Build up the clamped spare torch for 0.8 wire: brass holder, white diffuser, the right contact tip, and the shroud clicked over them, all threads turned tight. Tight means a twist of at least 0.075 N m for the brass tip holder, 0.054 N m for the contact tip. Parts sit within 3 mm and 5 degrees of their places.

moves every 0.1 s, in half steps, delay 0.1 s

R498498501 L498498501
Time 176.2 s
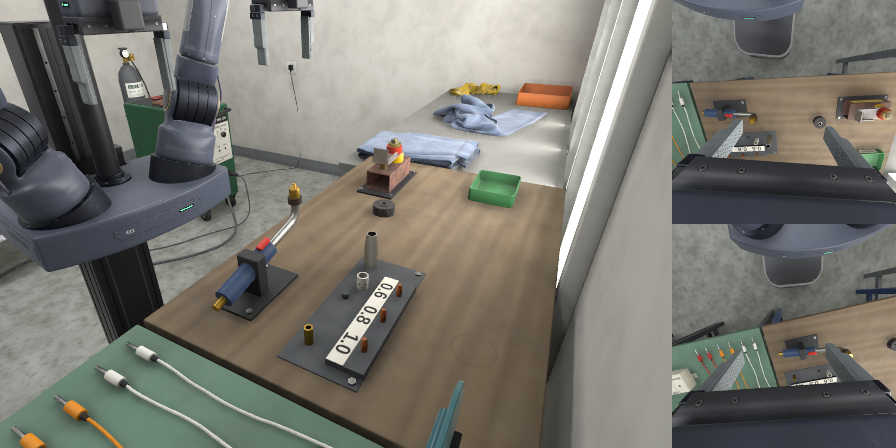C529 R424529399500600500561500579110e346472401 L476523452500600500561500579110e434473517

B504503505
B515510516
R501500502 B529520529
B538526538
B539528540
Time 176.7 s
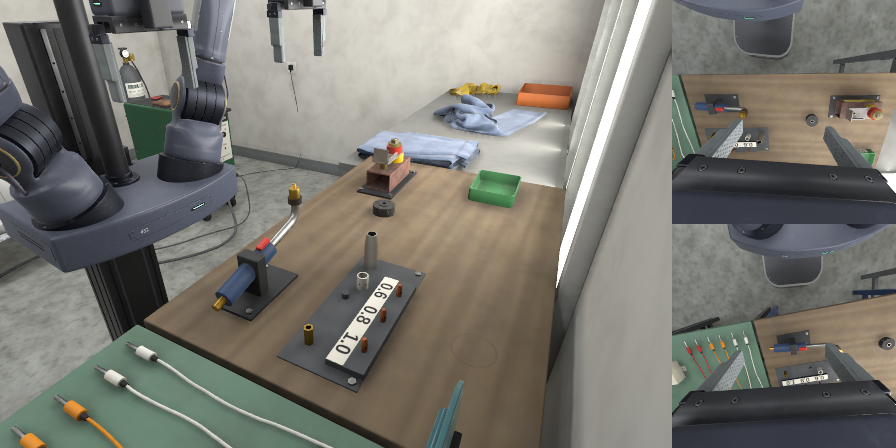C529 R441529403500600500555500583110e363472399 L489523459500600500555500583110e443473521

B531522533
B517512519
hold
hold
hold
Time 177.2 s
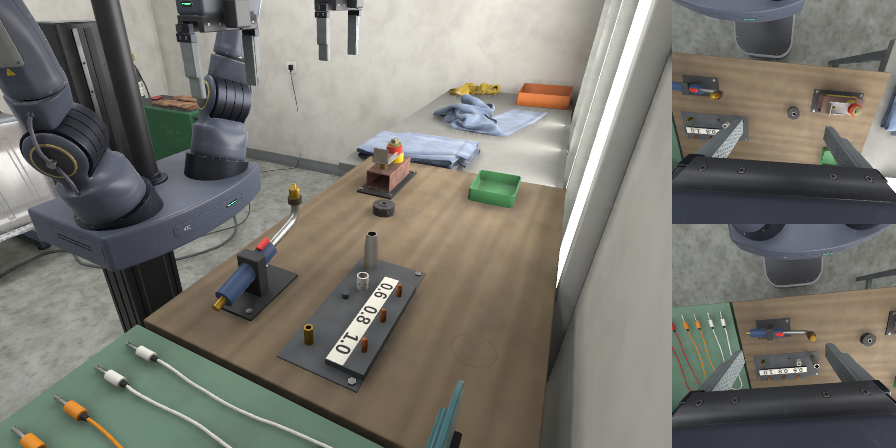C529 R455528408500600500550500587110e377472398 L499523467500600500550500587110e449473526

hold
hold
L498500501
hold
hold
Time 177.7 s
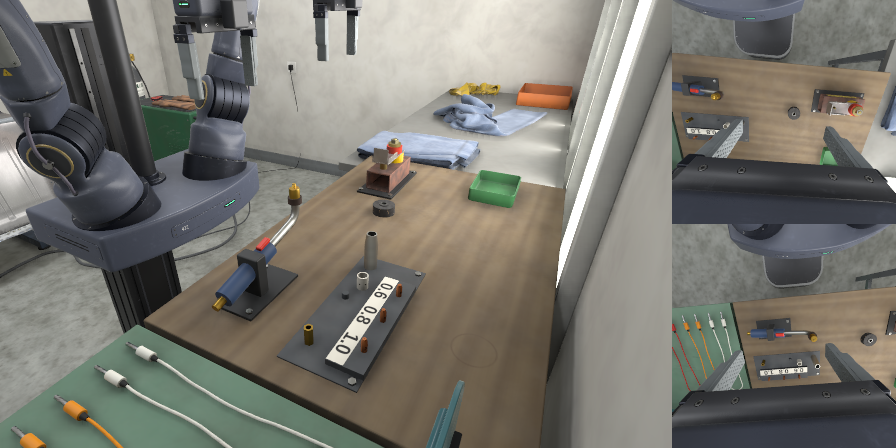C529 R456529408500600500550500587110e378472398 L500523466500600500550500587110e450473526

hold
R499500498500500500460
R504502491500500500460
R513506477500500500460
R528516455
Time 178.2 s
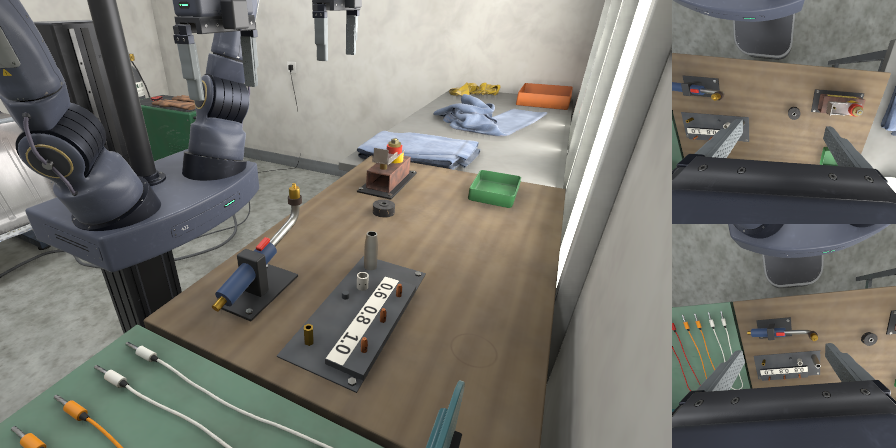C529 R457530405500600500550500587106e379472398 L500523466500600500550500587110e450473526

R541526434499500498460
R553538414499500498460
R556546407500500500467
R557558405
R555568408
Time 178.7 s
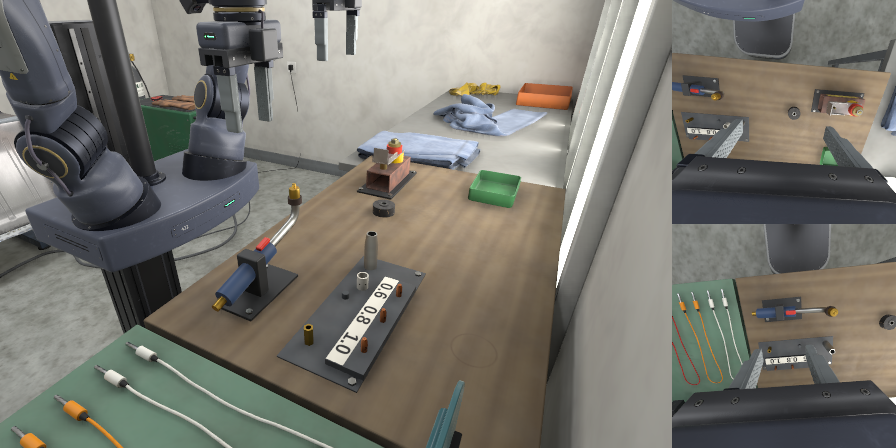C529 R471540384499600500550500587044e394475394 L500523466500600500550500587110e450473526

R551578415
R548586421
R542598431
R536606441
R530612454
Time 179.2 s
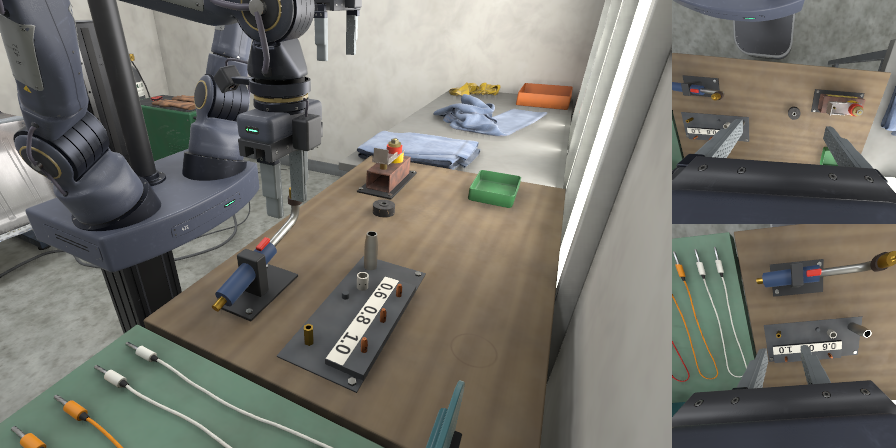C529 R483564364499600500550500587044e411485386 L500523466500600500550500587110e449473526

R523618462
R514610476
R507604485
R505582493
R501564497
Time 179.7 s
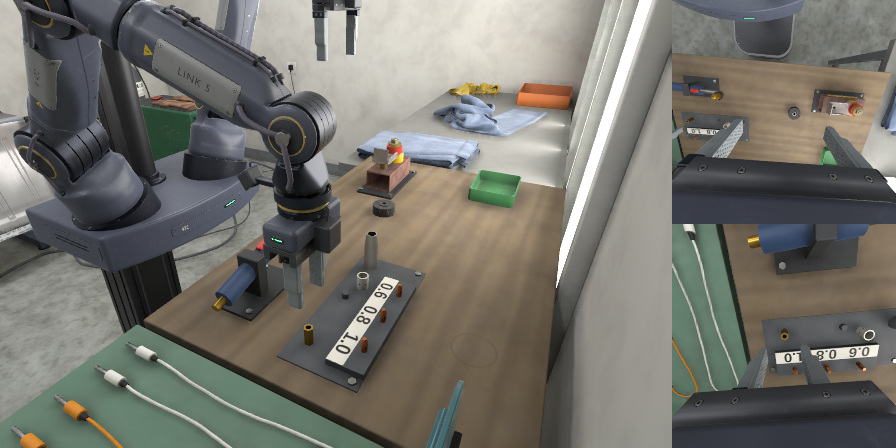C529 R487592357499600500550500587044e422496380 L500523466500600500550500587110e449473526

R500542500
R498526501
hold
R498502501
hold
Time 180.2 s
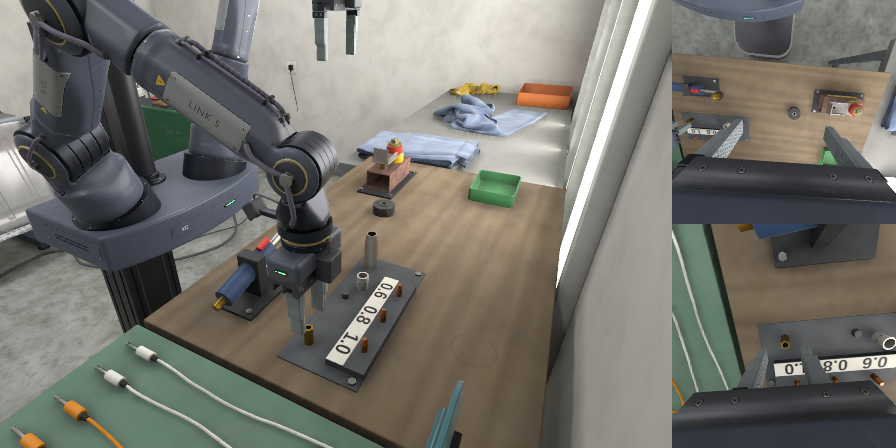C529 R488599357500600500550500587044e424499379 L500523466500600500550500587110e449473526

hold
hold
hold
R496496502
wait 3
R497512504500498500484
R497524506
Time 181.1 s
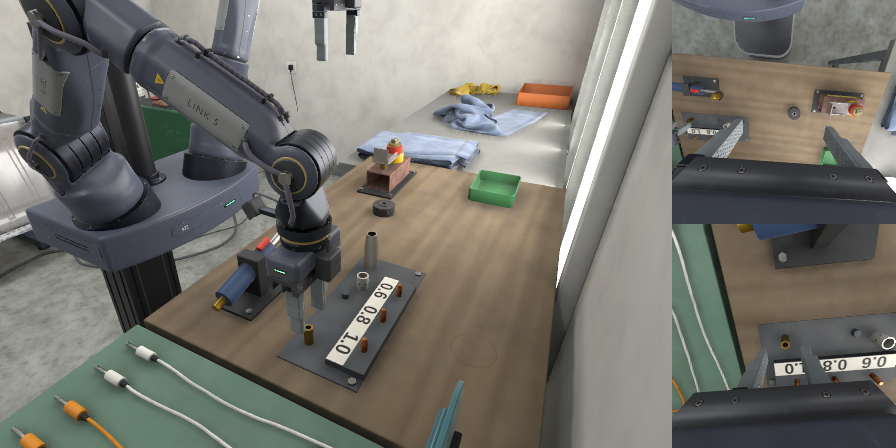C529 R487599358500600500549500587044e424499379 L500523466500600500550500587110e449473526

R497536506500498500500
R496538502
R496532502500498500500
R498518501
hold
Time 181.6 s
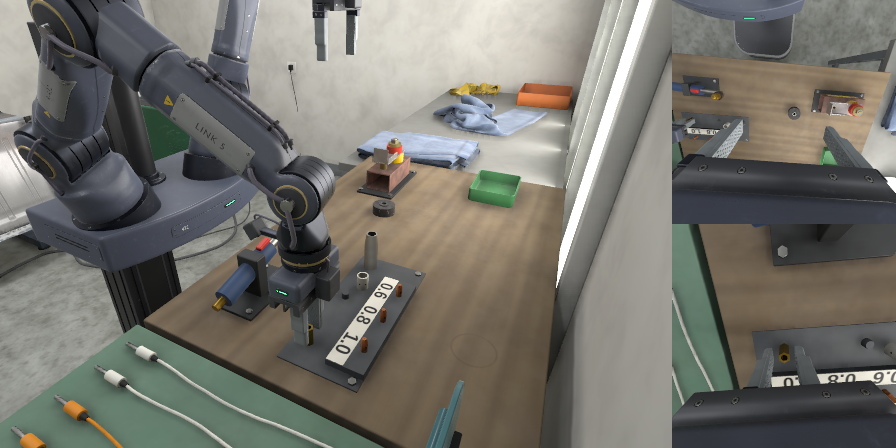C529 R487608358500600500548500588028e427502378 L500523466500600500550500587110e449473526

hold
R498498501500500500472
hold
hold
hold
hold
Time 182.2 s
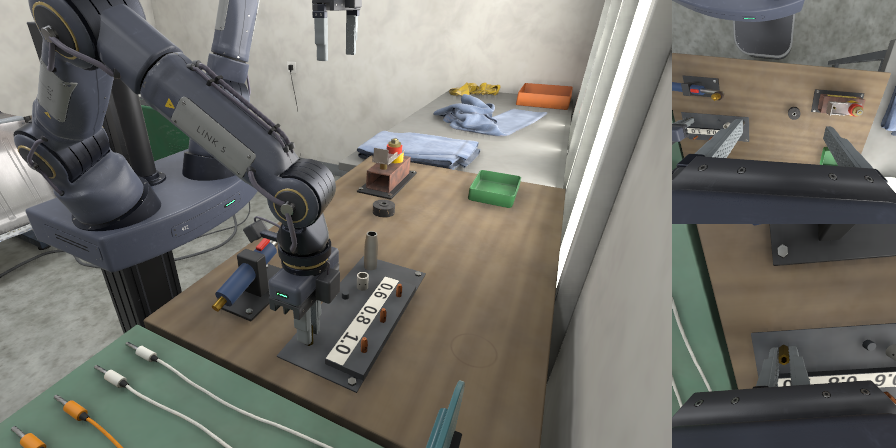C529 R487608358500600500548500588013e427502378 L500523466500600500550500587110e449473526

hold
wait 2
R498492501499482498500
R498486501499462498500
R498474501500440500500
R498462501500424500500
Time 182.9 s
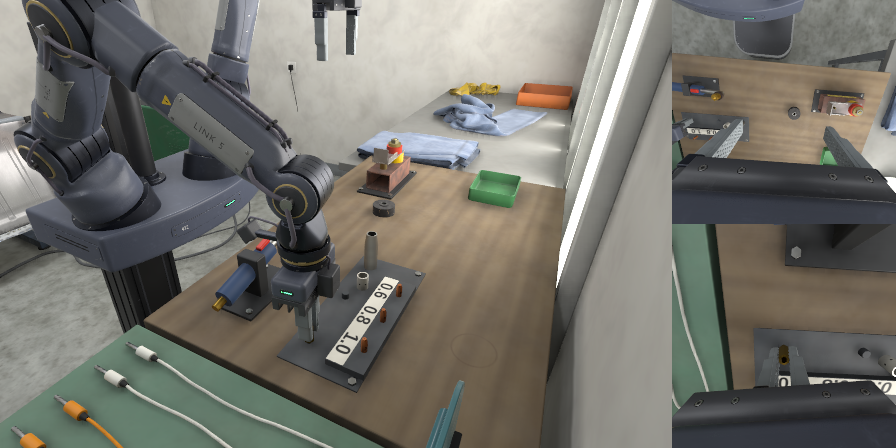C529 R487606358500600500524500597012e425501376 L500523466500600500550500587110e449473526

R498446501500416500500
R497436504500416500500
R498422508500412500500
R496416518500414500500
R495414528500414500500
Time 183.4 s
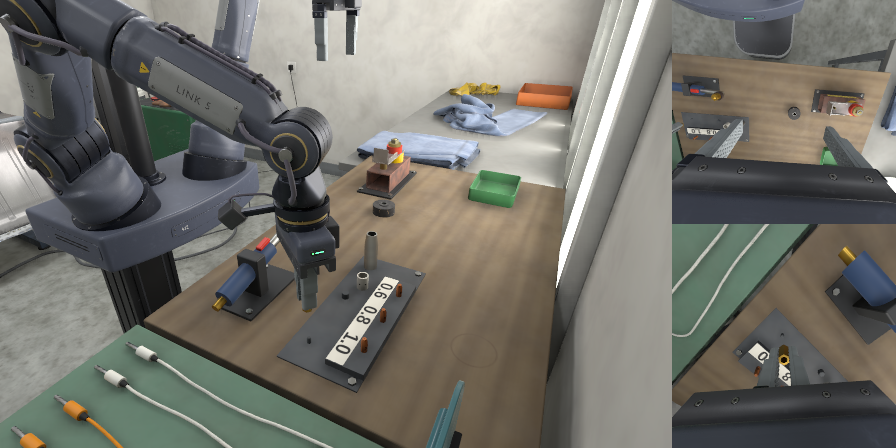C529 R487588360500600500450500587012e417496375 L500523466500600500550500587110e449473526

R493416538500414500500
R492422548500412500500
R491428558500414500500
R490438569500412500500
R488448575500414500500
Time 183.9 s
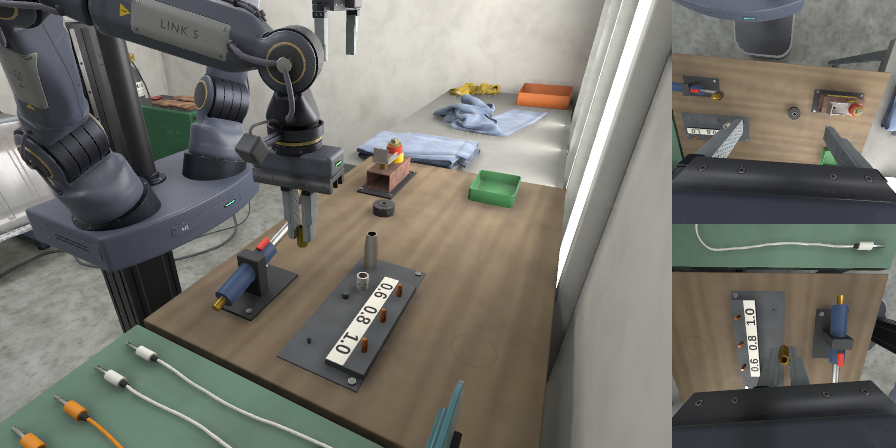C529 R485569373500600500404500526012e409489377 L500523466500600500550500587110e450473526

R488458582500412500500
R485466586501414502500
R486476587500416500500
R486480587500414500500
R487486585500414500500
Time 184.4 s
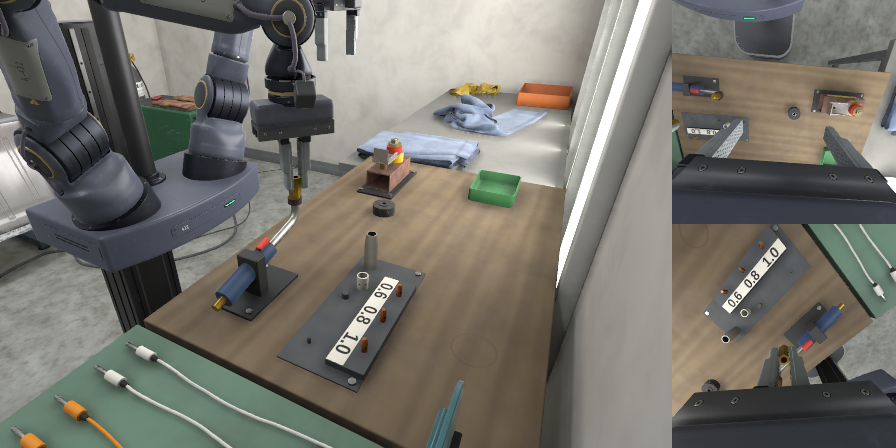C529 R482561395500600500413500450012e406486381 L500523466500600500550500587110e450473526

R489492579500414500500
R490496569500416500500e513510495
R489498563501414502500
R490500553501414502500
R491502546502412499500
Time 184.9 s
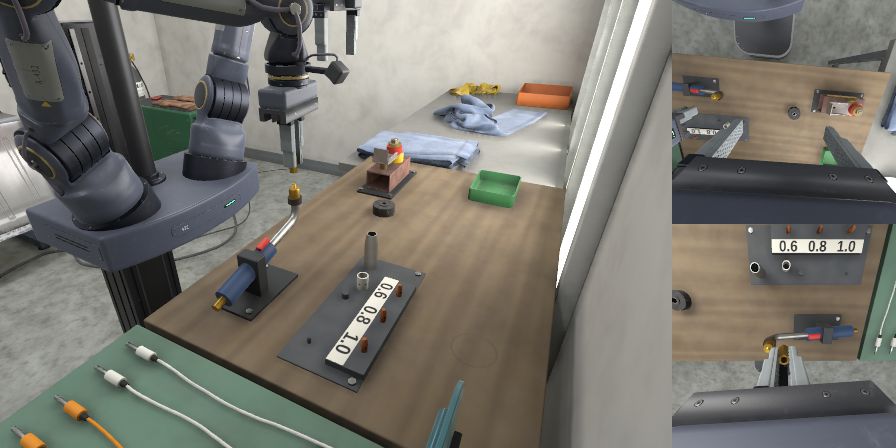C529 R480560413499600500474500403012e410488380 L500523466500600500550500587110e450473526

R494504535502416499500
R494506526500422500500
R495508516500438500500
R497506506500462500500
R497502504500482500500
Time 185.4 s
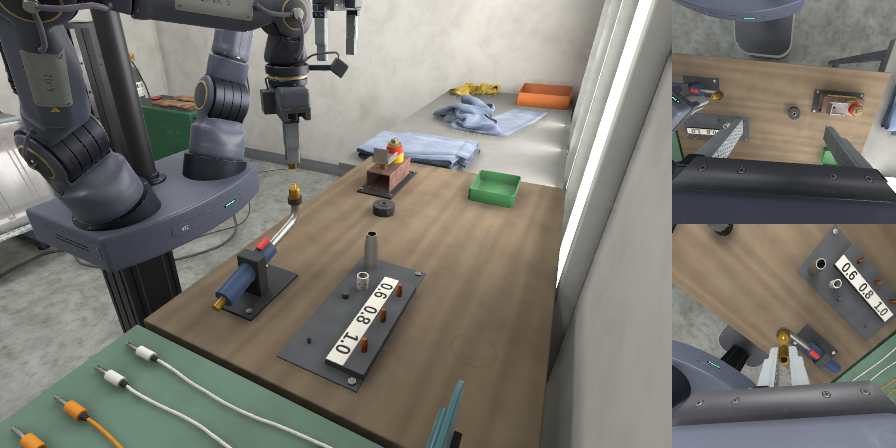C529 R479562419500600500534500406012e413491378 L500523466500600500550500587110e450473526

R498500501500494500500
hold
hold
R498512501
R500524500
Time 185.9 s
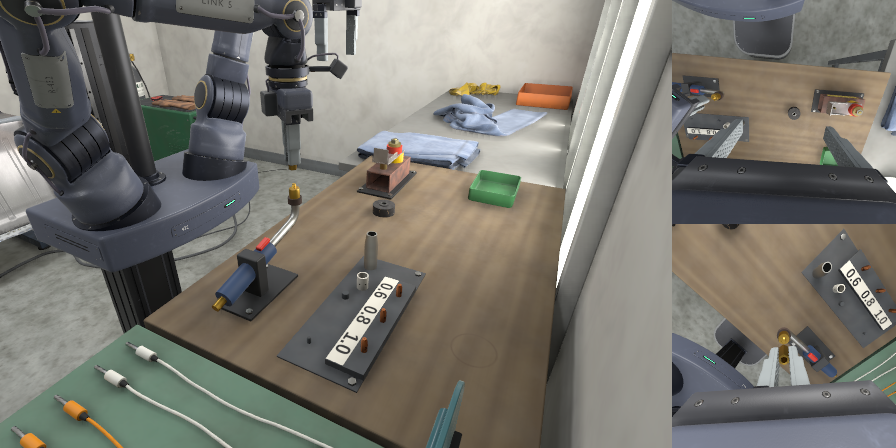C529 R479563419500600500537500407012e413491378 L500523466500600500550500587110e450473526

R500528500500498500500
R498522501
R496516502
R497512499
R497508499
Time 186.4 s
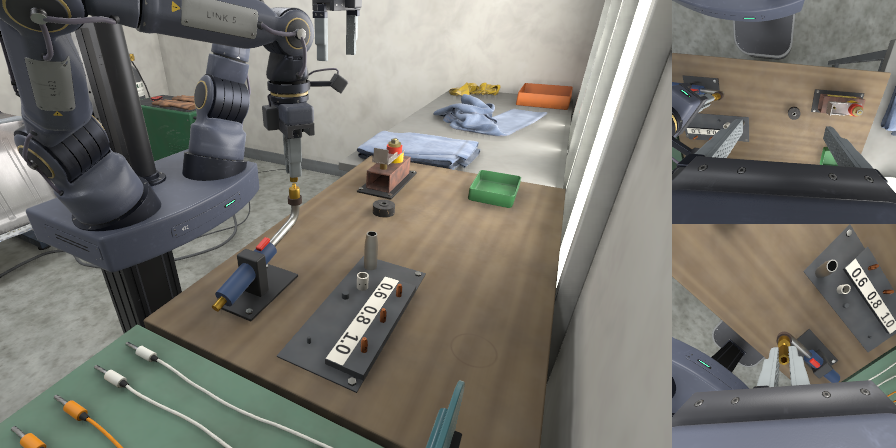C529 R479568419500600500537500407012e415493377 L500523466500600500550500587110e450473526

R498506501
R498506501
R498506501
R498504501
hold
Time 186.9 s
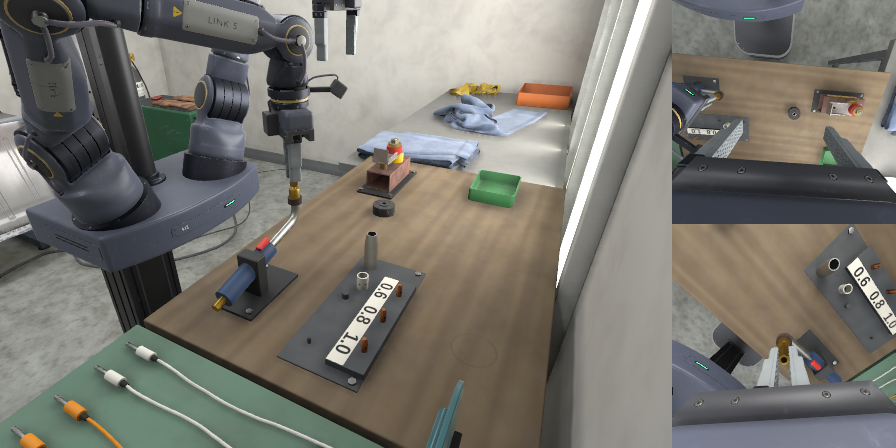C529 R479570419500600500537500407012e415493377 L500523466500600500550500587110e450473526

hold
R500502500500548500500
R500502500499596498500
R500502500499618498500
R498502501500622500500
R498502501500622500500
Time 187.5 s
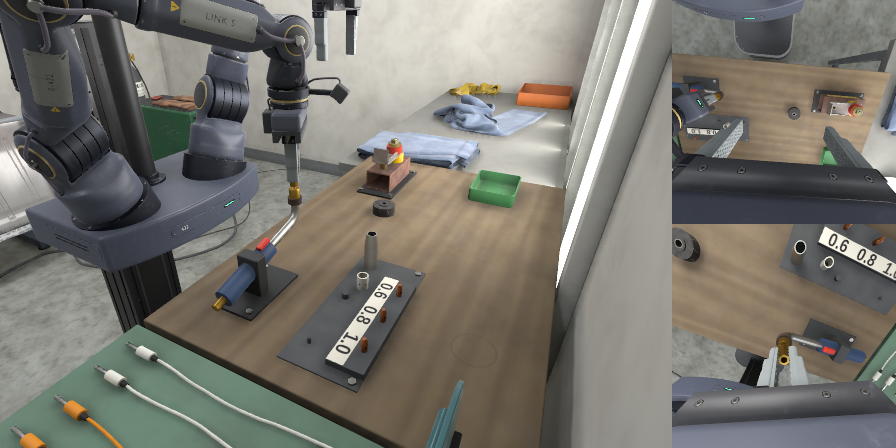C529 R479570419500600500474500403012e414489382 L500523466500600500550500587110e450473526

R498500501500622500500
R498500501500622500500
R498500501500620500500
R498500501500620500500
R498500501500620500500
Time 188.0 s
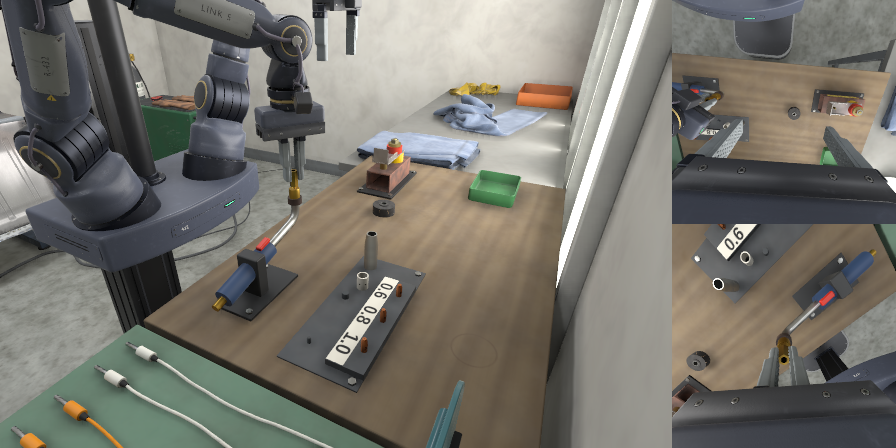C529 R479570419500600500405500468012e412485388 L500523466500600500550500587110e450473526

R498500501500620500500
R498500501500620500500
R498500501500618500500
R498500501500620500500
R498500501500620500500
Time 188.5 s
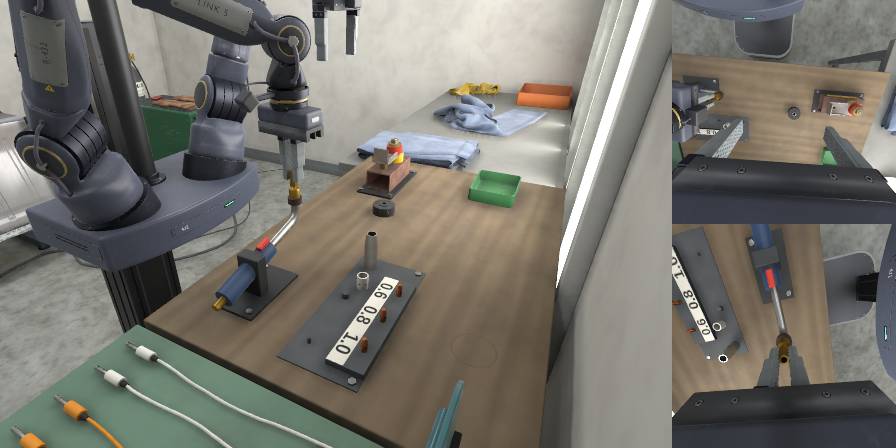C529 R479570419500600500435500576012e410480397 L500523466500600500550500587110e450473526

R498500501500620500500
R498500501500620500500
R498500501500620500500
R498500501500620500500
R498500501500620500500
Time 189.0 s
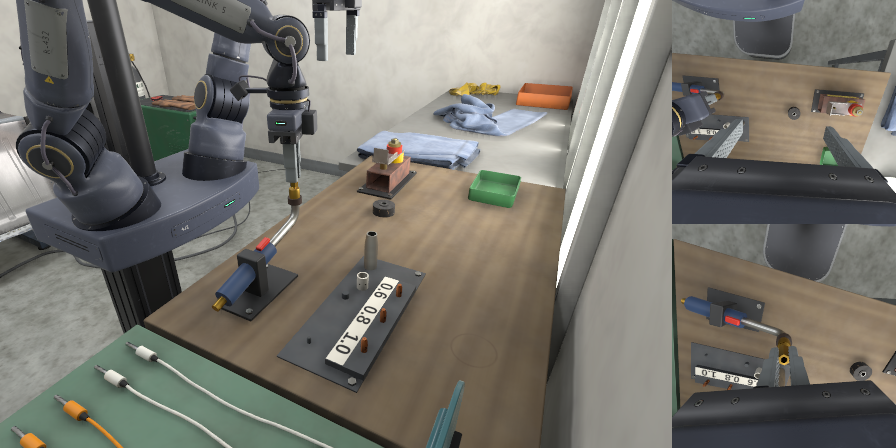C529 R479570419500600500537500593012e410477404 L500523466500600500550500587110e450473526

R498500501500618500500
R499500503500620500500
R499500503500620500500
R498500501502620499500
R498500501502618499500
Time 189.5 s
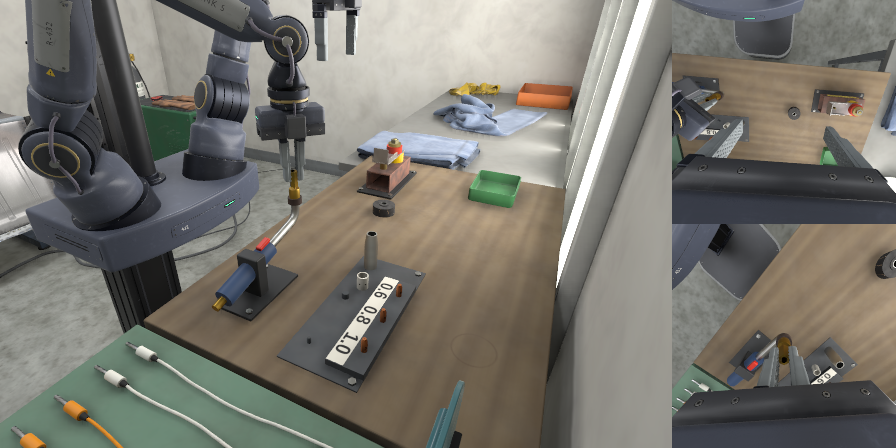C529 R479570419500600500599500511012e409476412 L500523466500600500550500587110e450473526

R498500501500620500500
R498500501500622500500e502498529
R498500501500618500500
R498500501500618500500
R498500501500610500500
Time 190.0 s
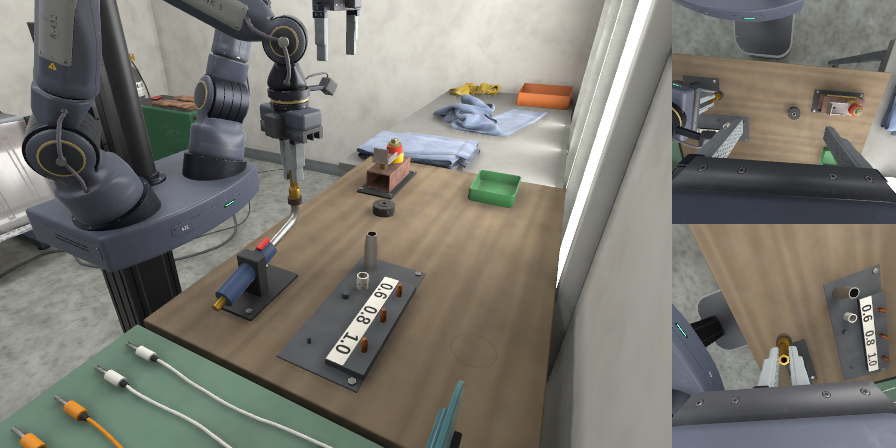C529 R479570419500600500564500423012e410475419 L500523466500600500550500587110e450473526

R498498501500570500500e502500533
R498498501500528500500
hold
hold
R498498501500498500510
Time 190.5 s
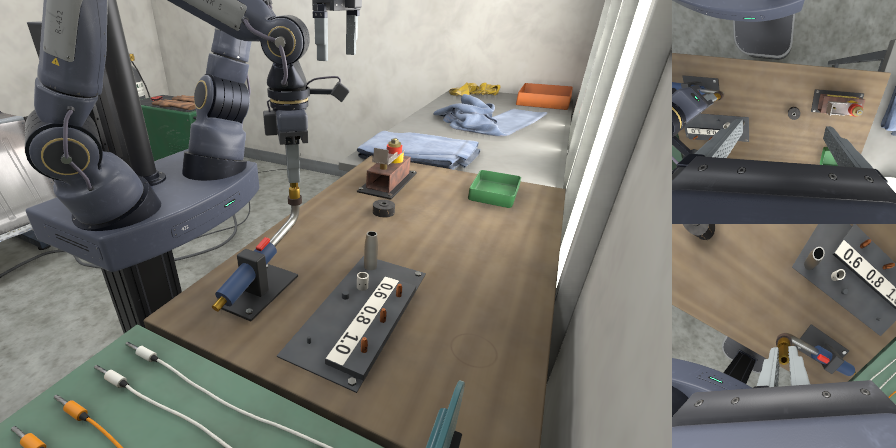C529 R479570419500600500517500401012e410475425 L500523466500600500550500587110e450473526

R498498501500500500509
hold
hold
R497500499500490500500
R497500499500450500500
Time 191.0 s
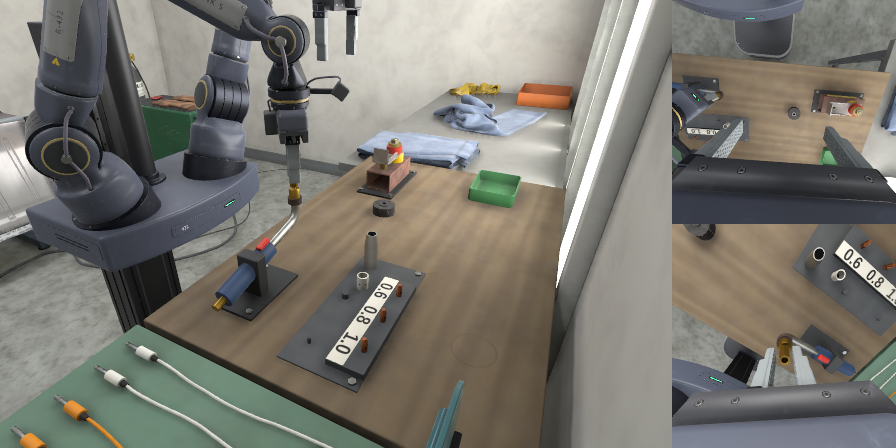C529 R479570419500600500519500402021e410475425 L500523467500600500550500587110e450473526

R497500499500404500500
R497498499500382500500
R497498499500376500500
R497498499500376500500
R497498499500378500500
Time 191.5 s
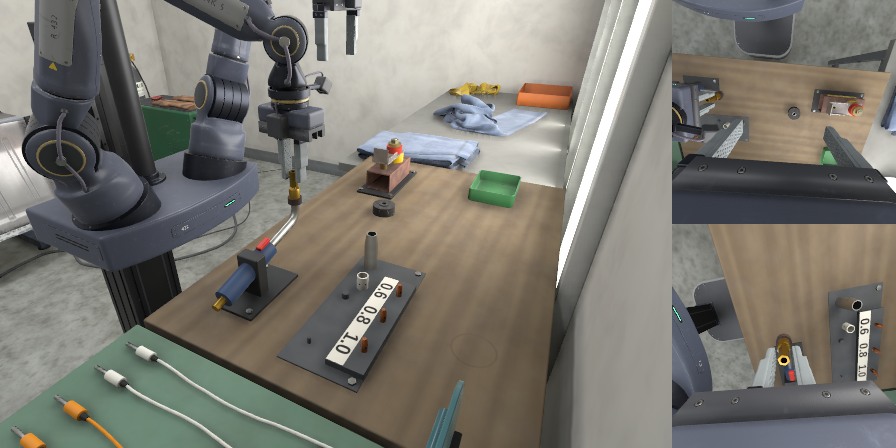C529 R479570419500600500593500463021e410475416 L500523467500600500550500587110e450473526

R498498501502376499500
R498498501502374499500
R497500499500376500500
R497500499500376500500
R498500501500374500500
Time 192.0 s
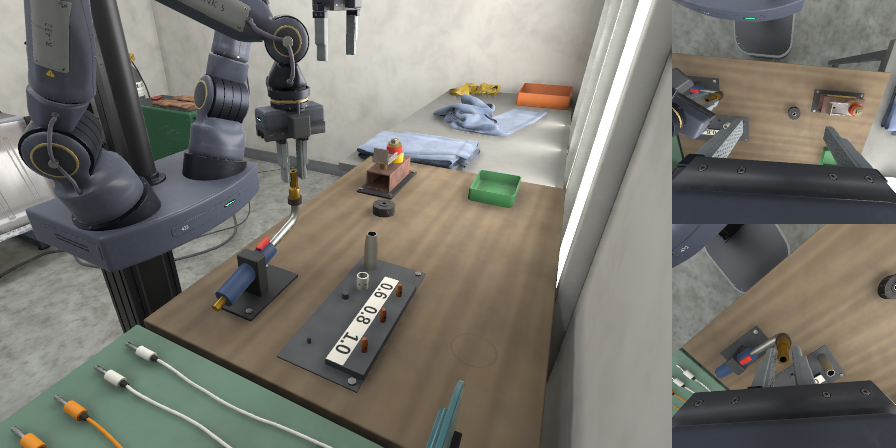C529 R479570419500600500574500567021e410477407 L500523466500600500550500587110e450473526

R498498501500374500500
R498498501500376500500
R497498499500376500500
R497498499500376500500
R497500499500376500500
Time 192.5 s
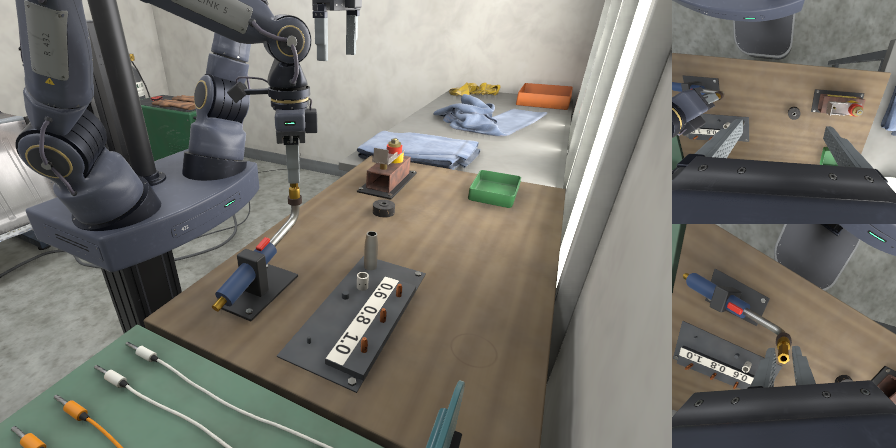C529 R479570419500600500471500596021e410479399 L500523466500600500550500587110e450473526

R498500501500378500500
R498498501500376500500
R498498501500374500500
R497498499500376500500
R497498499500378500500
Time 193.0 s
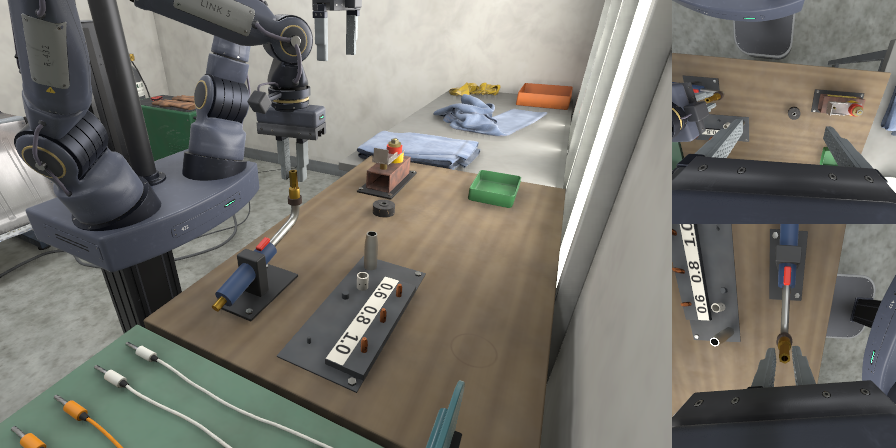C529 R479570419500600500404500526021e411482393 L500523466500600500550500587110e450473526

R498498501500376500500
R498500501500378500500
R497500499500376500500
R497500499502378499500
R498498501502374499500
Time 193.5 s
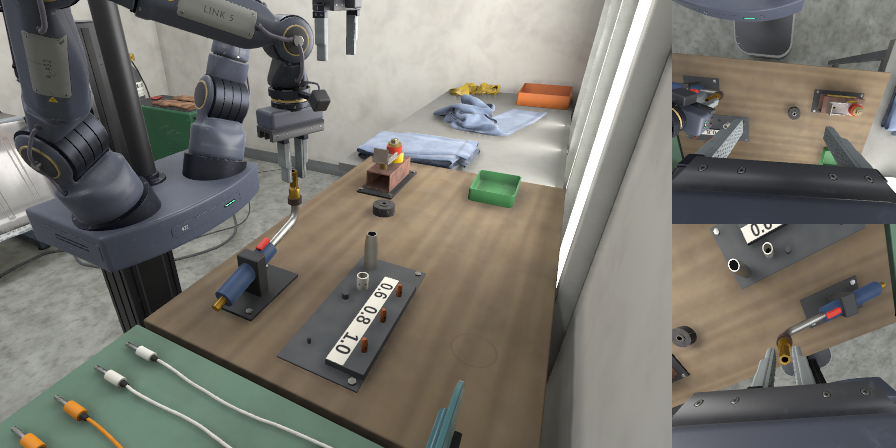C529 R479570419500600500443500418021e413487384 L500523466500600500550500587110e450473526

R498498501500376500500
R498498501499384498479
R497500499500424500500
R497500499500470500500
R498498501
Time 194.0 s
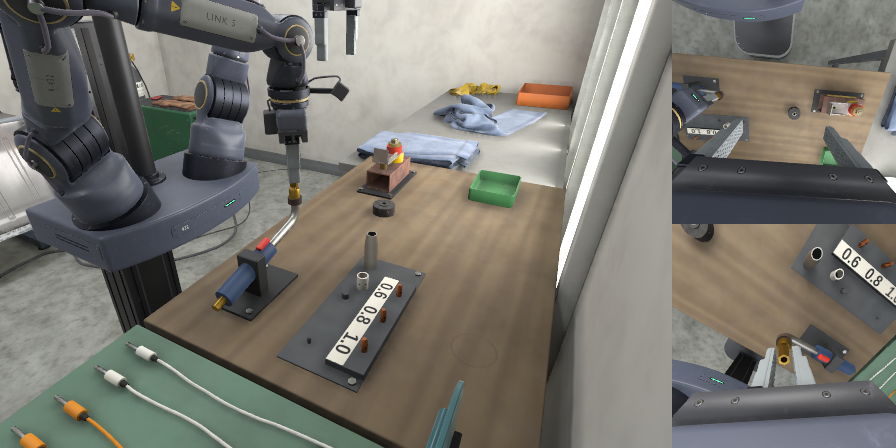C529 R479570419500600500517500401021e414491380 L500523466500600500550500587110e450473526

hold
hold
R498498501500508500500
R498498501500550500500
R498498501500596500500
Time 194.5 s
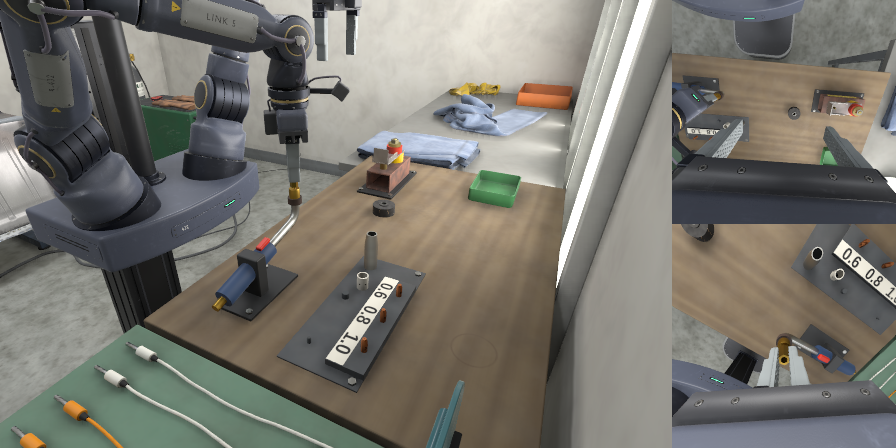C529 R479570419500600500504500400012e414490380 L500523466500600500550500587110e450473526

R498498501500622500500
R498498501500624500500
R498498501500624500500
R498498501500624500500
R499498503500624500500
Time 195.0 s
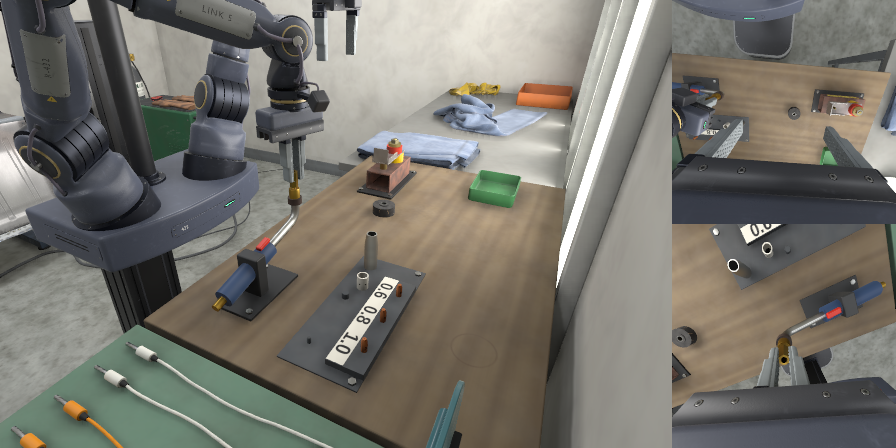C529 R479570419500600500413500451012e412485388 L500523466500600500550500587110e450473526

R499498503500626500500
R499498503500624500500
R499498503500622500500
R499498503500622500500
R499498503500626500500
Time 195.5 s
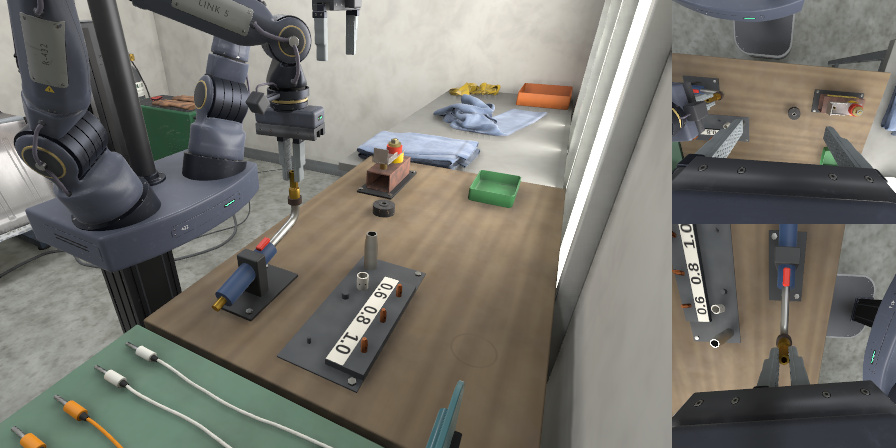C529 R479570419500600500419500558012e411481395 L500523466500600500550500587110e450473526

R501498502500624500500
R501498502500624500500
R501498502500626500500
R501498502500624500500
R501498502500622500500
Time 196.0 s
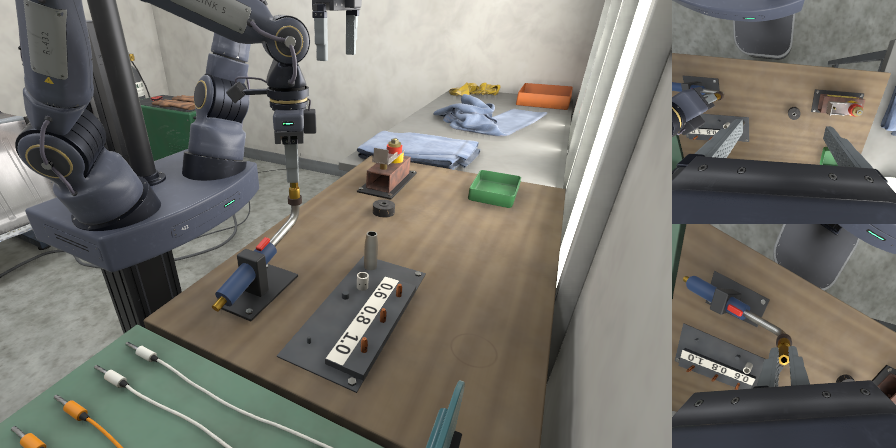C529 R479570419500600500517500599012e410478403 L500523466500600500550500587110e450473526

R501498502500624500500
R500498500500626500500
R500498500500624500500
R500498500500624500500
R500498500500622500500
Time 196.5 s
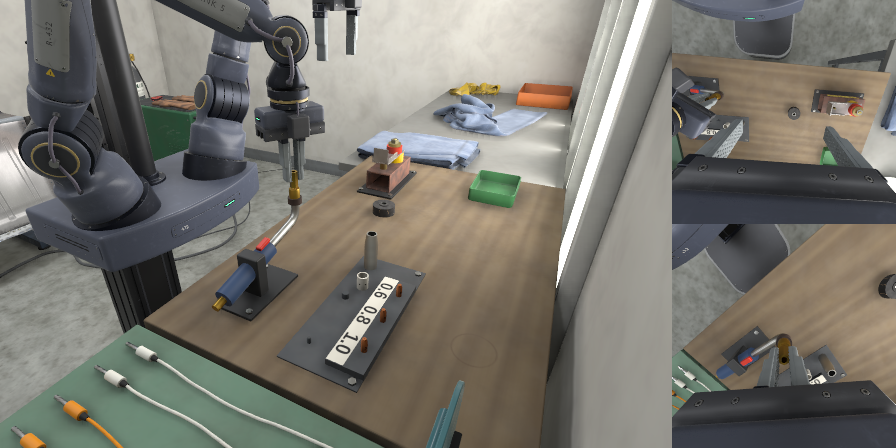C529 R479570419500600500596500528012e410476411 L500523466500600500550500587110e450473526

R500498500500626500500e501496527
R500498500500624500500
R500498500500624500500
R499498498500624500500
R497498499500624500500
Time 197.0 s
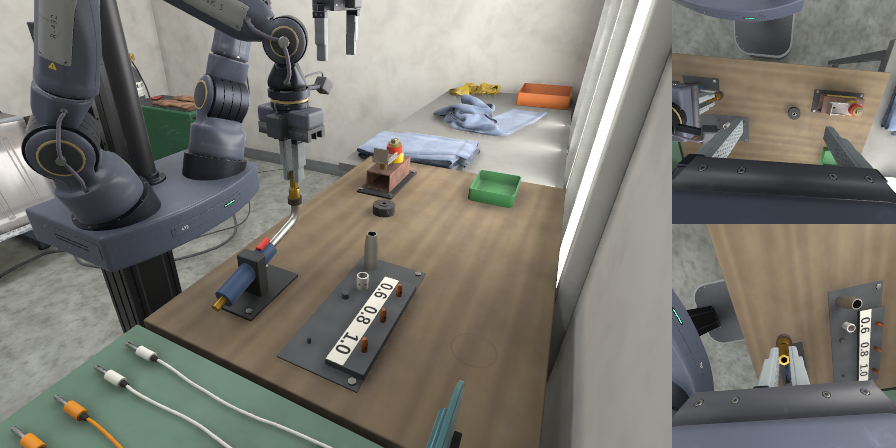C529 R479570419500600500567500426012e410475419 L500523466500600500550500587110e450473526

R497498499500618500500
R498498501500574500500e503502535
hold
R498498501500504500500
hold
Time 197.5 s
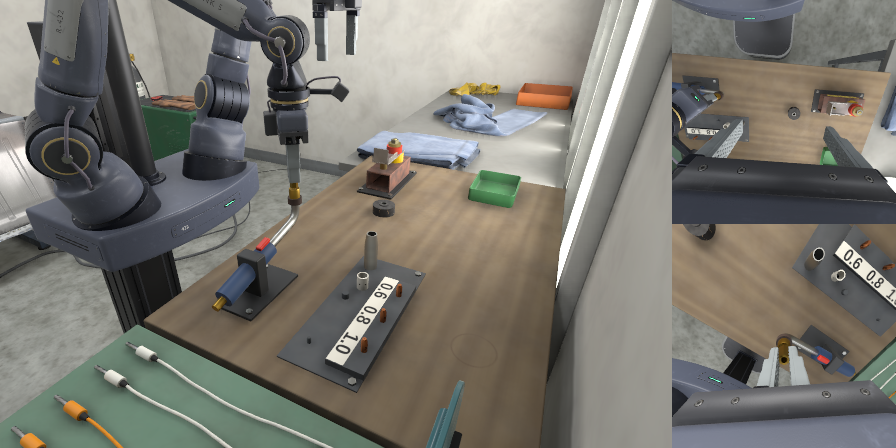C529 R479570419500600500516500401012e410475426 L500523466500600500550500587110e450473526

R498498501500500500510
R498498501500500500509
hold
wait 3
R497500499500490500500
R497500499500450500500
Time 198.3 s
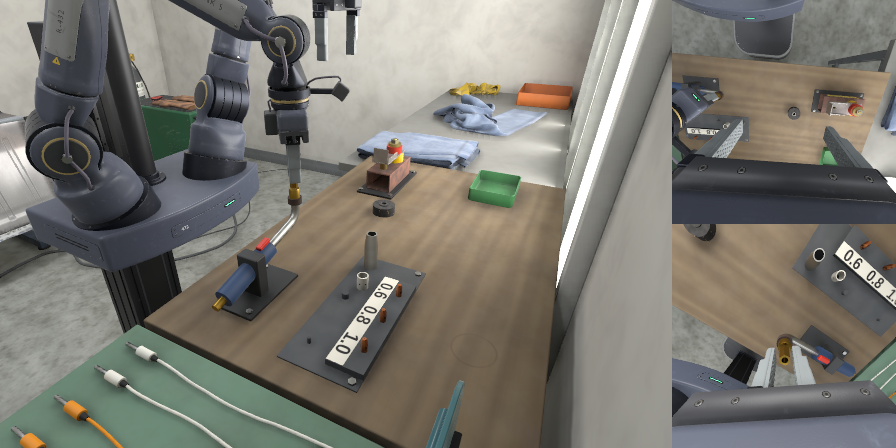C529 R479570419500600500517500401021e410475426 L500523467500600500550500587110e450473526

R497500499500404500500
R497498499500382500500
R497498499500378500500
R497498499500378500500
R497498499500378500500
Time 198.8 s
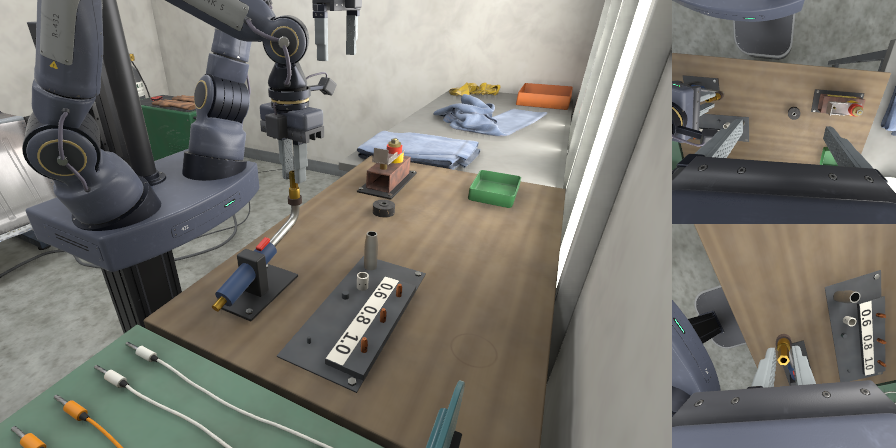C529 R479570419500600500588500452021e410475417 L500523466500600500550500587110e450473526

R497498499500374500500
R496498500500374500500
R496500502500374500500
R498500501500376500500
R498500501500378500500
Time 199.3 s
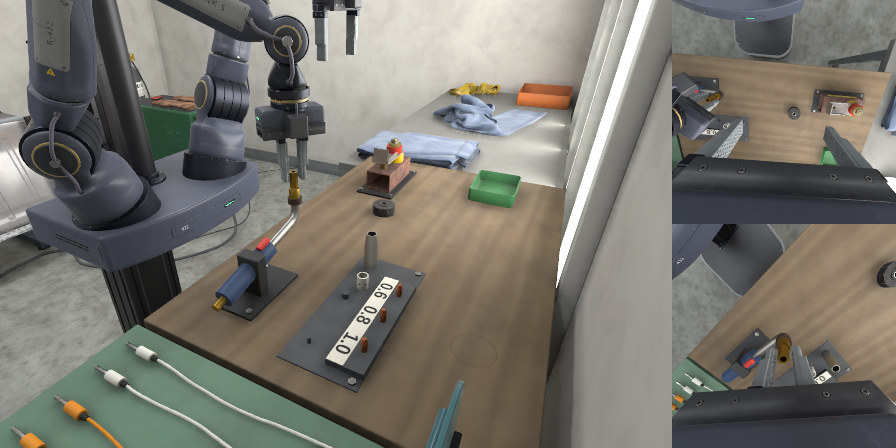C529 R479570419500600500581500559021e410476408 L500523466500600500550500587110e450473526

R497498499500378500500
R497498499500378500500
R497498499500376500500
R498500501500376500500
R498500501500374500500
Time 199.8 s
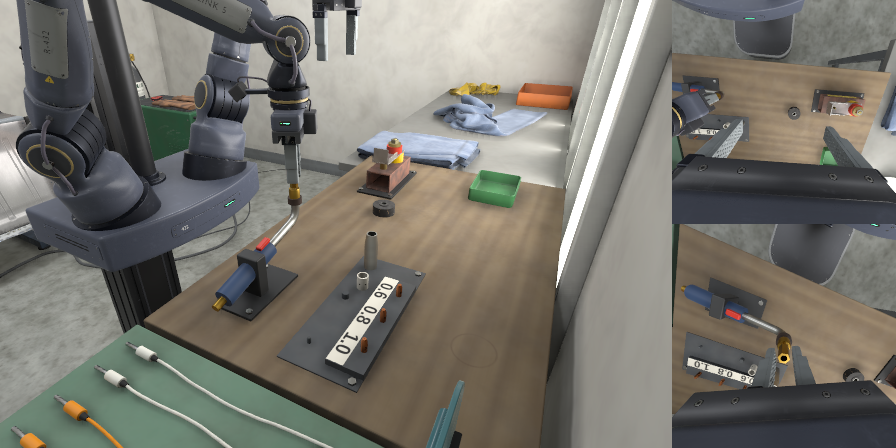C529 R479570419500600500482500598021e410479399 L500523466500600500550500587110e450473526

R498500501500378500500
R497498499500378500500
R497498499500376500500
R497498499500376500500
R498500501500378500500
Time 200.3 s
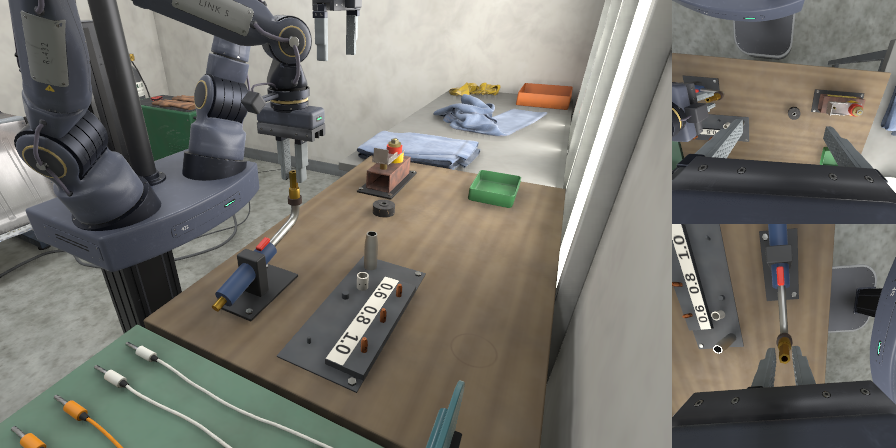C529 R479570419500600500404500527021e411482392 L500523466500600500550500587110e450473526

R498500501500378500500
R498498501499374498500
R498498501499374498500
R496498500500376500500
R497500499500376500500
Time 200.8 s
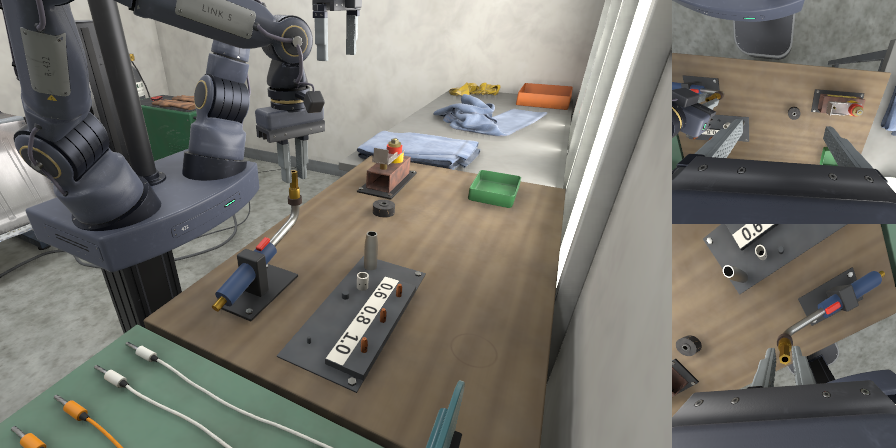C529 R479570419500600500426500433021e413485386 L500523466500600500550500587110e450473526

R498500501500376500500
R498500501500386500479
R498498501500424500500
hold
hold
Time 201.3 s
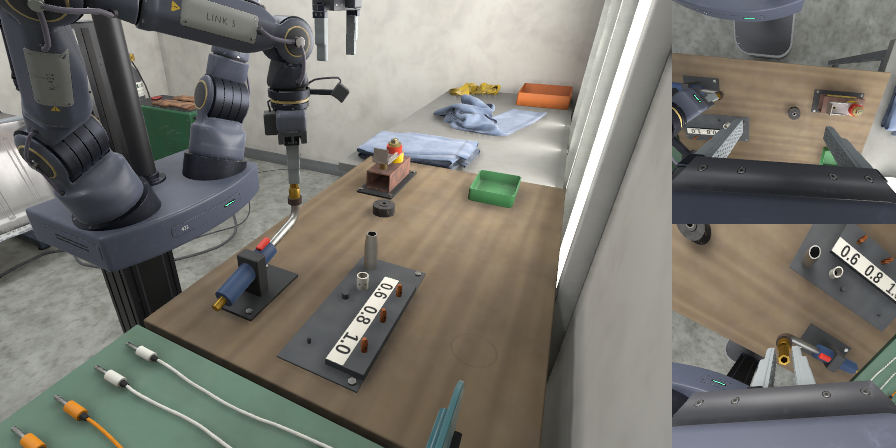C529 R479570419500600500517500401021e414491380 L500523466500600500550500587110e450473526

hold
hold
R498500501500508500500
R498500501500550500500
R498500501500594500500
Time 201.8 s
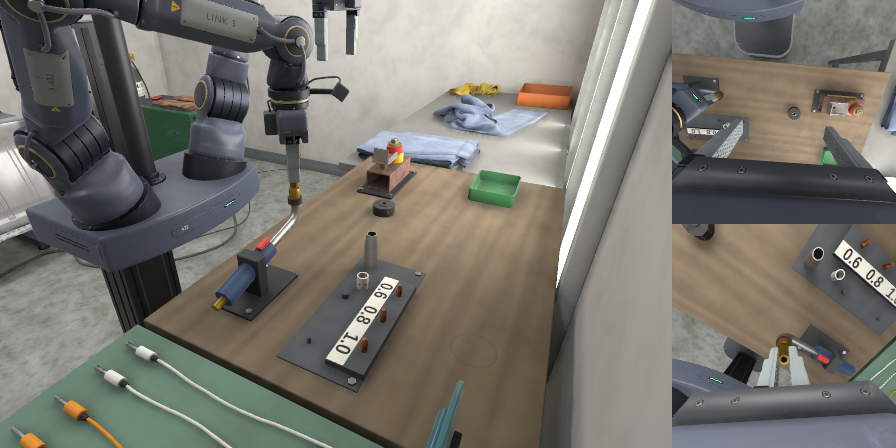C529 R479570419500600500511500401012e414490381 L500523466500600500550500587110e450473526

R498500501500618500500
R498500501500626500500
R498500501500626500500
R498500501500624500500
R498500501500624500500
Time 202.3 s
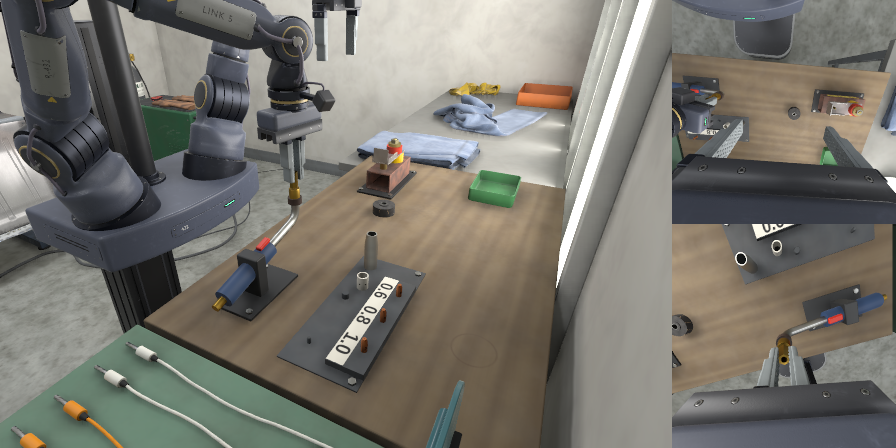C529 R479570419500600500419500442012e412484388 L500523466500600500550500587110e450473526

R499500503500626500500
R499500503500624500500
R499500503500624500500
R499500503500622500500
R499500503500624500500
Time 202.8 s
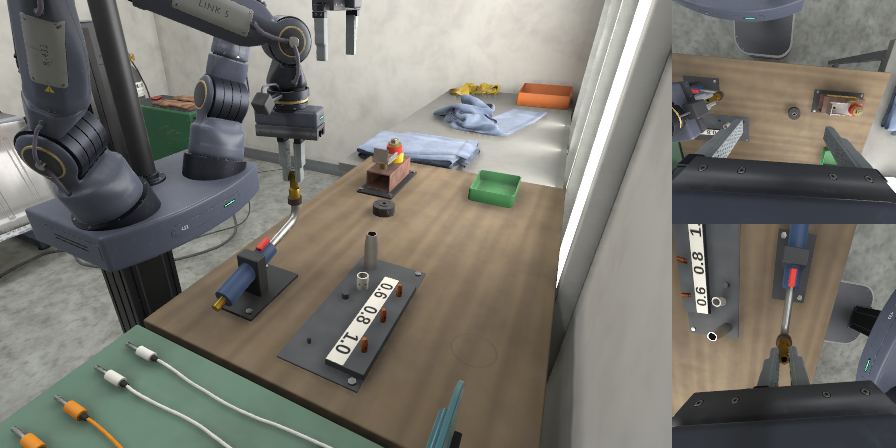C529 R479570419500600500413500549012e411480396 L500523466500600500550500587110e450473526

R501500502500624500500
R501500502500622500500
R501500502500624500500
R501500502500626500500
R501500502500626500500
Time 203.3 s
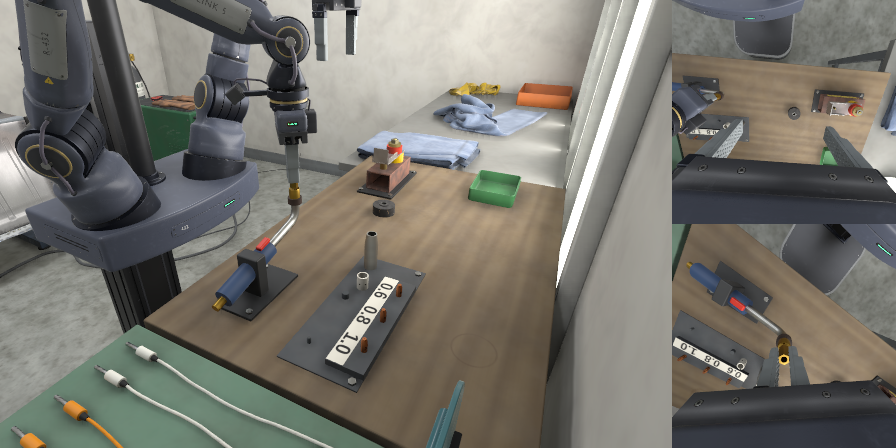C529 R479570419500600500505500600012e410478403 L500523466500600500550500587110e450473526

R501500502500624500500
R500500500500624500500
R500500500500626500500
R500500500500622500500
R500500500500626500500
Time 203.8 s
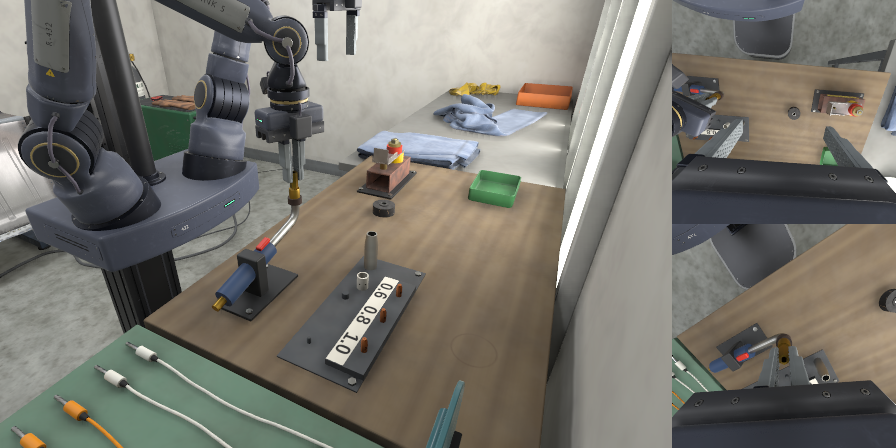C529 R479571419500600500587500549012e410476410 L500523466500600500550500587110e450473526

R500500500500624500500
R500500500500624500500
R500500500500624500500
R500500500500624500500
R498500501500622500500
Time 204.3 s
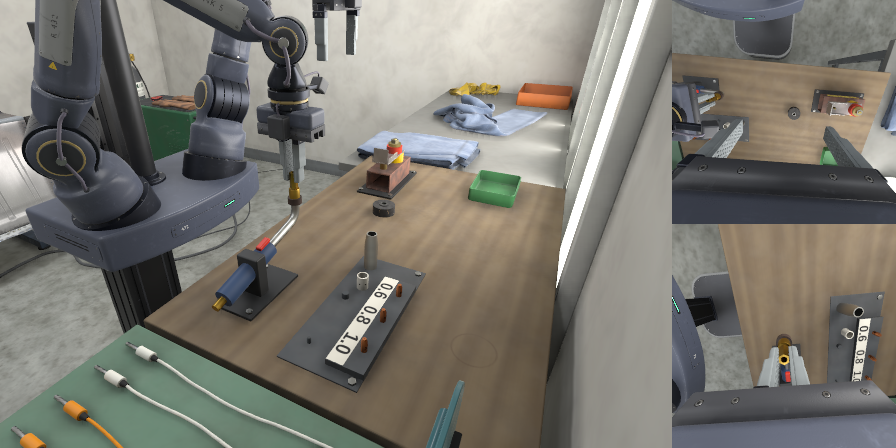C529 R479571419500600500574500433012e410475421 L500523466500600500550500587110e450473526

R498500501500614500500
R498500501500574500500
R498500501500528500500
hold
hold
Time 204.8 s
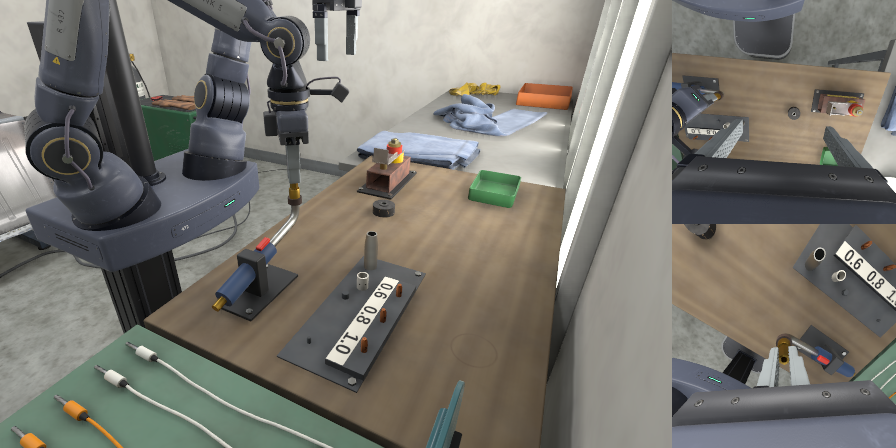C529 R479571419500600500517500401012e410475427 L500523466500600500550500587110e450473526

R498500501500500500510
R498500501500500500509
hold
hold
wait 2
R497498499500492500500
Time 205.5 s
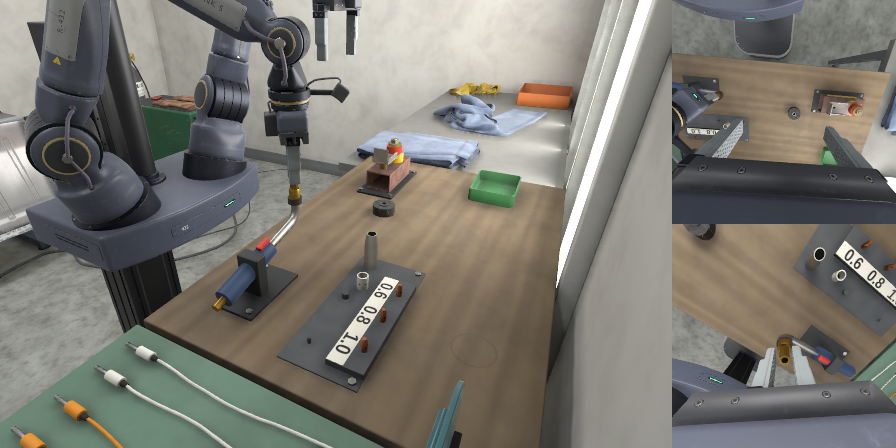C529 R479571419500600500517500401021e410475427 L500523467500600500550500587110e450473526

R497498499500450500500
R497498499500404500500
R497500499499382498500
R497500499499378498500
R497498499500376500500
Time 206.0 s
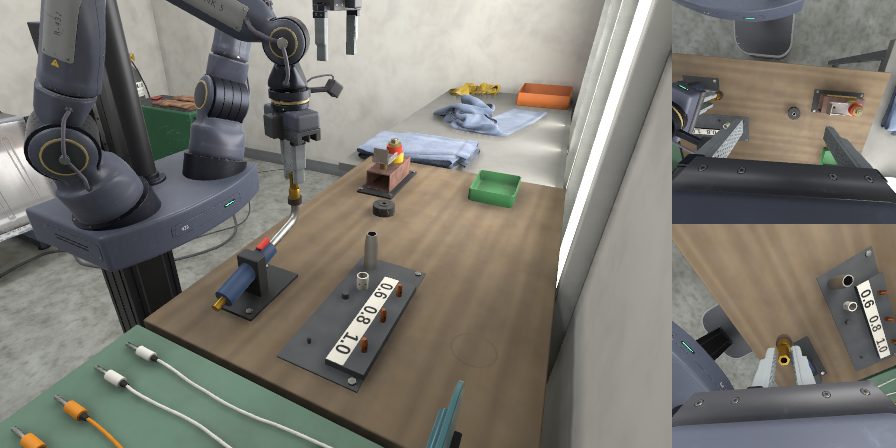C529 R479571419500600500567500426021e410475421 L500523467500600500550500587110e450473526

R497498499500376500500
R497500499500376500500
R497500499500376500500
R498498501500376500500
R498498501500376500500
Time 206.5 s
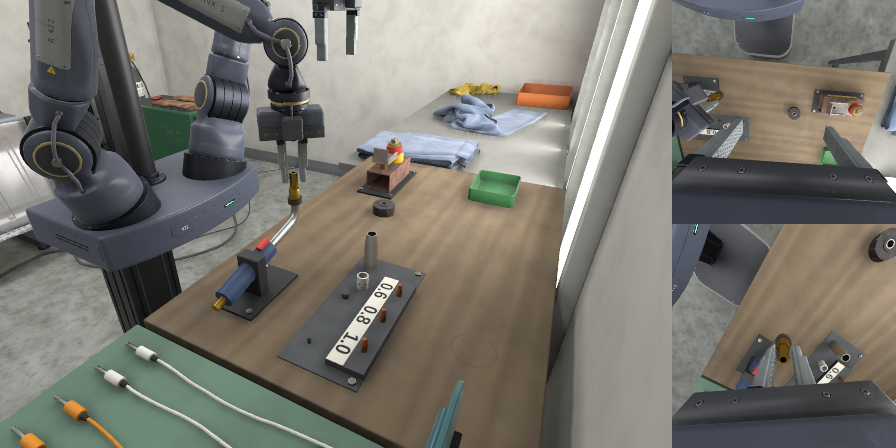C529 R479571419500600500592500539021e410476410 L500523467500600500550500587110e450473526

R497500499500376500500
R497500499500376500500
R497498499500376500500
R498498501500376500500
R498500501500374500500
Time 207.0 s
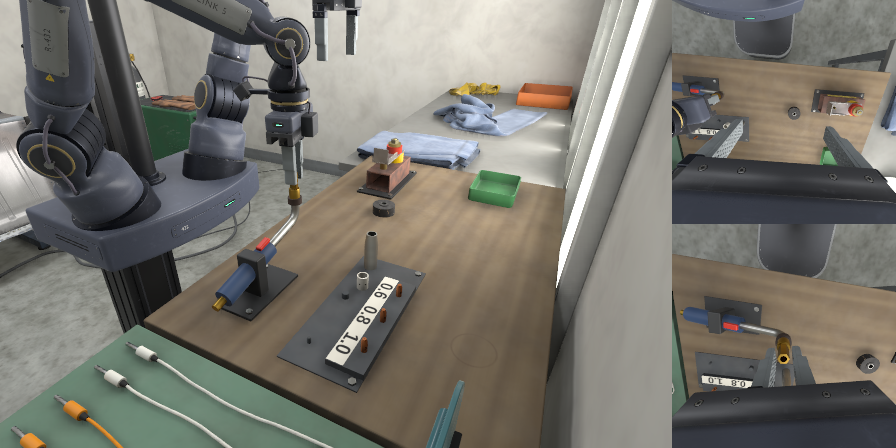C529 R479571419500600500506500600021e410478401 L500523466500600500550500587110e450473526

R496500502500374500500
R497500499500376500500
R497500499499376498500
R498500501499378498500
R496498502500374500500
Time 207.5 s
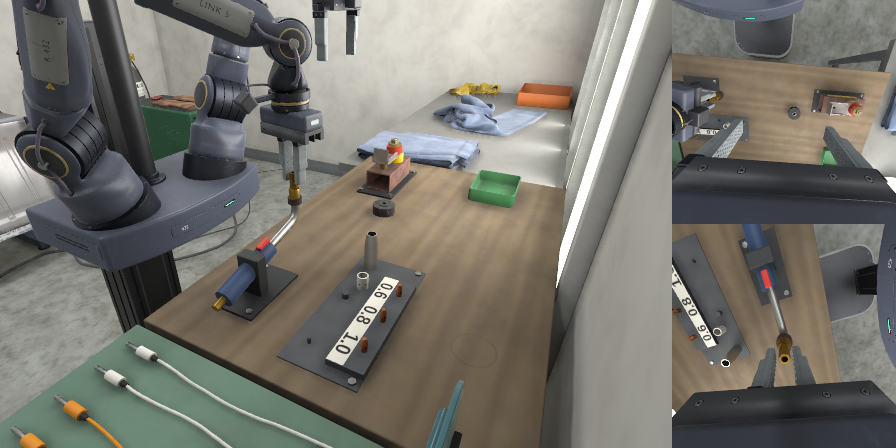C529 R479571419500600500412500548021e411481394 L500523466500600500550500587110e450473526

R497498499500376500500
R497498499500374500500
R498500501500378500500
R498500501500374500500
R498500501499376498500
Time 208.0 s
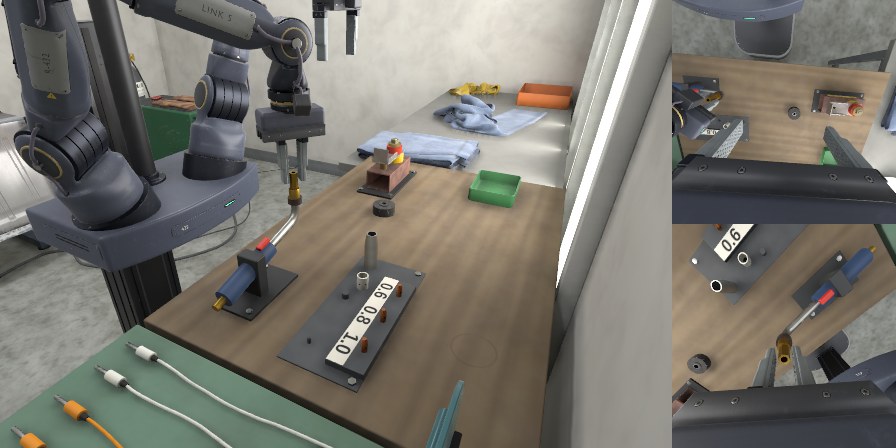C529 R479571419500600500419500441021e413486386 L500523466500600500550500587110e450473526

R498498501499378498500
R498498501500376500500
R497500499500384500496
R497500499500426500500
R498498501500472500500
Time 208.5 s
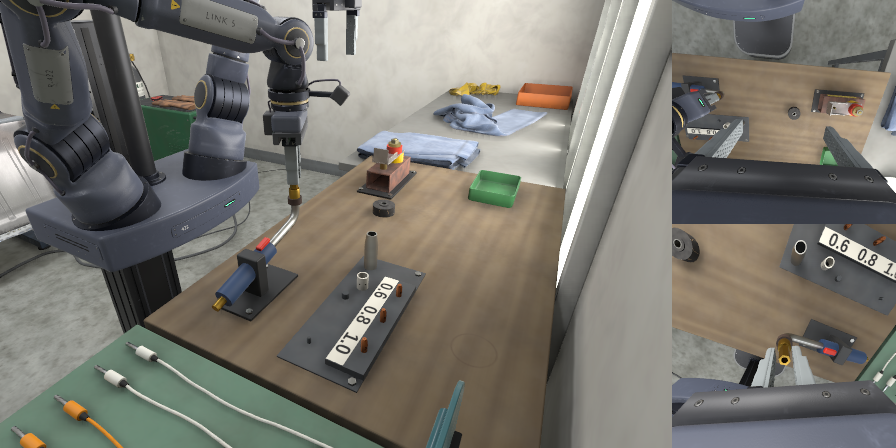C529 R479571419500600500512500401021e414490380 L500523466500600500550500587110e450473526

R498498501
R498500501500500500496
hold
R498498501500502500496
hold
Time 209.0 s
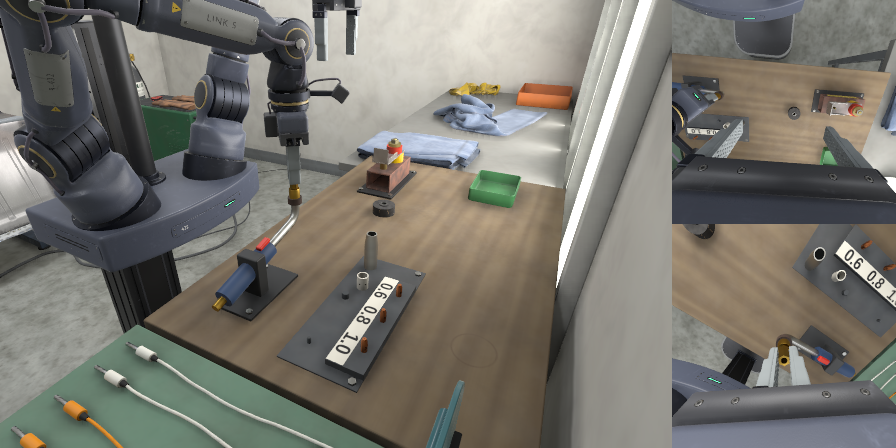C529 R479571419500600500517500402013e415490380 L500523466500600500550500587110e450473526

R498498501500508500500
R498498501500548500500
R498498501500596500500
R498498501500620500500
R498498501500622500500
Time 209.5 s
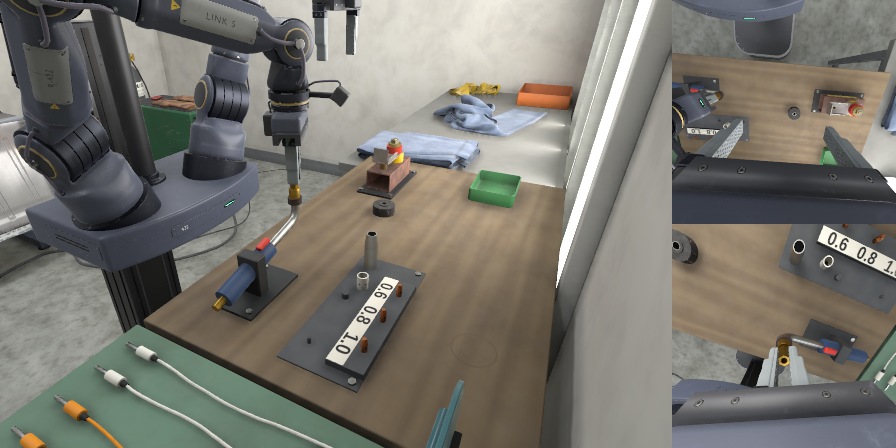C529 R479571419500600500472500404013e414487384 L500523466500600500550500587110e450473526

R496498502500624500500
R496498502500626500500
R499498503500624500500
R499498503500624500500
R499498503500624500500
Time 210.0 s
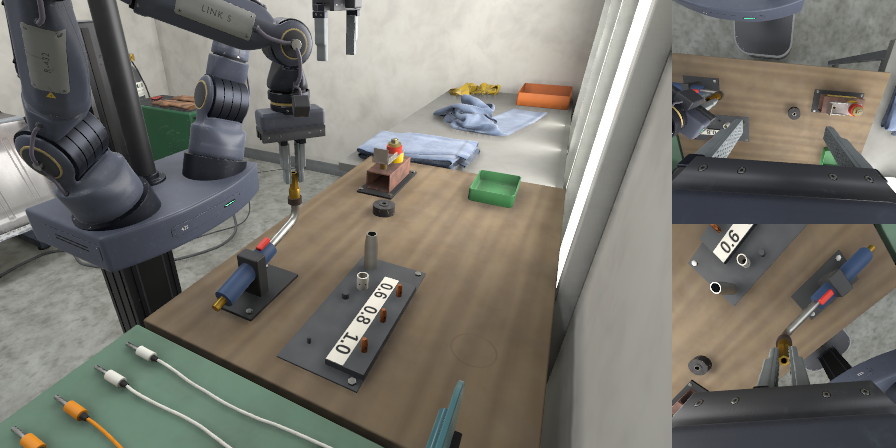C529 R479571419500600500401500483013e412483391 L500523466500600500550500587110e450473526

R499498503500624500500
R499498503500622500500
R499498503500624500500
R501498502500624500500
R501498502500622500500
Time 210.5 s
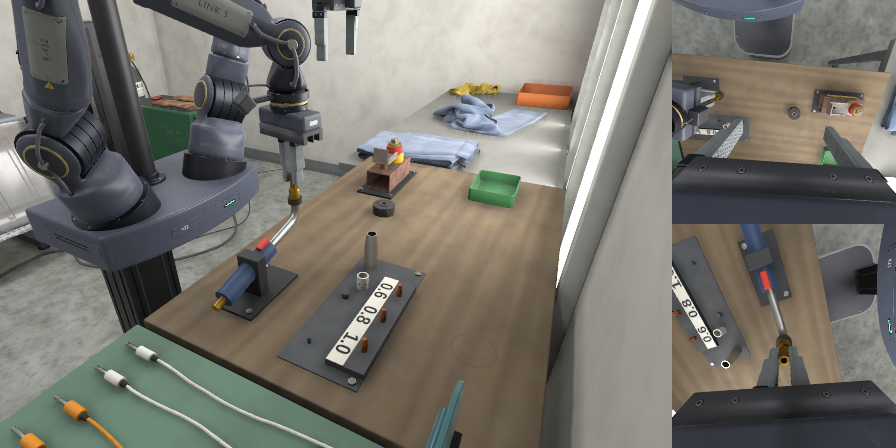C529 R479571419500600500442500581013e411479399 L500523466500600500550500587110e450473526

R501498502500626500500
R501498502500624500500
R501498502500626500500
R503498501499624498500
R502498499499624498500
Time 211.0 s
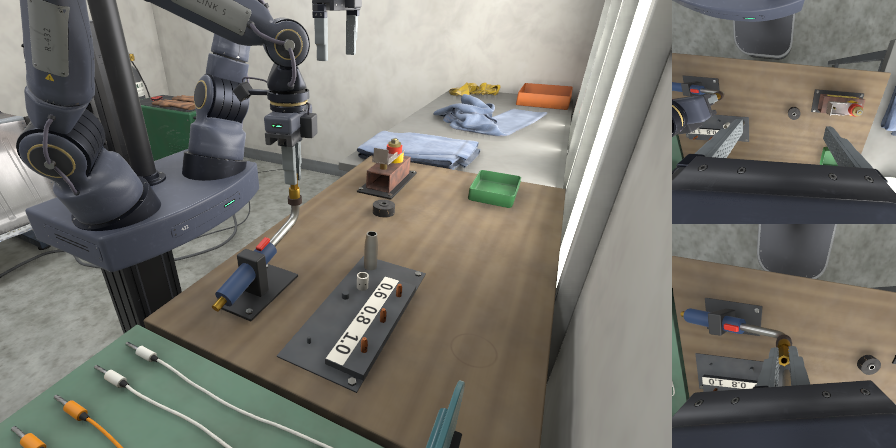C529 R479571419500600500548500587013e410477407 L500523466500600500550500587110e450473526

R502498499499624498500
R502498499500624500500
R500498500500626500500
R500500500499624498500
R500500500499624498500
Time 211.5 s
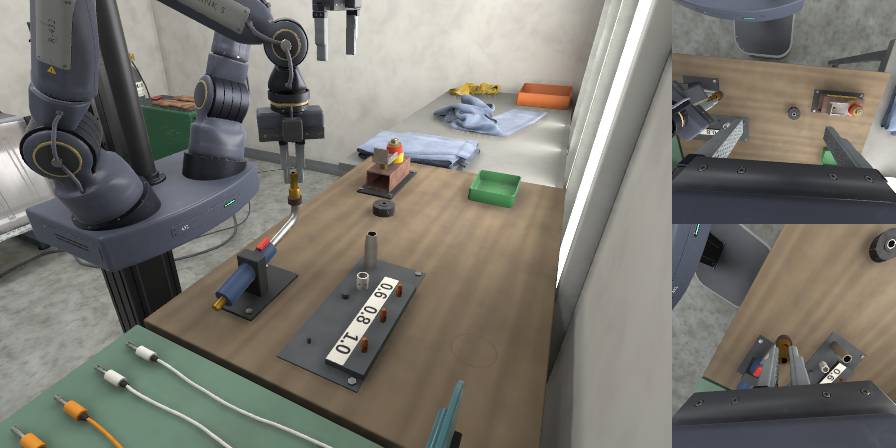C529 R479571419500600500600500494013e410475416 L500523466500600500550500587110e450473526

R499500498500622500500
R499500498500624500500
R497500499498626501500
R497500499498616501500
R498498501500574500500
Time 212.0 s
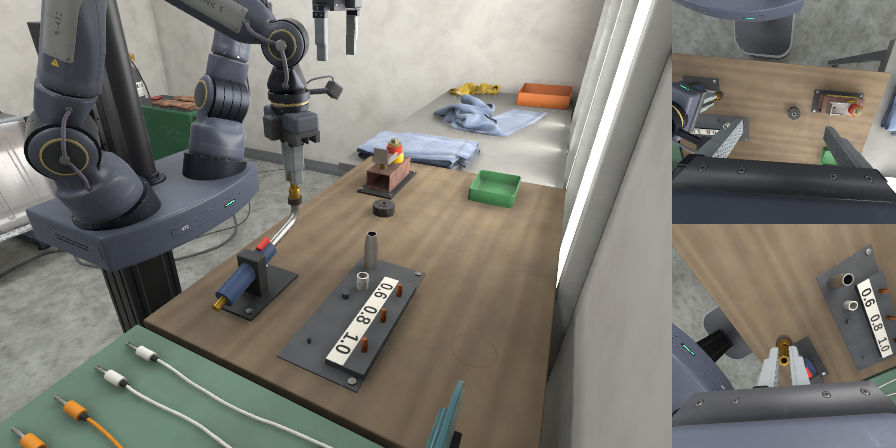C529 R479571419500600500538500408013e411475426 L500523467500600500550500587110e450473526

hold
R497498499500506500500
hold
R496498500500500500516
hold
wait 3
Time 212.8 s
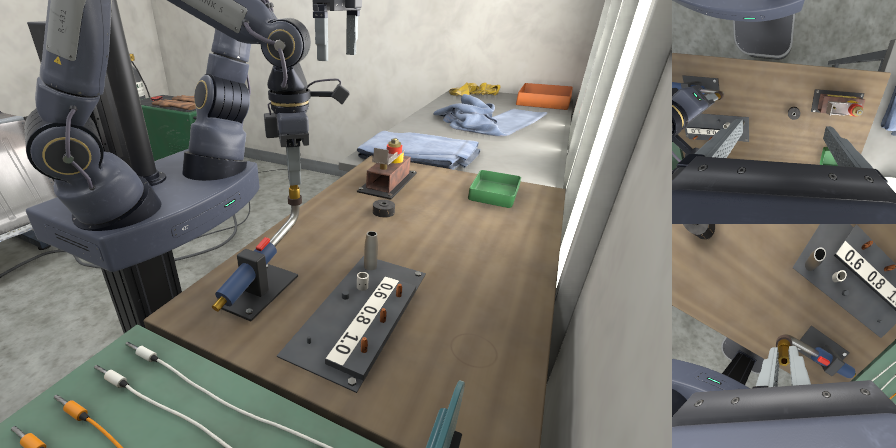C529 R479571419500600500517500402014e410475428 L500523467500600500550500587110e450473526

hold
hold
R500500500
R500498500
R497486499500494500500
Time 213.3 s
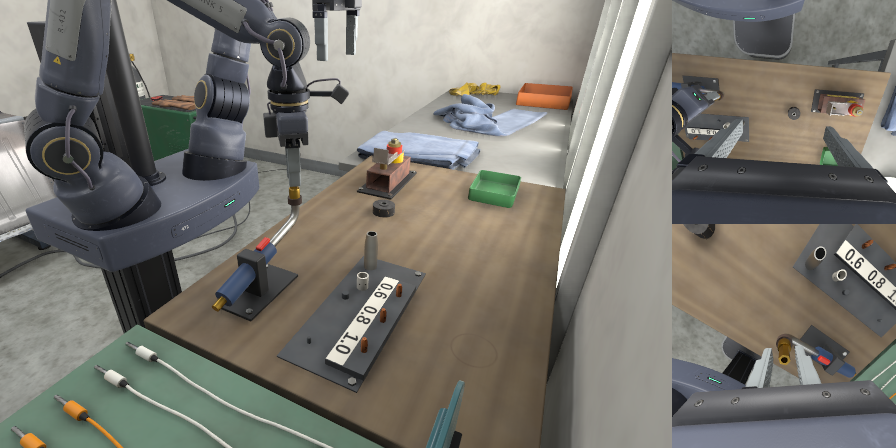C529 R479571419500600500517500402030e411475428 L500523467500600500550500587110e450473526

R500472496500486500504
R515456485500478500500
R536448466500472500500
R561466441500470500500
R581496424500470500500
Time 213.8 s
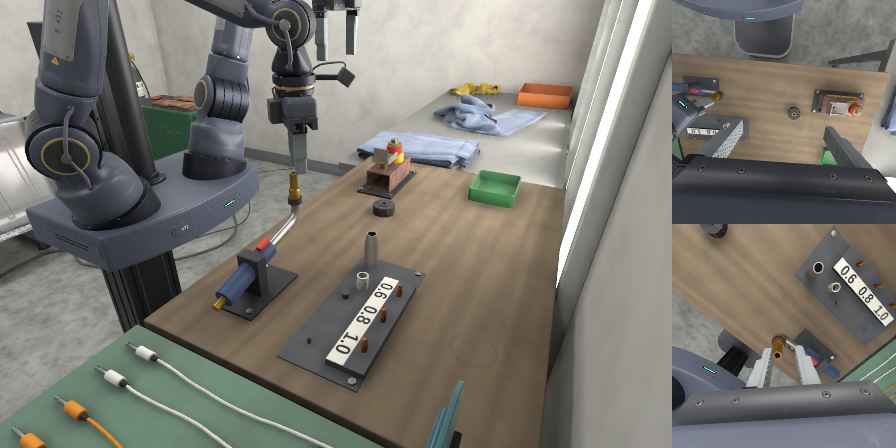C529 R483563416500600500531500405033e411475425 L500523467500600500550500587110e450473526

R589530417500468500500
R584554424499468498500
R567580436499468498500
R551596452501468497500
R535606467501468497500
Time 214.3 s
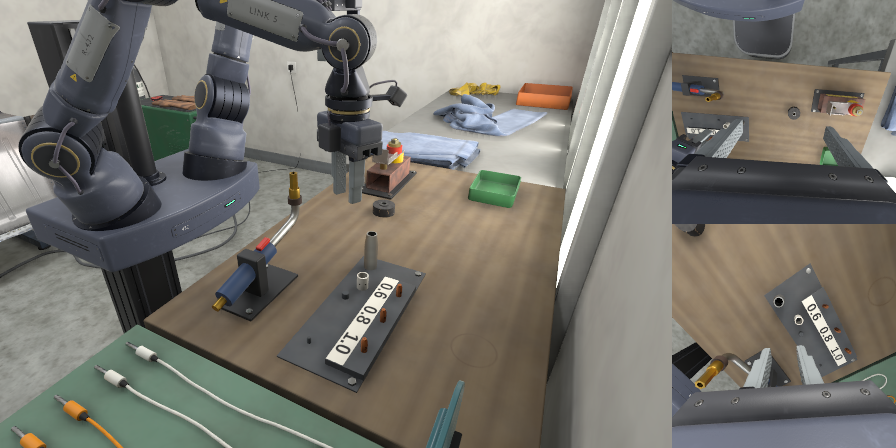C529 R505575395499600500559500419034e435492414 L500523467500600500550500587110e449473526

R520600482499468498500
R509586491499468498500
R503566496499470498500
R499544498500478500500
R498526501500486500500
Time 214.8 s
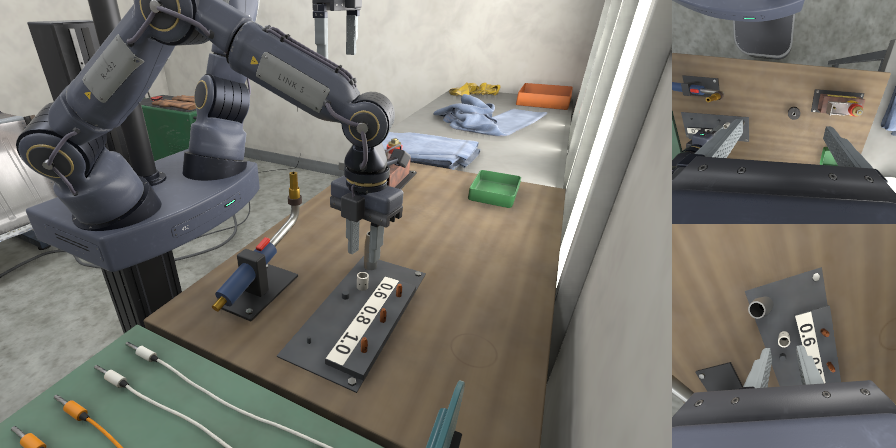C529 R510597391500600500579500439034e443502409 L500523466500600500550500587110e449473526

R498510501
hold
hold
hold
R497510499
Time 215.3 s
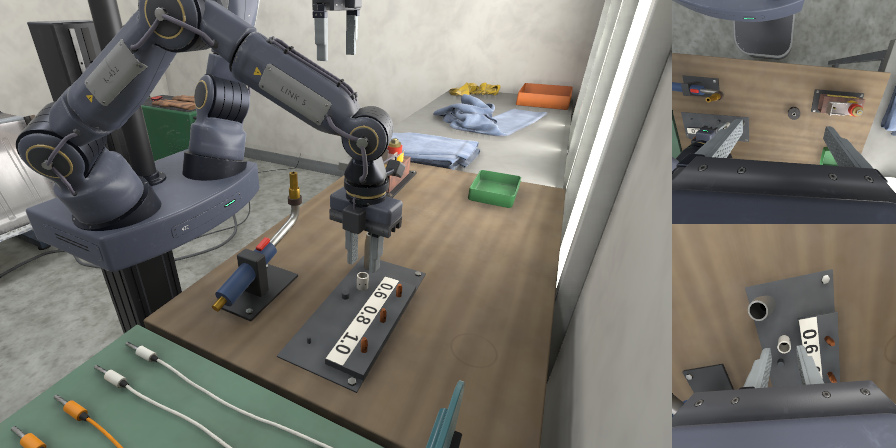C529 R510600391500600500582500442034e443502409 L500523467500600500550500587110e449473526

R497522499
R497530499
R497532499
R497524499
R497514499
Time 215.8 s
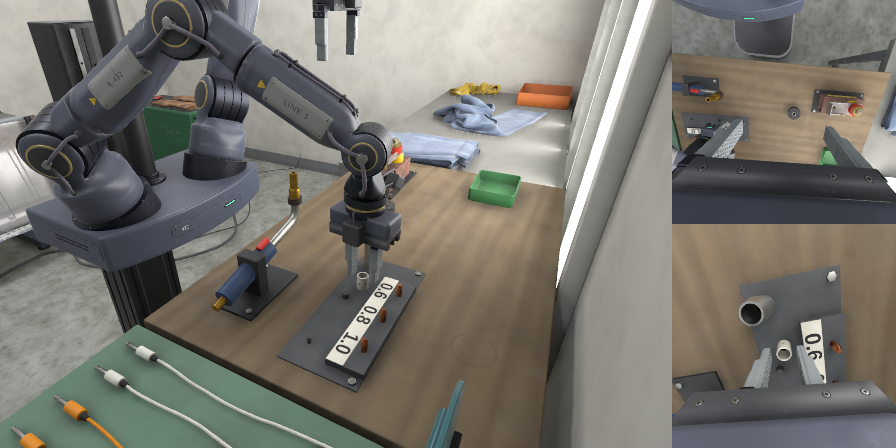C529 R510606391500600500582500442034e445505409 L500523466500600500550500587110e449473526

R498506501
hold
hold
R497498499500500500483
hold
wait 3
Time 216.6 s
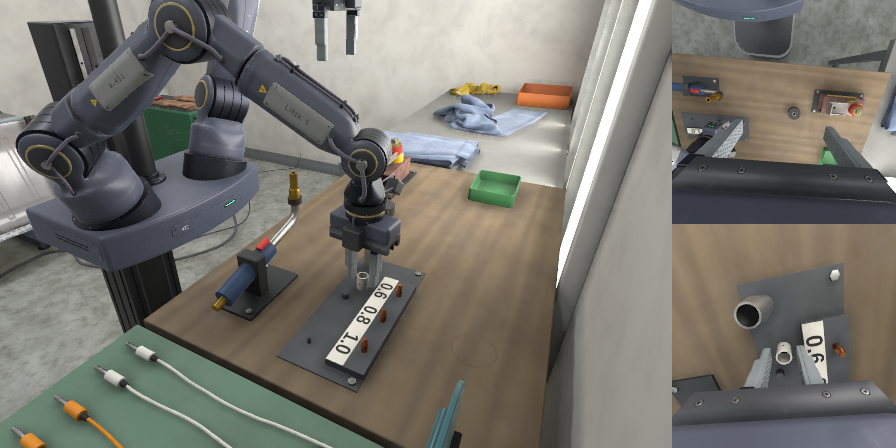C529 R510608391500600500582500442034e446506409 L500523467500600500550500587110e449473526

R498498501
hold
hold
R497488499
R497472499
R498448501
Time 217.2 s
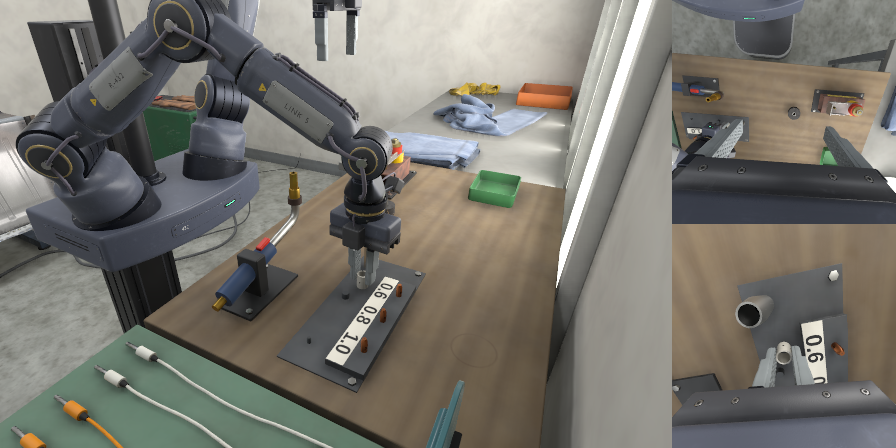C529 R510606391500600500582500442020e446506409 L500523466500600500550500587110e449473526

R496426502
R493402504
R489384508
R477378517
R467378527
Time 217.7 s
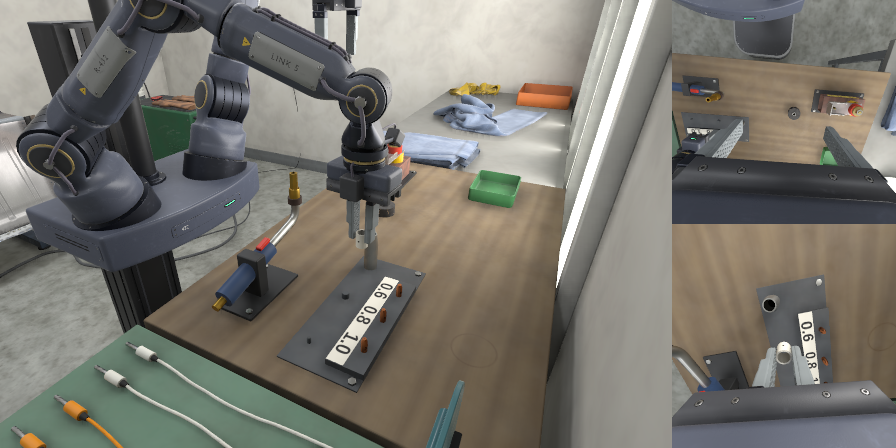C529 R508580393500600500582500442020e436493411 L500523466500600500550500587110e449473526

R450392541
R437406555
R425434564
R419458569
R423480567
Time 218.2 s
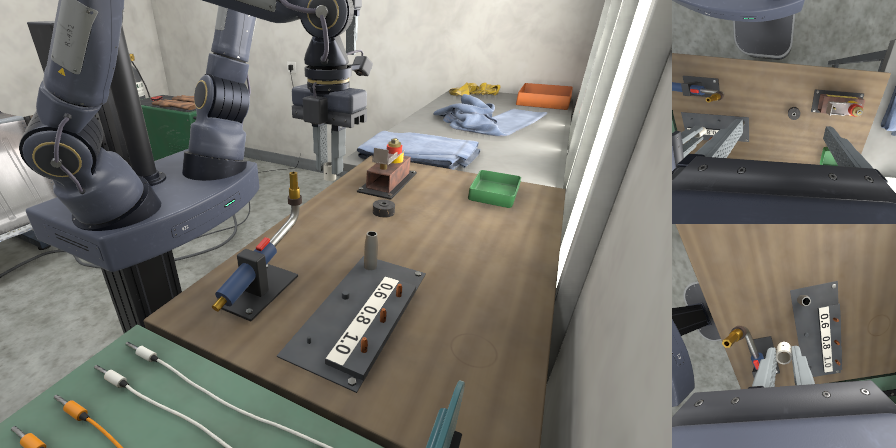C529 R491559408500600500582500442020e416478417 L500523467500600500550500587110e450473526

R433496557
R445510546
R459518534
R478520519
R490516508
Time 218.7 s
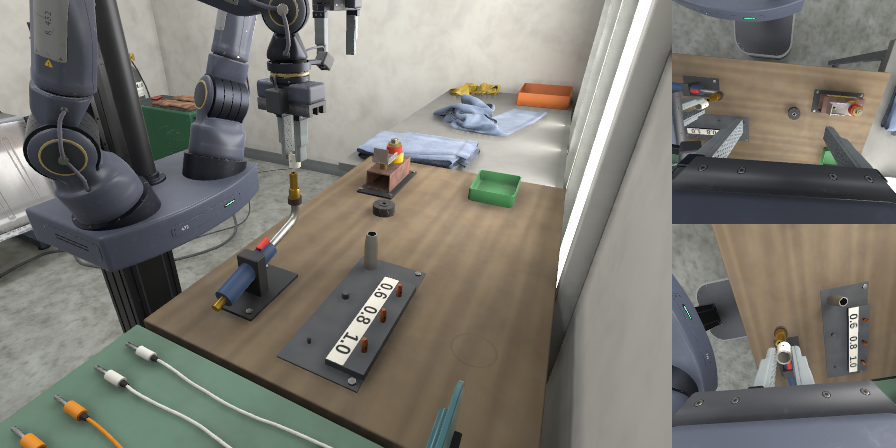C529 R479561418500600500582500442020e406474419 L500523467500600500550500587110e450473526

R496510502
hold
hold
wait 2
R498502501
R498504501
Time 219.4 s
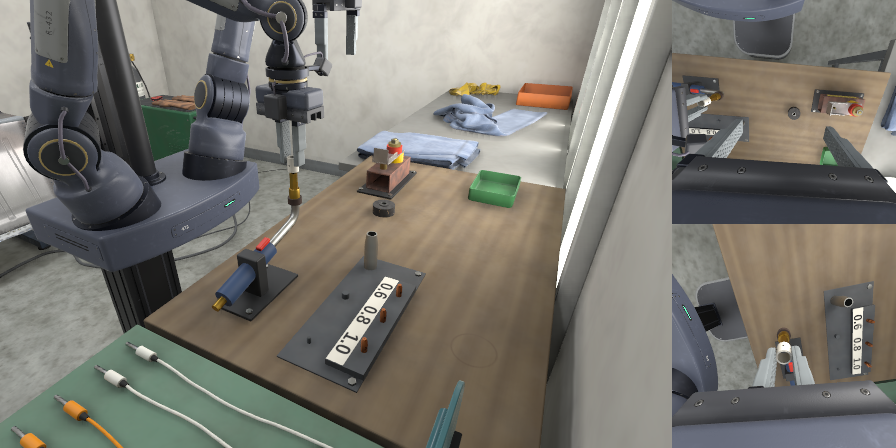C529 R479563419500600500582500442020e407474419 L500523467500600500550500587110e450473526

R497506499
R497506499
R497504499
R498502501
R498502501
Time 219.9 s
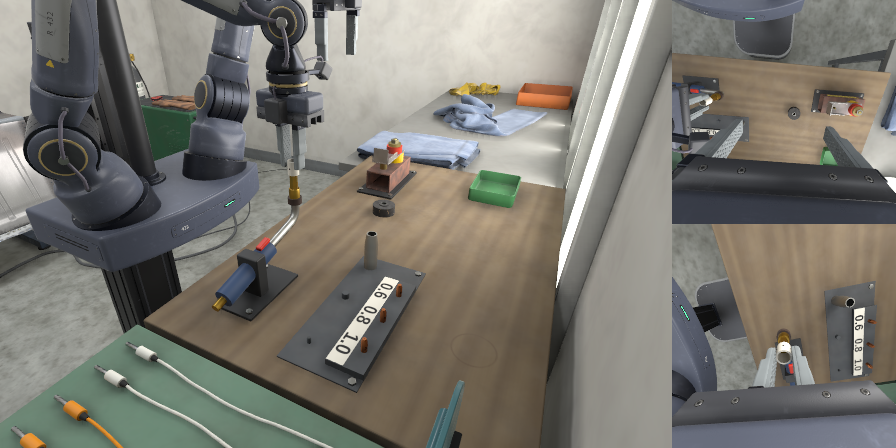C529 R479564419500600500582500442020e407474419 L500523467500600500550500587110e450473526

hold
hold
hold
R497506499
R497514499
R497520499
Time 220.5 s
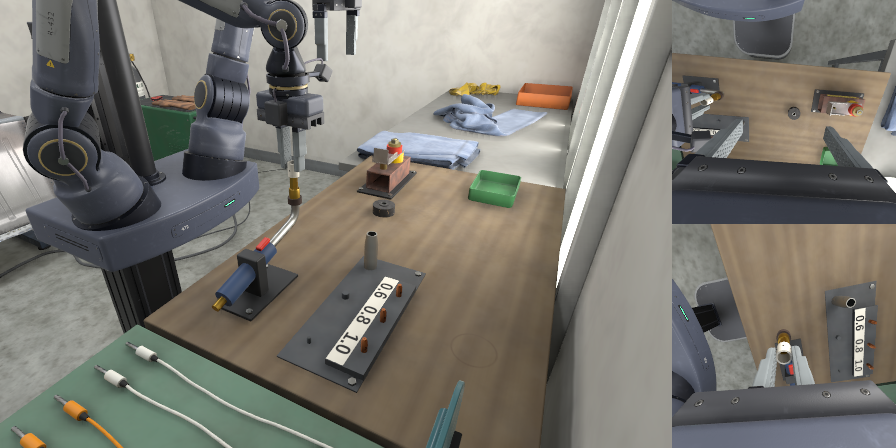C529 R479565419500600500582500442020e407474419 L500523467500600500550500587110e450473526

R498522501
R496520502
R498516501
R497510499
R497506499
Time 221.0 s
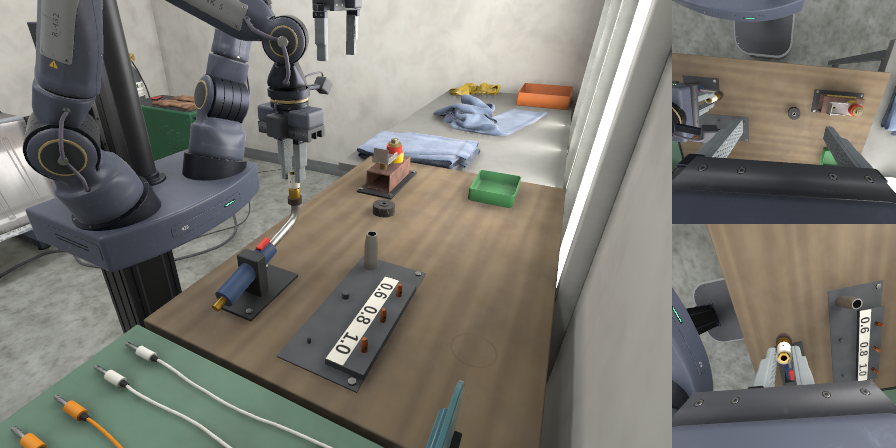C529 R479571419500600500582500442020e410475420 L500523467500600500550500587110e450473526

R497504499
hold
hold
R498502501500500500511
hold
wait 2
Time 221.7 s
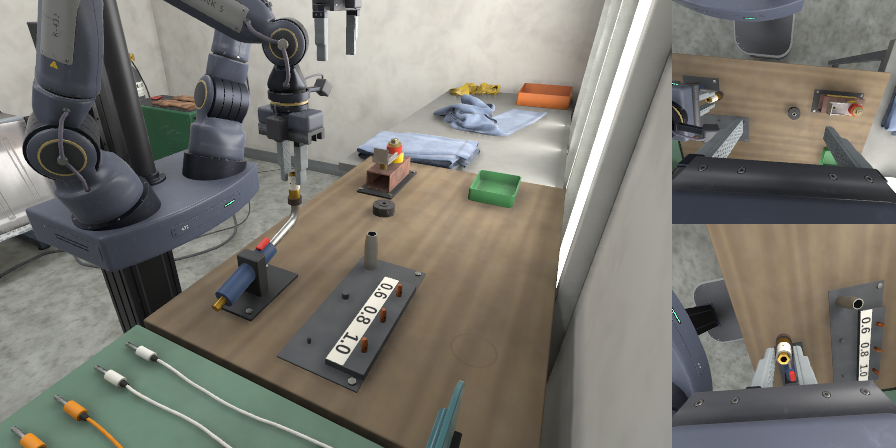C529 R479572419500600500582500442031e410475420 L500524466500600500550500587110e450473526

R497498499
hold
R497492499501492497500
R497484499502476499500
R500470496500456500491
R505454488500436500500
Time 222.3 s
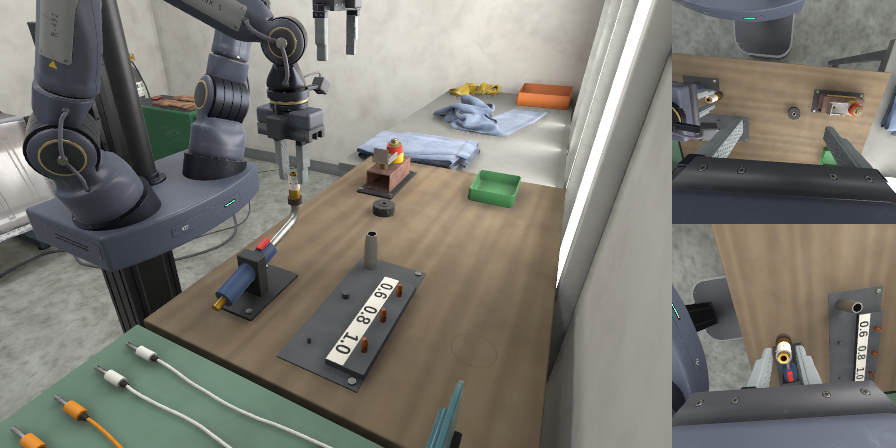C529 R479569419500600501588500452031e409475418 L500523467500600500550500587110e450473526

R519454469500424500500
R541468441500420500500
R555488422500422500500
R561500412499420498500
R558508411499420498500
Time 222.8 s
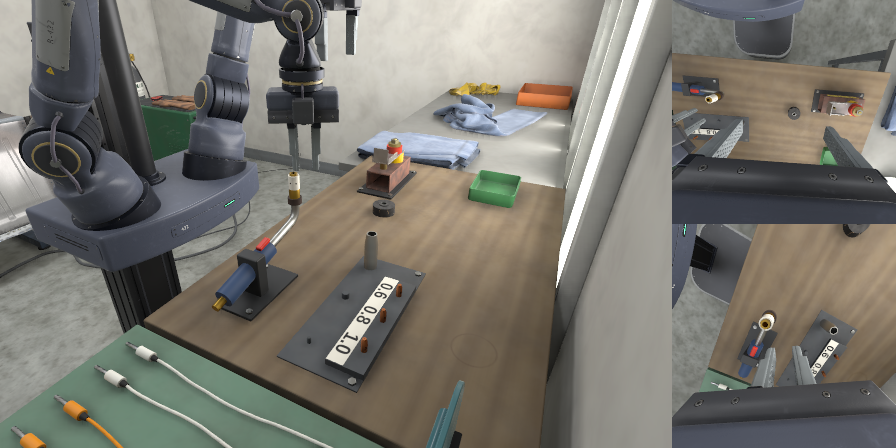C529 R489562405500600500598500519022e416479408 L500524466500600500550500587110e450473526

R558512411500420500500
R559520413500420500500
R560530414499420498500
R558542418499418498500
R552554424499418498500
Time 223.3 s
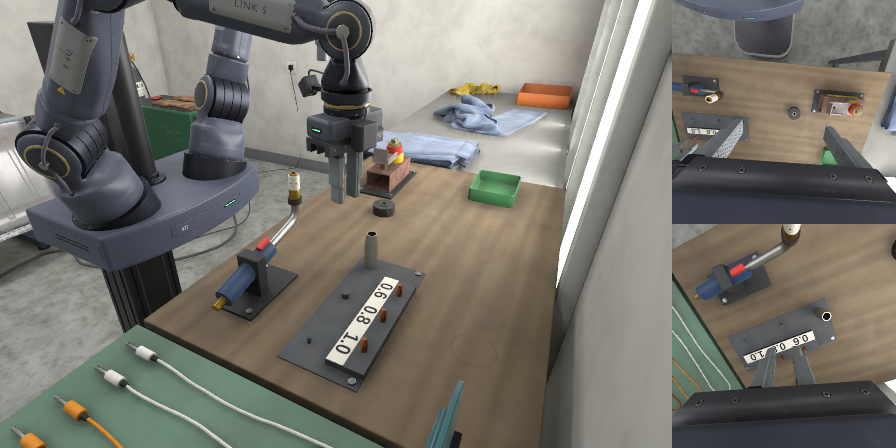C529 R505567382500600500562500579022e431494395 L500523466500600500550500587110e449473526

R545566432499418498500
R535576447499420498500
R526580461499418498500
R517574477499420498500
R508562489499422498500
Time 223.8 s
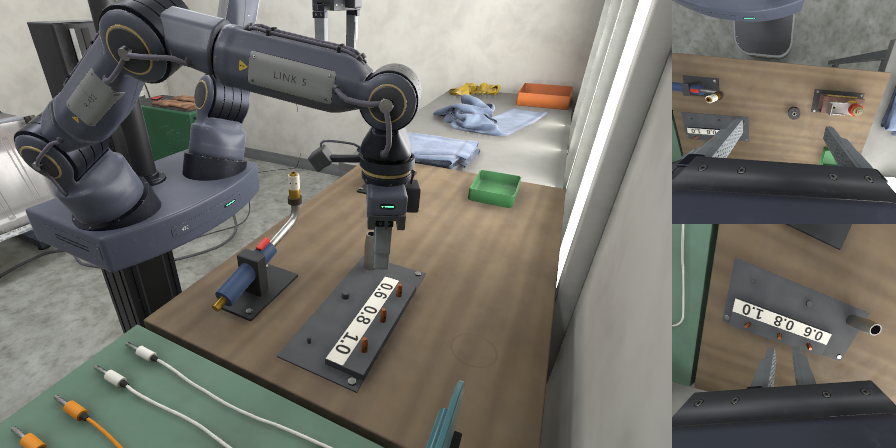C529 R515586368500600501493499600022e441512386 L500523466500600500550500587110e449473526

R502554495499422498500
R501538497499434498500
R498526501500452500500
R498512501500472500500
hold
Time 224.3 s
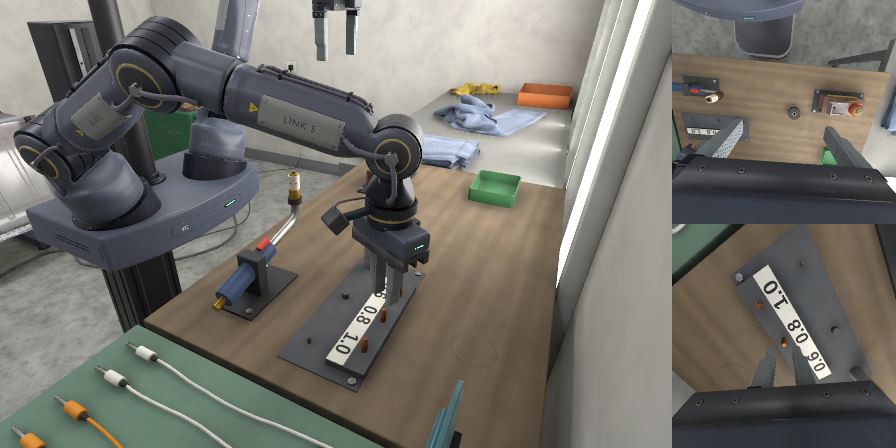C529 R516597366500600500442500582022e442516383 L500523466500600500550500587110e449473526

hold
hold
R498512501
R498526501
R496536502
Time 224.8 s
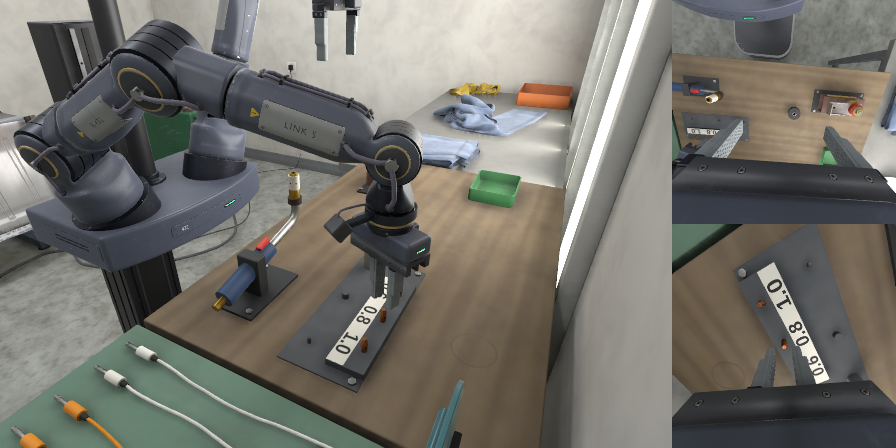C529 R516601366500600500438500579022e443518383 L500523466500600500550500587110e449473526

R498536501
R498528501
R498520501
hold
hold
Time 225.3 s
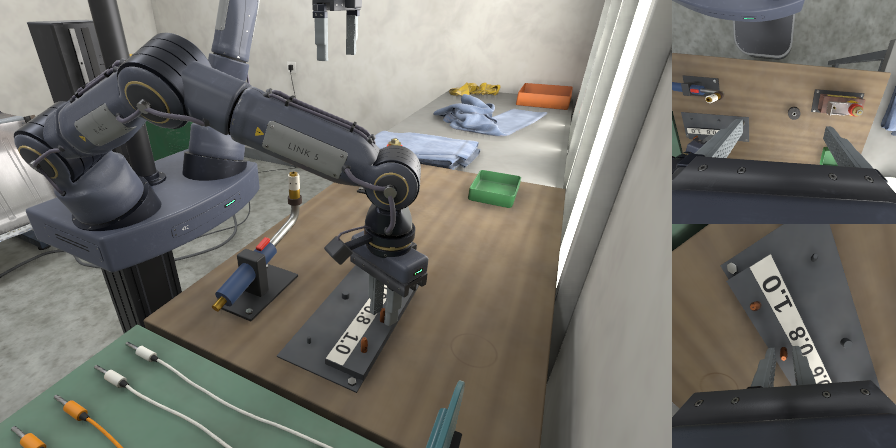C529 R516607367500600500438500579022e444521382 L500523466500600500550500587110e449473526

hold
R497498499500498500478
hold
hold
hold
hold
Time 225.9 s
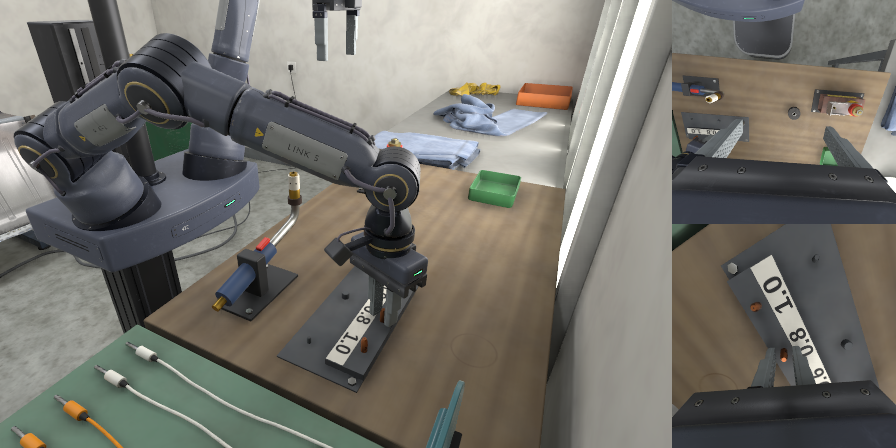C529 R516607366500600500438500578009e444521382 L500523466500600500550500587110e449473526

hold
R498498501
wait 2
R498488501500484500500
R498476501500466500500
R498454501499444498500
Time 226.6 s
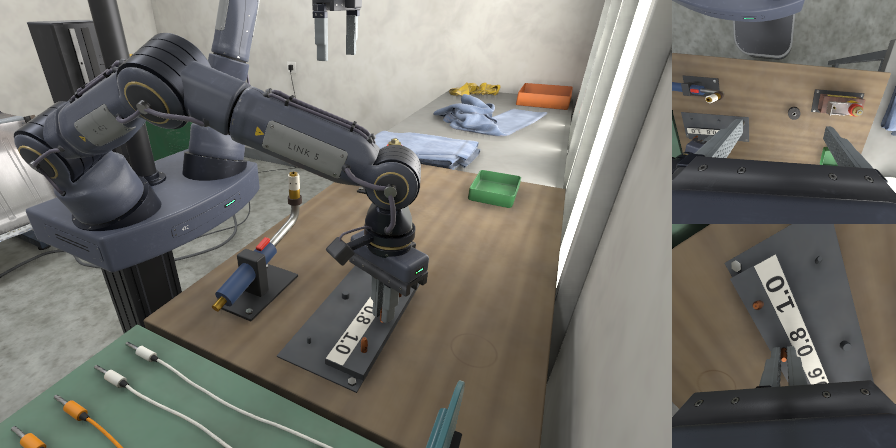C529 R516606366500600500432500573008e444521382 L500523466500600500550500587110e449473526

R496434502499430498500
R494410506500422500500
R489394513500420500500
R481388524500420500500
R471388539500420500500
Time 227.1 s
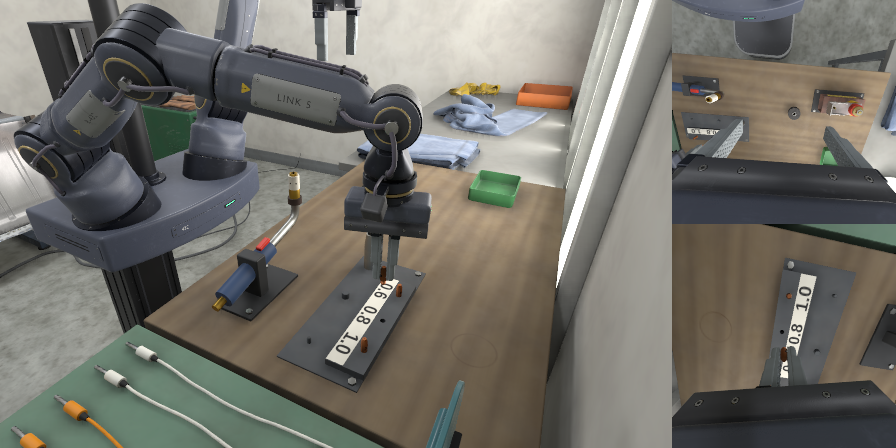C529 R514582369500600500400500510008e437510382 L500523466500600500550500587110e449473526

R463398552500420500500
R453410564500420500500
R444428576498420501500
R438440586498420501500
R433454594501420502500
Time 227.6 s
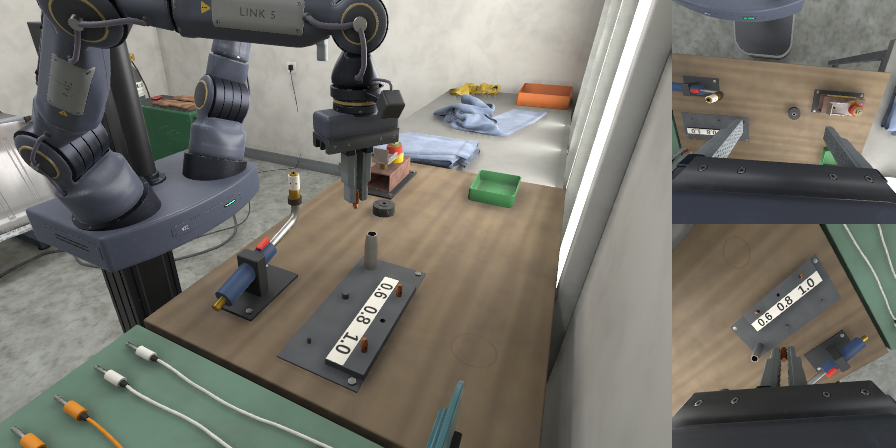C529 R502560387501600499419500441008e423493385 L500523466500600500550500587110e449473526

R431468595501420502500
R434480591501422502500
R436488587501420502500
R446494575503420501500
R452498567502420499500
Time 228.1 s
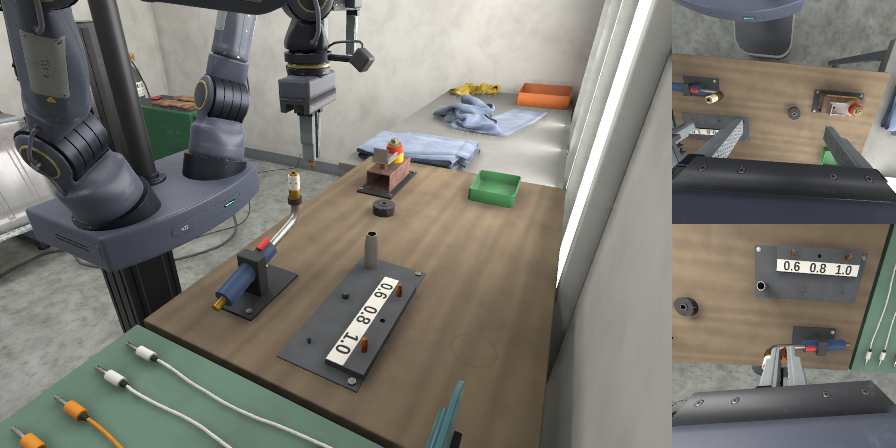C529 R485555410500600500480500402008e411485386 L500523466500600500550500587110e450473526

R462502551500424500500
R470506541500426500500
R481508524501444502500e505512484
R489508513501464502500e511522471
R494506506500482500500e512520475
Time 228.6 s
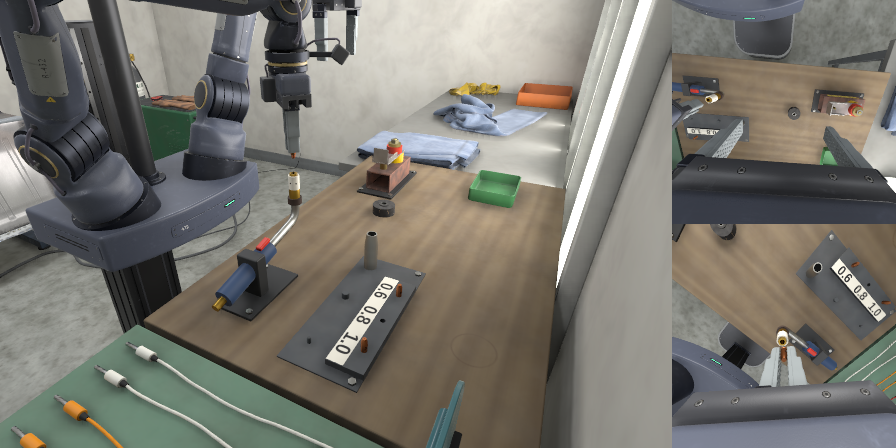C529 R479557419500600500535500406008e410487383 L500523466500600500550500587110e450473526

hold
hold
hold
R498510501
R498522501
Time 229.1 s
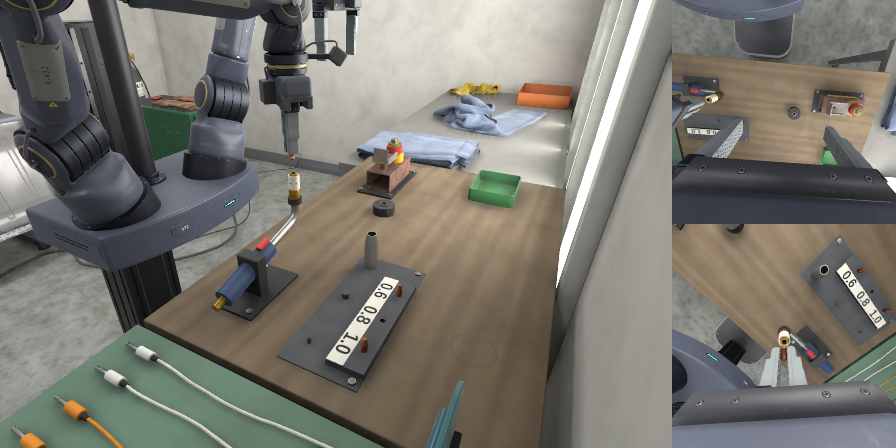C529 R479557419500600500537500407008e411488381 L500523466500600500550500587110e450473526

R497526499
R497520499
R497512499
R498508501
R498508501
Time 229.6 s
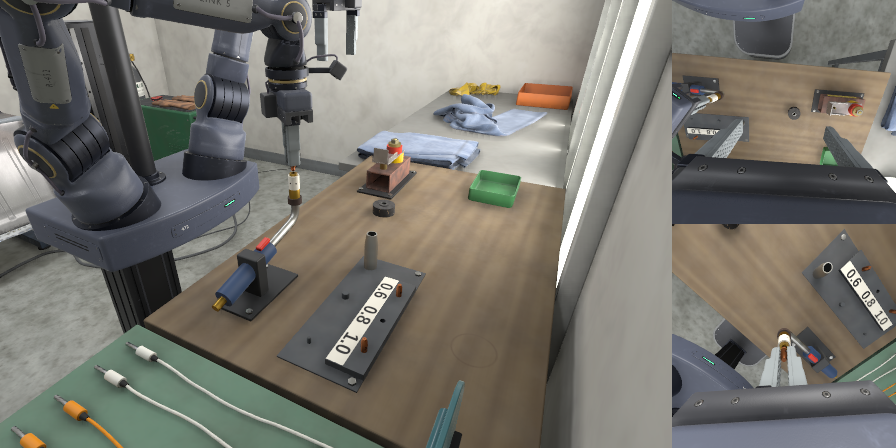C529 R479563419500600500537500407008e412489380 L500523466500600500550500587110e450473526

R498508501
R497506499
R498504501
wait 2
R498502501
hold
R498502501500508500500
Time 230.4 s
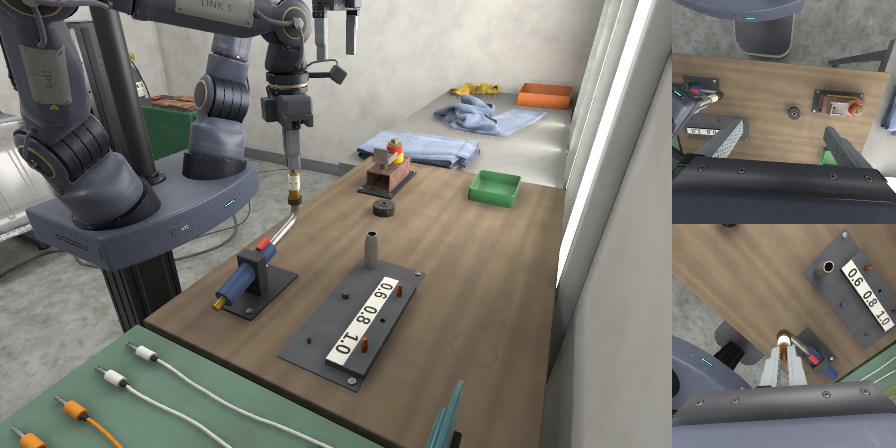C529 R479564419500600500537500407008e413489380 L500523466500600500550500587110e450473526

R498502501500548500500
R498502501500592500500
R498502501500616500500
R498502501500620500500
R498502501500620500500
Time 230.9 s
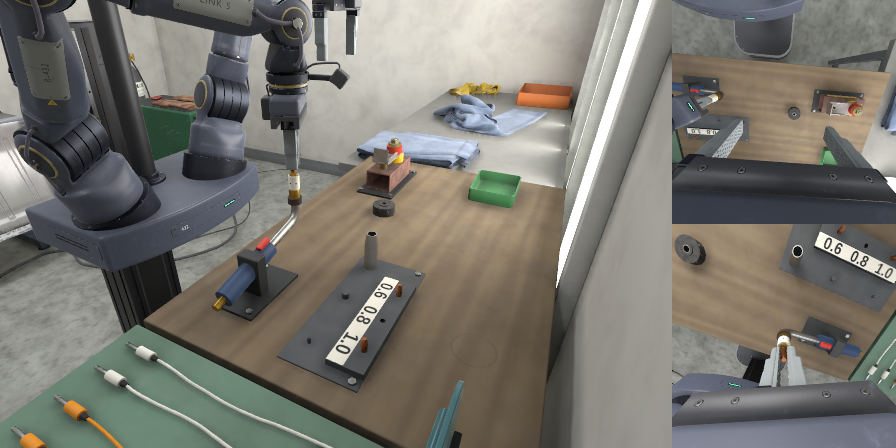C529 R479564419500600500474500403008e411485385 L500523466500600500550500587110e450473526

R498502501500622500500
R498502501500620500500
R498502501500620500500
R498502501500624500500
R498502501500622500500
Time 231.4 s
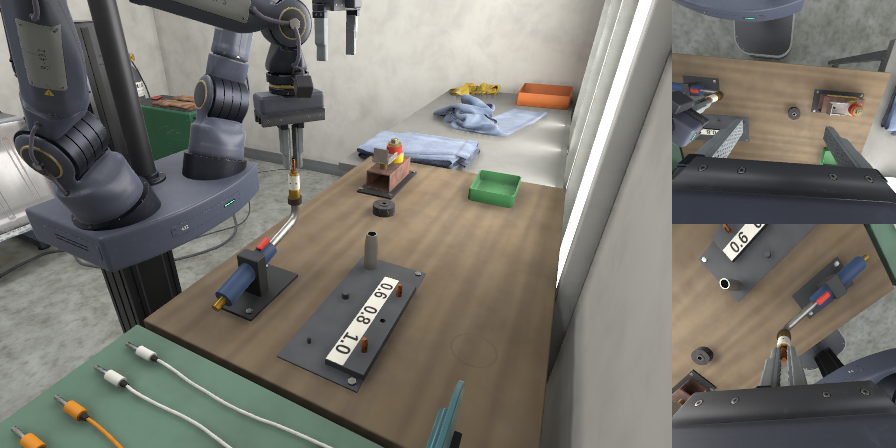C529 R479564419500600500403500478008e410481392 L500523466500600500550500587110e450473526

R498502501500622500500
R498502501500624500500
R498502501500622500500
R498502501500622500500
R496500502500622500500
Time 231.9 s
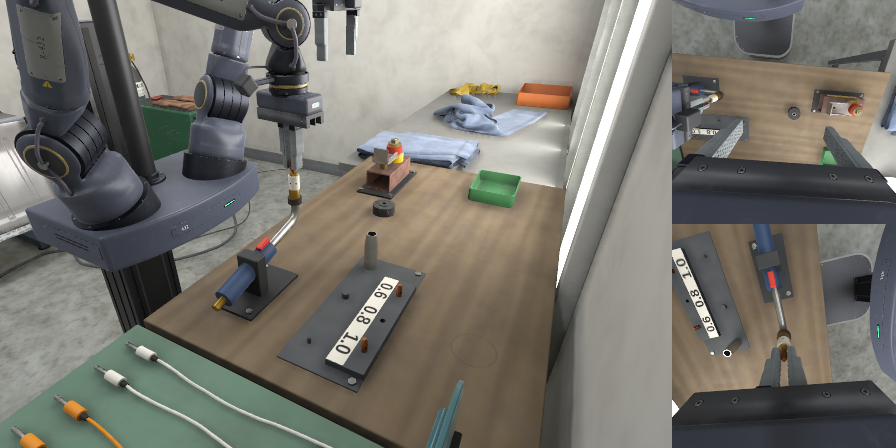C529 R479564419500600500435500576008e408478398 L500523466500600500550500587110e450473526

R496500502500620500500
R496500502500620500500
R496500502500622500500
R496500502500618500500
R496500502500618500500
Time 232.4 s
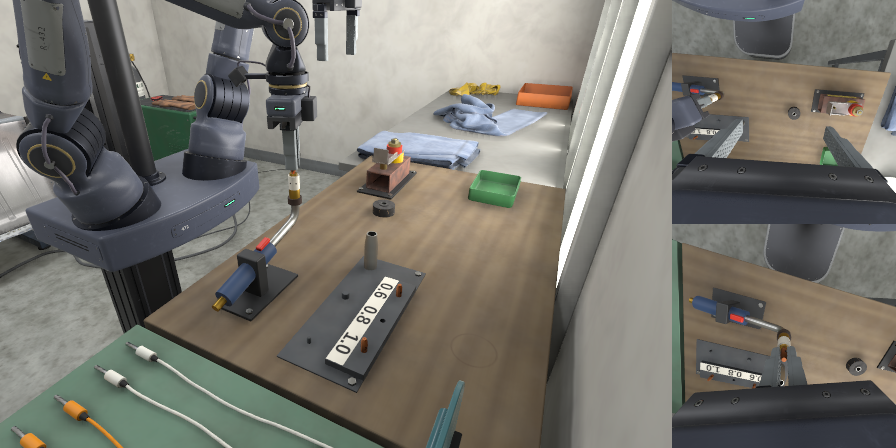C529 R479564419500600500537500593008e407476405 L500523466500600500550500587110e450473526

R496500502500620500500
R496500502500622500500
R496500502500622500500
R496500502502618499500
R498500501502618499500
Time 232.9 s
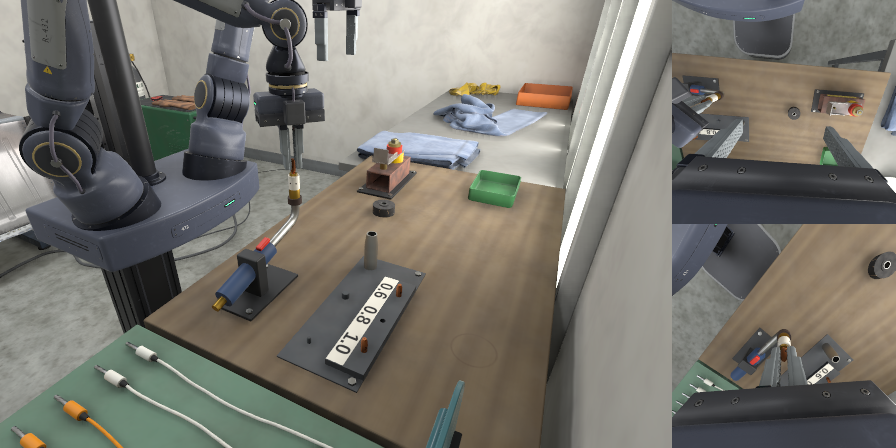C529 R479565419500600500599500510008e407474413 L500523466500600500550500587110e450473526

R498500501500618500500
R498500501500618500500
R498500501500618500500
R498500501500622500500
R498500501500614500500
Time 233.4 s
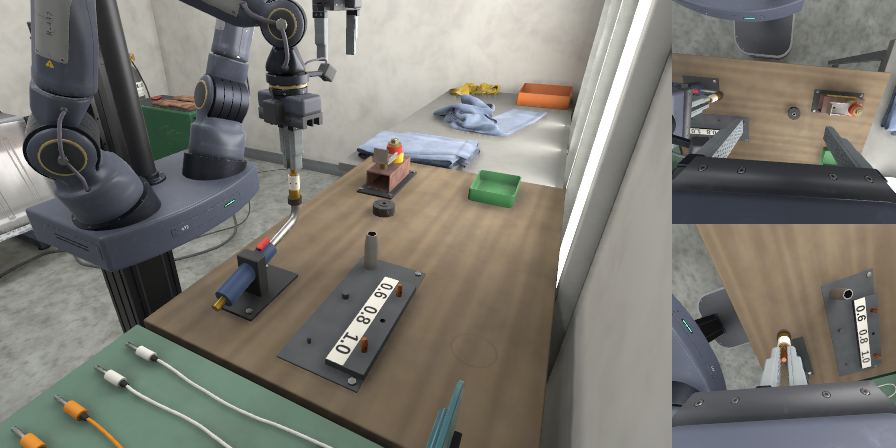C529 R479565419500600500556500417008e407474422 L500523466500600500550500587110e450473526

R498500501500570500500e503502530
hold
R498500501500504500500
hold
hold
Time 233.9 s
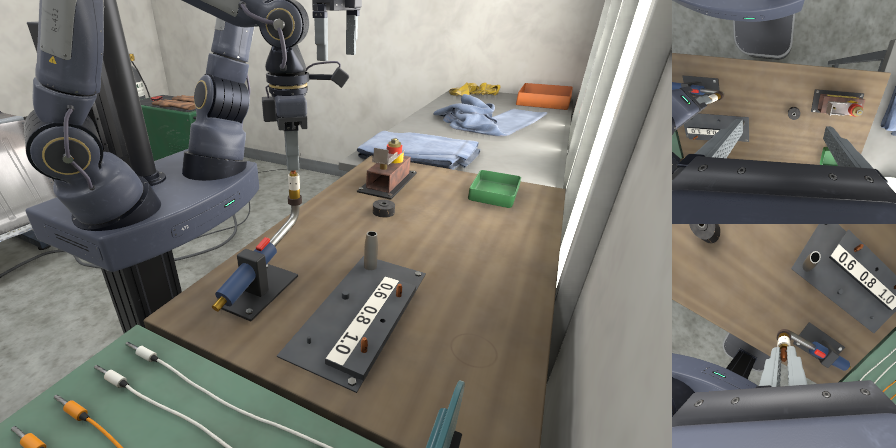C529 R479565419500600500517500401008e408474426 L500523466500600500550500587110e450473526

R498500501502500499510
R498500501502500499509
hold
hold
hold
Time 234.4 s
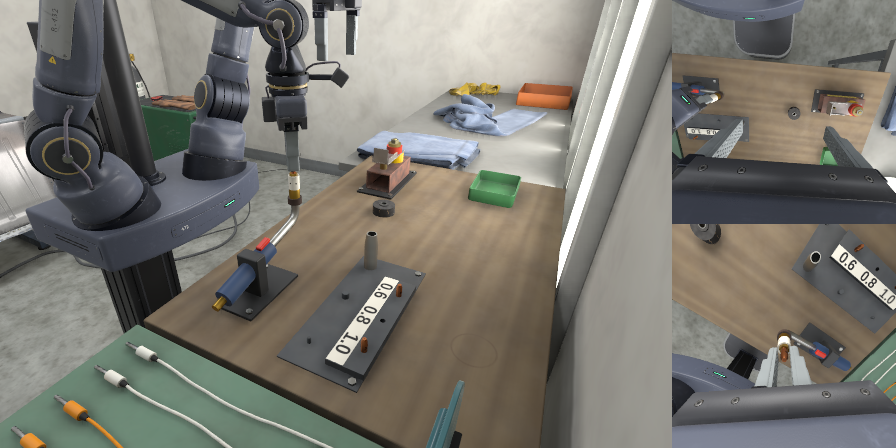C529 R479565419500600500517500401017e408474426 L500523467500600500550500587110e450473526

hold
R497498499500492500500
R497498499500452500500
R497498499500408500500
R497498499499386498500
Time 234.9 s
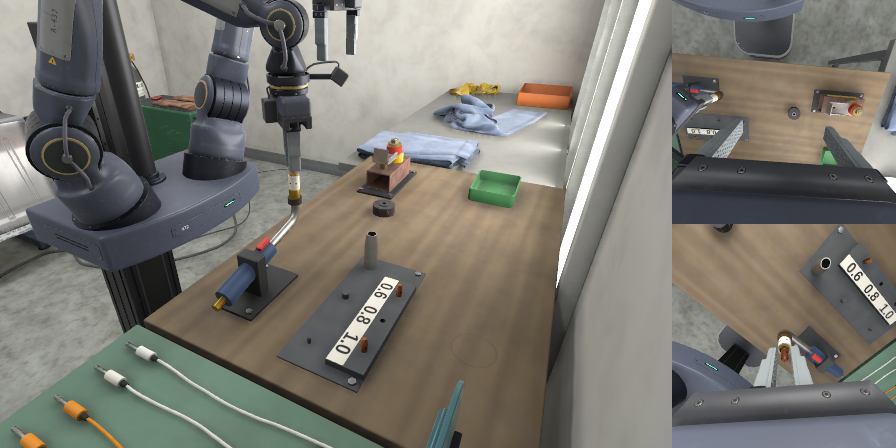C529 R479565419500600500548500413017e407474422 L500523467500600500550500587110e450473526

R498498501499382498500
R498498501500378500500
R497498499500378500500
R497500499500380500500
R497500499500380500500
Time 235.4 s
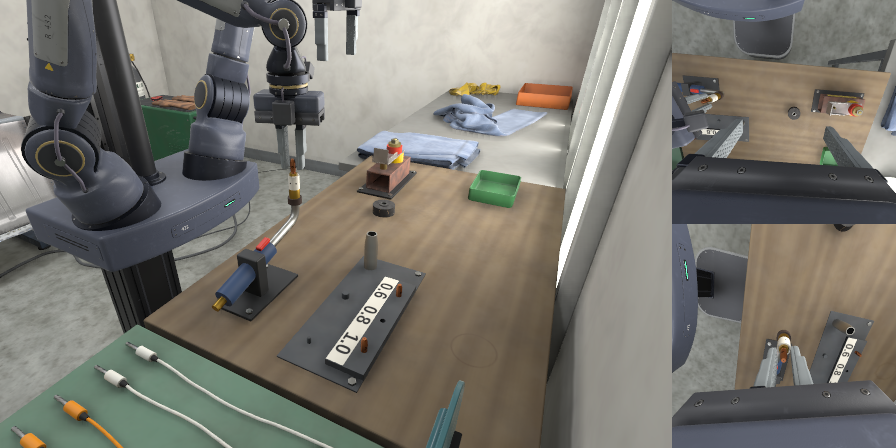C529 R479565419500600500600500501017e407474413 L500523466500600500550500587110e450473526

R497498499500380500500
R497498499500380500500
R498498501500380500500
R498498501500378500500
R498498501500380500500
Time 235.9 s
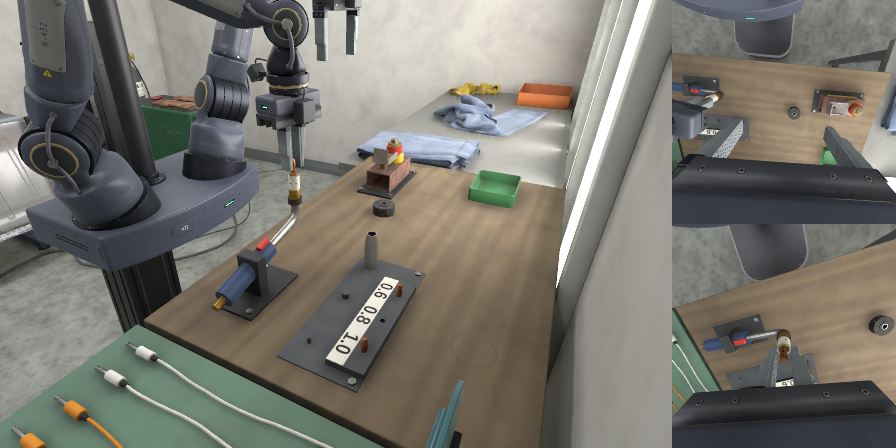C529 R479564419500600500546500589017e408476406 L500523466500600500550500587110e450473526

R496500500500380500500
R497500499500382500500
R498498501500382500500
R498498501500378500500
R498500501500382500500
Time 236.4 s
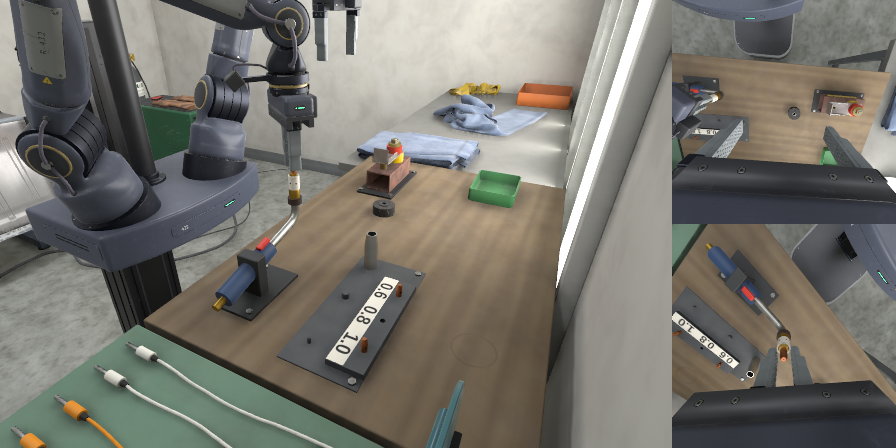C529 R479564419500600500444500583017e408478399 L500523466500600500550500587110e450473526

R497500499500378500500
R497498499500380500500
R497498499500380500500
R498498501500380500500
R498498501500380500500
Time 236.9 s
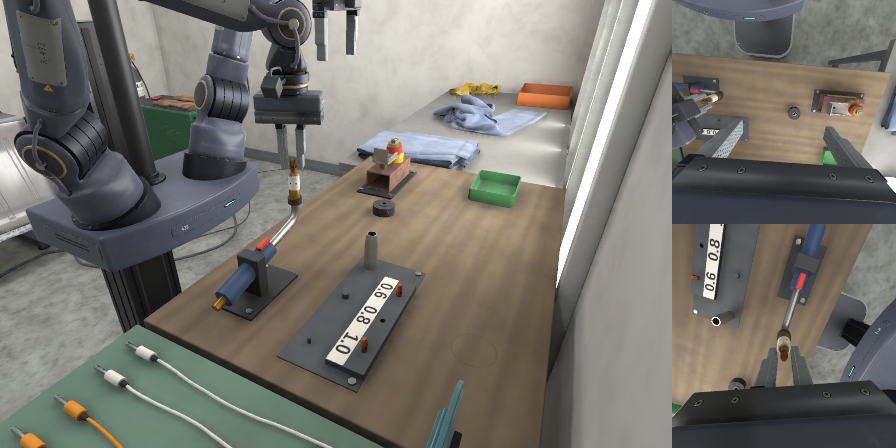C529 R479564419500600500401500489017e410481392 L500523466500600500550500587110e450473526

R498498501502378499500
R498500501502380499500
R496500500500380500500
R496498500499380498500
R498498501499378498500
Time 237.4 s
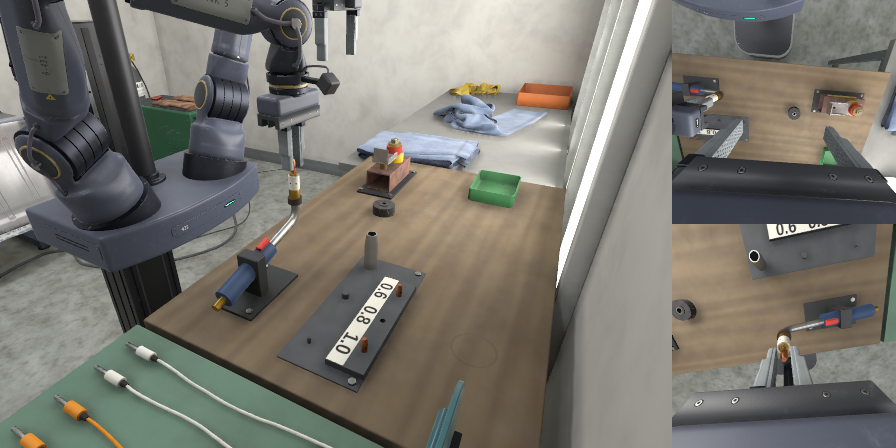C529 R479564419500600500454500411017e411484387 L500523466500600500550500587110e450473526

R498500501500382500500
R498500501500388500482
R498498501500430500500
R497498499500470500500
hold
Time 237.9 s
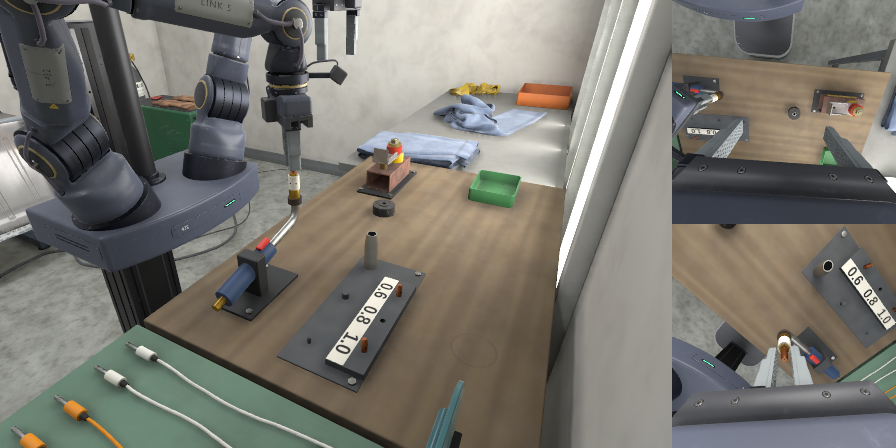C529 R479564419500600500537500407017e412489381 L500523466500600500550500587110e450473526

hold
hold
R498498501500510500500
R498500501500548500500
R498500501500592500500
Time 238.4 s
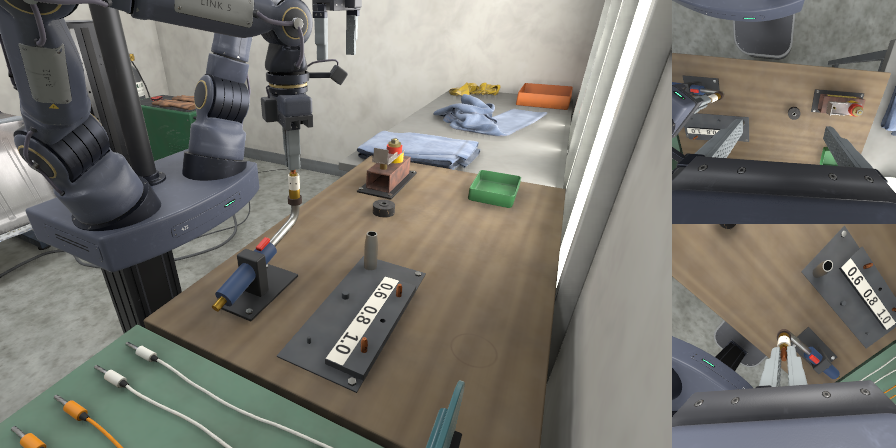C529 R479564419500600500531500405008e412489381 L500523466500600500550500587110e450473526

R498500501500614500500
R498500501500620500500
R498500501500620500500
R498500501500620500500
R498500501500620500500
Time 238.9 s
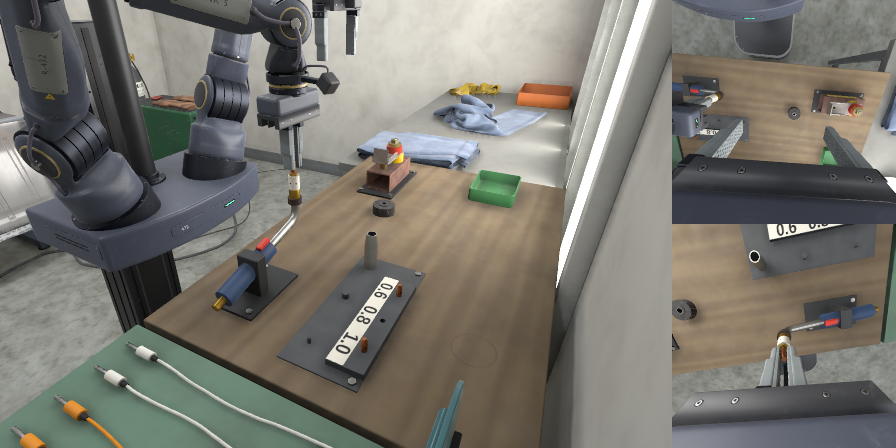C529 R479564419500600500427500432008e410483388 L500523466500600500550500587110e450473526

R498500501500618500500
R498500501500618500500
R498500501500622500500
R498500501500622500500
R498500501500618500500
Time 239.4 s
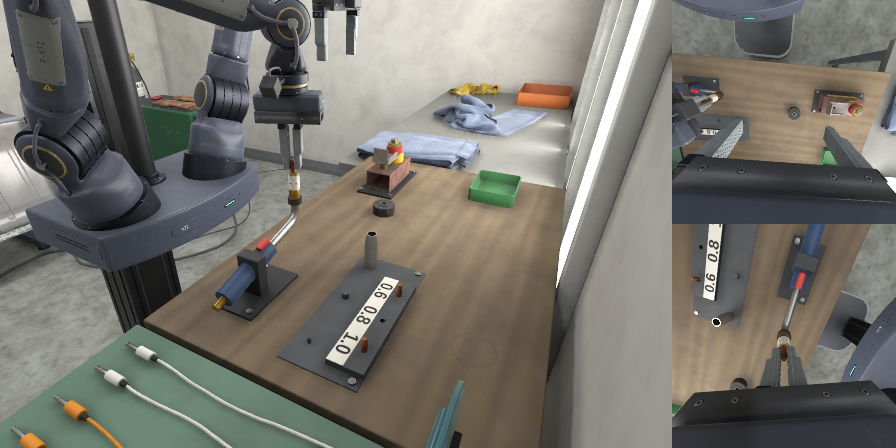C529 R479564419500600500403500522008e409480394 L500523466500600500550500587110e450473526

R498500501500618500500
R498500501500620500500
R498500501500618500500
R498500501500620500500
R498500501500620500500
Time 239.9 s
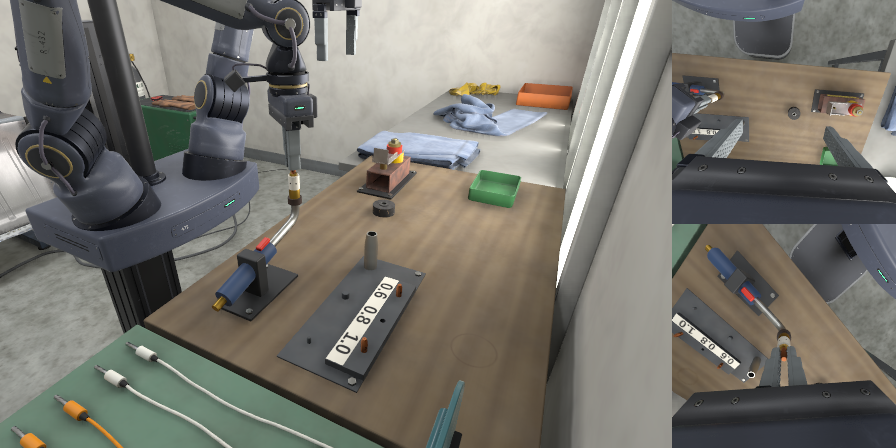C529 R479564419500600500484500599008e408477402 L500523466500600500550500587110e450473526

R498500501500618500500
R498500501500618500500
R498500501500622500500
R498500501500622500500
R498500501500620500500
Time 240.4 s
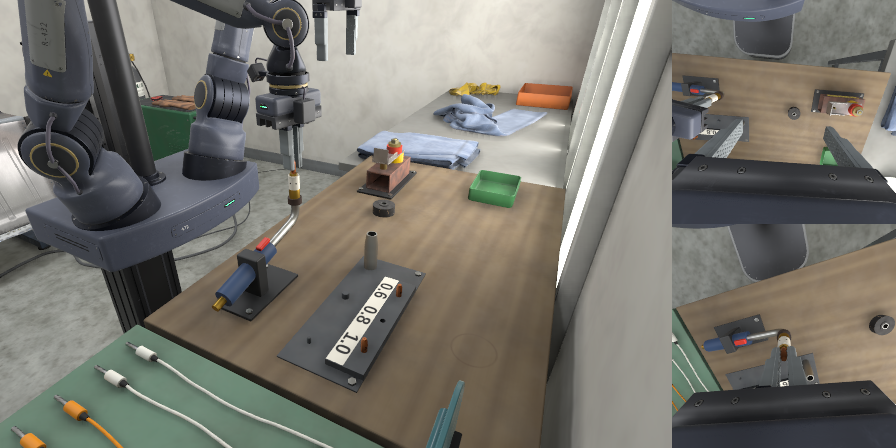C529 R479565419500600500573500569008e408476407 L500523466500600500550500587110e450473526

R498500501500618500500
R498500501500618500500
R498500501500622500500
R498500501500620500500
R498500501500620500500
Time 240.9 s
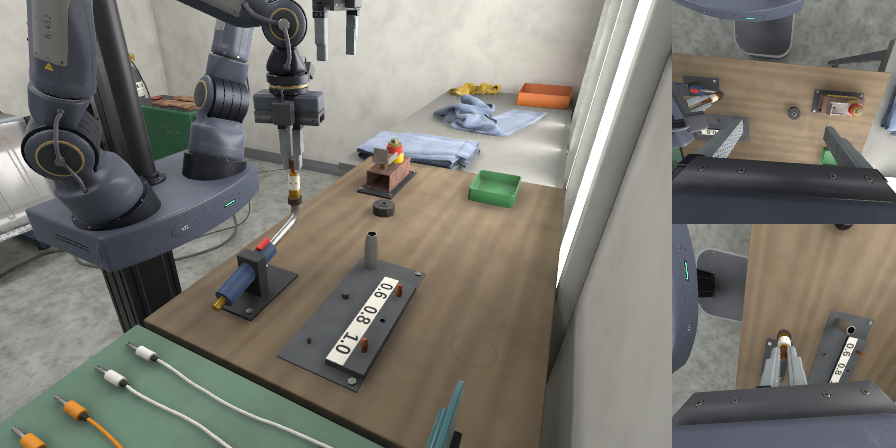C529 R479565419500600500595500468008e407474415 L500523466500600500550500587110e450473526

R498500501500620500500
R498500501500620500500
R498500501500612500500
R498500501500572500500
R498500501500528500500
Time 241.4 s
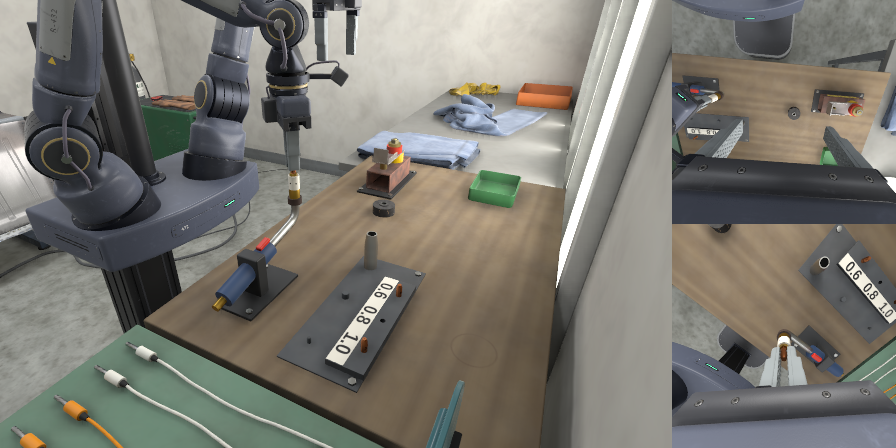C529 R479565419500600500519500402008e408474425 L500523467500600500550500587110e450473526

hold
hold
R498500501500500500510
R498500501500500500509
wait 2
R497498499500492500500
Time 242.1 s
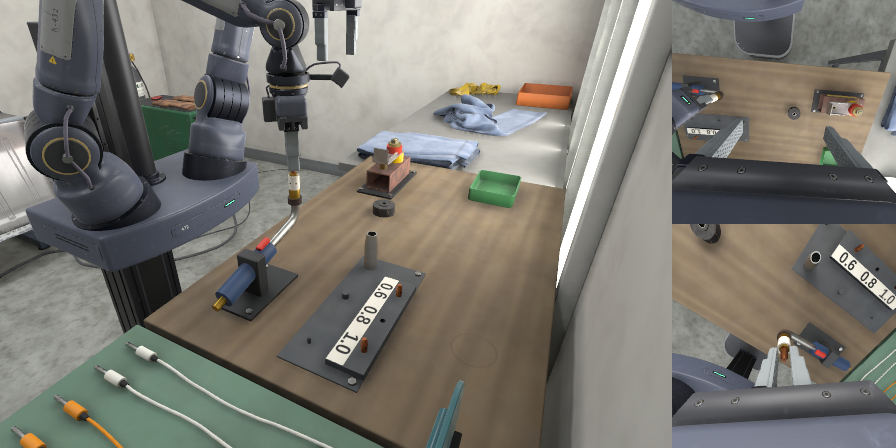C529 R479565419500600500517500401017e408474425 L500523467500600500550500587110e450473526

R497498499500452500500
R497498499499408498500
R497498499499386498500
R497498499500382500500
R497500499500378500500
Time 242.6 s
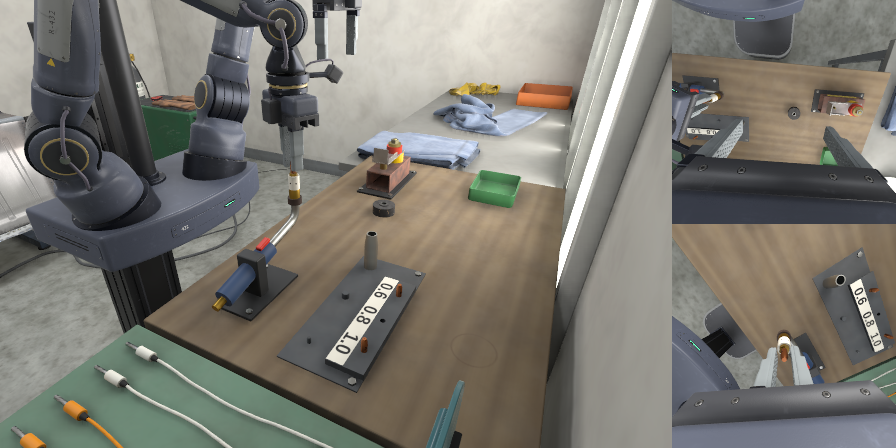C529 R479565419500600500574500433017e407474418 L500523467500600500550500587110e450473526

R497500499500382500500
R496498502500382500500
R498498501500382500500
R497498499500382500500
R497500499500382500500
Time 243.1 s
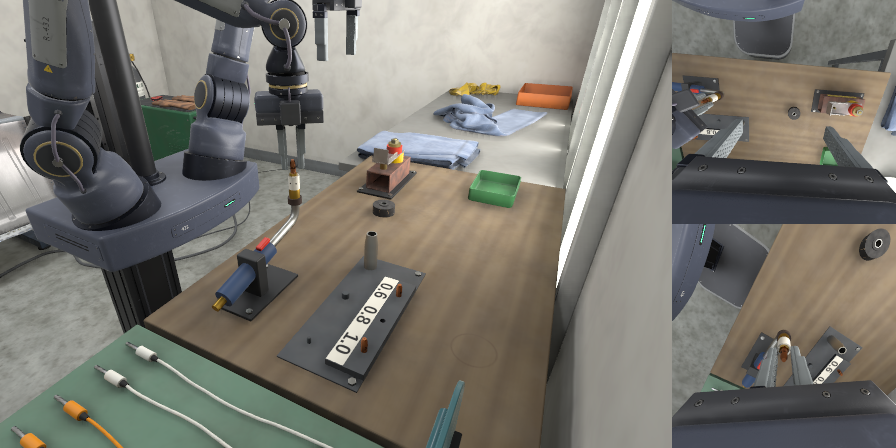C529 R479565419500600500594500533017e407475410 L500523467500600500550500587110e450473526

R497500499500380500500
R498500501500380500500
R498498501500380500500
R498498501500382500500
R497498499500378500500
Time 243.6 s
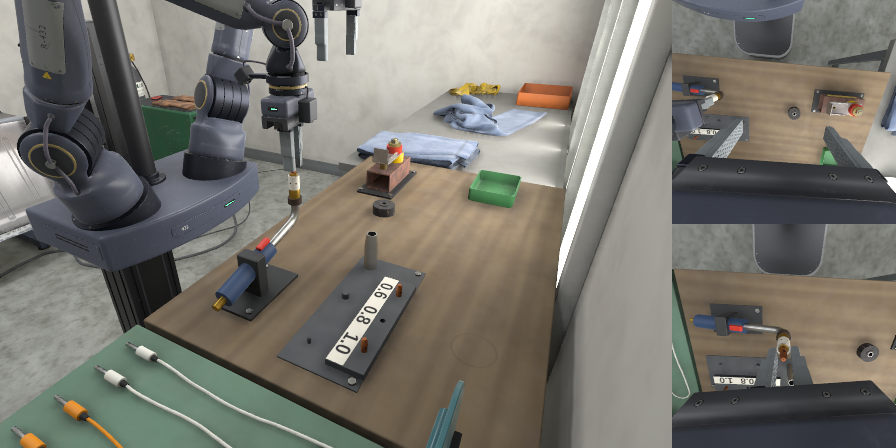C529 R479565419500600500515500599017e408477403 L500523466500600500550500587110e450473526

R497500499500380500500
R497500499500380500500
R498500501500380500500
R498498501500382500500
R498498501500380500500
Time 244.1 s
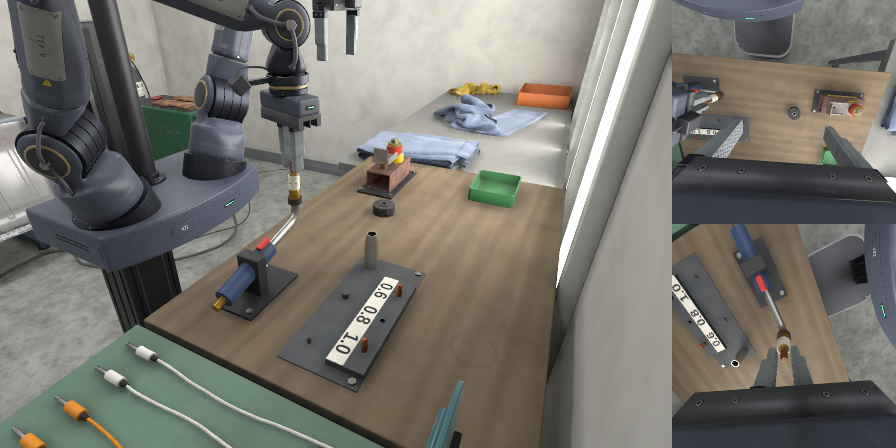C529 R479565419500600500420500560017e409479396 L500523466500600500550500587110e450473526

R497498499499380498500
R497500499499380498500
R496500502500378500500
R498500501500378500500
R498498501500380500500
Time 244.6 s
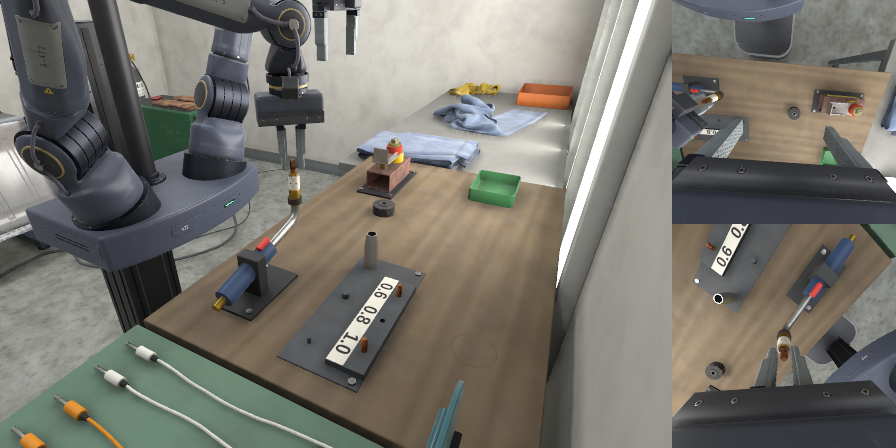C529 R479565419500600500410500457017e410483389 L500523466500600500550500587110e450473526

R497498499500380500500
R497498499500382500500
R498500501500382500500
R498500501500380500500
R498498501502388499482
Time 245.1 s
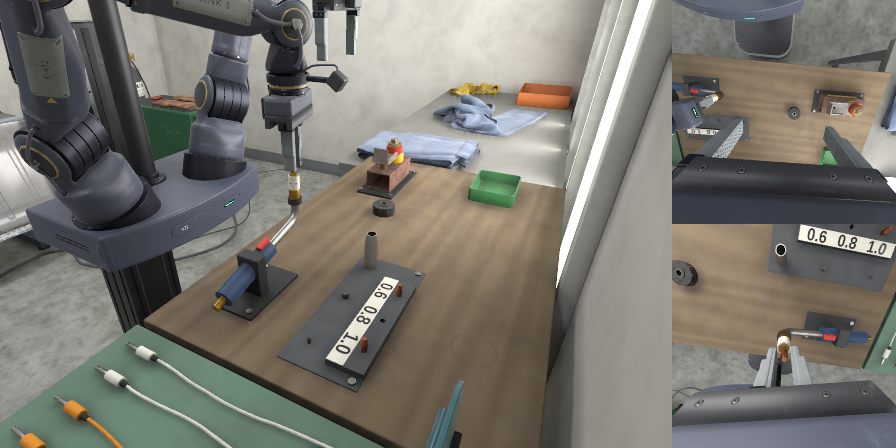C529 R479565419500600500484500401017e412486384 L500523466500600500550500587110e450473526

R498498501502428499500
R497500499500474500500
hold
hold
hold
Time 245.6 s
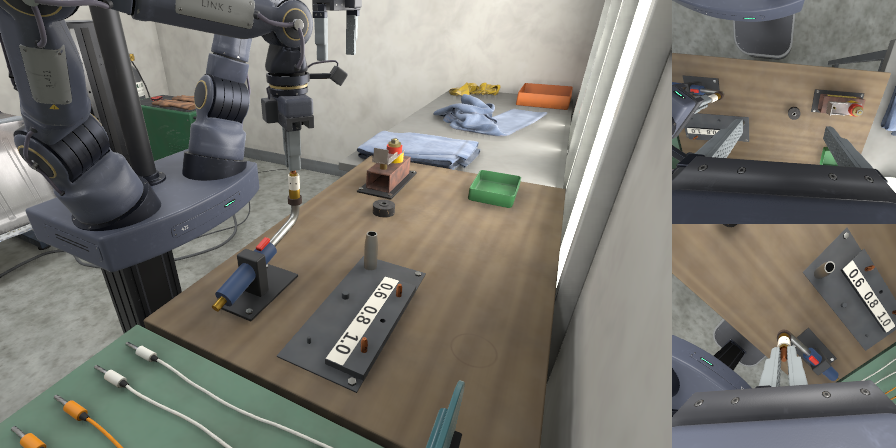C529 R479565419500600500537500407008e413489381 L500523466500600500550500587110e450473526

R498498501500508500500
R498500501500548500500
R496500502500592500500
R496500502500614500500
R496500502500620500500
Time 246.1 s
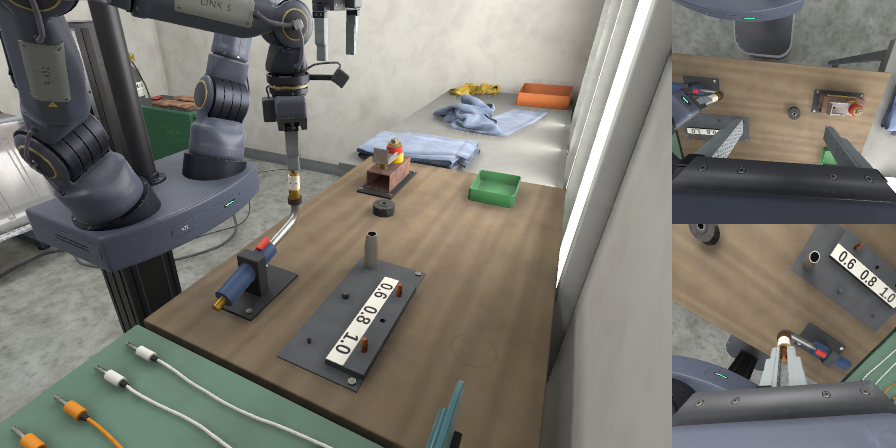C529 R479565419500600500494500400008e411486384 L500523466500600500550500587110e450473526

R496500502500620500500
R496500502500620500500
R496500502500620500500
R496500502500620500500
R496500502501618502500
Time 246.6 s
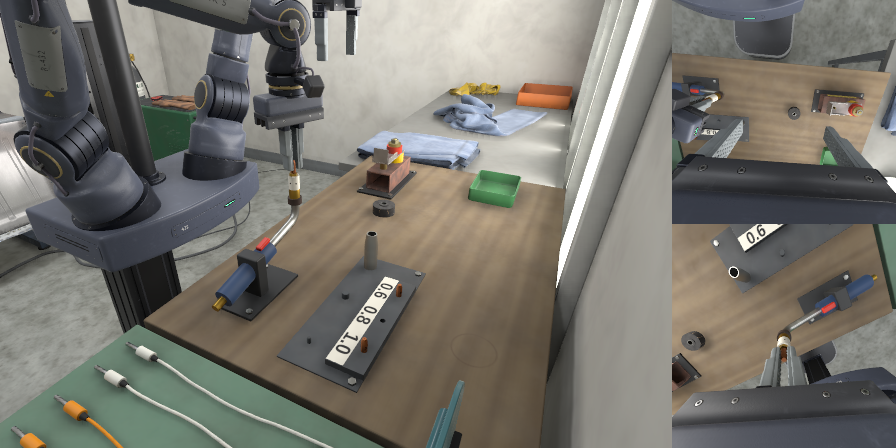C529 R479565419501600500409500458008e409482391 L500523466500600500550500587110e450473526

R498500501501622502500
R498500501500620500500
R498500501500618500500
R498500501500620500500
R498500501500620500500
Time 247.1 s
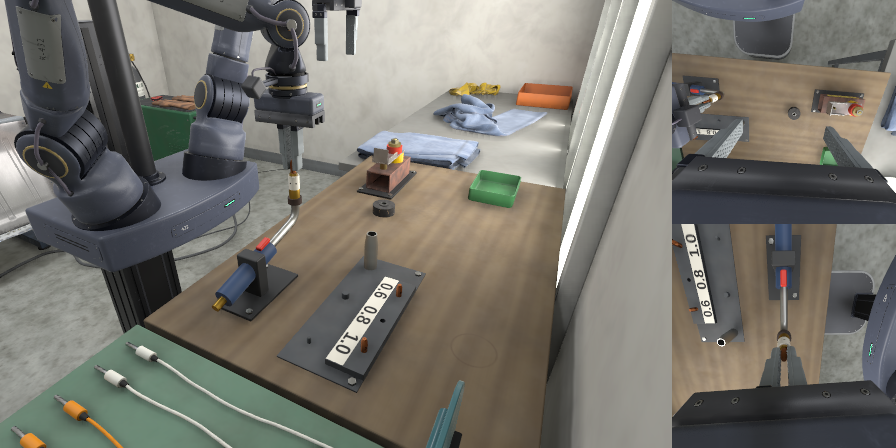C529 R479565419500600500420500560008e408479398 L500523466500600500550500587110e450473526

R498500501500620500500
R498500501500618500500
R498500501500620500500
R498500501500620500500
R498500501500618500500
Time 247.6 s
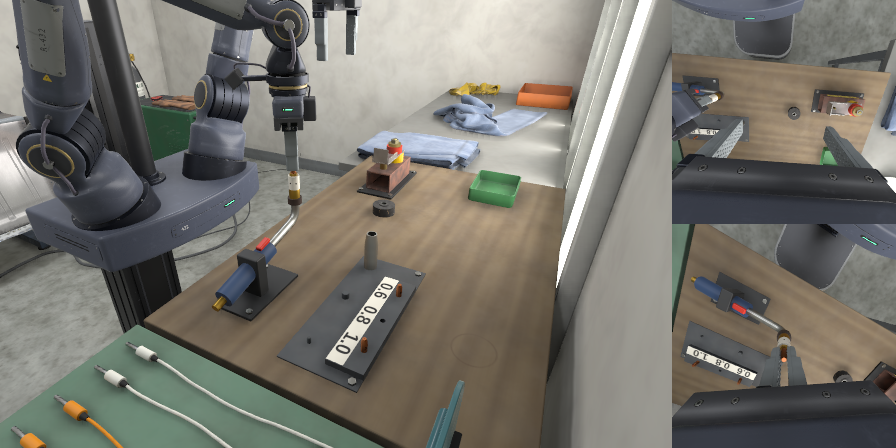C529 R479565419500600500516500599008e408476404 L500523466500600500550500587110e450473526

R498500501500622500500
R498500501500618500500
R498500501500620500500
R498500501500618500500
R498500501500618500500
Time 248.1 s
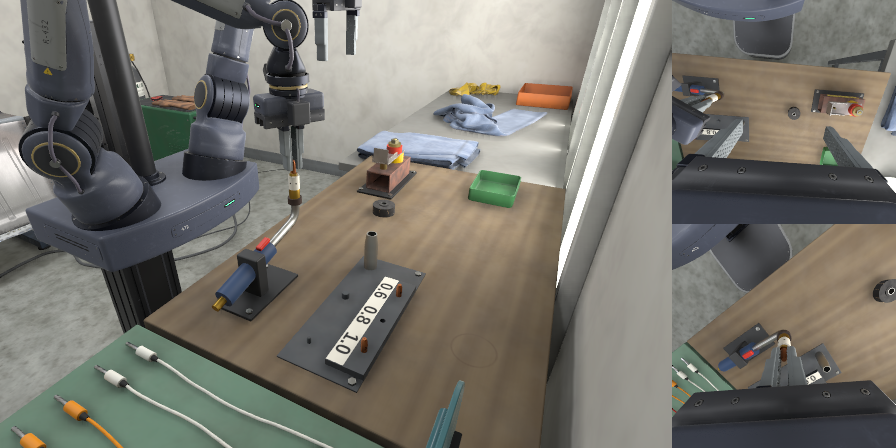C529 R479565419500600500595500532008e408475412 L500523466500600500550500587110e450473526

R498500501500620500500
R498500501500618500500
R498500501500620500500
R498500501500618500500
R498500501500620500500
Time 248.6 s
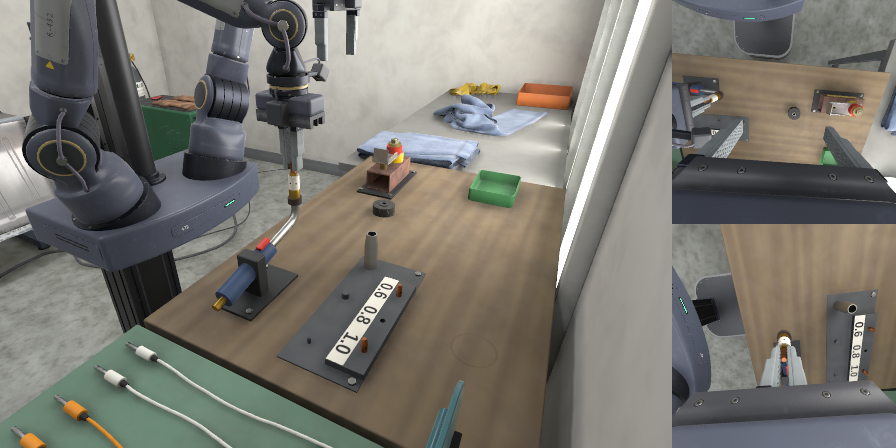C529 R479565419500600500573500431008e408474420 L500523466500600500550500587110e450473526

R498500501500612500500
R498500501500574500500
hold
hold
hold
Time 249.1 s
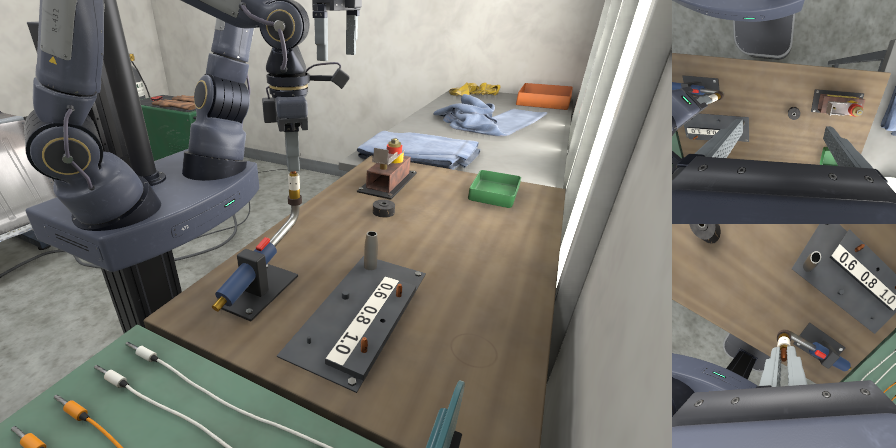C529 R479565419500600500517500401008e408474425 L500523466500600500550500587110e450473526

R496500502500500500510
R496500502500500500509
hold
hold
hold
hold
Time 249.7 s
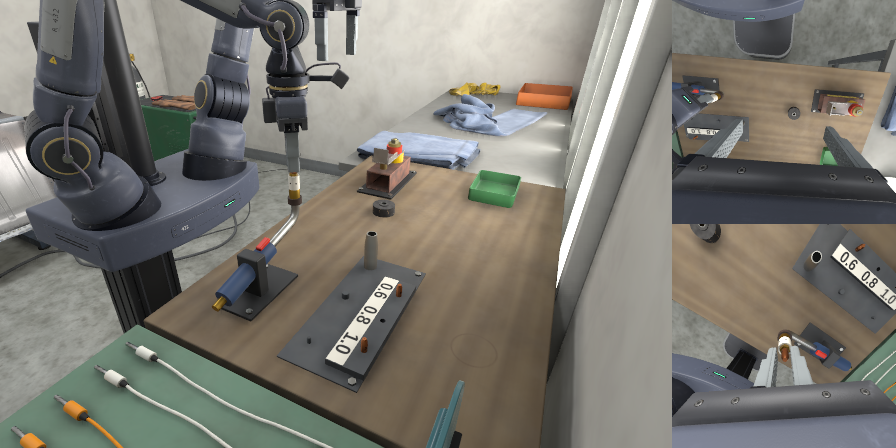C529 R479565419500600500517500401017e408474426 L500523467500600500550500587110e450473526

R499498498500474500500
R497498499500428500500
R497498499499394498500
R497498499501384497500
R497498499500382500500
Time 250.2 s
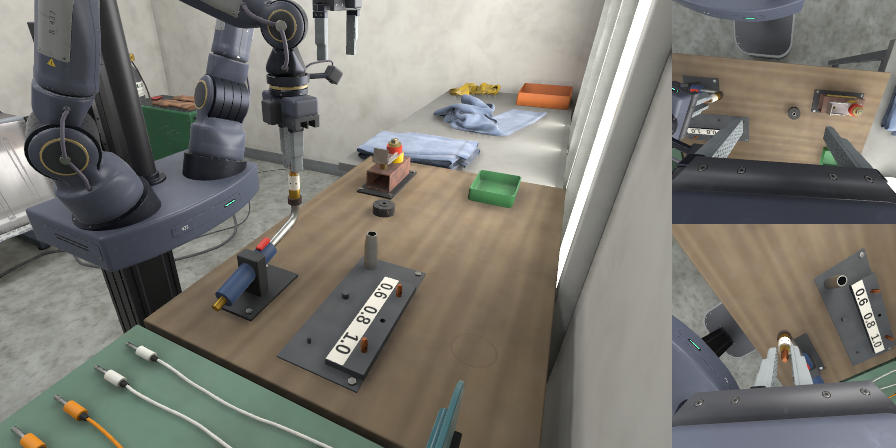C529 R479565419500600500566500425017e407474421 L500523467500600500550500587110e450473526

R497500499500380500500
R497500499500378500500
R497498499500380500500
R498498501500380500500
R498498501500380500500
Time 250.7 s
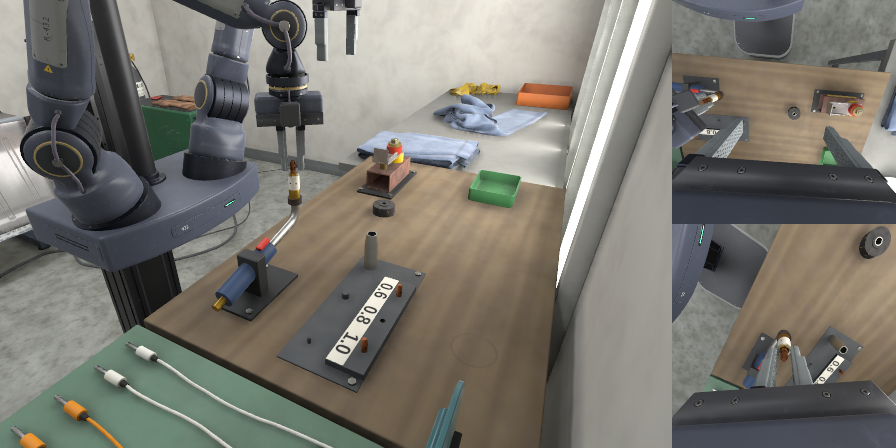C529 R479565419500600500594500533017e407475411 L500523466500600500550500587110e450473526

R497500499500382500500
R497500499500382500500
R497500499500380500500
R498498501500380500500
R498498501500378500500
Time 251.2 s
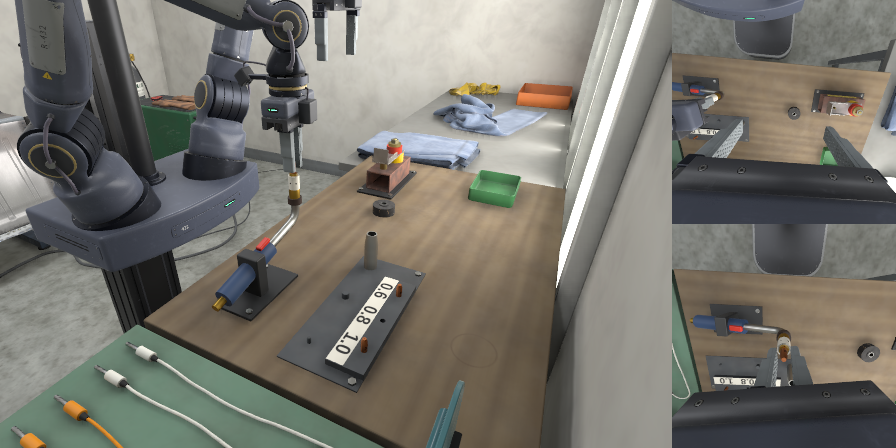C529 R479565419500600500515500599017e408477403 L500523466500600500550500587110e450473526

R498498501500380500500
R497500499500380500500
R497500499500380500500
R498500501500380500500
R498498501500382500500
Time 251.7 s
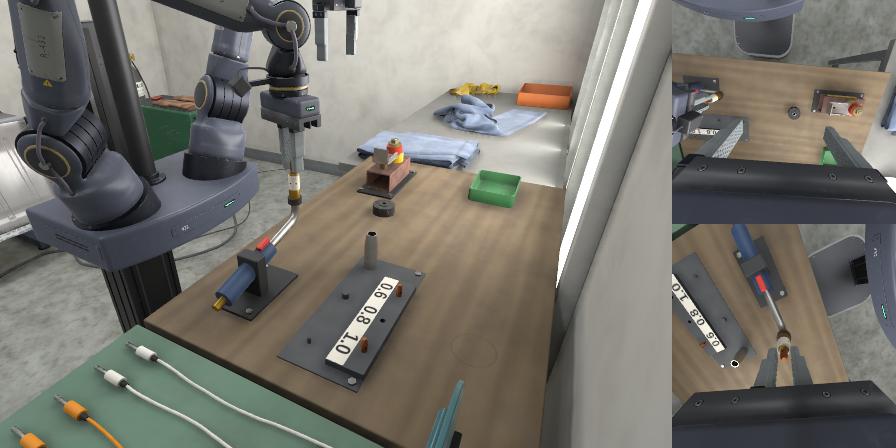C529 R479565419500600500426500567017e409479398 L500523466500600500550500587110e450473526

R497498499499382498500
R497498499499380498500
R496498502500382500500
R498500501500382500500
R498500501500380500500
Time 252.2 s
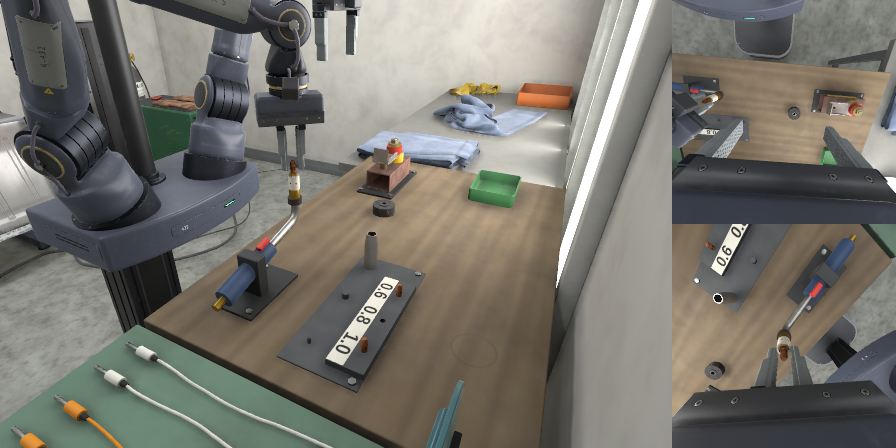C529 R479565419500600500405500467017e410482391 L500523466500600500550500587110e450473526

R498500501500380500500
R498498501500382500500
R497498499500382500500
R497498499500380500500
R497500499500380500500
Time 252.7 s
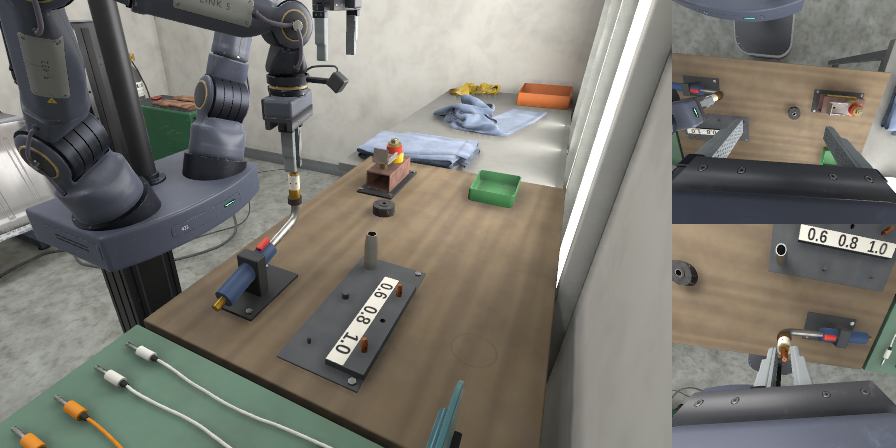C529 R479565419500600500496500400017e412487383 L500523466500600500550500587110e450473526

R498500501500408500483
R498500501500454500500
R498498501500488500500
hold
hold
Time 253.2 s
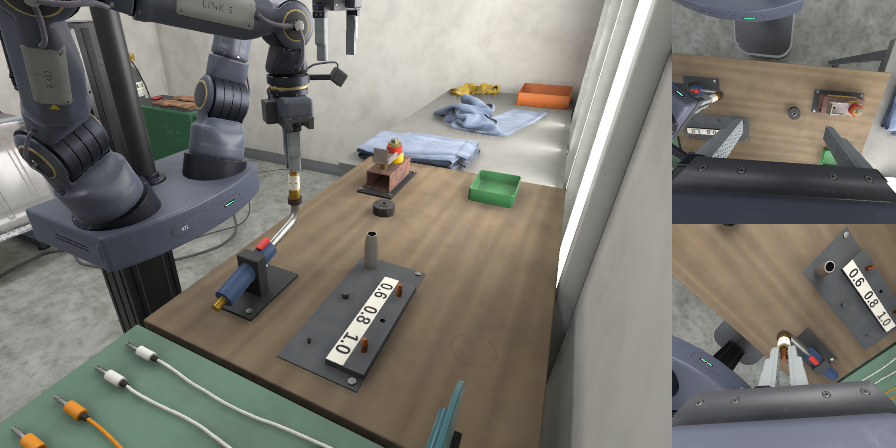C529 R479565419500600500537500407008e413489381 L500523466500600500550500587110e450473526

hold
R498498501500526500500
R498498501500572500500
R496498502500606500500
R496498502499620498500
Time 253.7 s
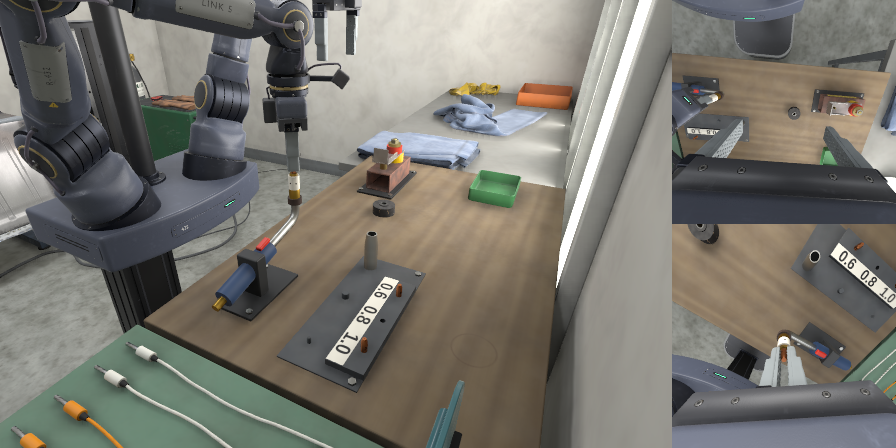C529 R479565419500600500495500400008e412487383 L500523466500600500550500587110e450473526

R496498502500620500500
R496498502500620500500
R496498502500618500500
R496498502500620500500
R498498501500618500500
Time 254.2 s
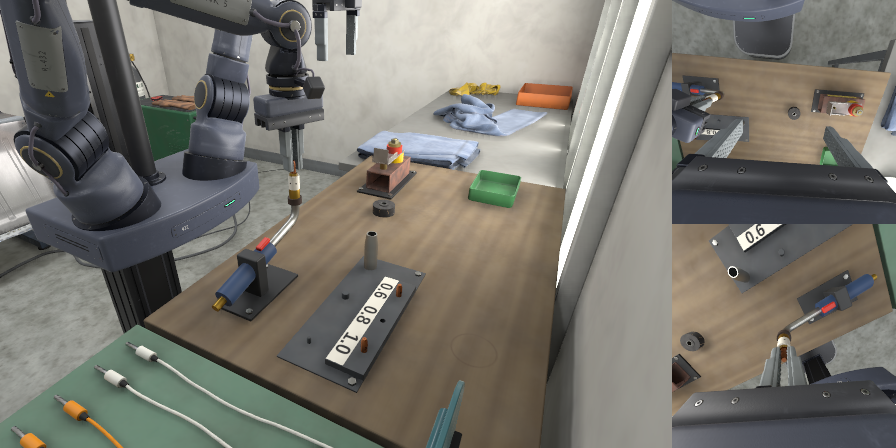C529 R479565419500600500409500458008e410482390 L500523466500600500550500587110e450473526

R498498501500620500500
R498498501500618500500
R498498501500618500500
R498500501500620500500
R498500501500620500500
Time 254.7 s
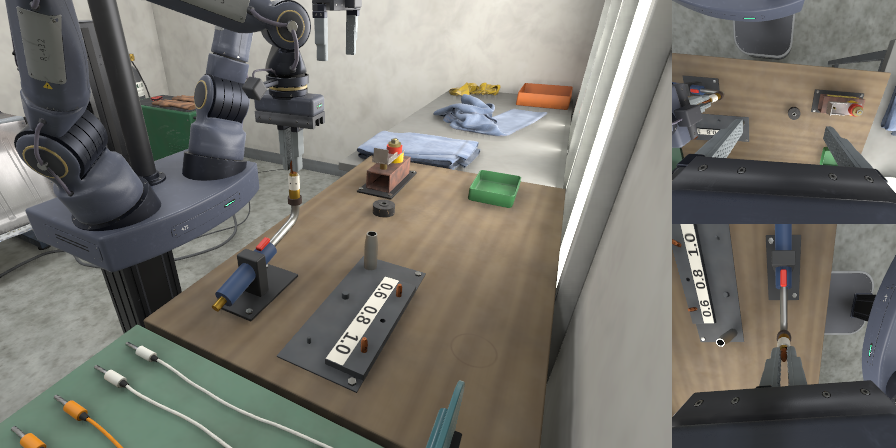C529 R479565419500600500414500551008e409480396 L500523466500600500550500587110e450473526

R498500501500620500500
R498500501500620500500
R498500501500618500500
R498500501500620500500
R498500501500618500500
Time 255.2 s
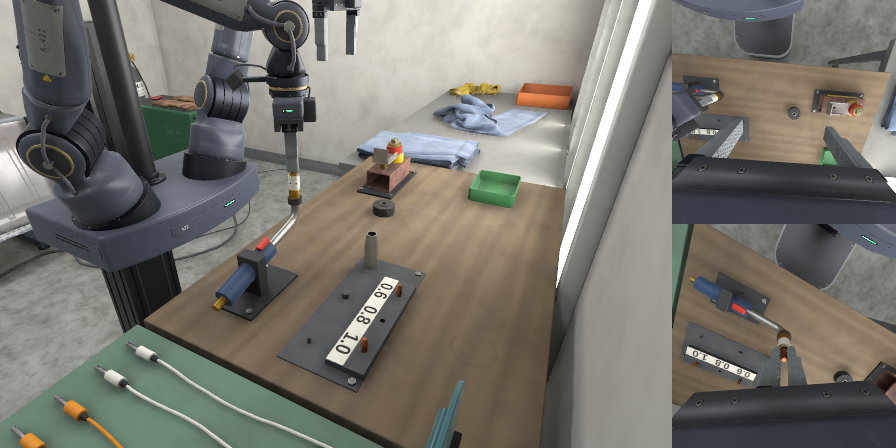C529 R479565419500600500515500599008e408477404 L500523466500600500550500587110e450473526

R498500501500622500500
R498500501500622500500
R498500501500618500500
R498500501500620500500
R498500501500620500500
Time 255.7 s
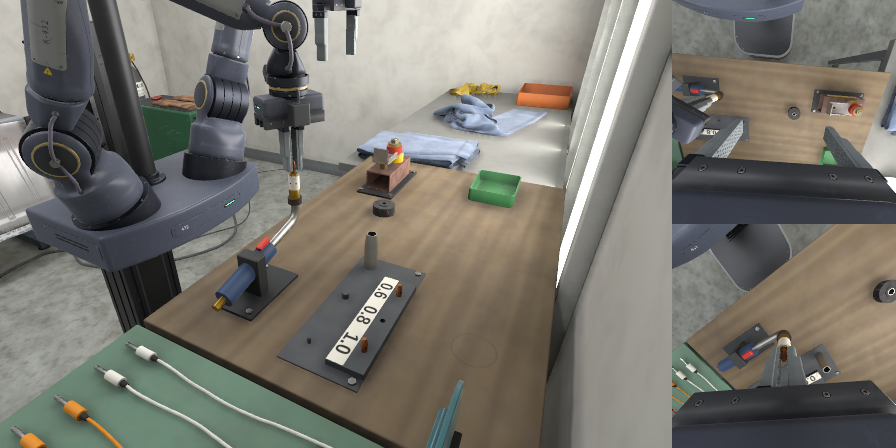C529 R479565419500600500595500532008e408475411 L500523466500600500550500587110e450473526

R498500501500620500500
R498500501500620500500
R498500501500618500500
R498500501500620500500
R497500499500620500500
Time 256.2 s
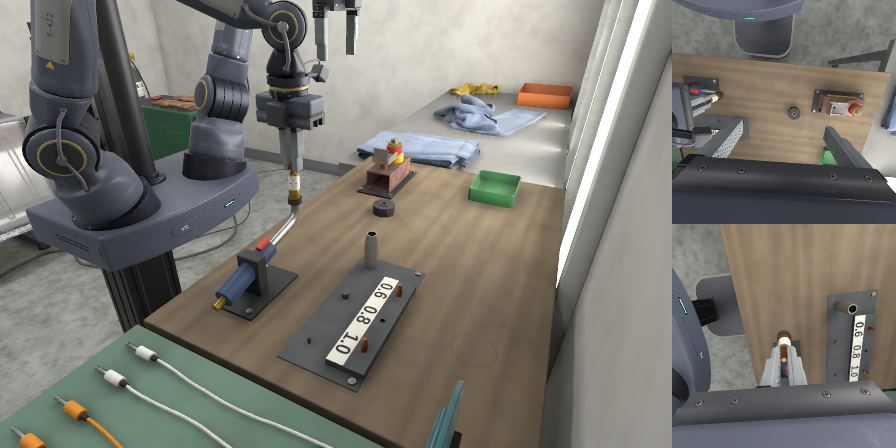C529 R479565419500600500573500432009e408474419 L500523466500600500550500587110e450473526

R497500499500622500500
R496500500500596500500
R496500502500548500500
hold
R496500502500502500500
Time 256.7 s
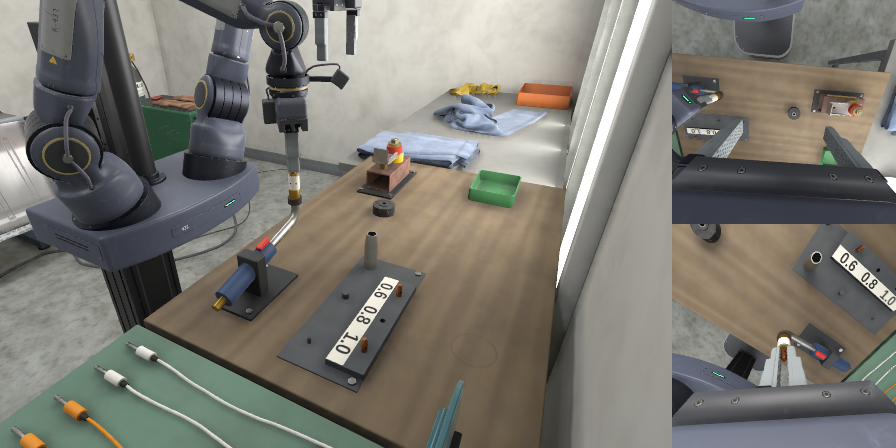C529 R479565419500600500517500401008e408474425 L500523466500600500550500587110e450473526

hold
hold
R496500502500500500526
hold
hold
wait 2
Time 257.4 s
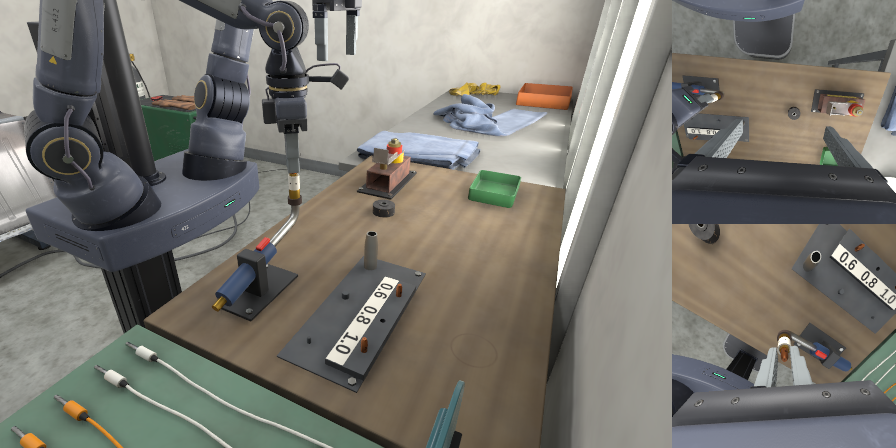C529 R479566419500600500517500401031e408474426 L500523467500600500550500587110e450473526

R499498498
R499490498500496500500
R497476499500492500500
R513462495500488500500
R541450487500484500500
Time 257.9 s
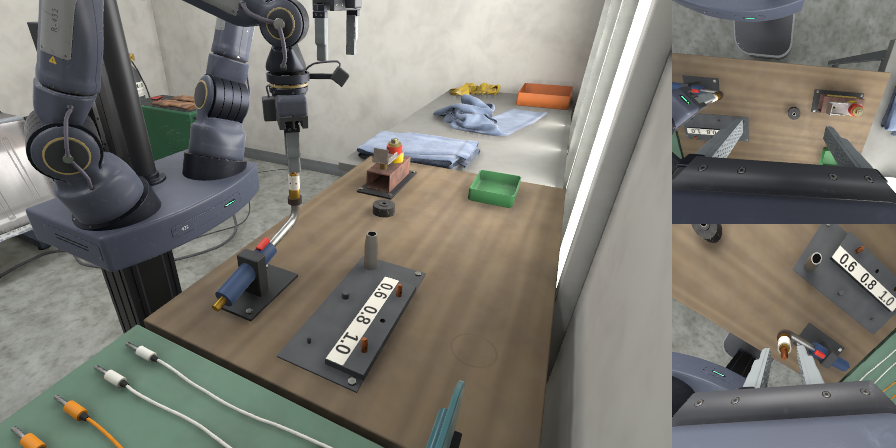C529 R479562419500600500520500402034e407474425 L500523467500600500550500587110e450473526

R575460475500482500500
R603490464500480500500
R615526460500478500500
R608560464500480500500
R585584472501480497500
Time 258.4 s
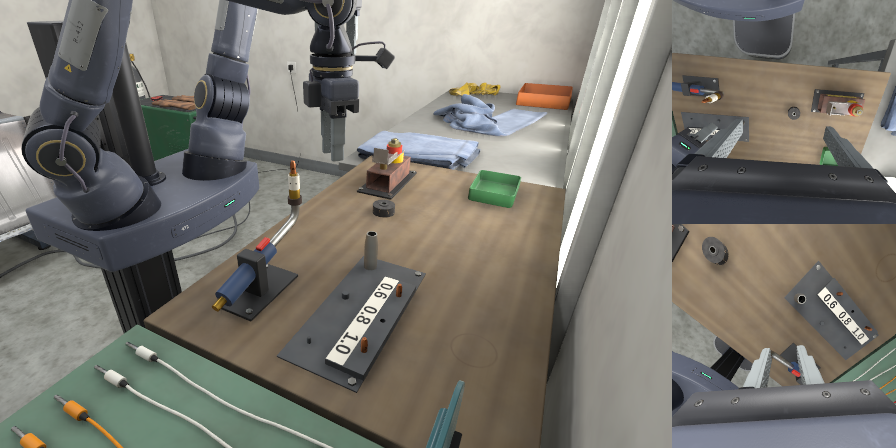C529 R503560411499600500537500407034e430487422 L500524466500600500550500587110e450473526

R559602479501480497500
R532596487499480498500
R515586494499480498500
R505562497499482498500
R500540500501488497500
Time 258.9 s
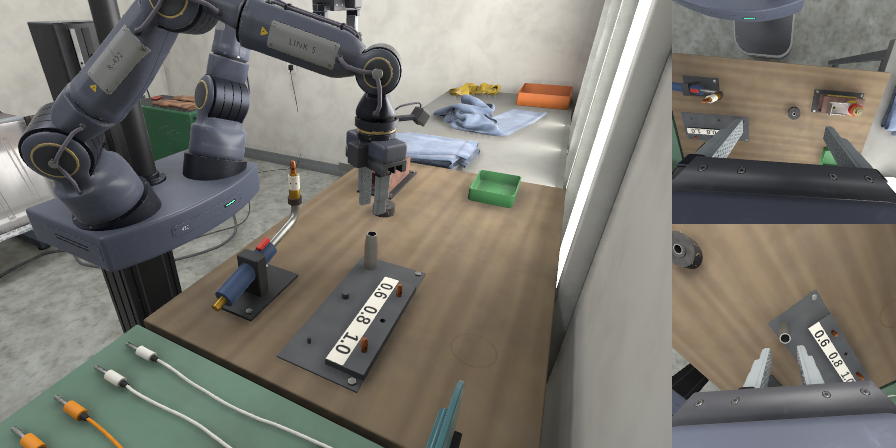C529 R515583407500600500553500415034e442499420 L500523467500600500550500587110e449473526

R497522499502492499500
hold
hold
hold
R496510502
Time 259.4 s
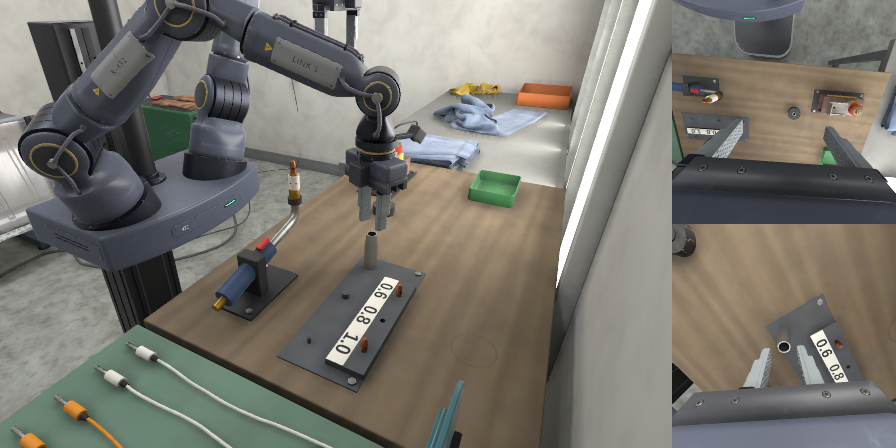C529 R515588407500600501557501418034e443500419 L500523467500600500550500587110e449473526

R498524501
R497534499
R497536499
R496528500
R497518499
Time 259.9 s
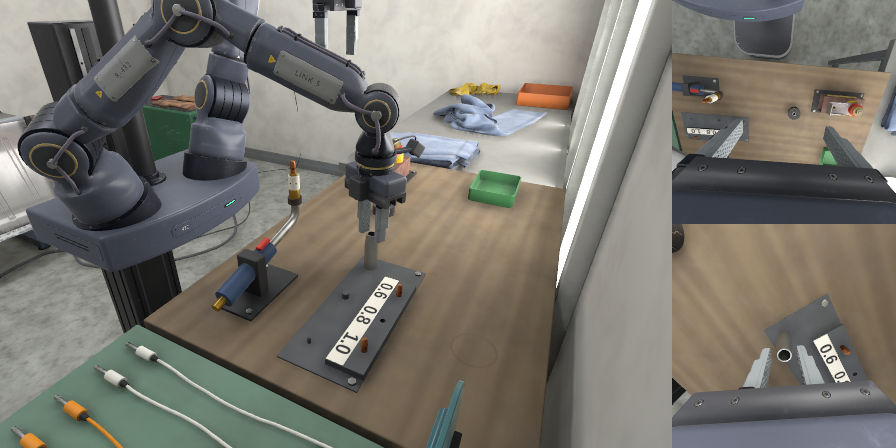C529 R515595407500600501557501418034e445502419 L500523467500600500550500587110e449473526

R497508499
hold
hold
R498498501499500498466
hold
R497498499
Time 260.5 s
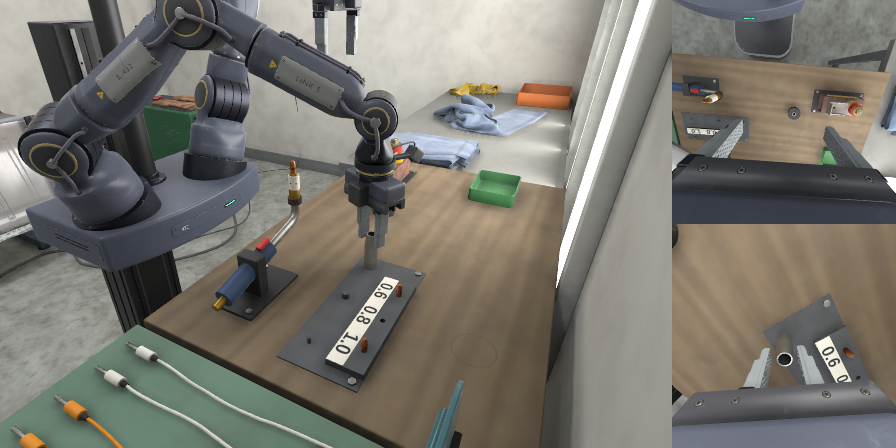C529 R515597407500600500557500418034e445503419 L500523467500600500550500587110e449473526

hold
hold
hold
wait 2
R497486499
R497472499
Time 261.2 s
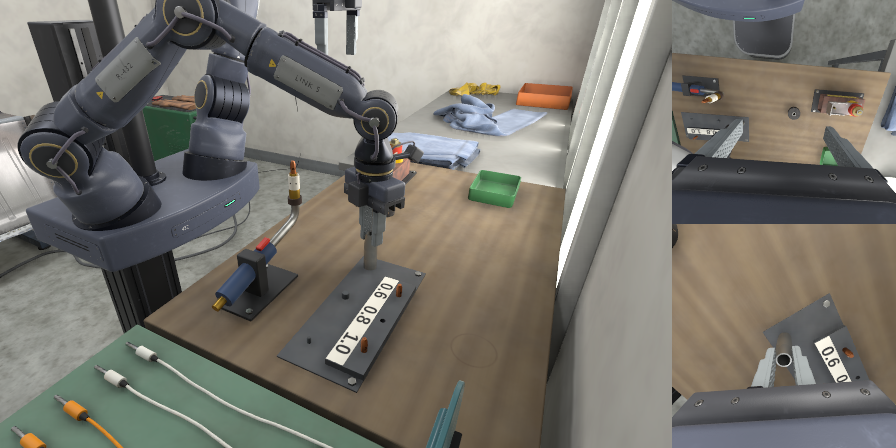C529 R515596407500600500557500418021e445503419 L500523467500600500550500587110e449473526

R498446501
R496424502498500501500
R494396501
R488382502
R481370506
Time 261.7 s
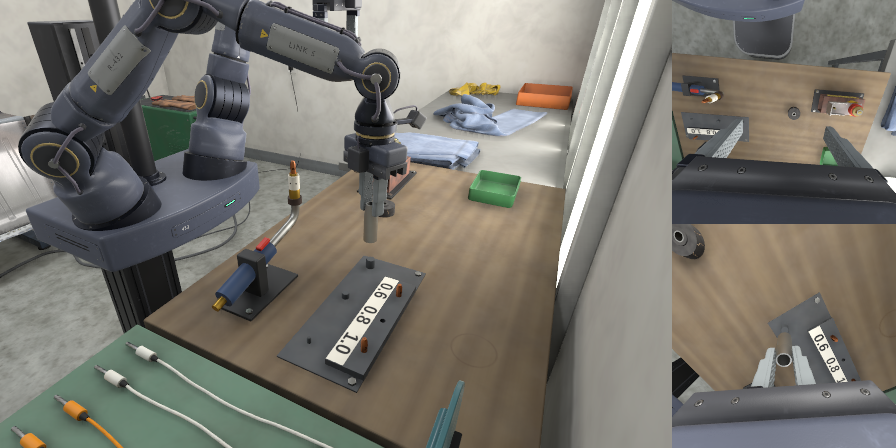C529 R514575408500600499557499418021e439495420 L500523467500600500550500587110e449473526

R471374509
R455378513
R440390519
R419414526
R404434532
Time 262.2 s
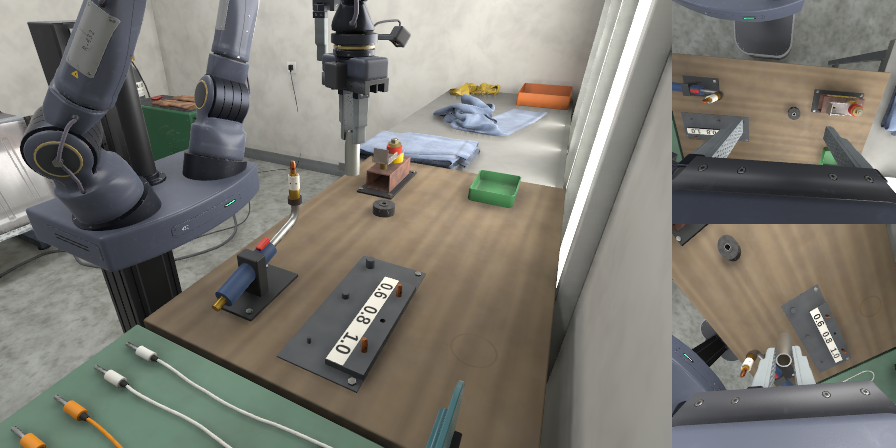C529 R504547411501600499557499418021e427485421 L500523467500600500550500587110e449473526

R401464531
R411488528
R429508521
R448516517
R469518510
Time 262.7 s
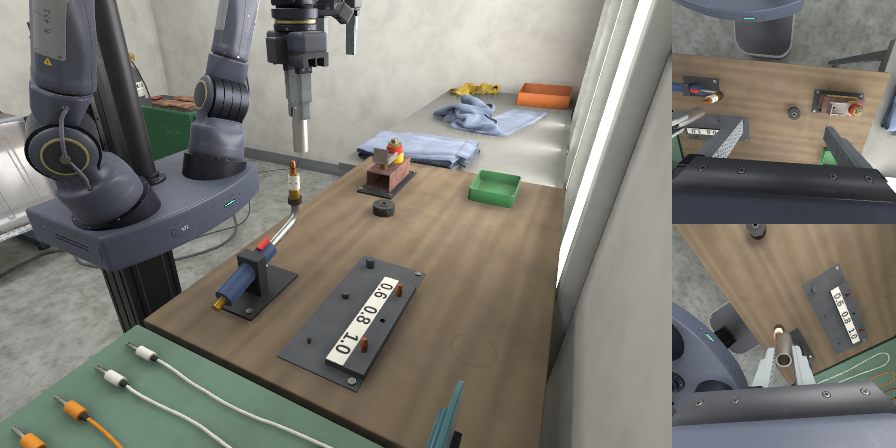C529 R481543418500600499557499418021e403472421 L500523466500600500550500587110e450473526

R485516506
hold
hold
hold
R496508500
R494518501499500498500
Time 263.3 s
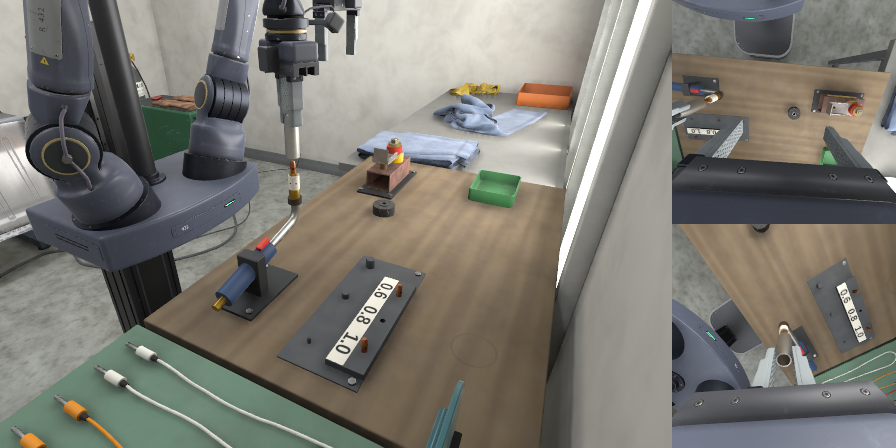C529 R479545419500600499557500418021e402472421 L500523466500600500550500587110e450473526

R493526504495500496500
R494526506494500494500
R494524506493500495500
R495518503493500495500
R494512506492500493500
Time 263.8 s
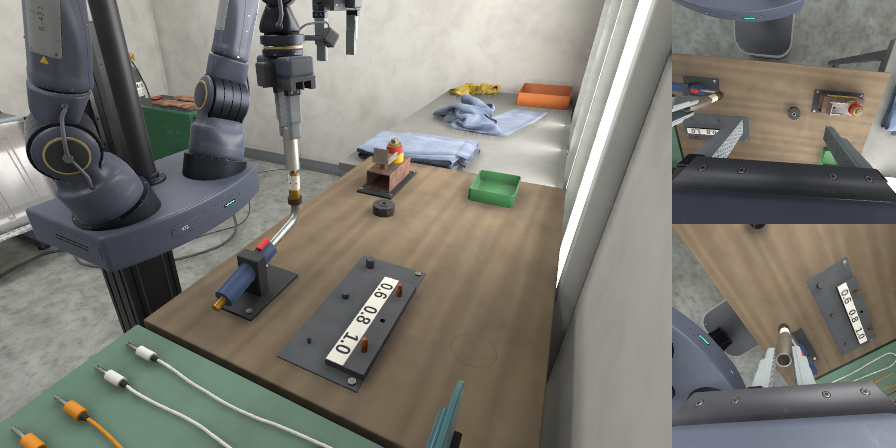C529 R478551420503600496557495418021e401472422 L500523467500600500550500587110e450473526

R494506506492500493500
R495504503
R497502499497500499500
R500502496
R502502495
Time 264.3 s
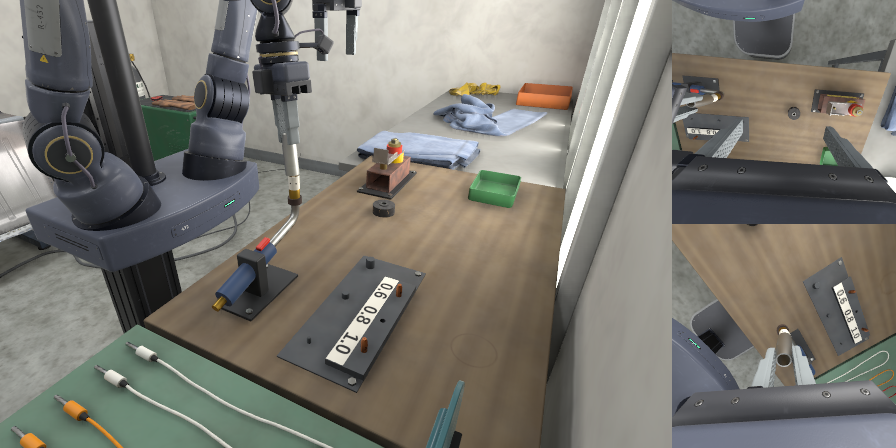C529 R478554421507599490557488419021e399471423 L500523467500600500550500587110e450473526

R503502494505500502500
R503502494510500506500
R502502495514500508500
R500502496514500508500
R499502498
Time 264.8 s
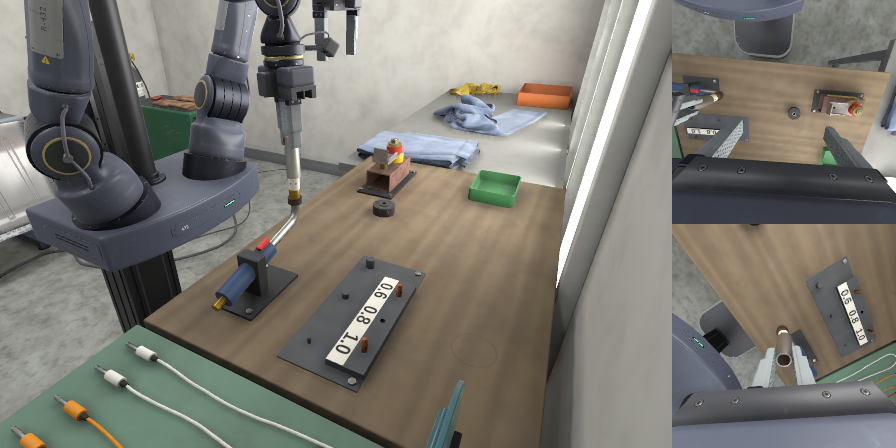C529 R479555419502600498557497418021e403473421 L500523466500600500550500587110e450473526

R497500499504500503500
R498498501
hold
hold
R496506500
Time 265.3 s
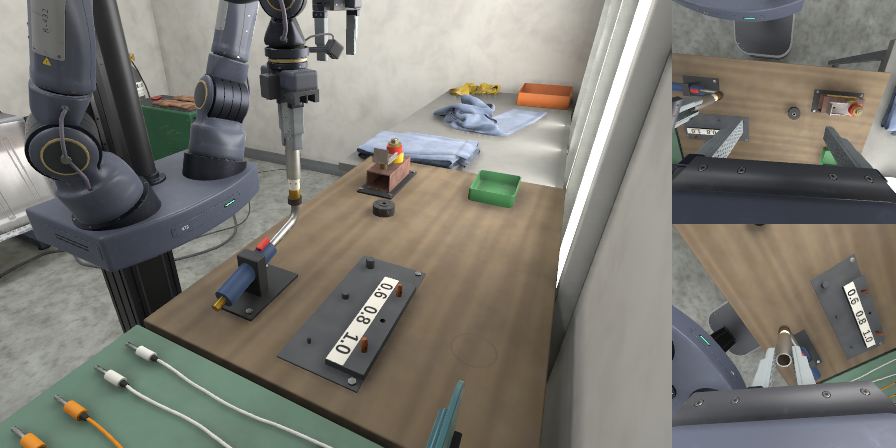C529 R479555419500600500557500418021e404473421 L500523467500600500550500587110e450473526

R496514500
R497522499
R497526499
R497528499
R497526499
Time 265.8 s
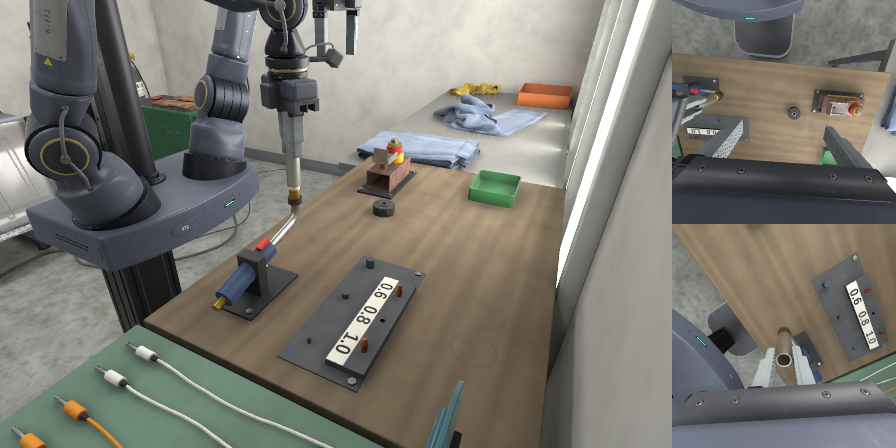C529 R479560419500600500557500418021e406473421 L500523467500600500550500587110e450473526

R498520501
R498516501
R498514501
R497514499
R497518499
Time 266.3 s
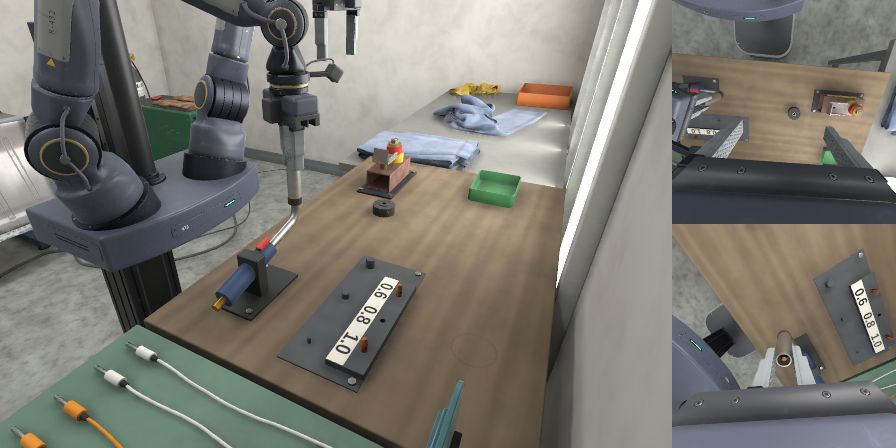C529 R479564419500600500557500418021e407474421 L500523467500600500550500587110e450473526

R497524499
R498526501
R498530501
R498532501
hold
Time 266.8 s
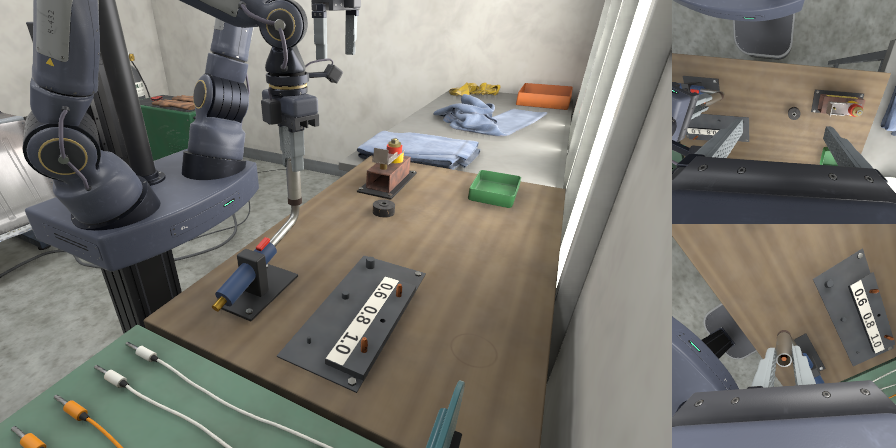C529 R479565419501600500557500418022e408474421 L500523467500600500550500587110e450473526

hold
hold
R496520500
R496510500
R496504500
R496498502
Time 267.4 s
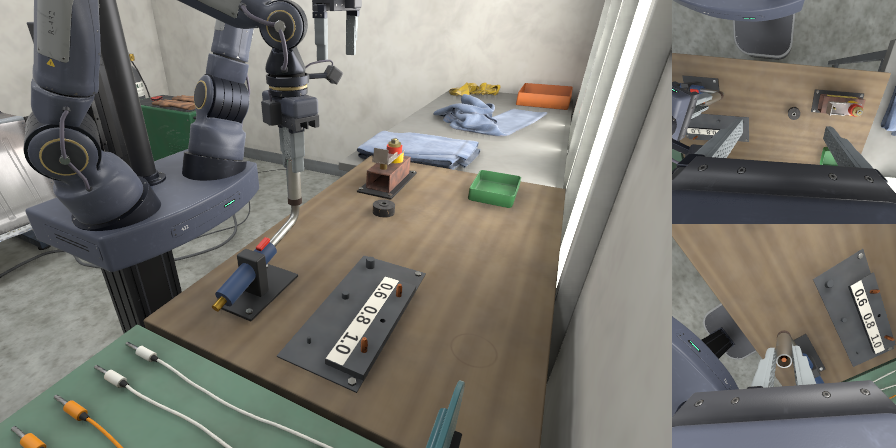C529 R479565419501600500558500418022e407474421 L500524467500600500550500587110e450473526

R498496501
R498494501
hold
hold
R498494501500502500518
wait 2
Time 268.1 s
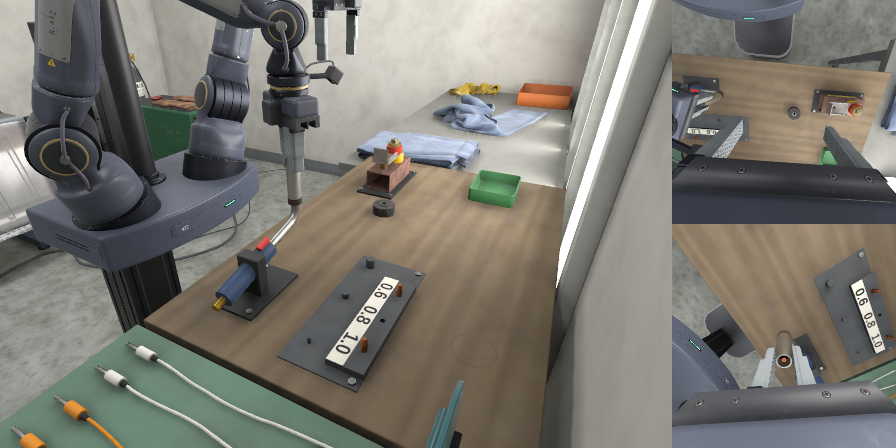C529 R479565419500600500557500418022e408474421 L500523466500600500550500587110e450473526

hold
R496498500
hold
R497492499
R497478499
R497454499
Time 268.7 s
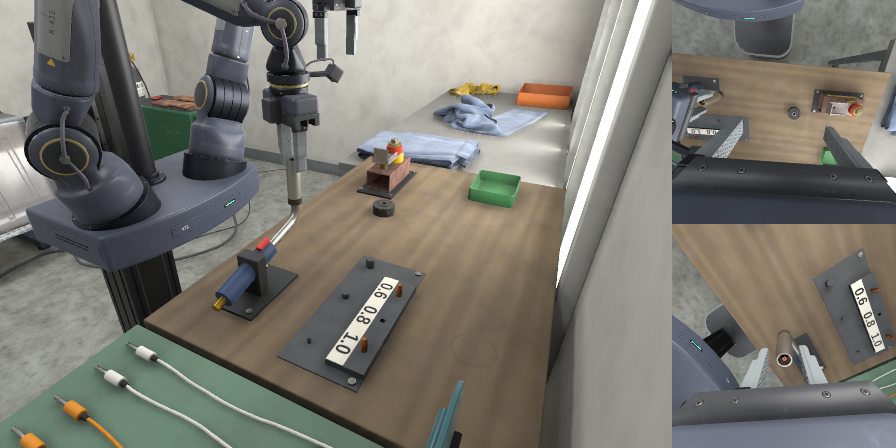C529 R479563419500600500557500418040e407474421 L500523467500600500550500587110e450473526

R495428498
R492416490
R487428480
R484452475
R485474476
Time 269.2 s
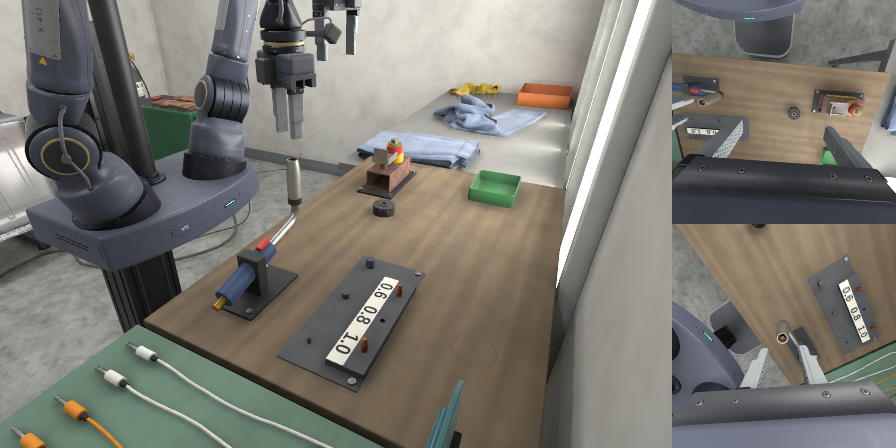C529 R478546416500600500557500418040e400472418 L500523467500600500550500587110e450473526

R489492483
R493498492
hold
hold
hold
hold
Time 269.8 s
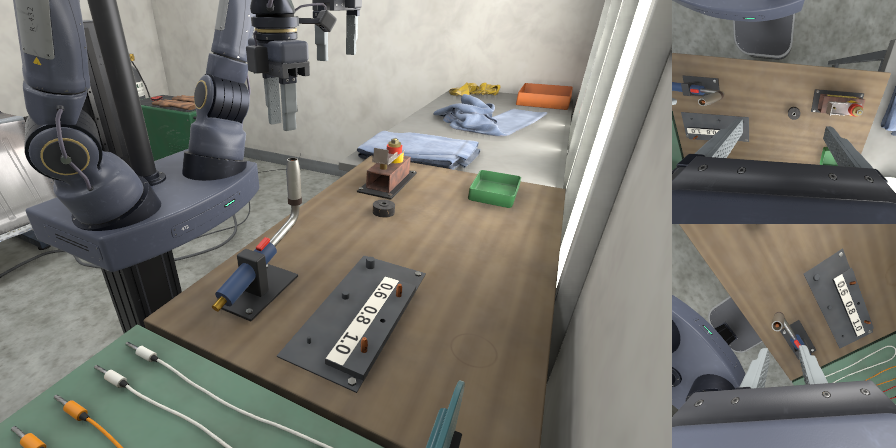C529 R476544414500600500557500418040e399471418 L500523466500600500550500587110e450473526

hold
R496500500
hold
hold
hold
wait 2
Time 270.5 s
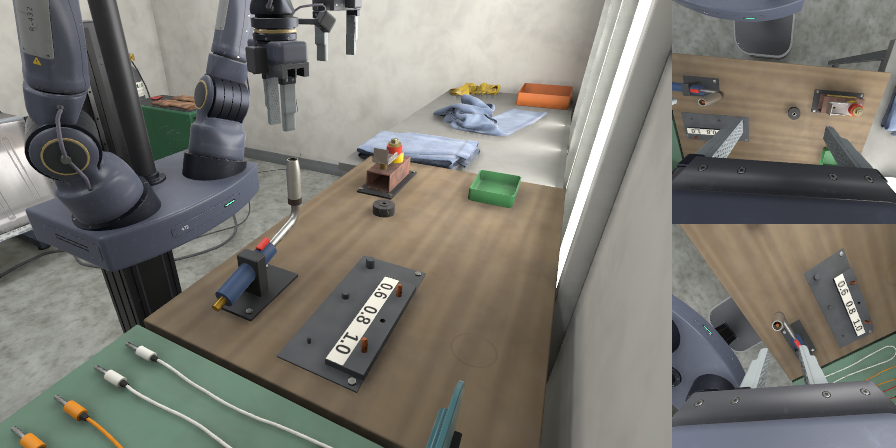C529 R476544414500600500557500418040e399471417 L500523466500600500550500587110e450473526

hold
hold
hold
hold
hold
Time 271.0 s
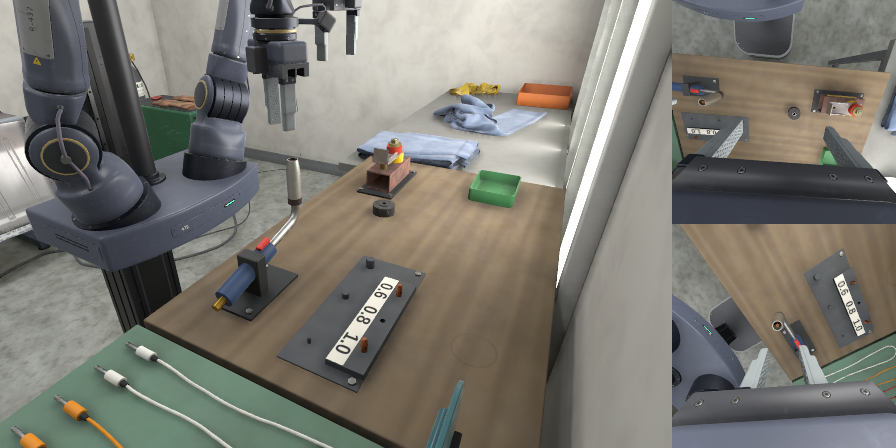C529 R476544414500600500557500418040e399471417 L500523466500600500550500587110e450473526

done
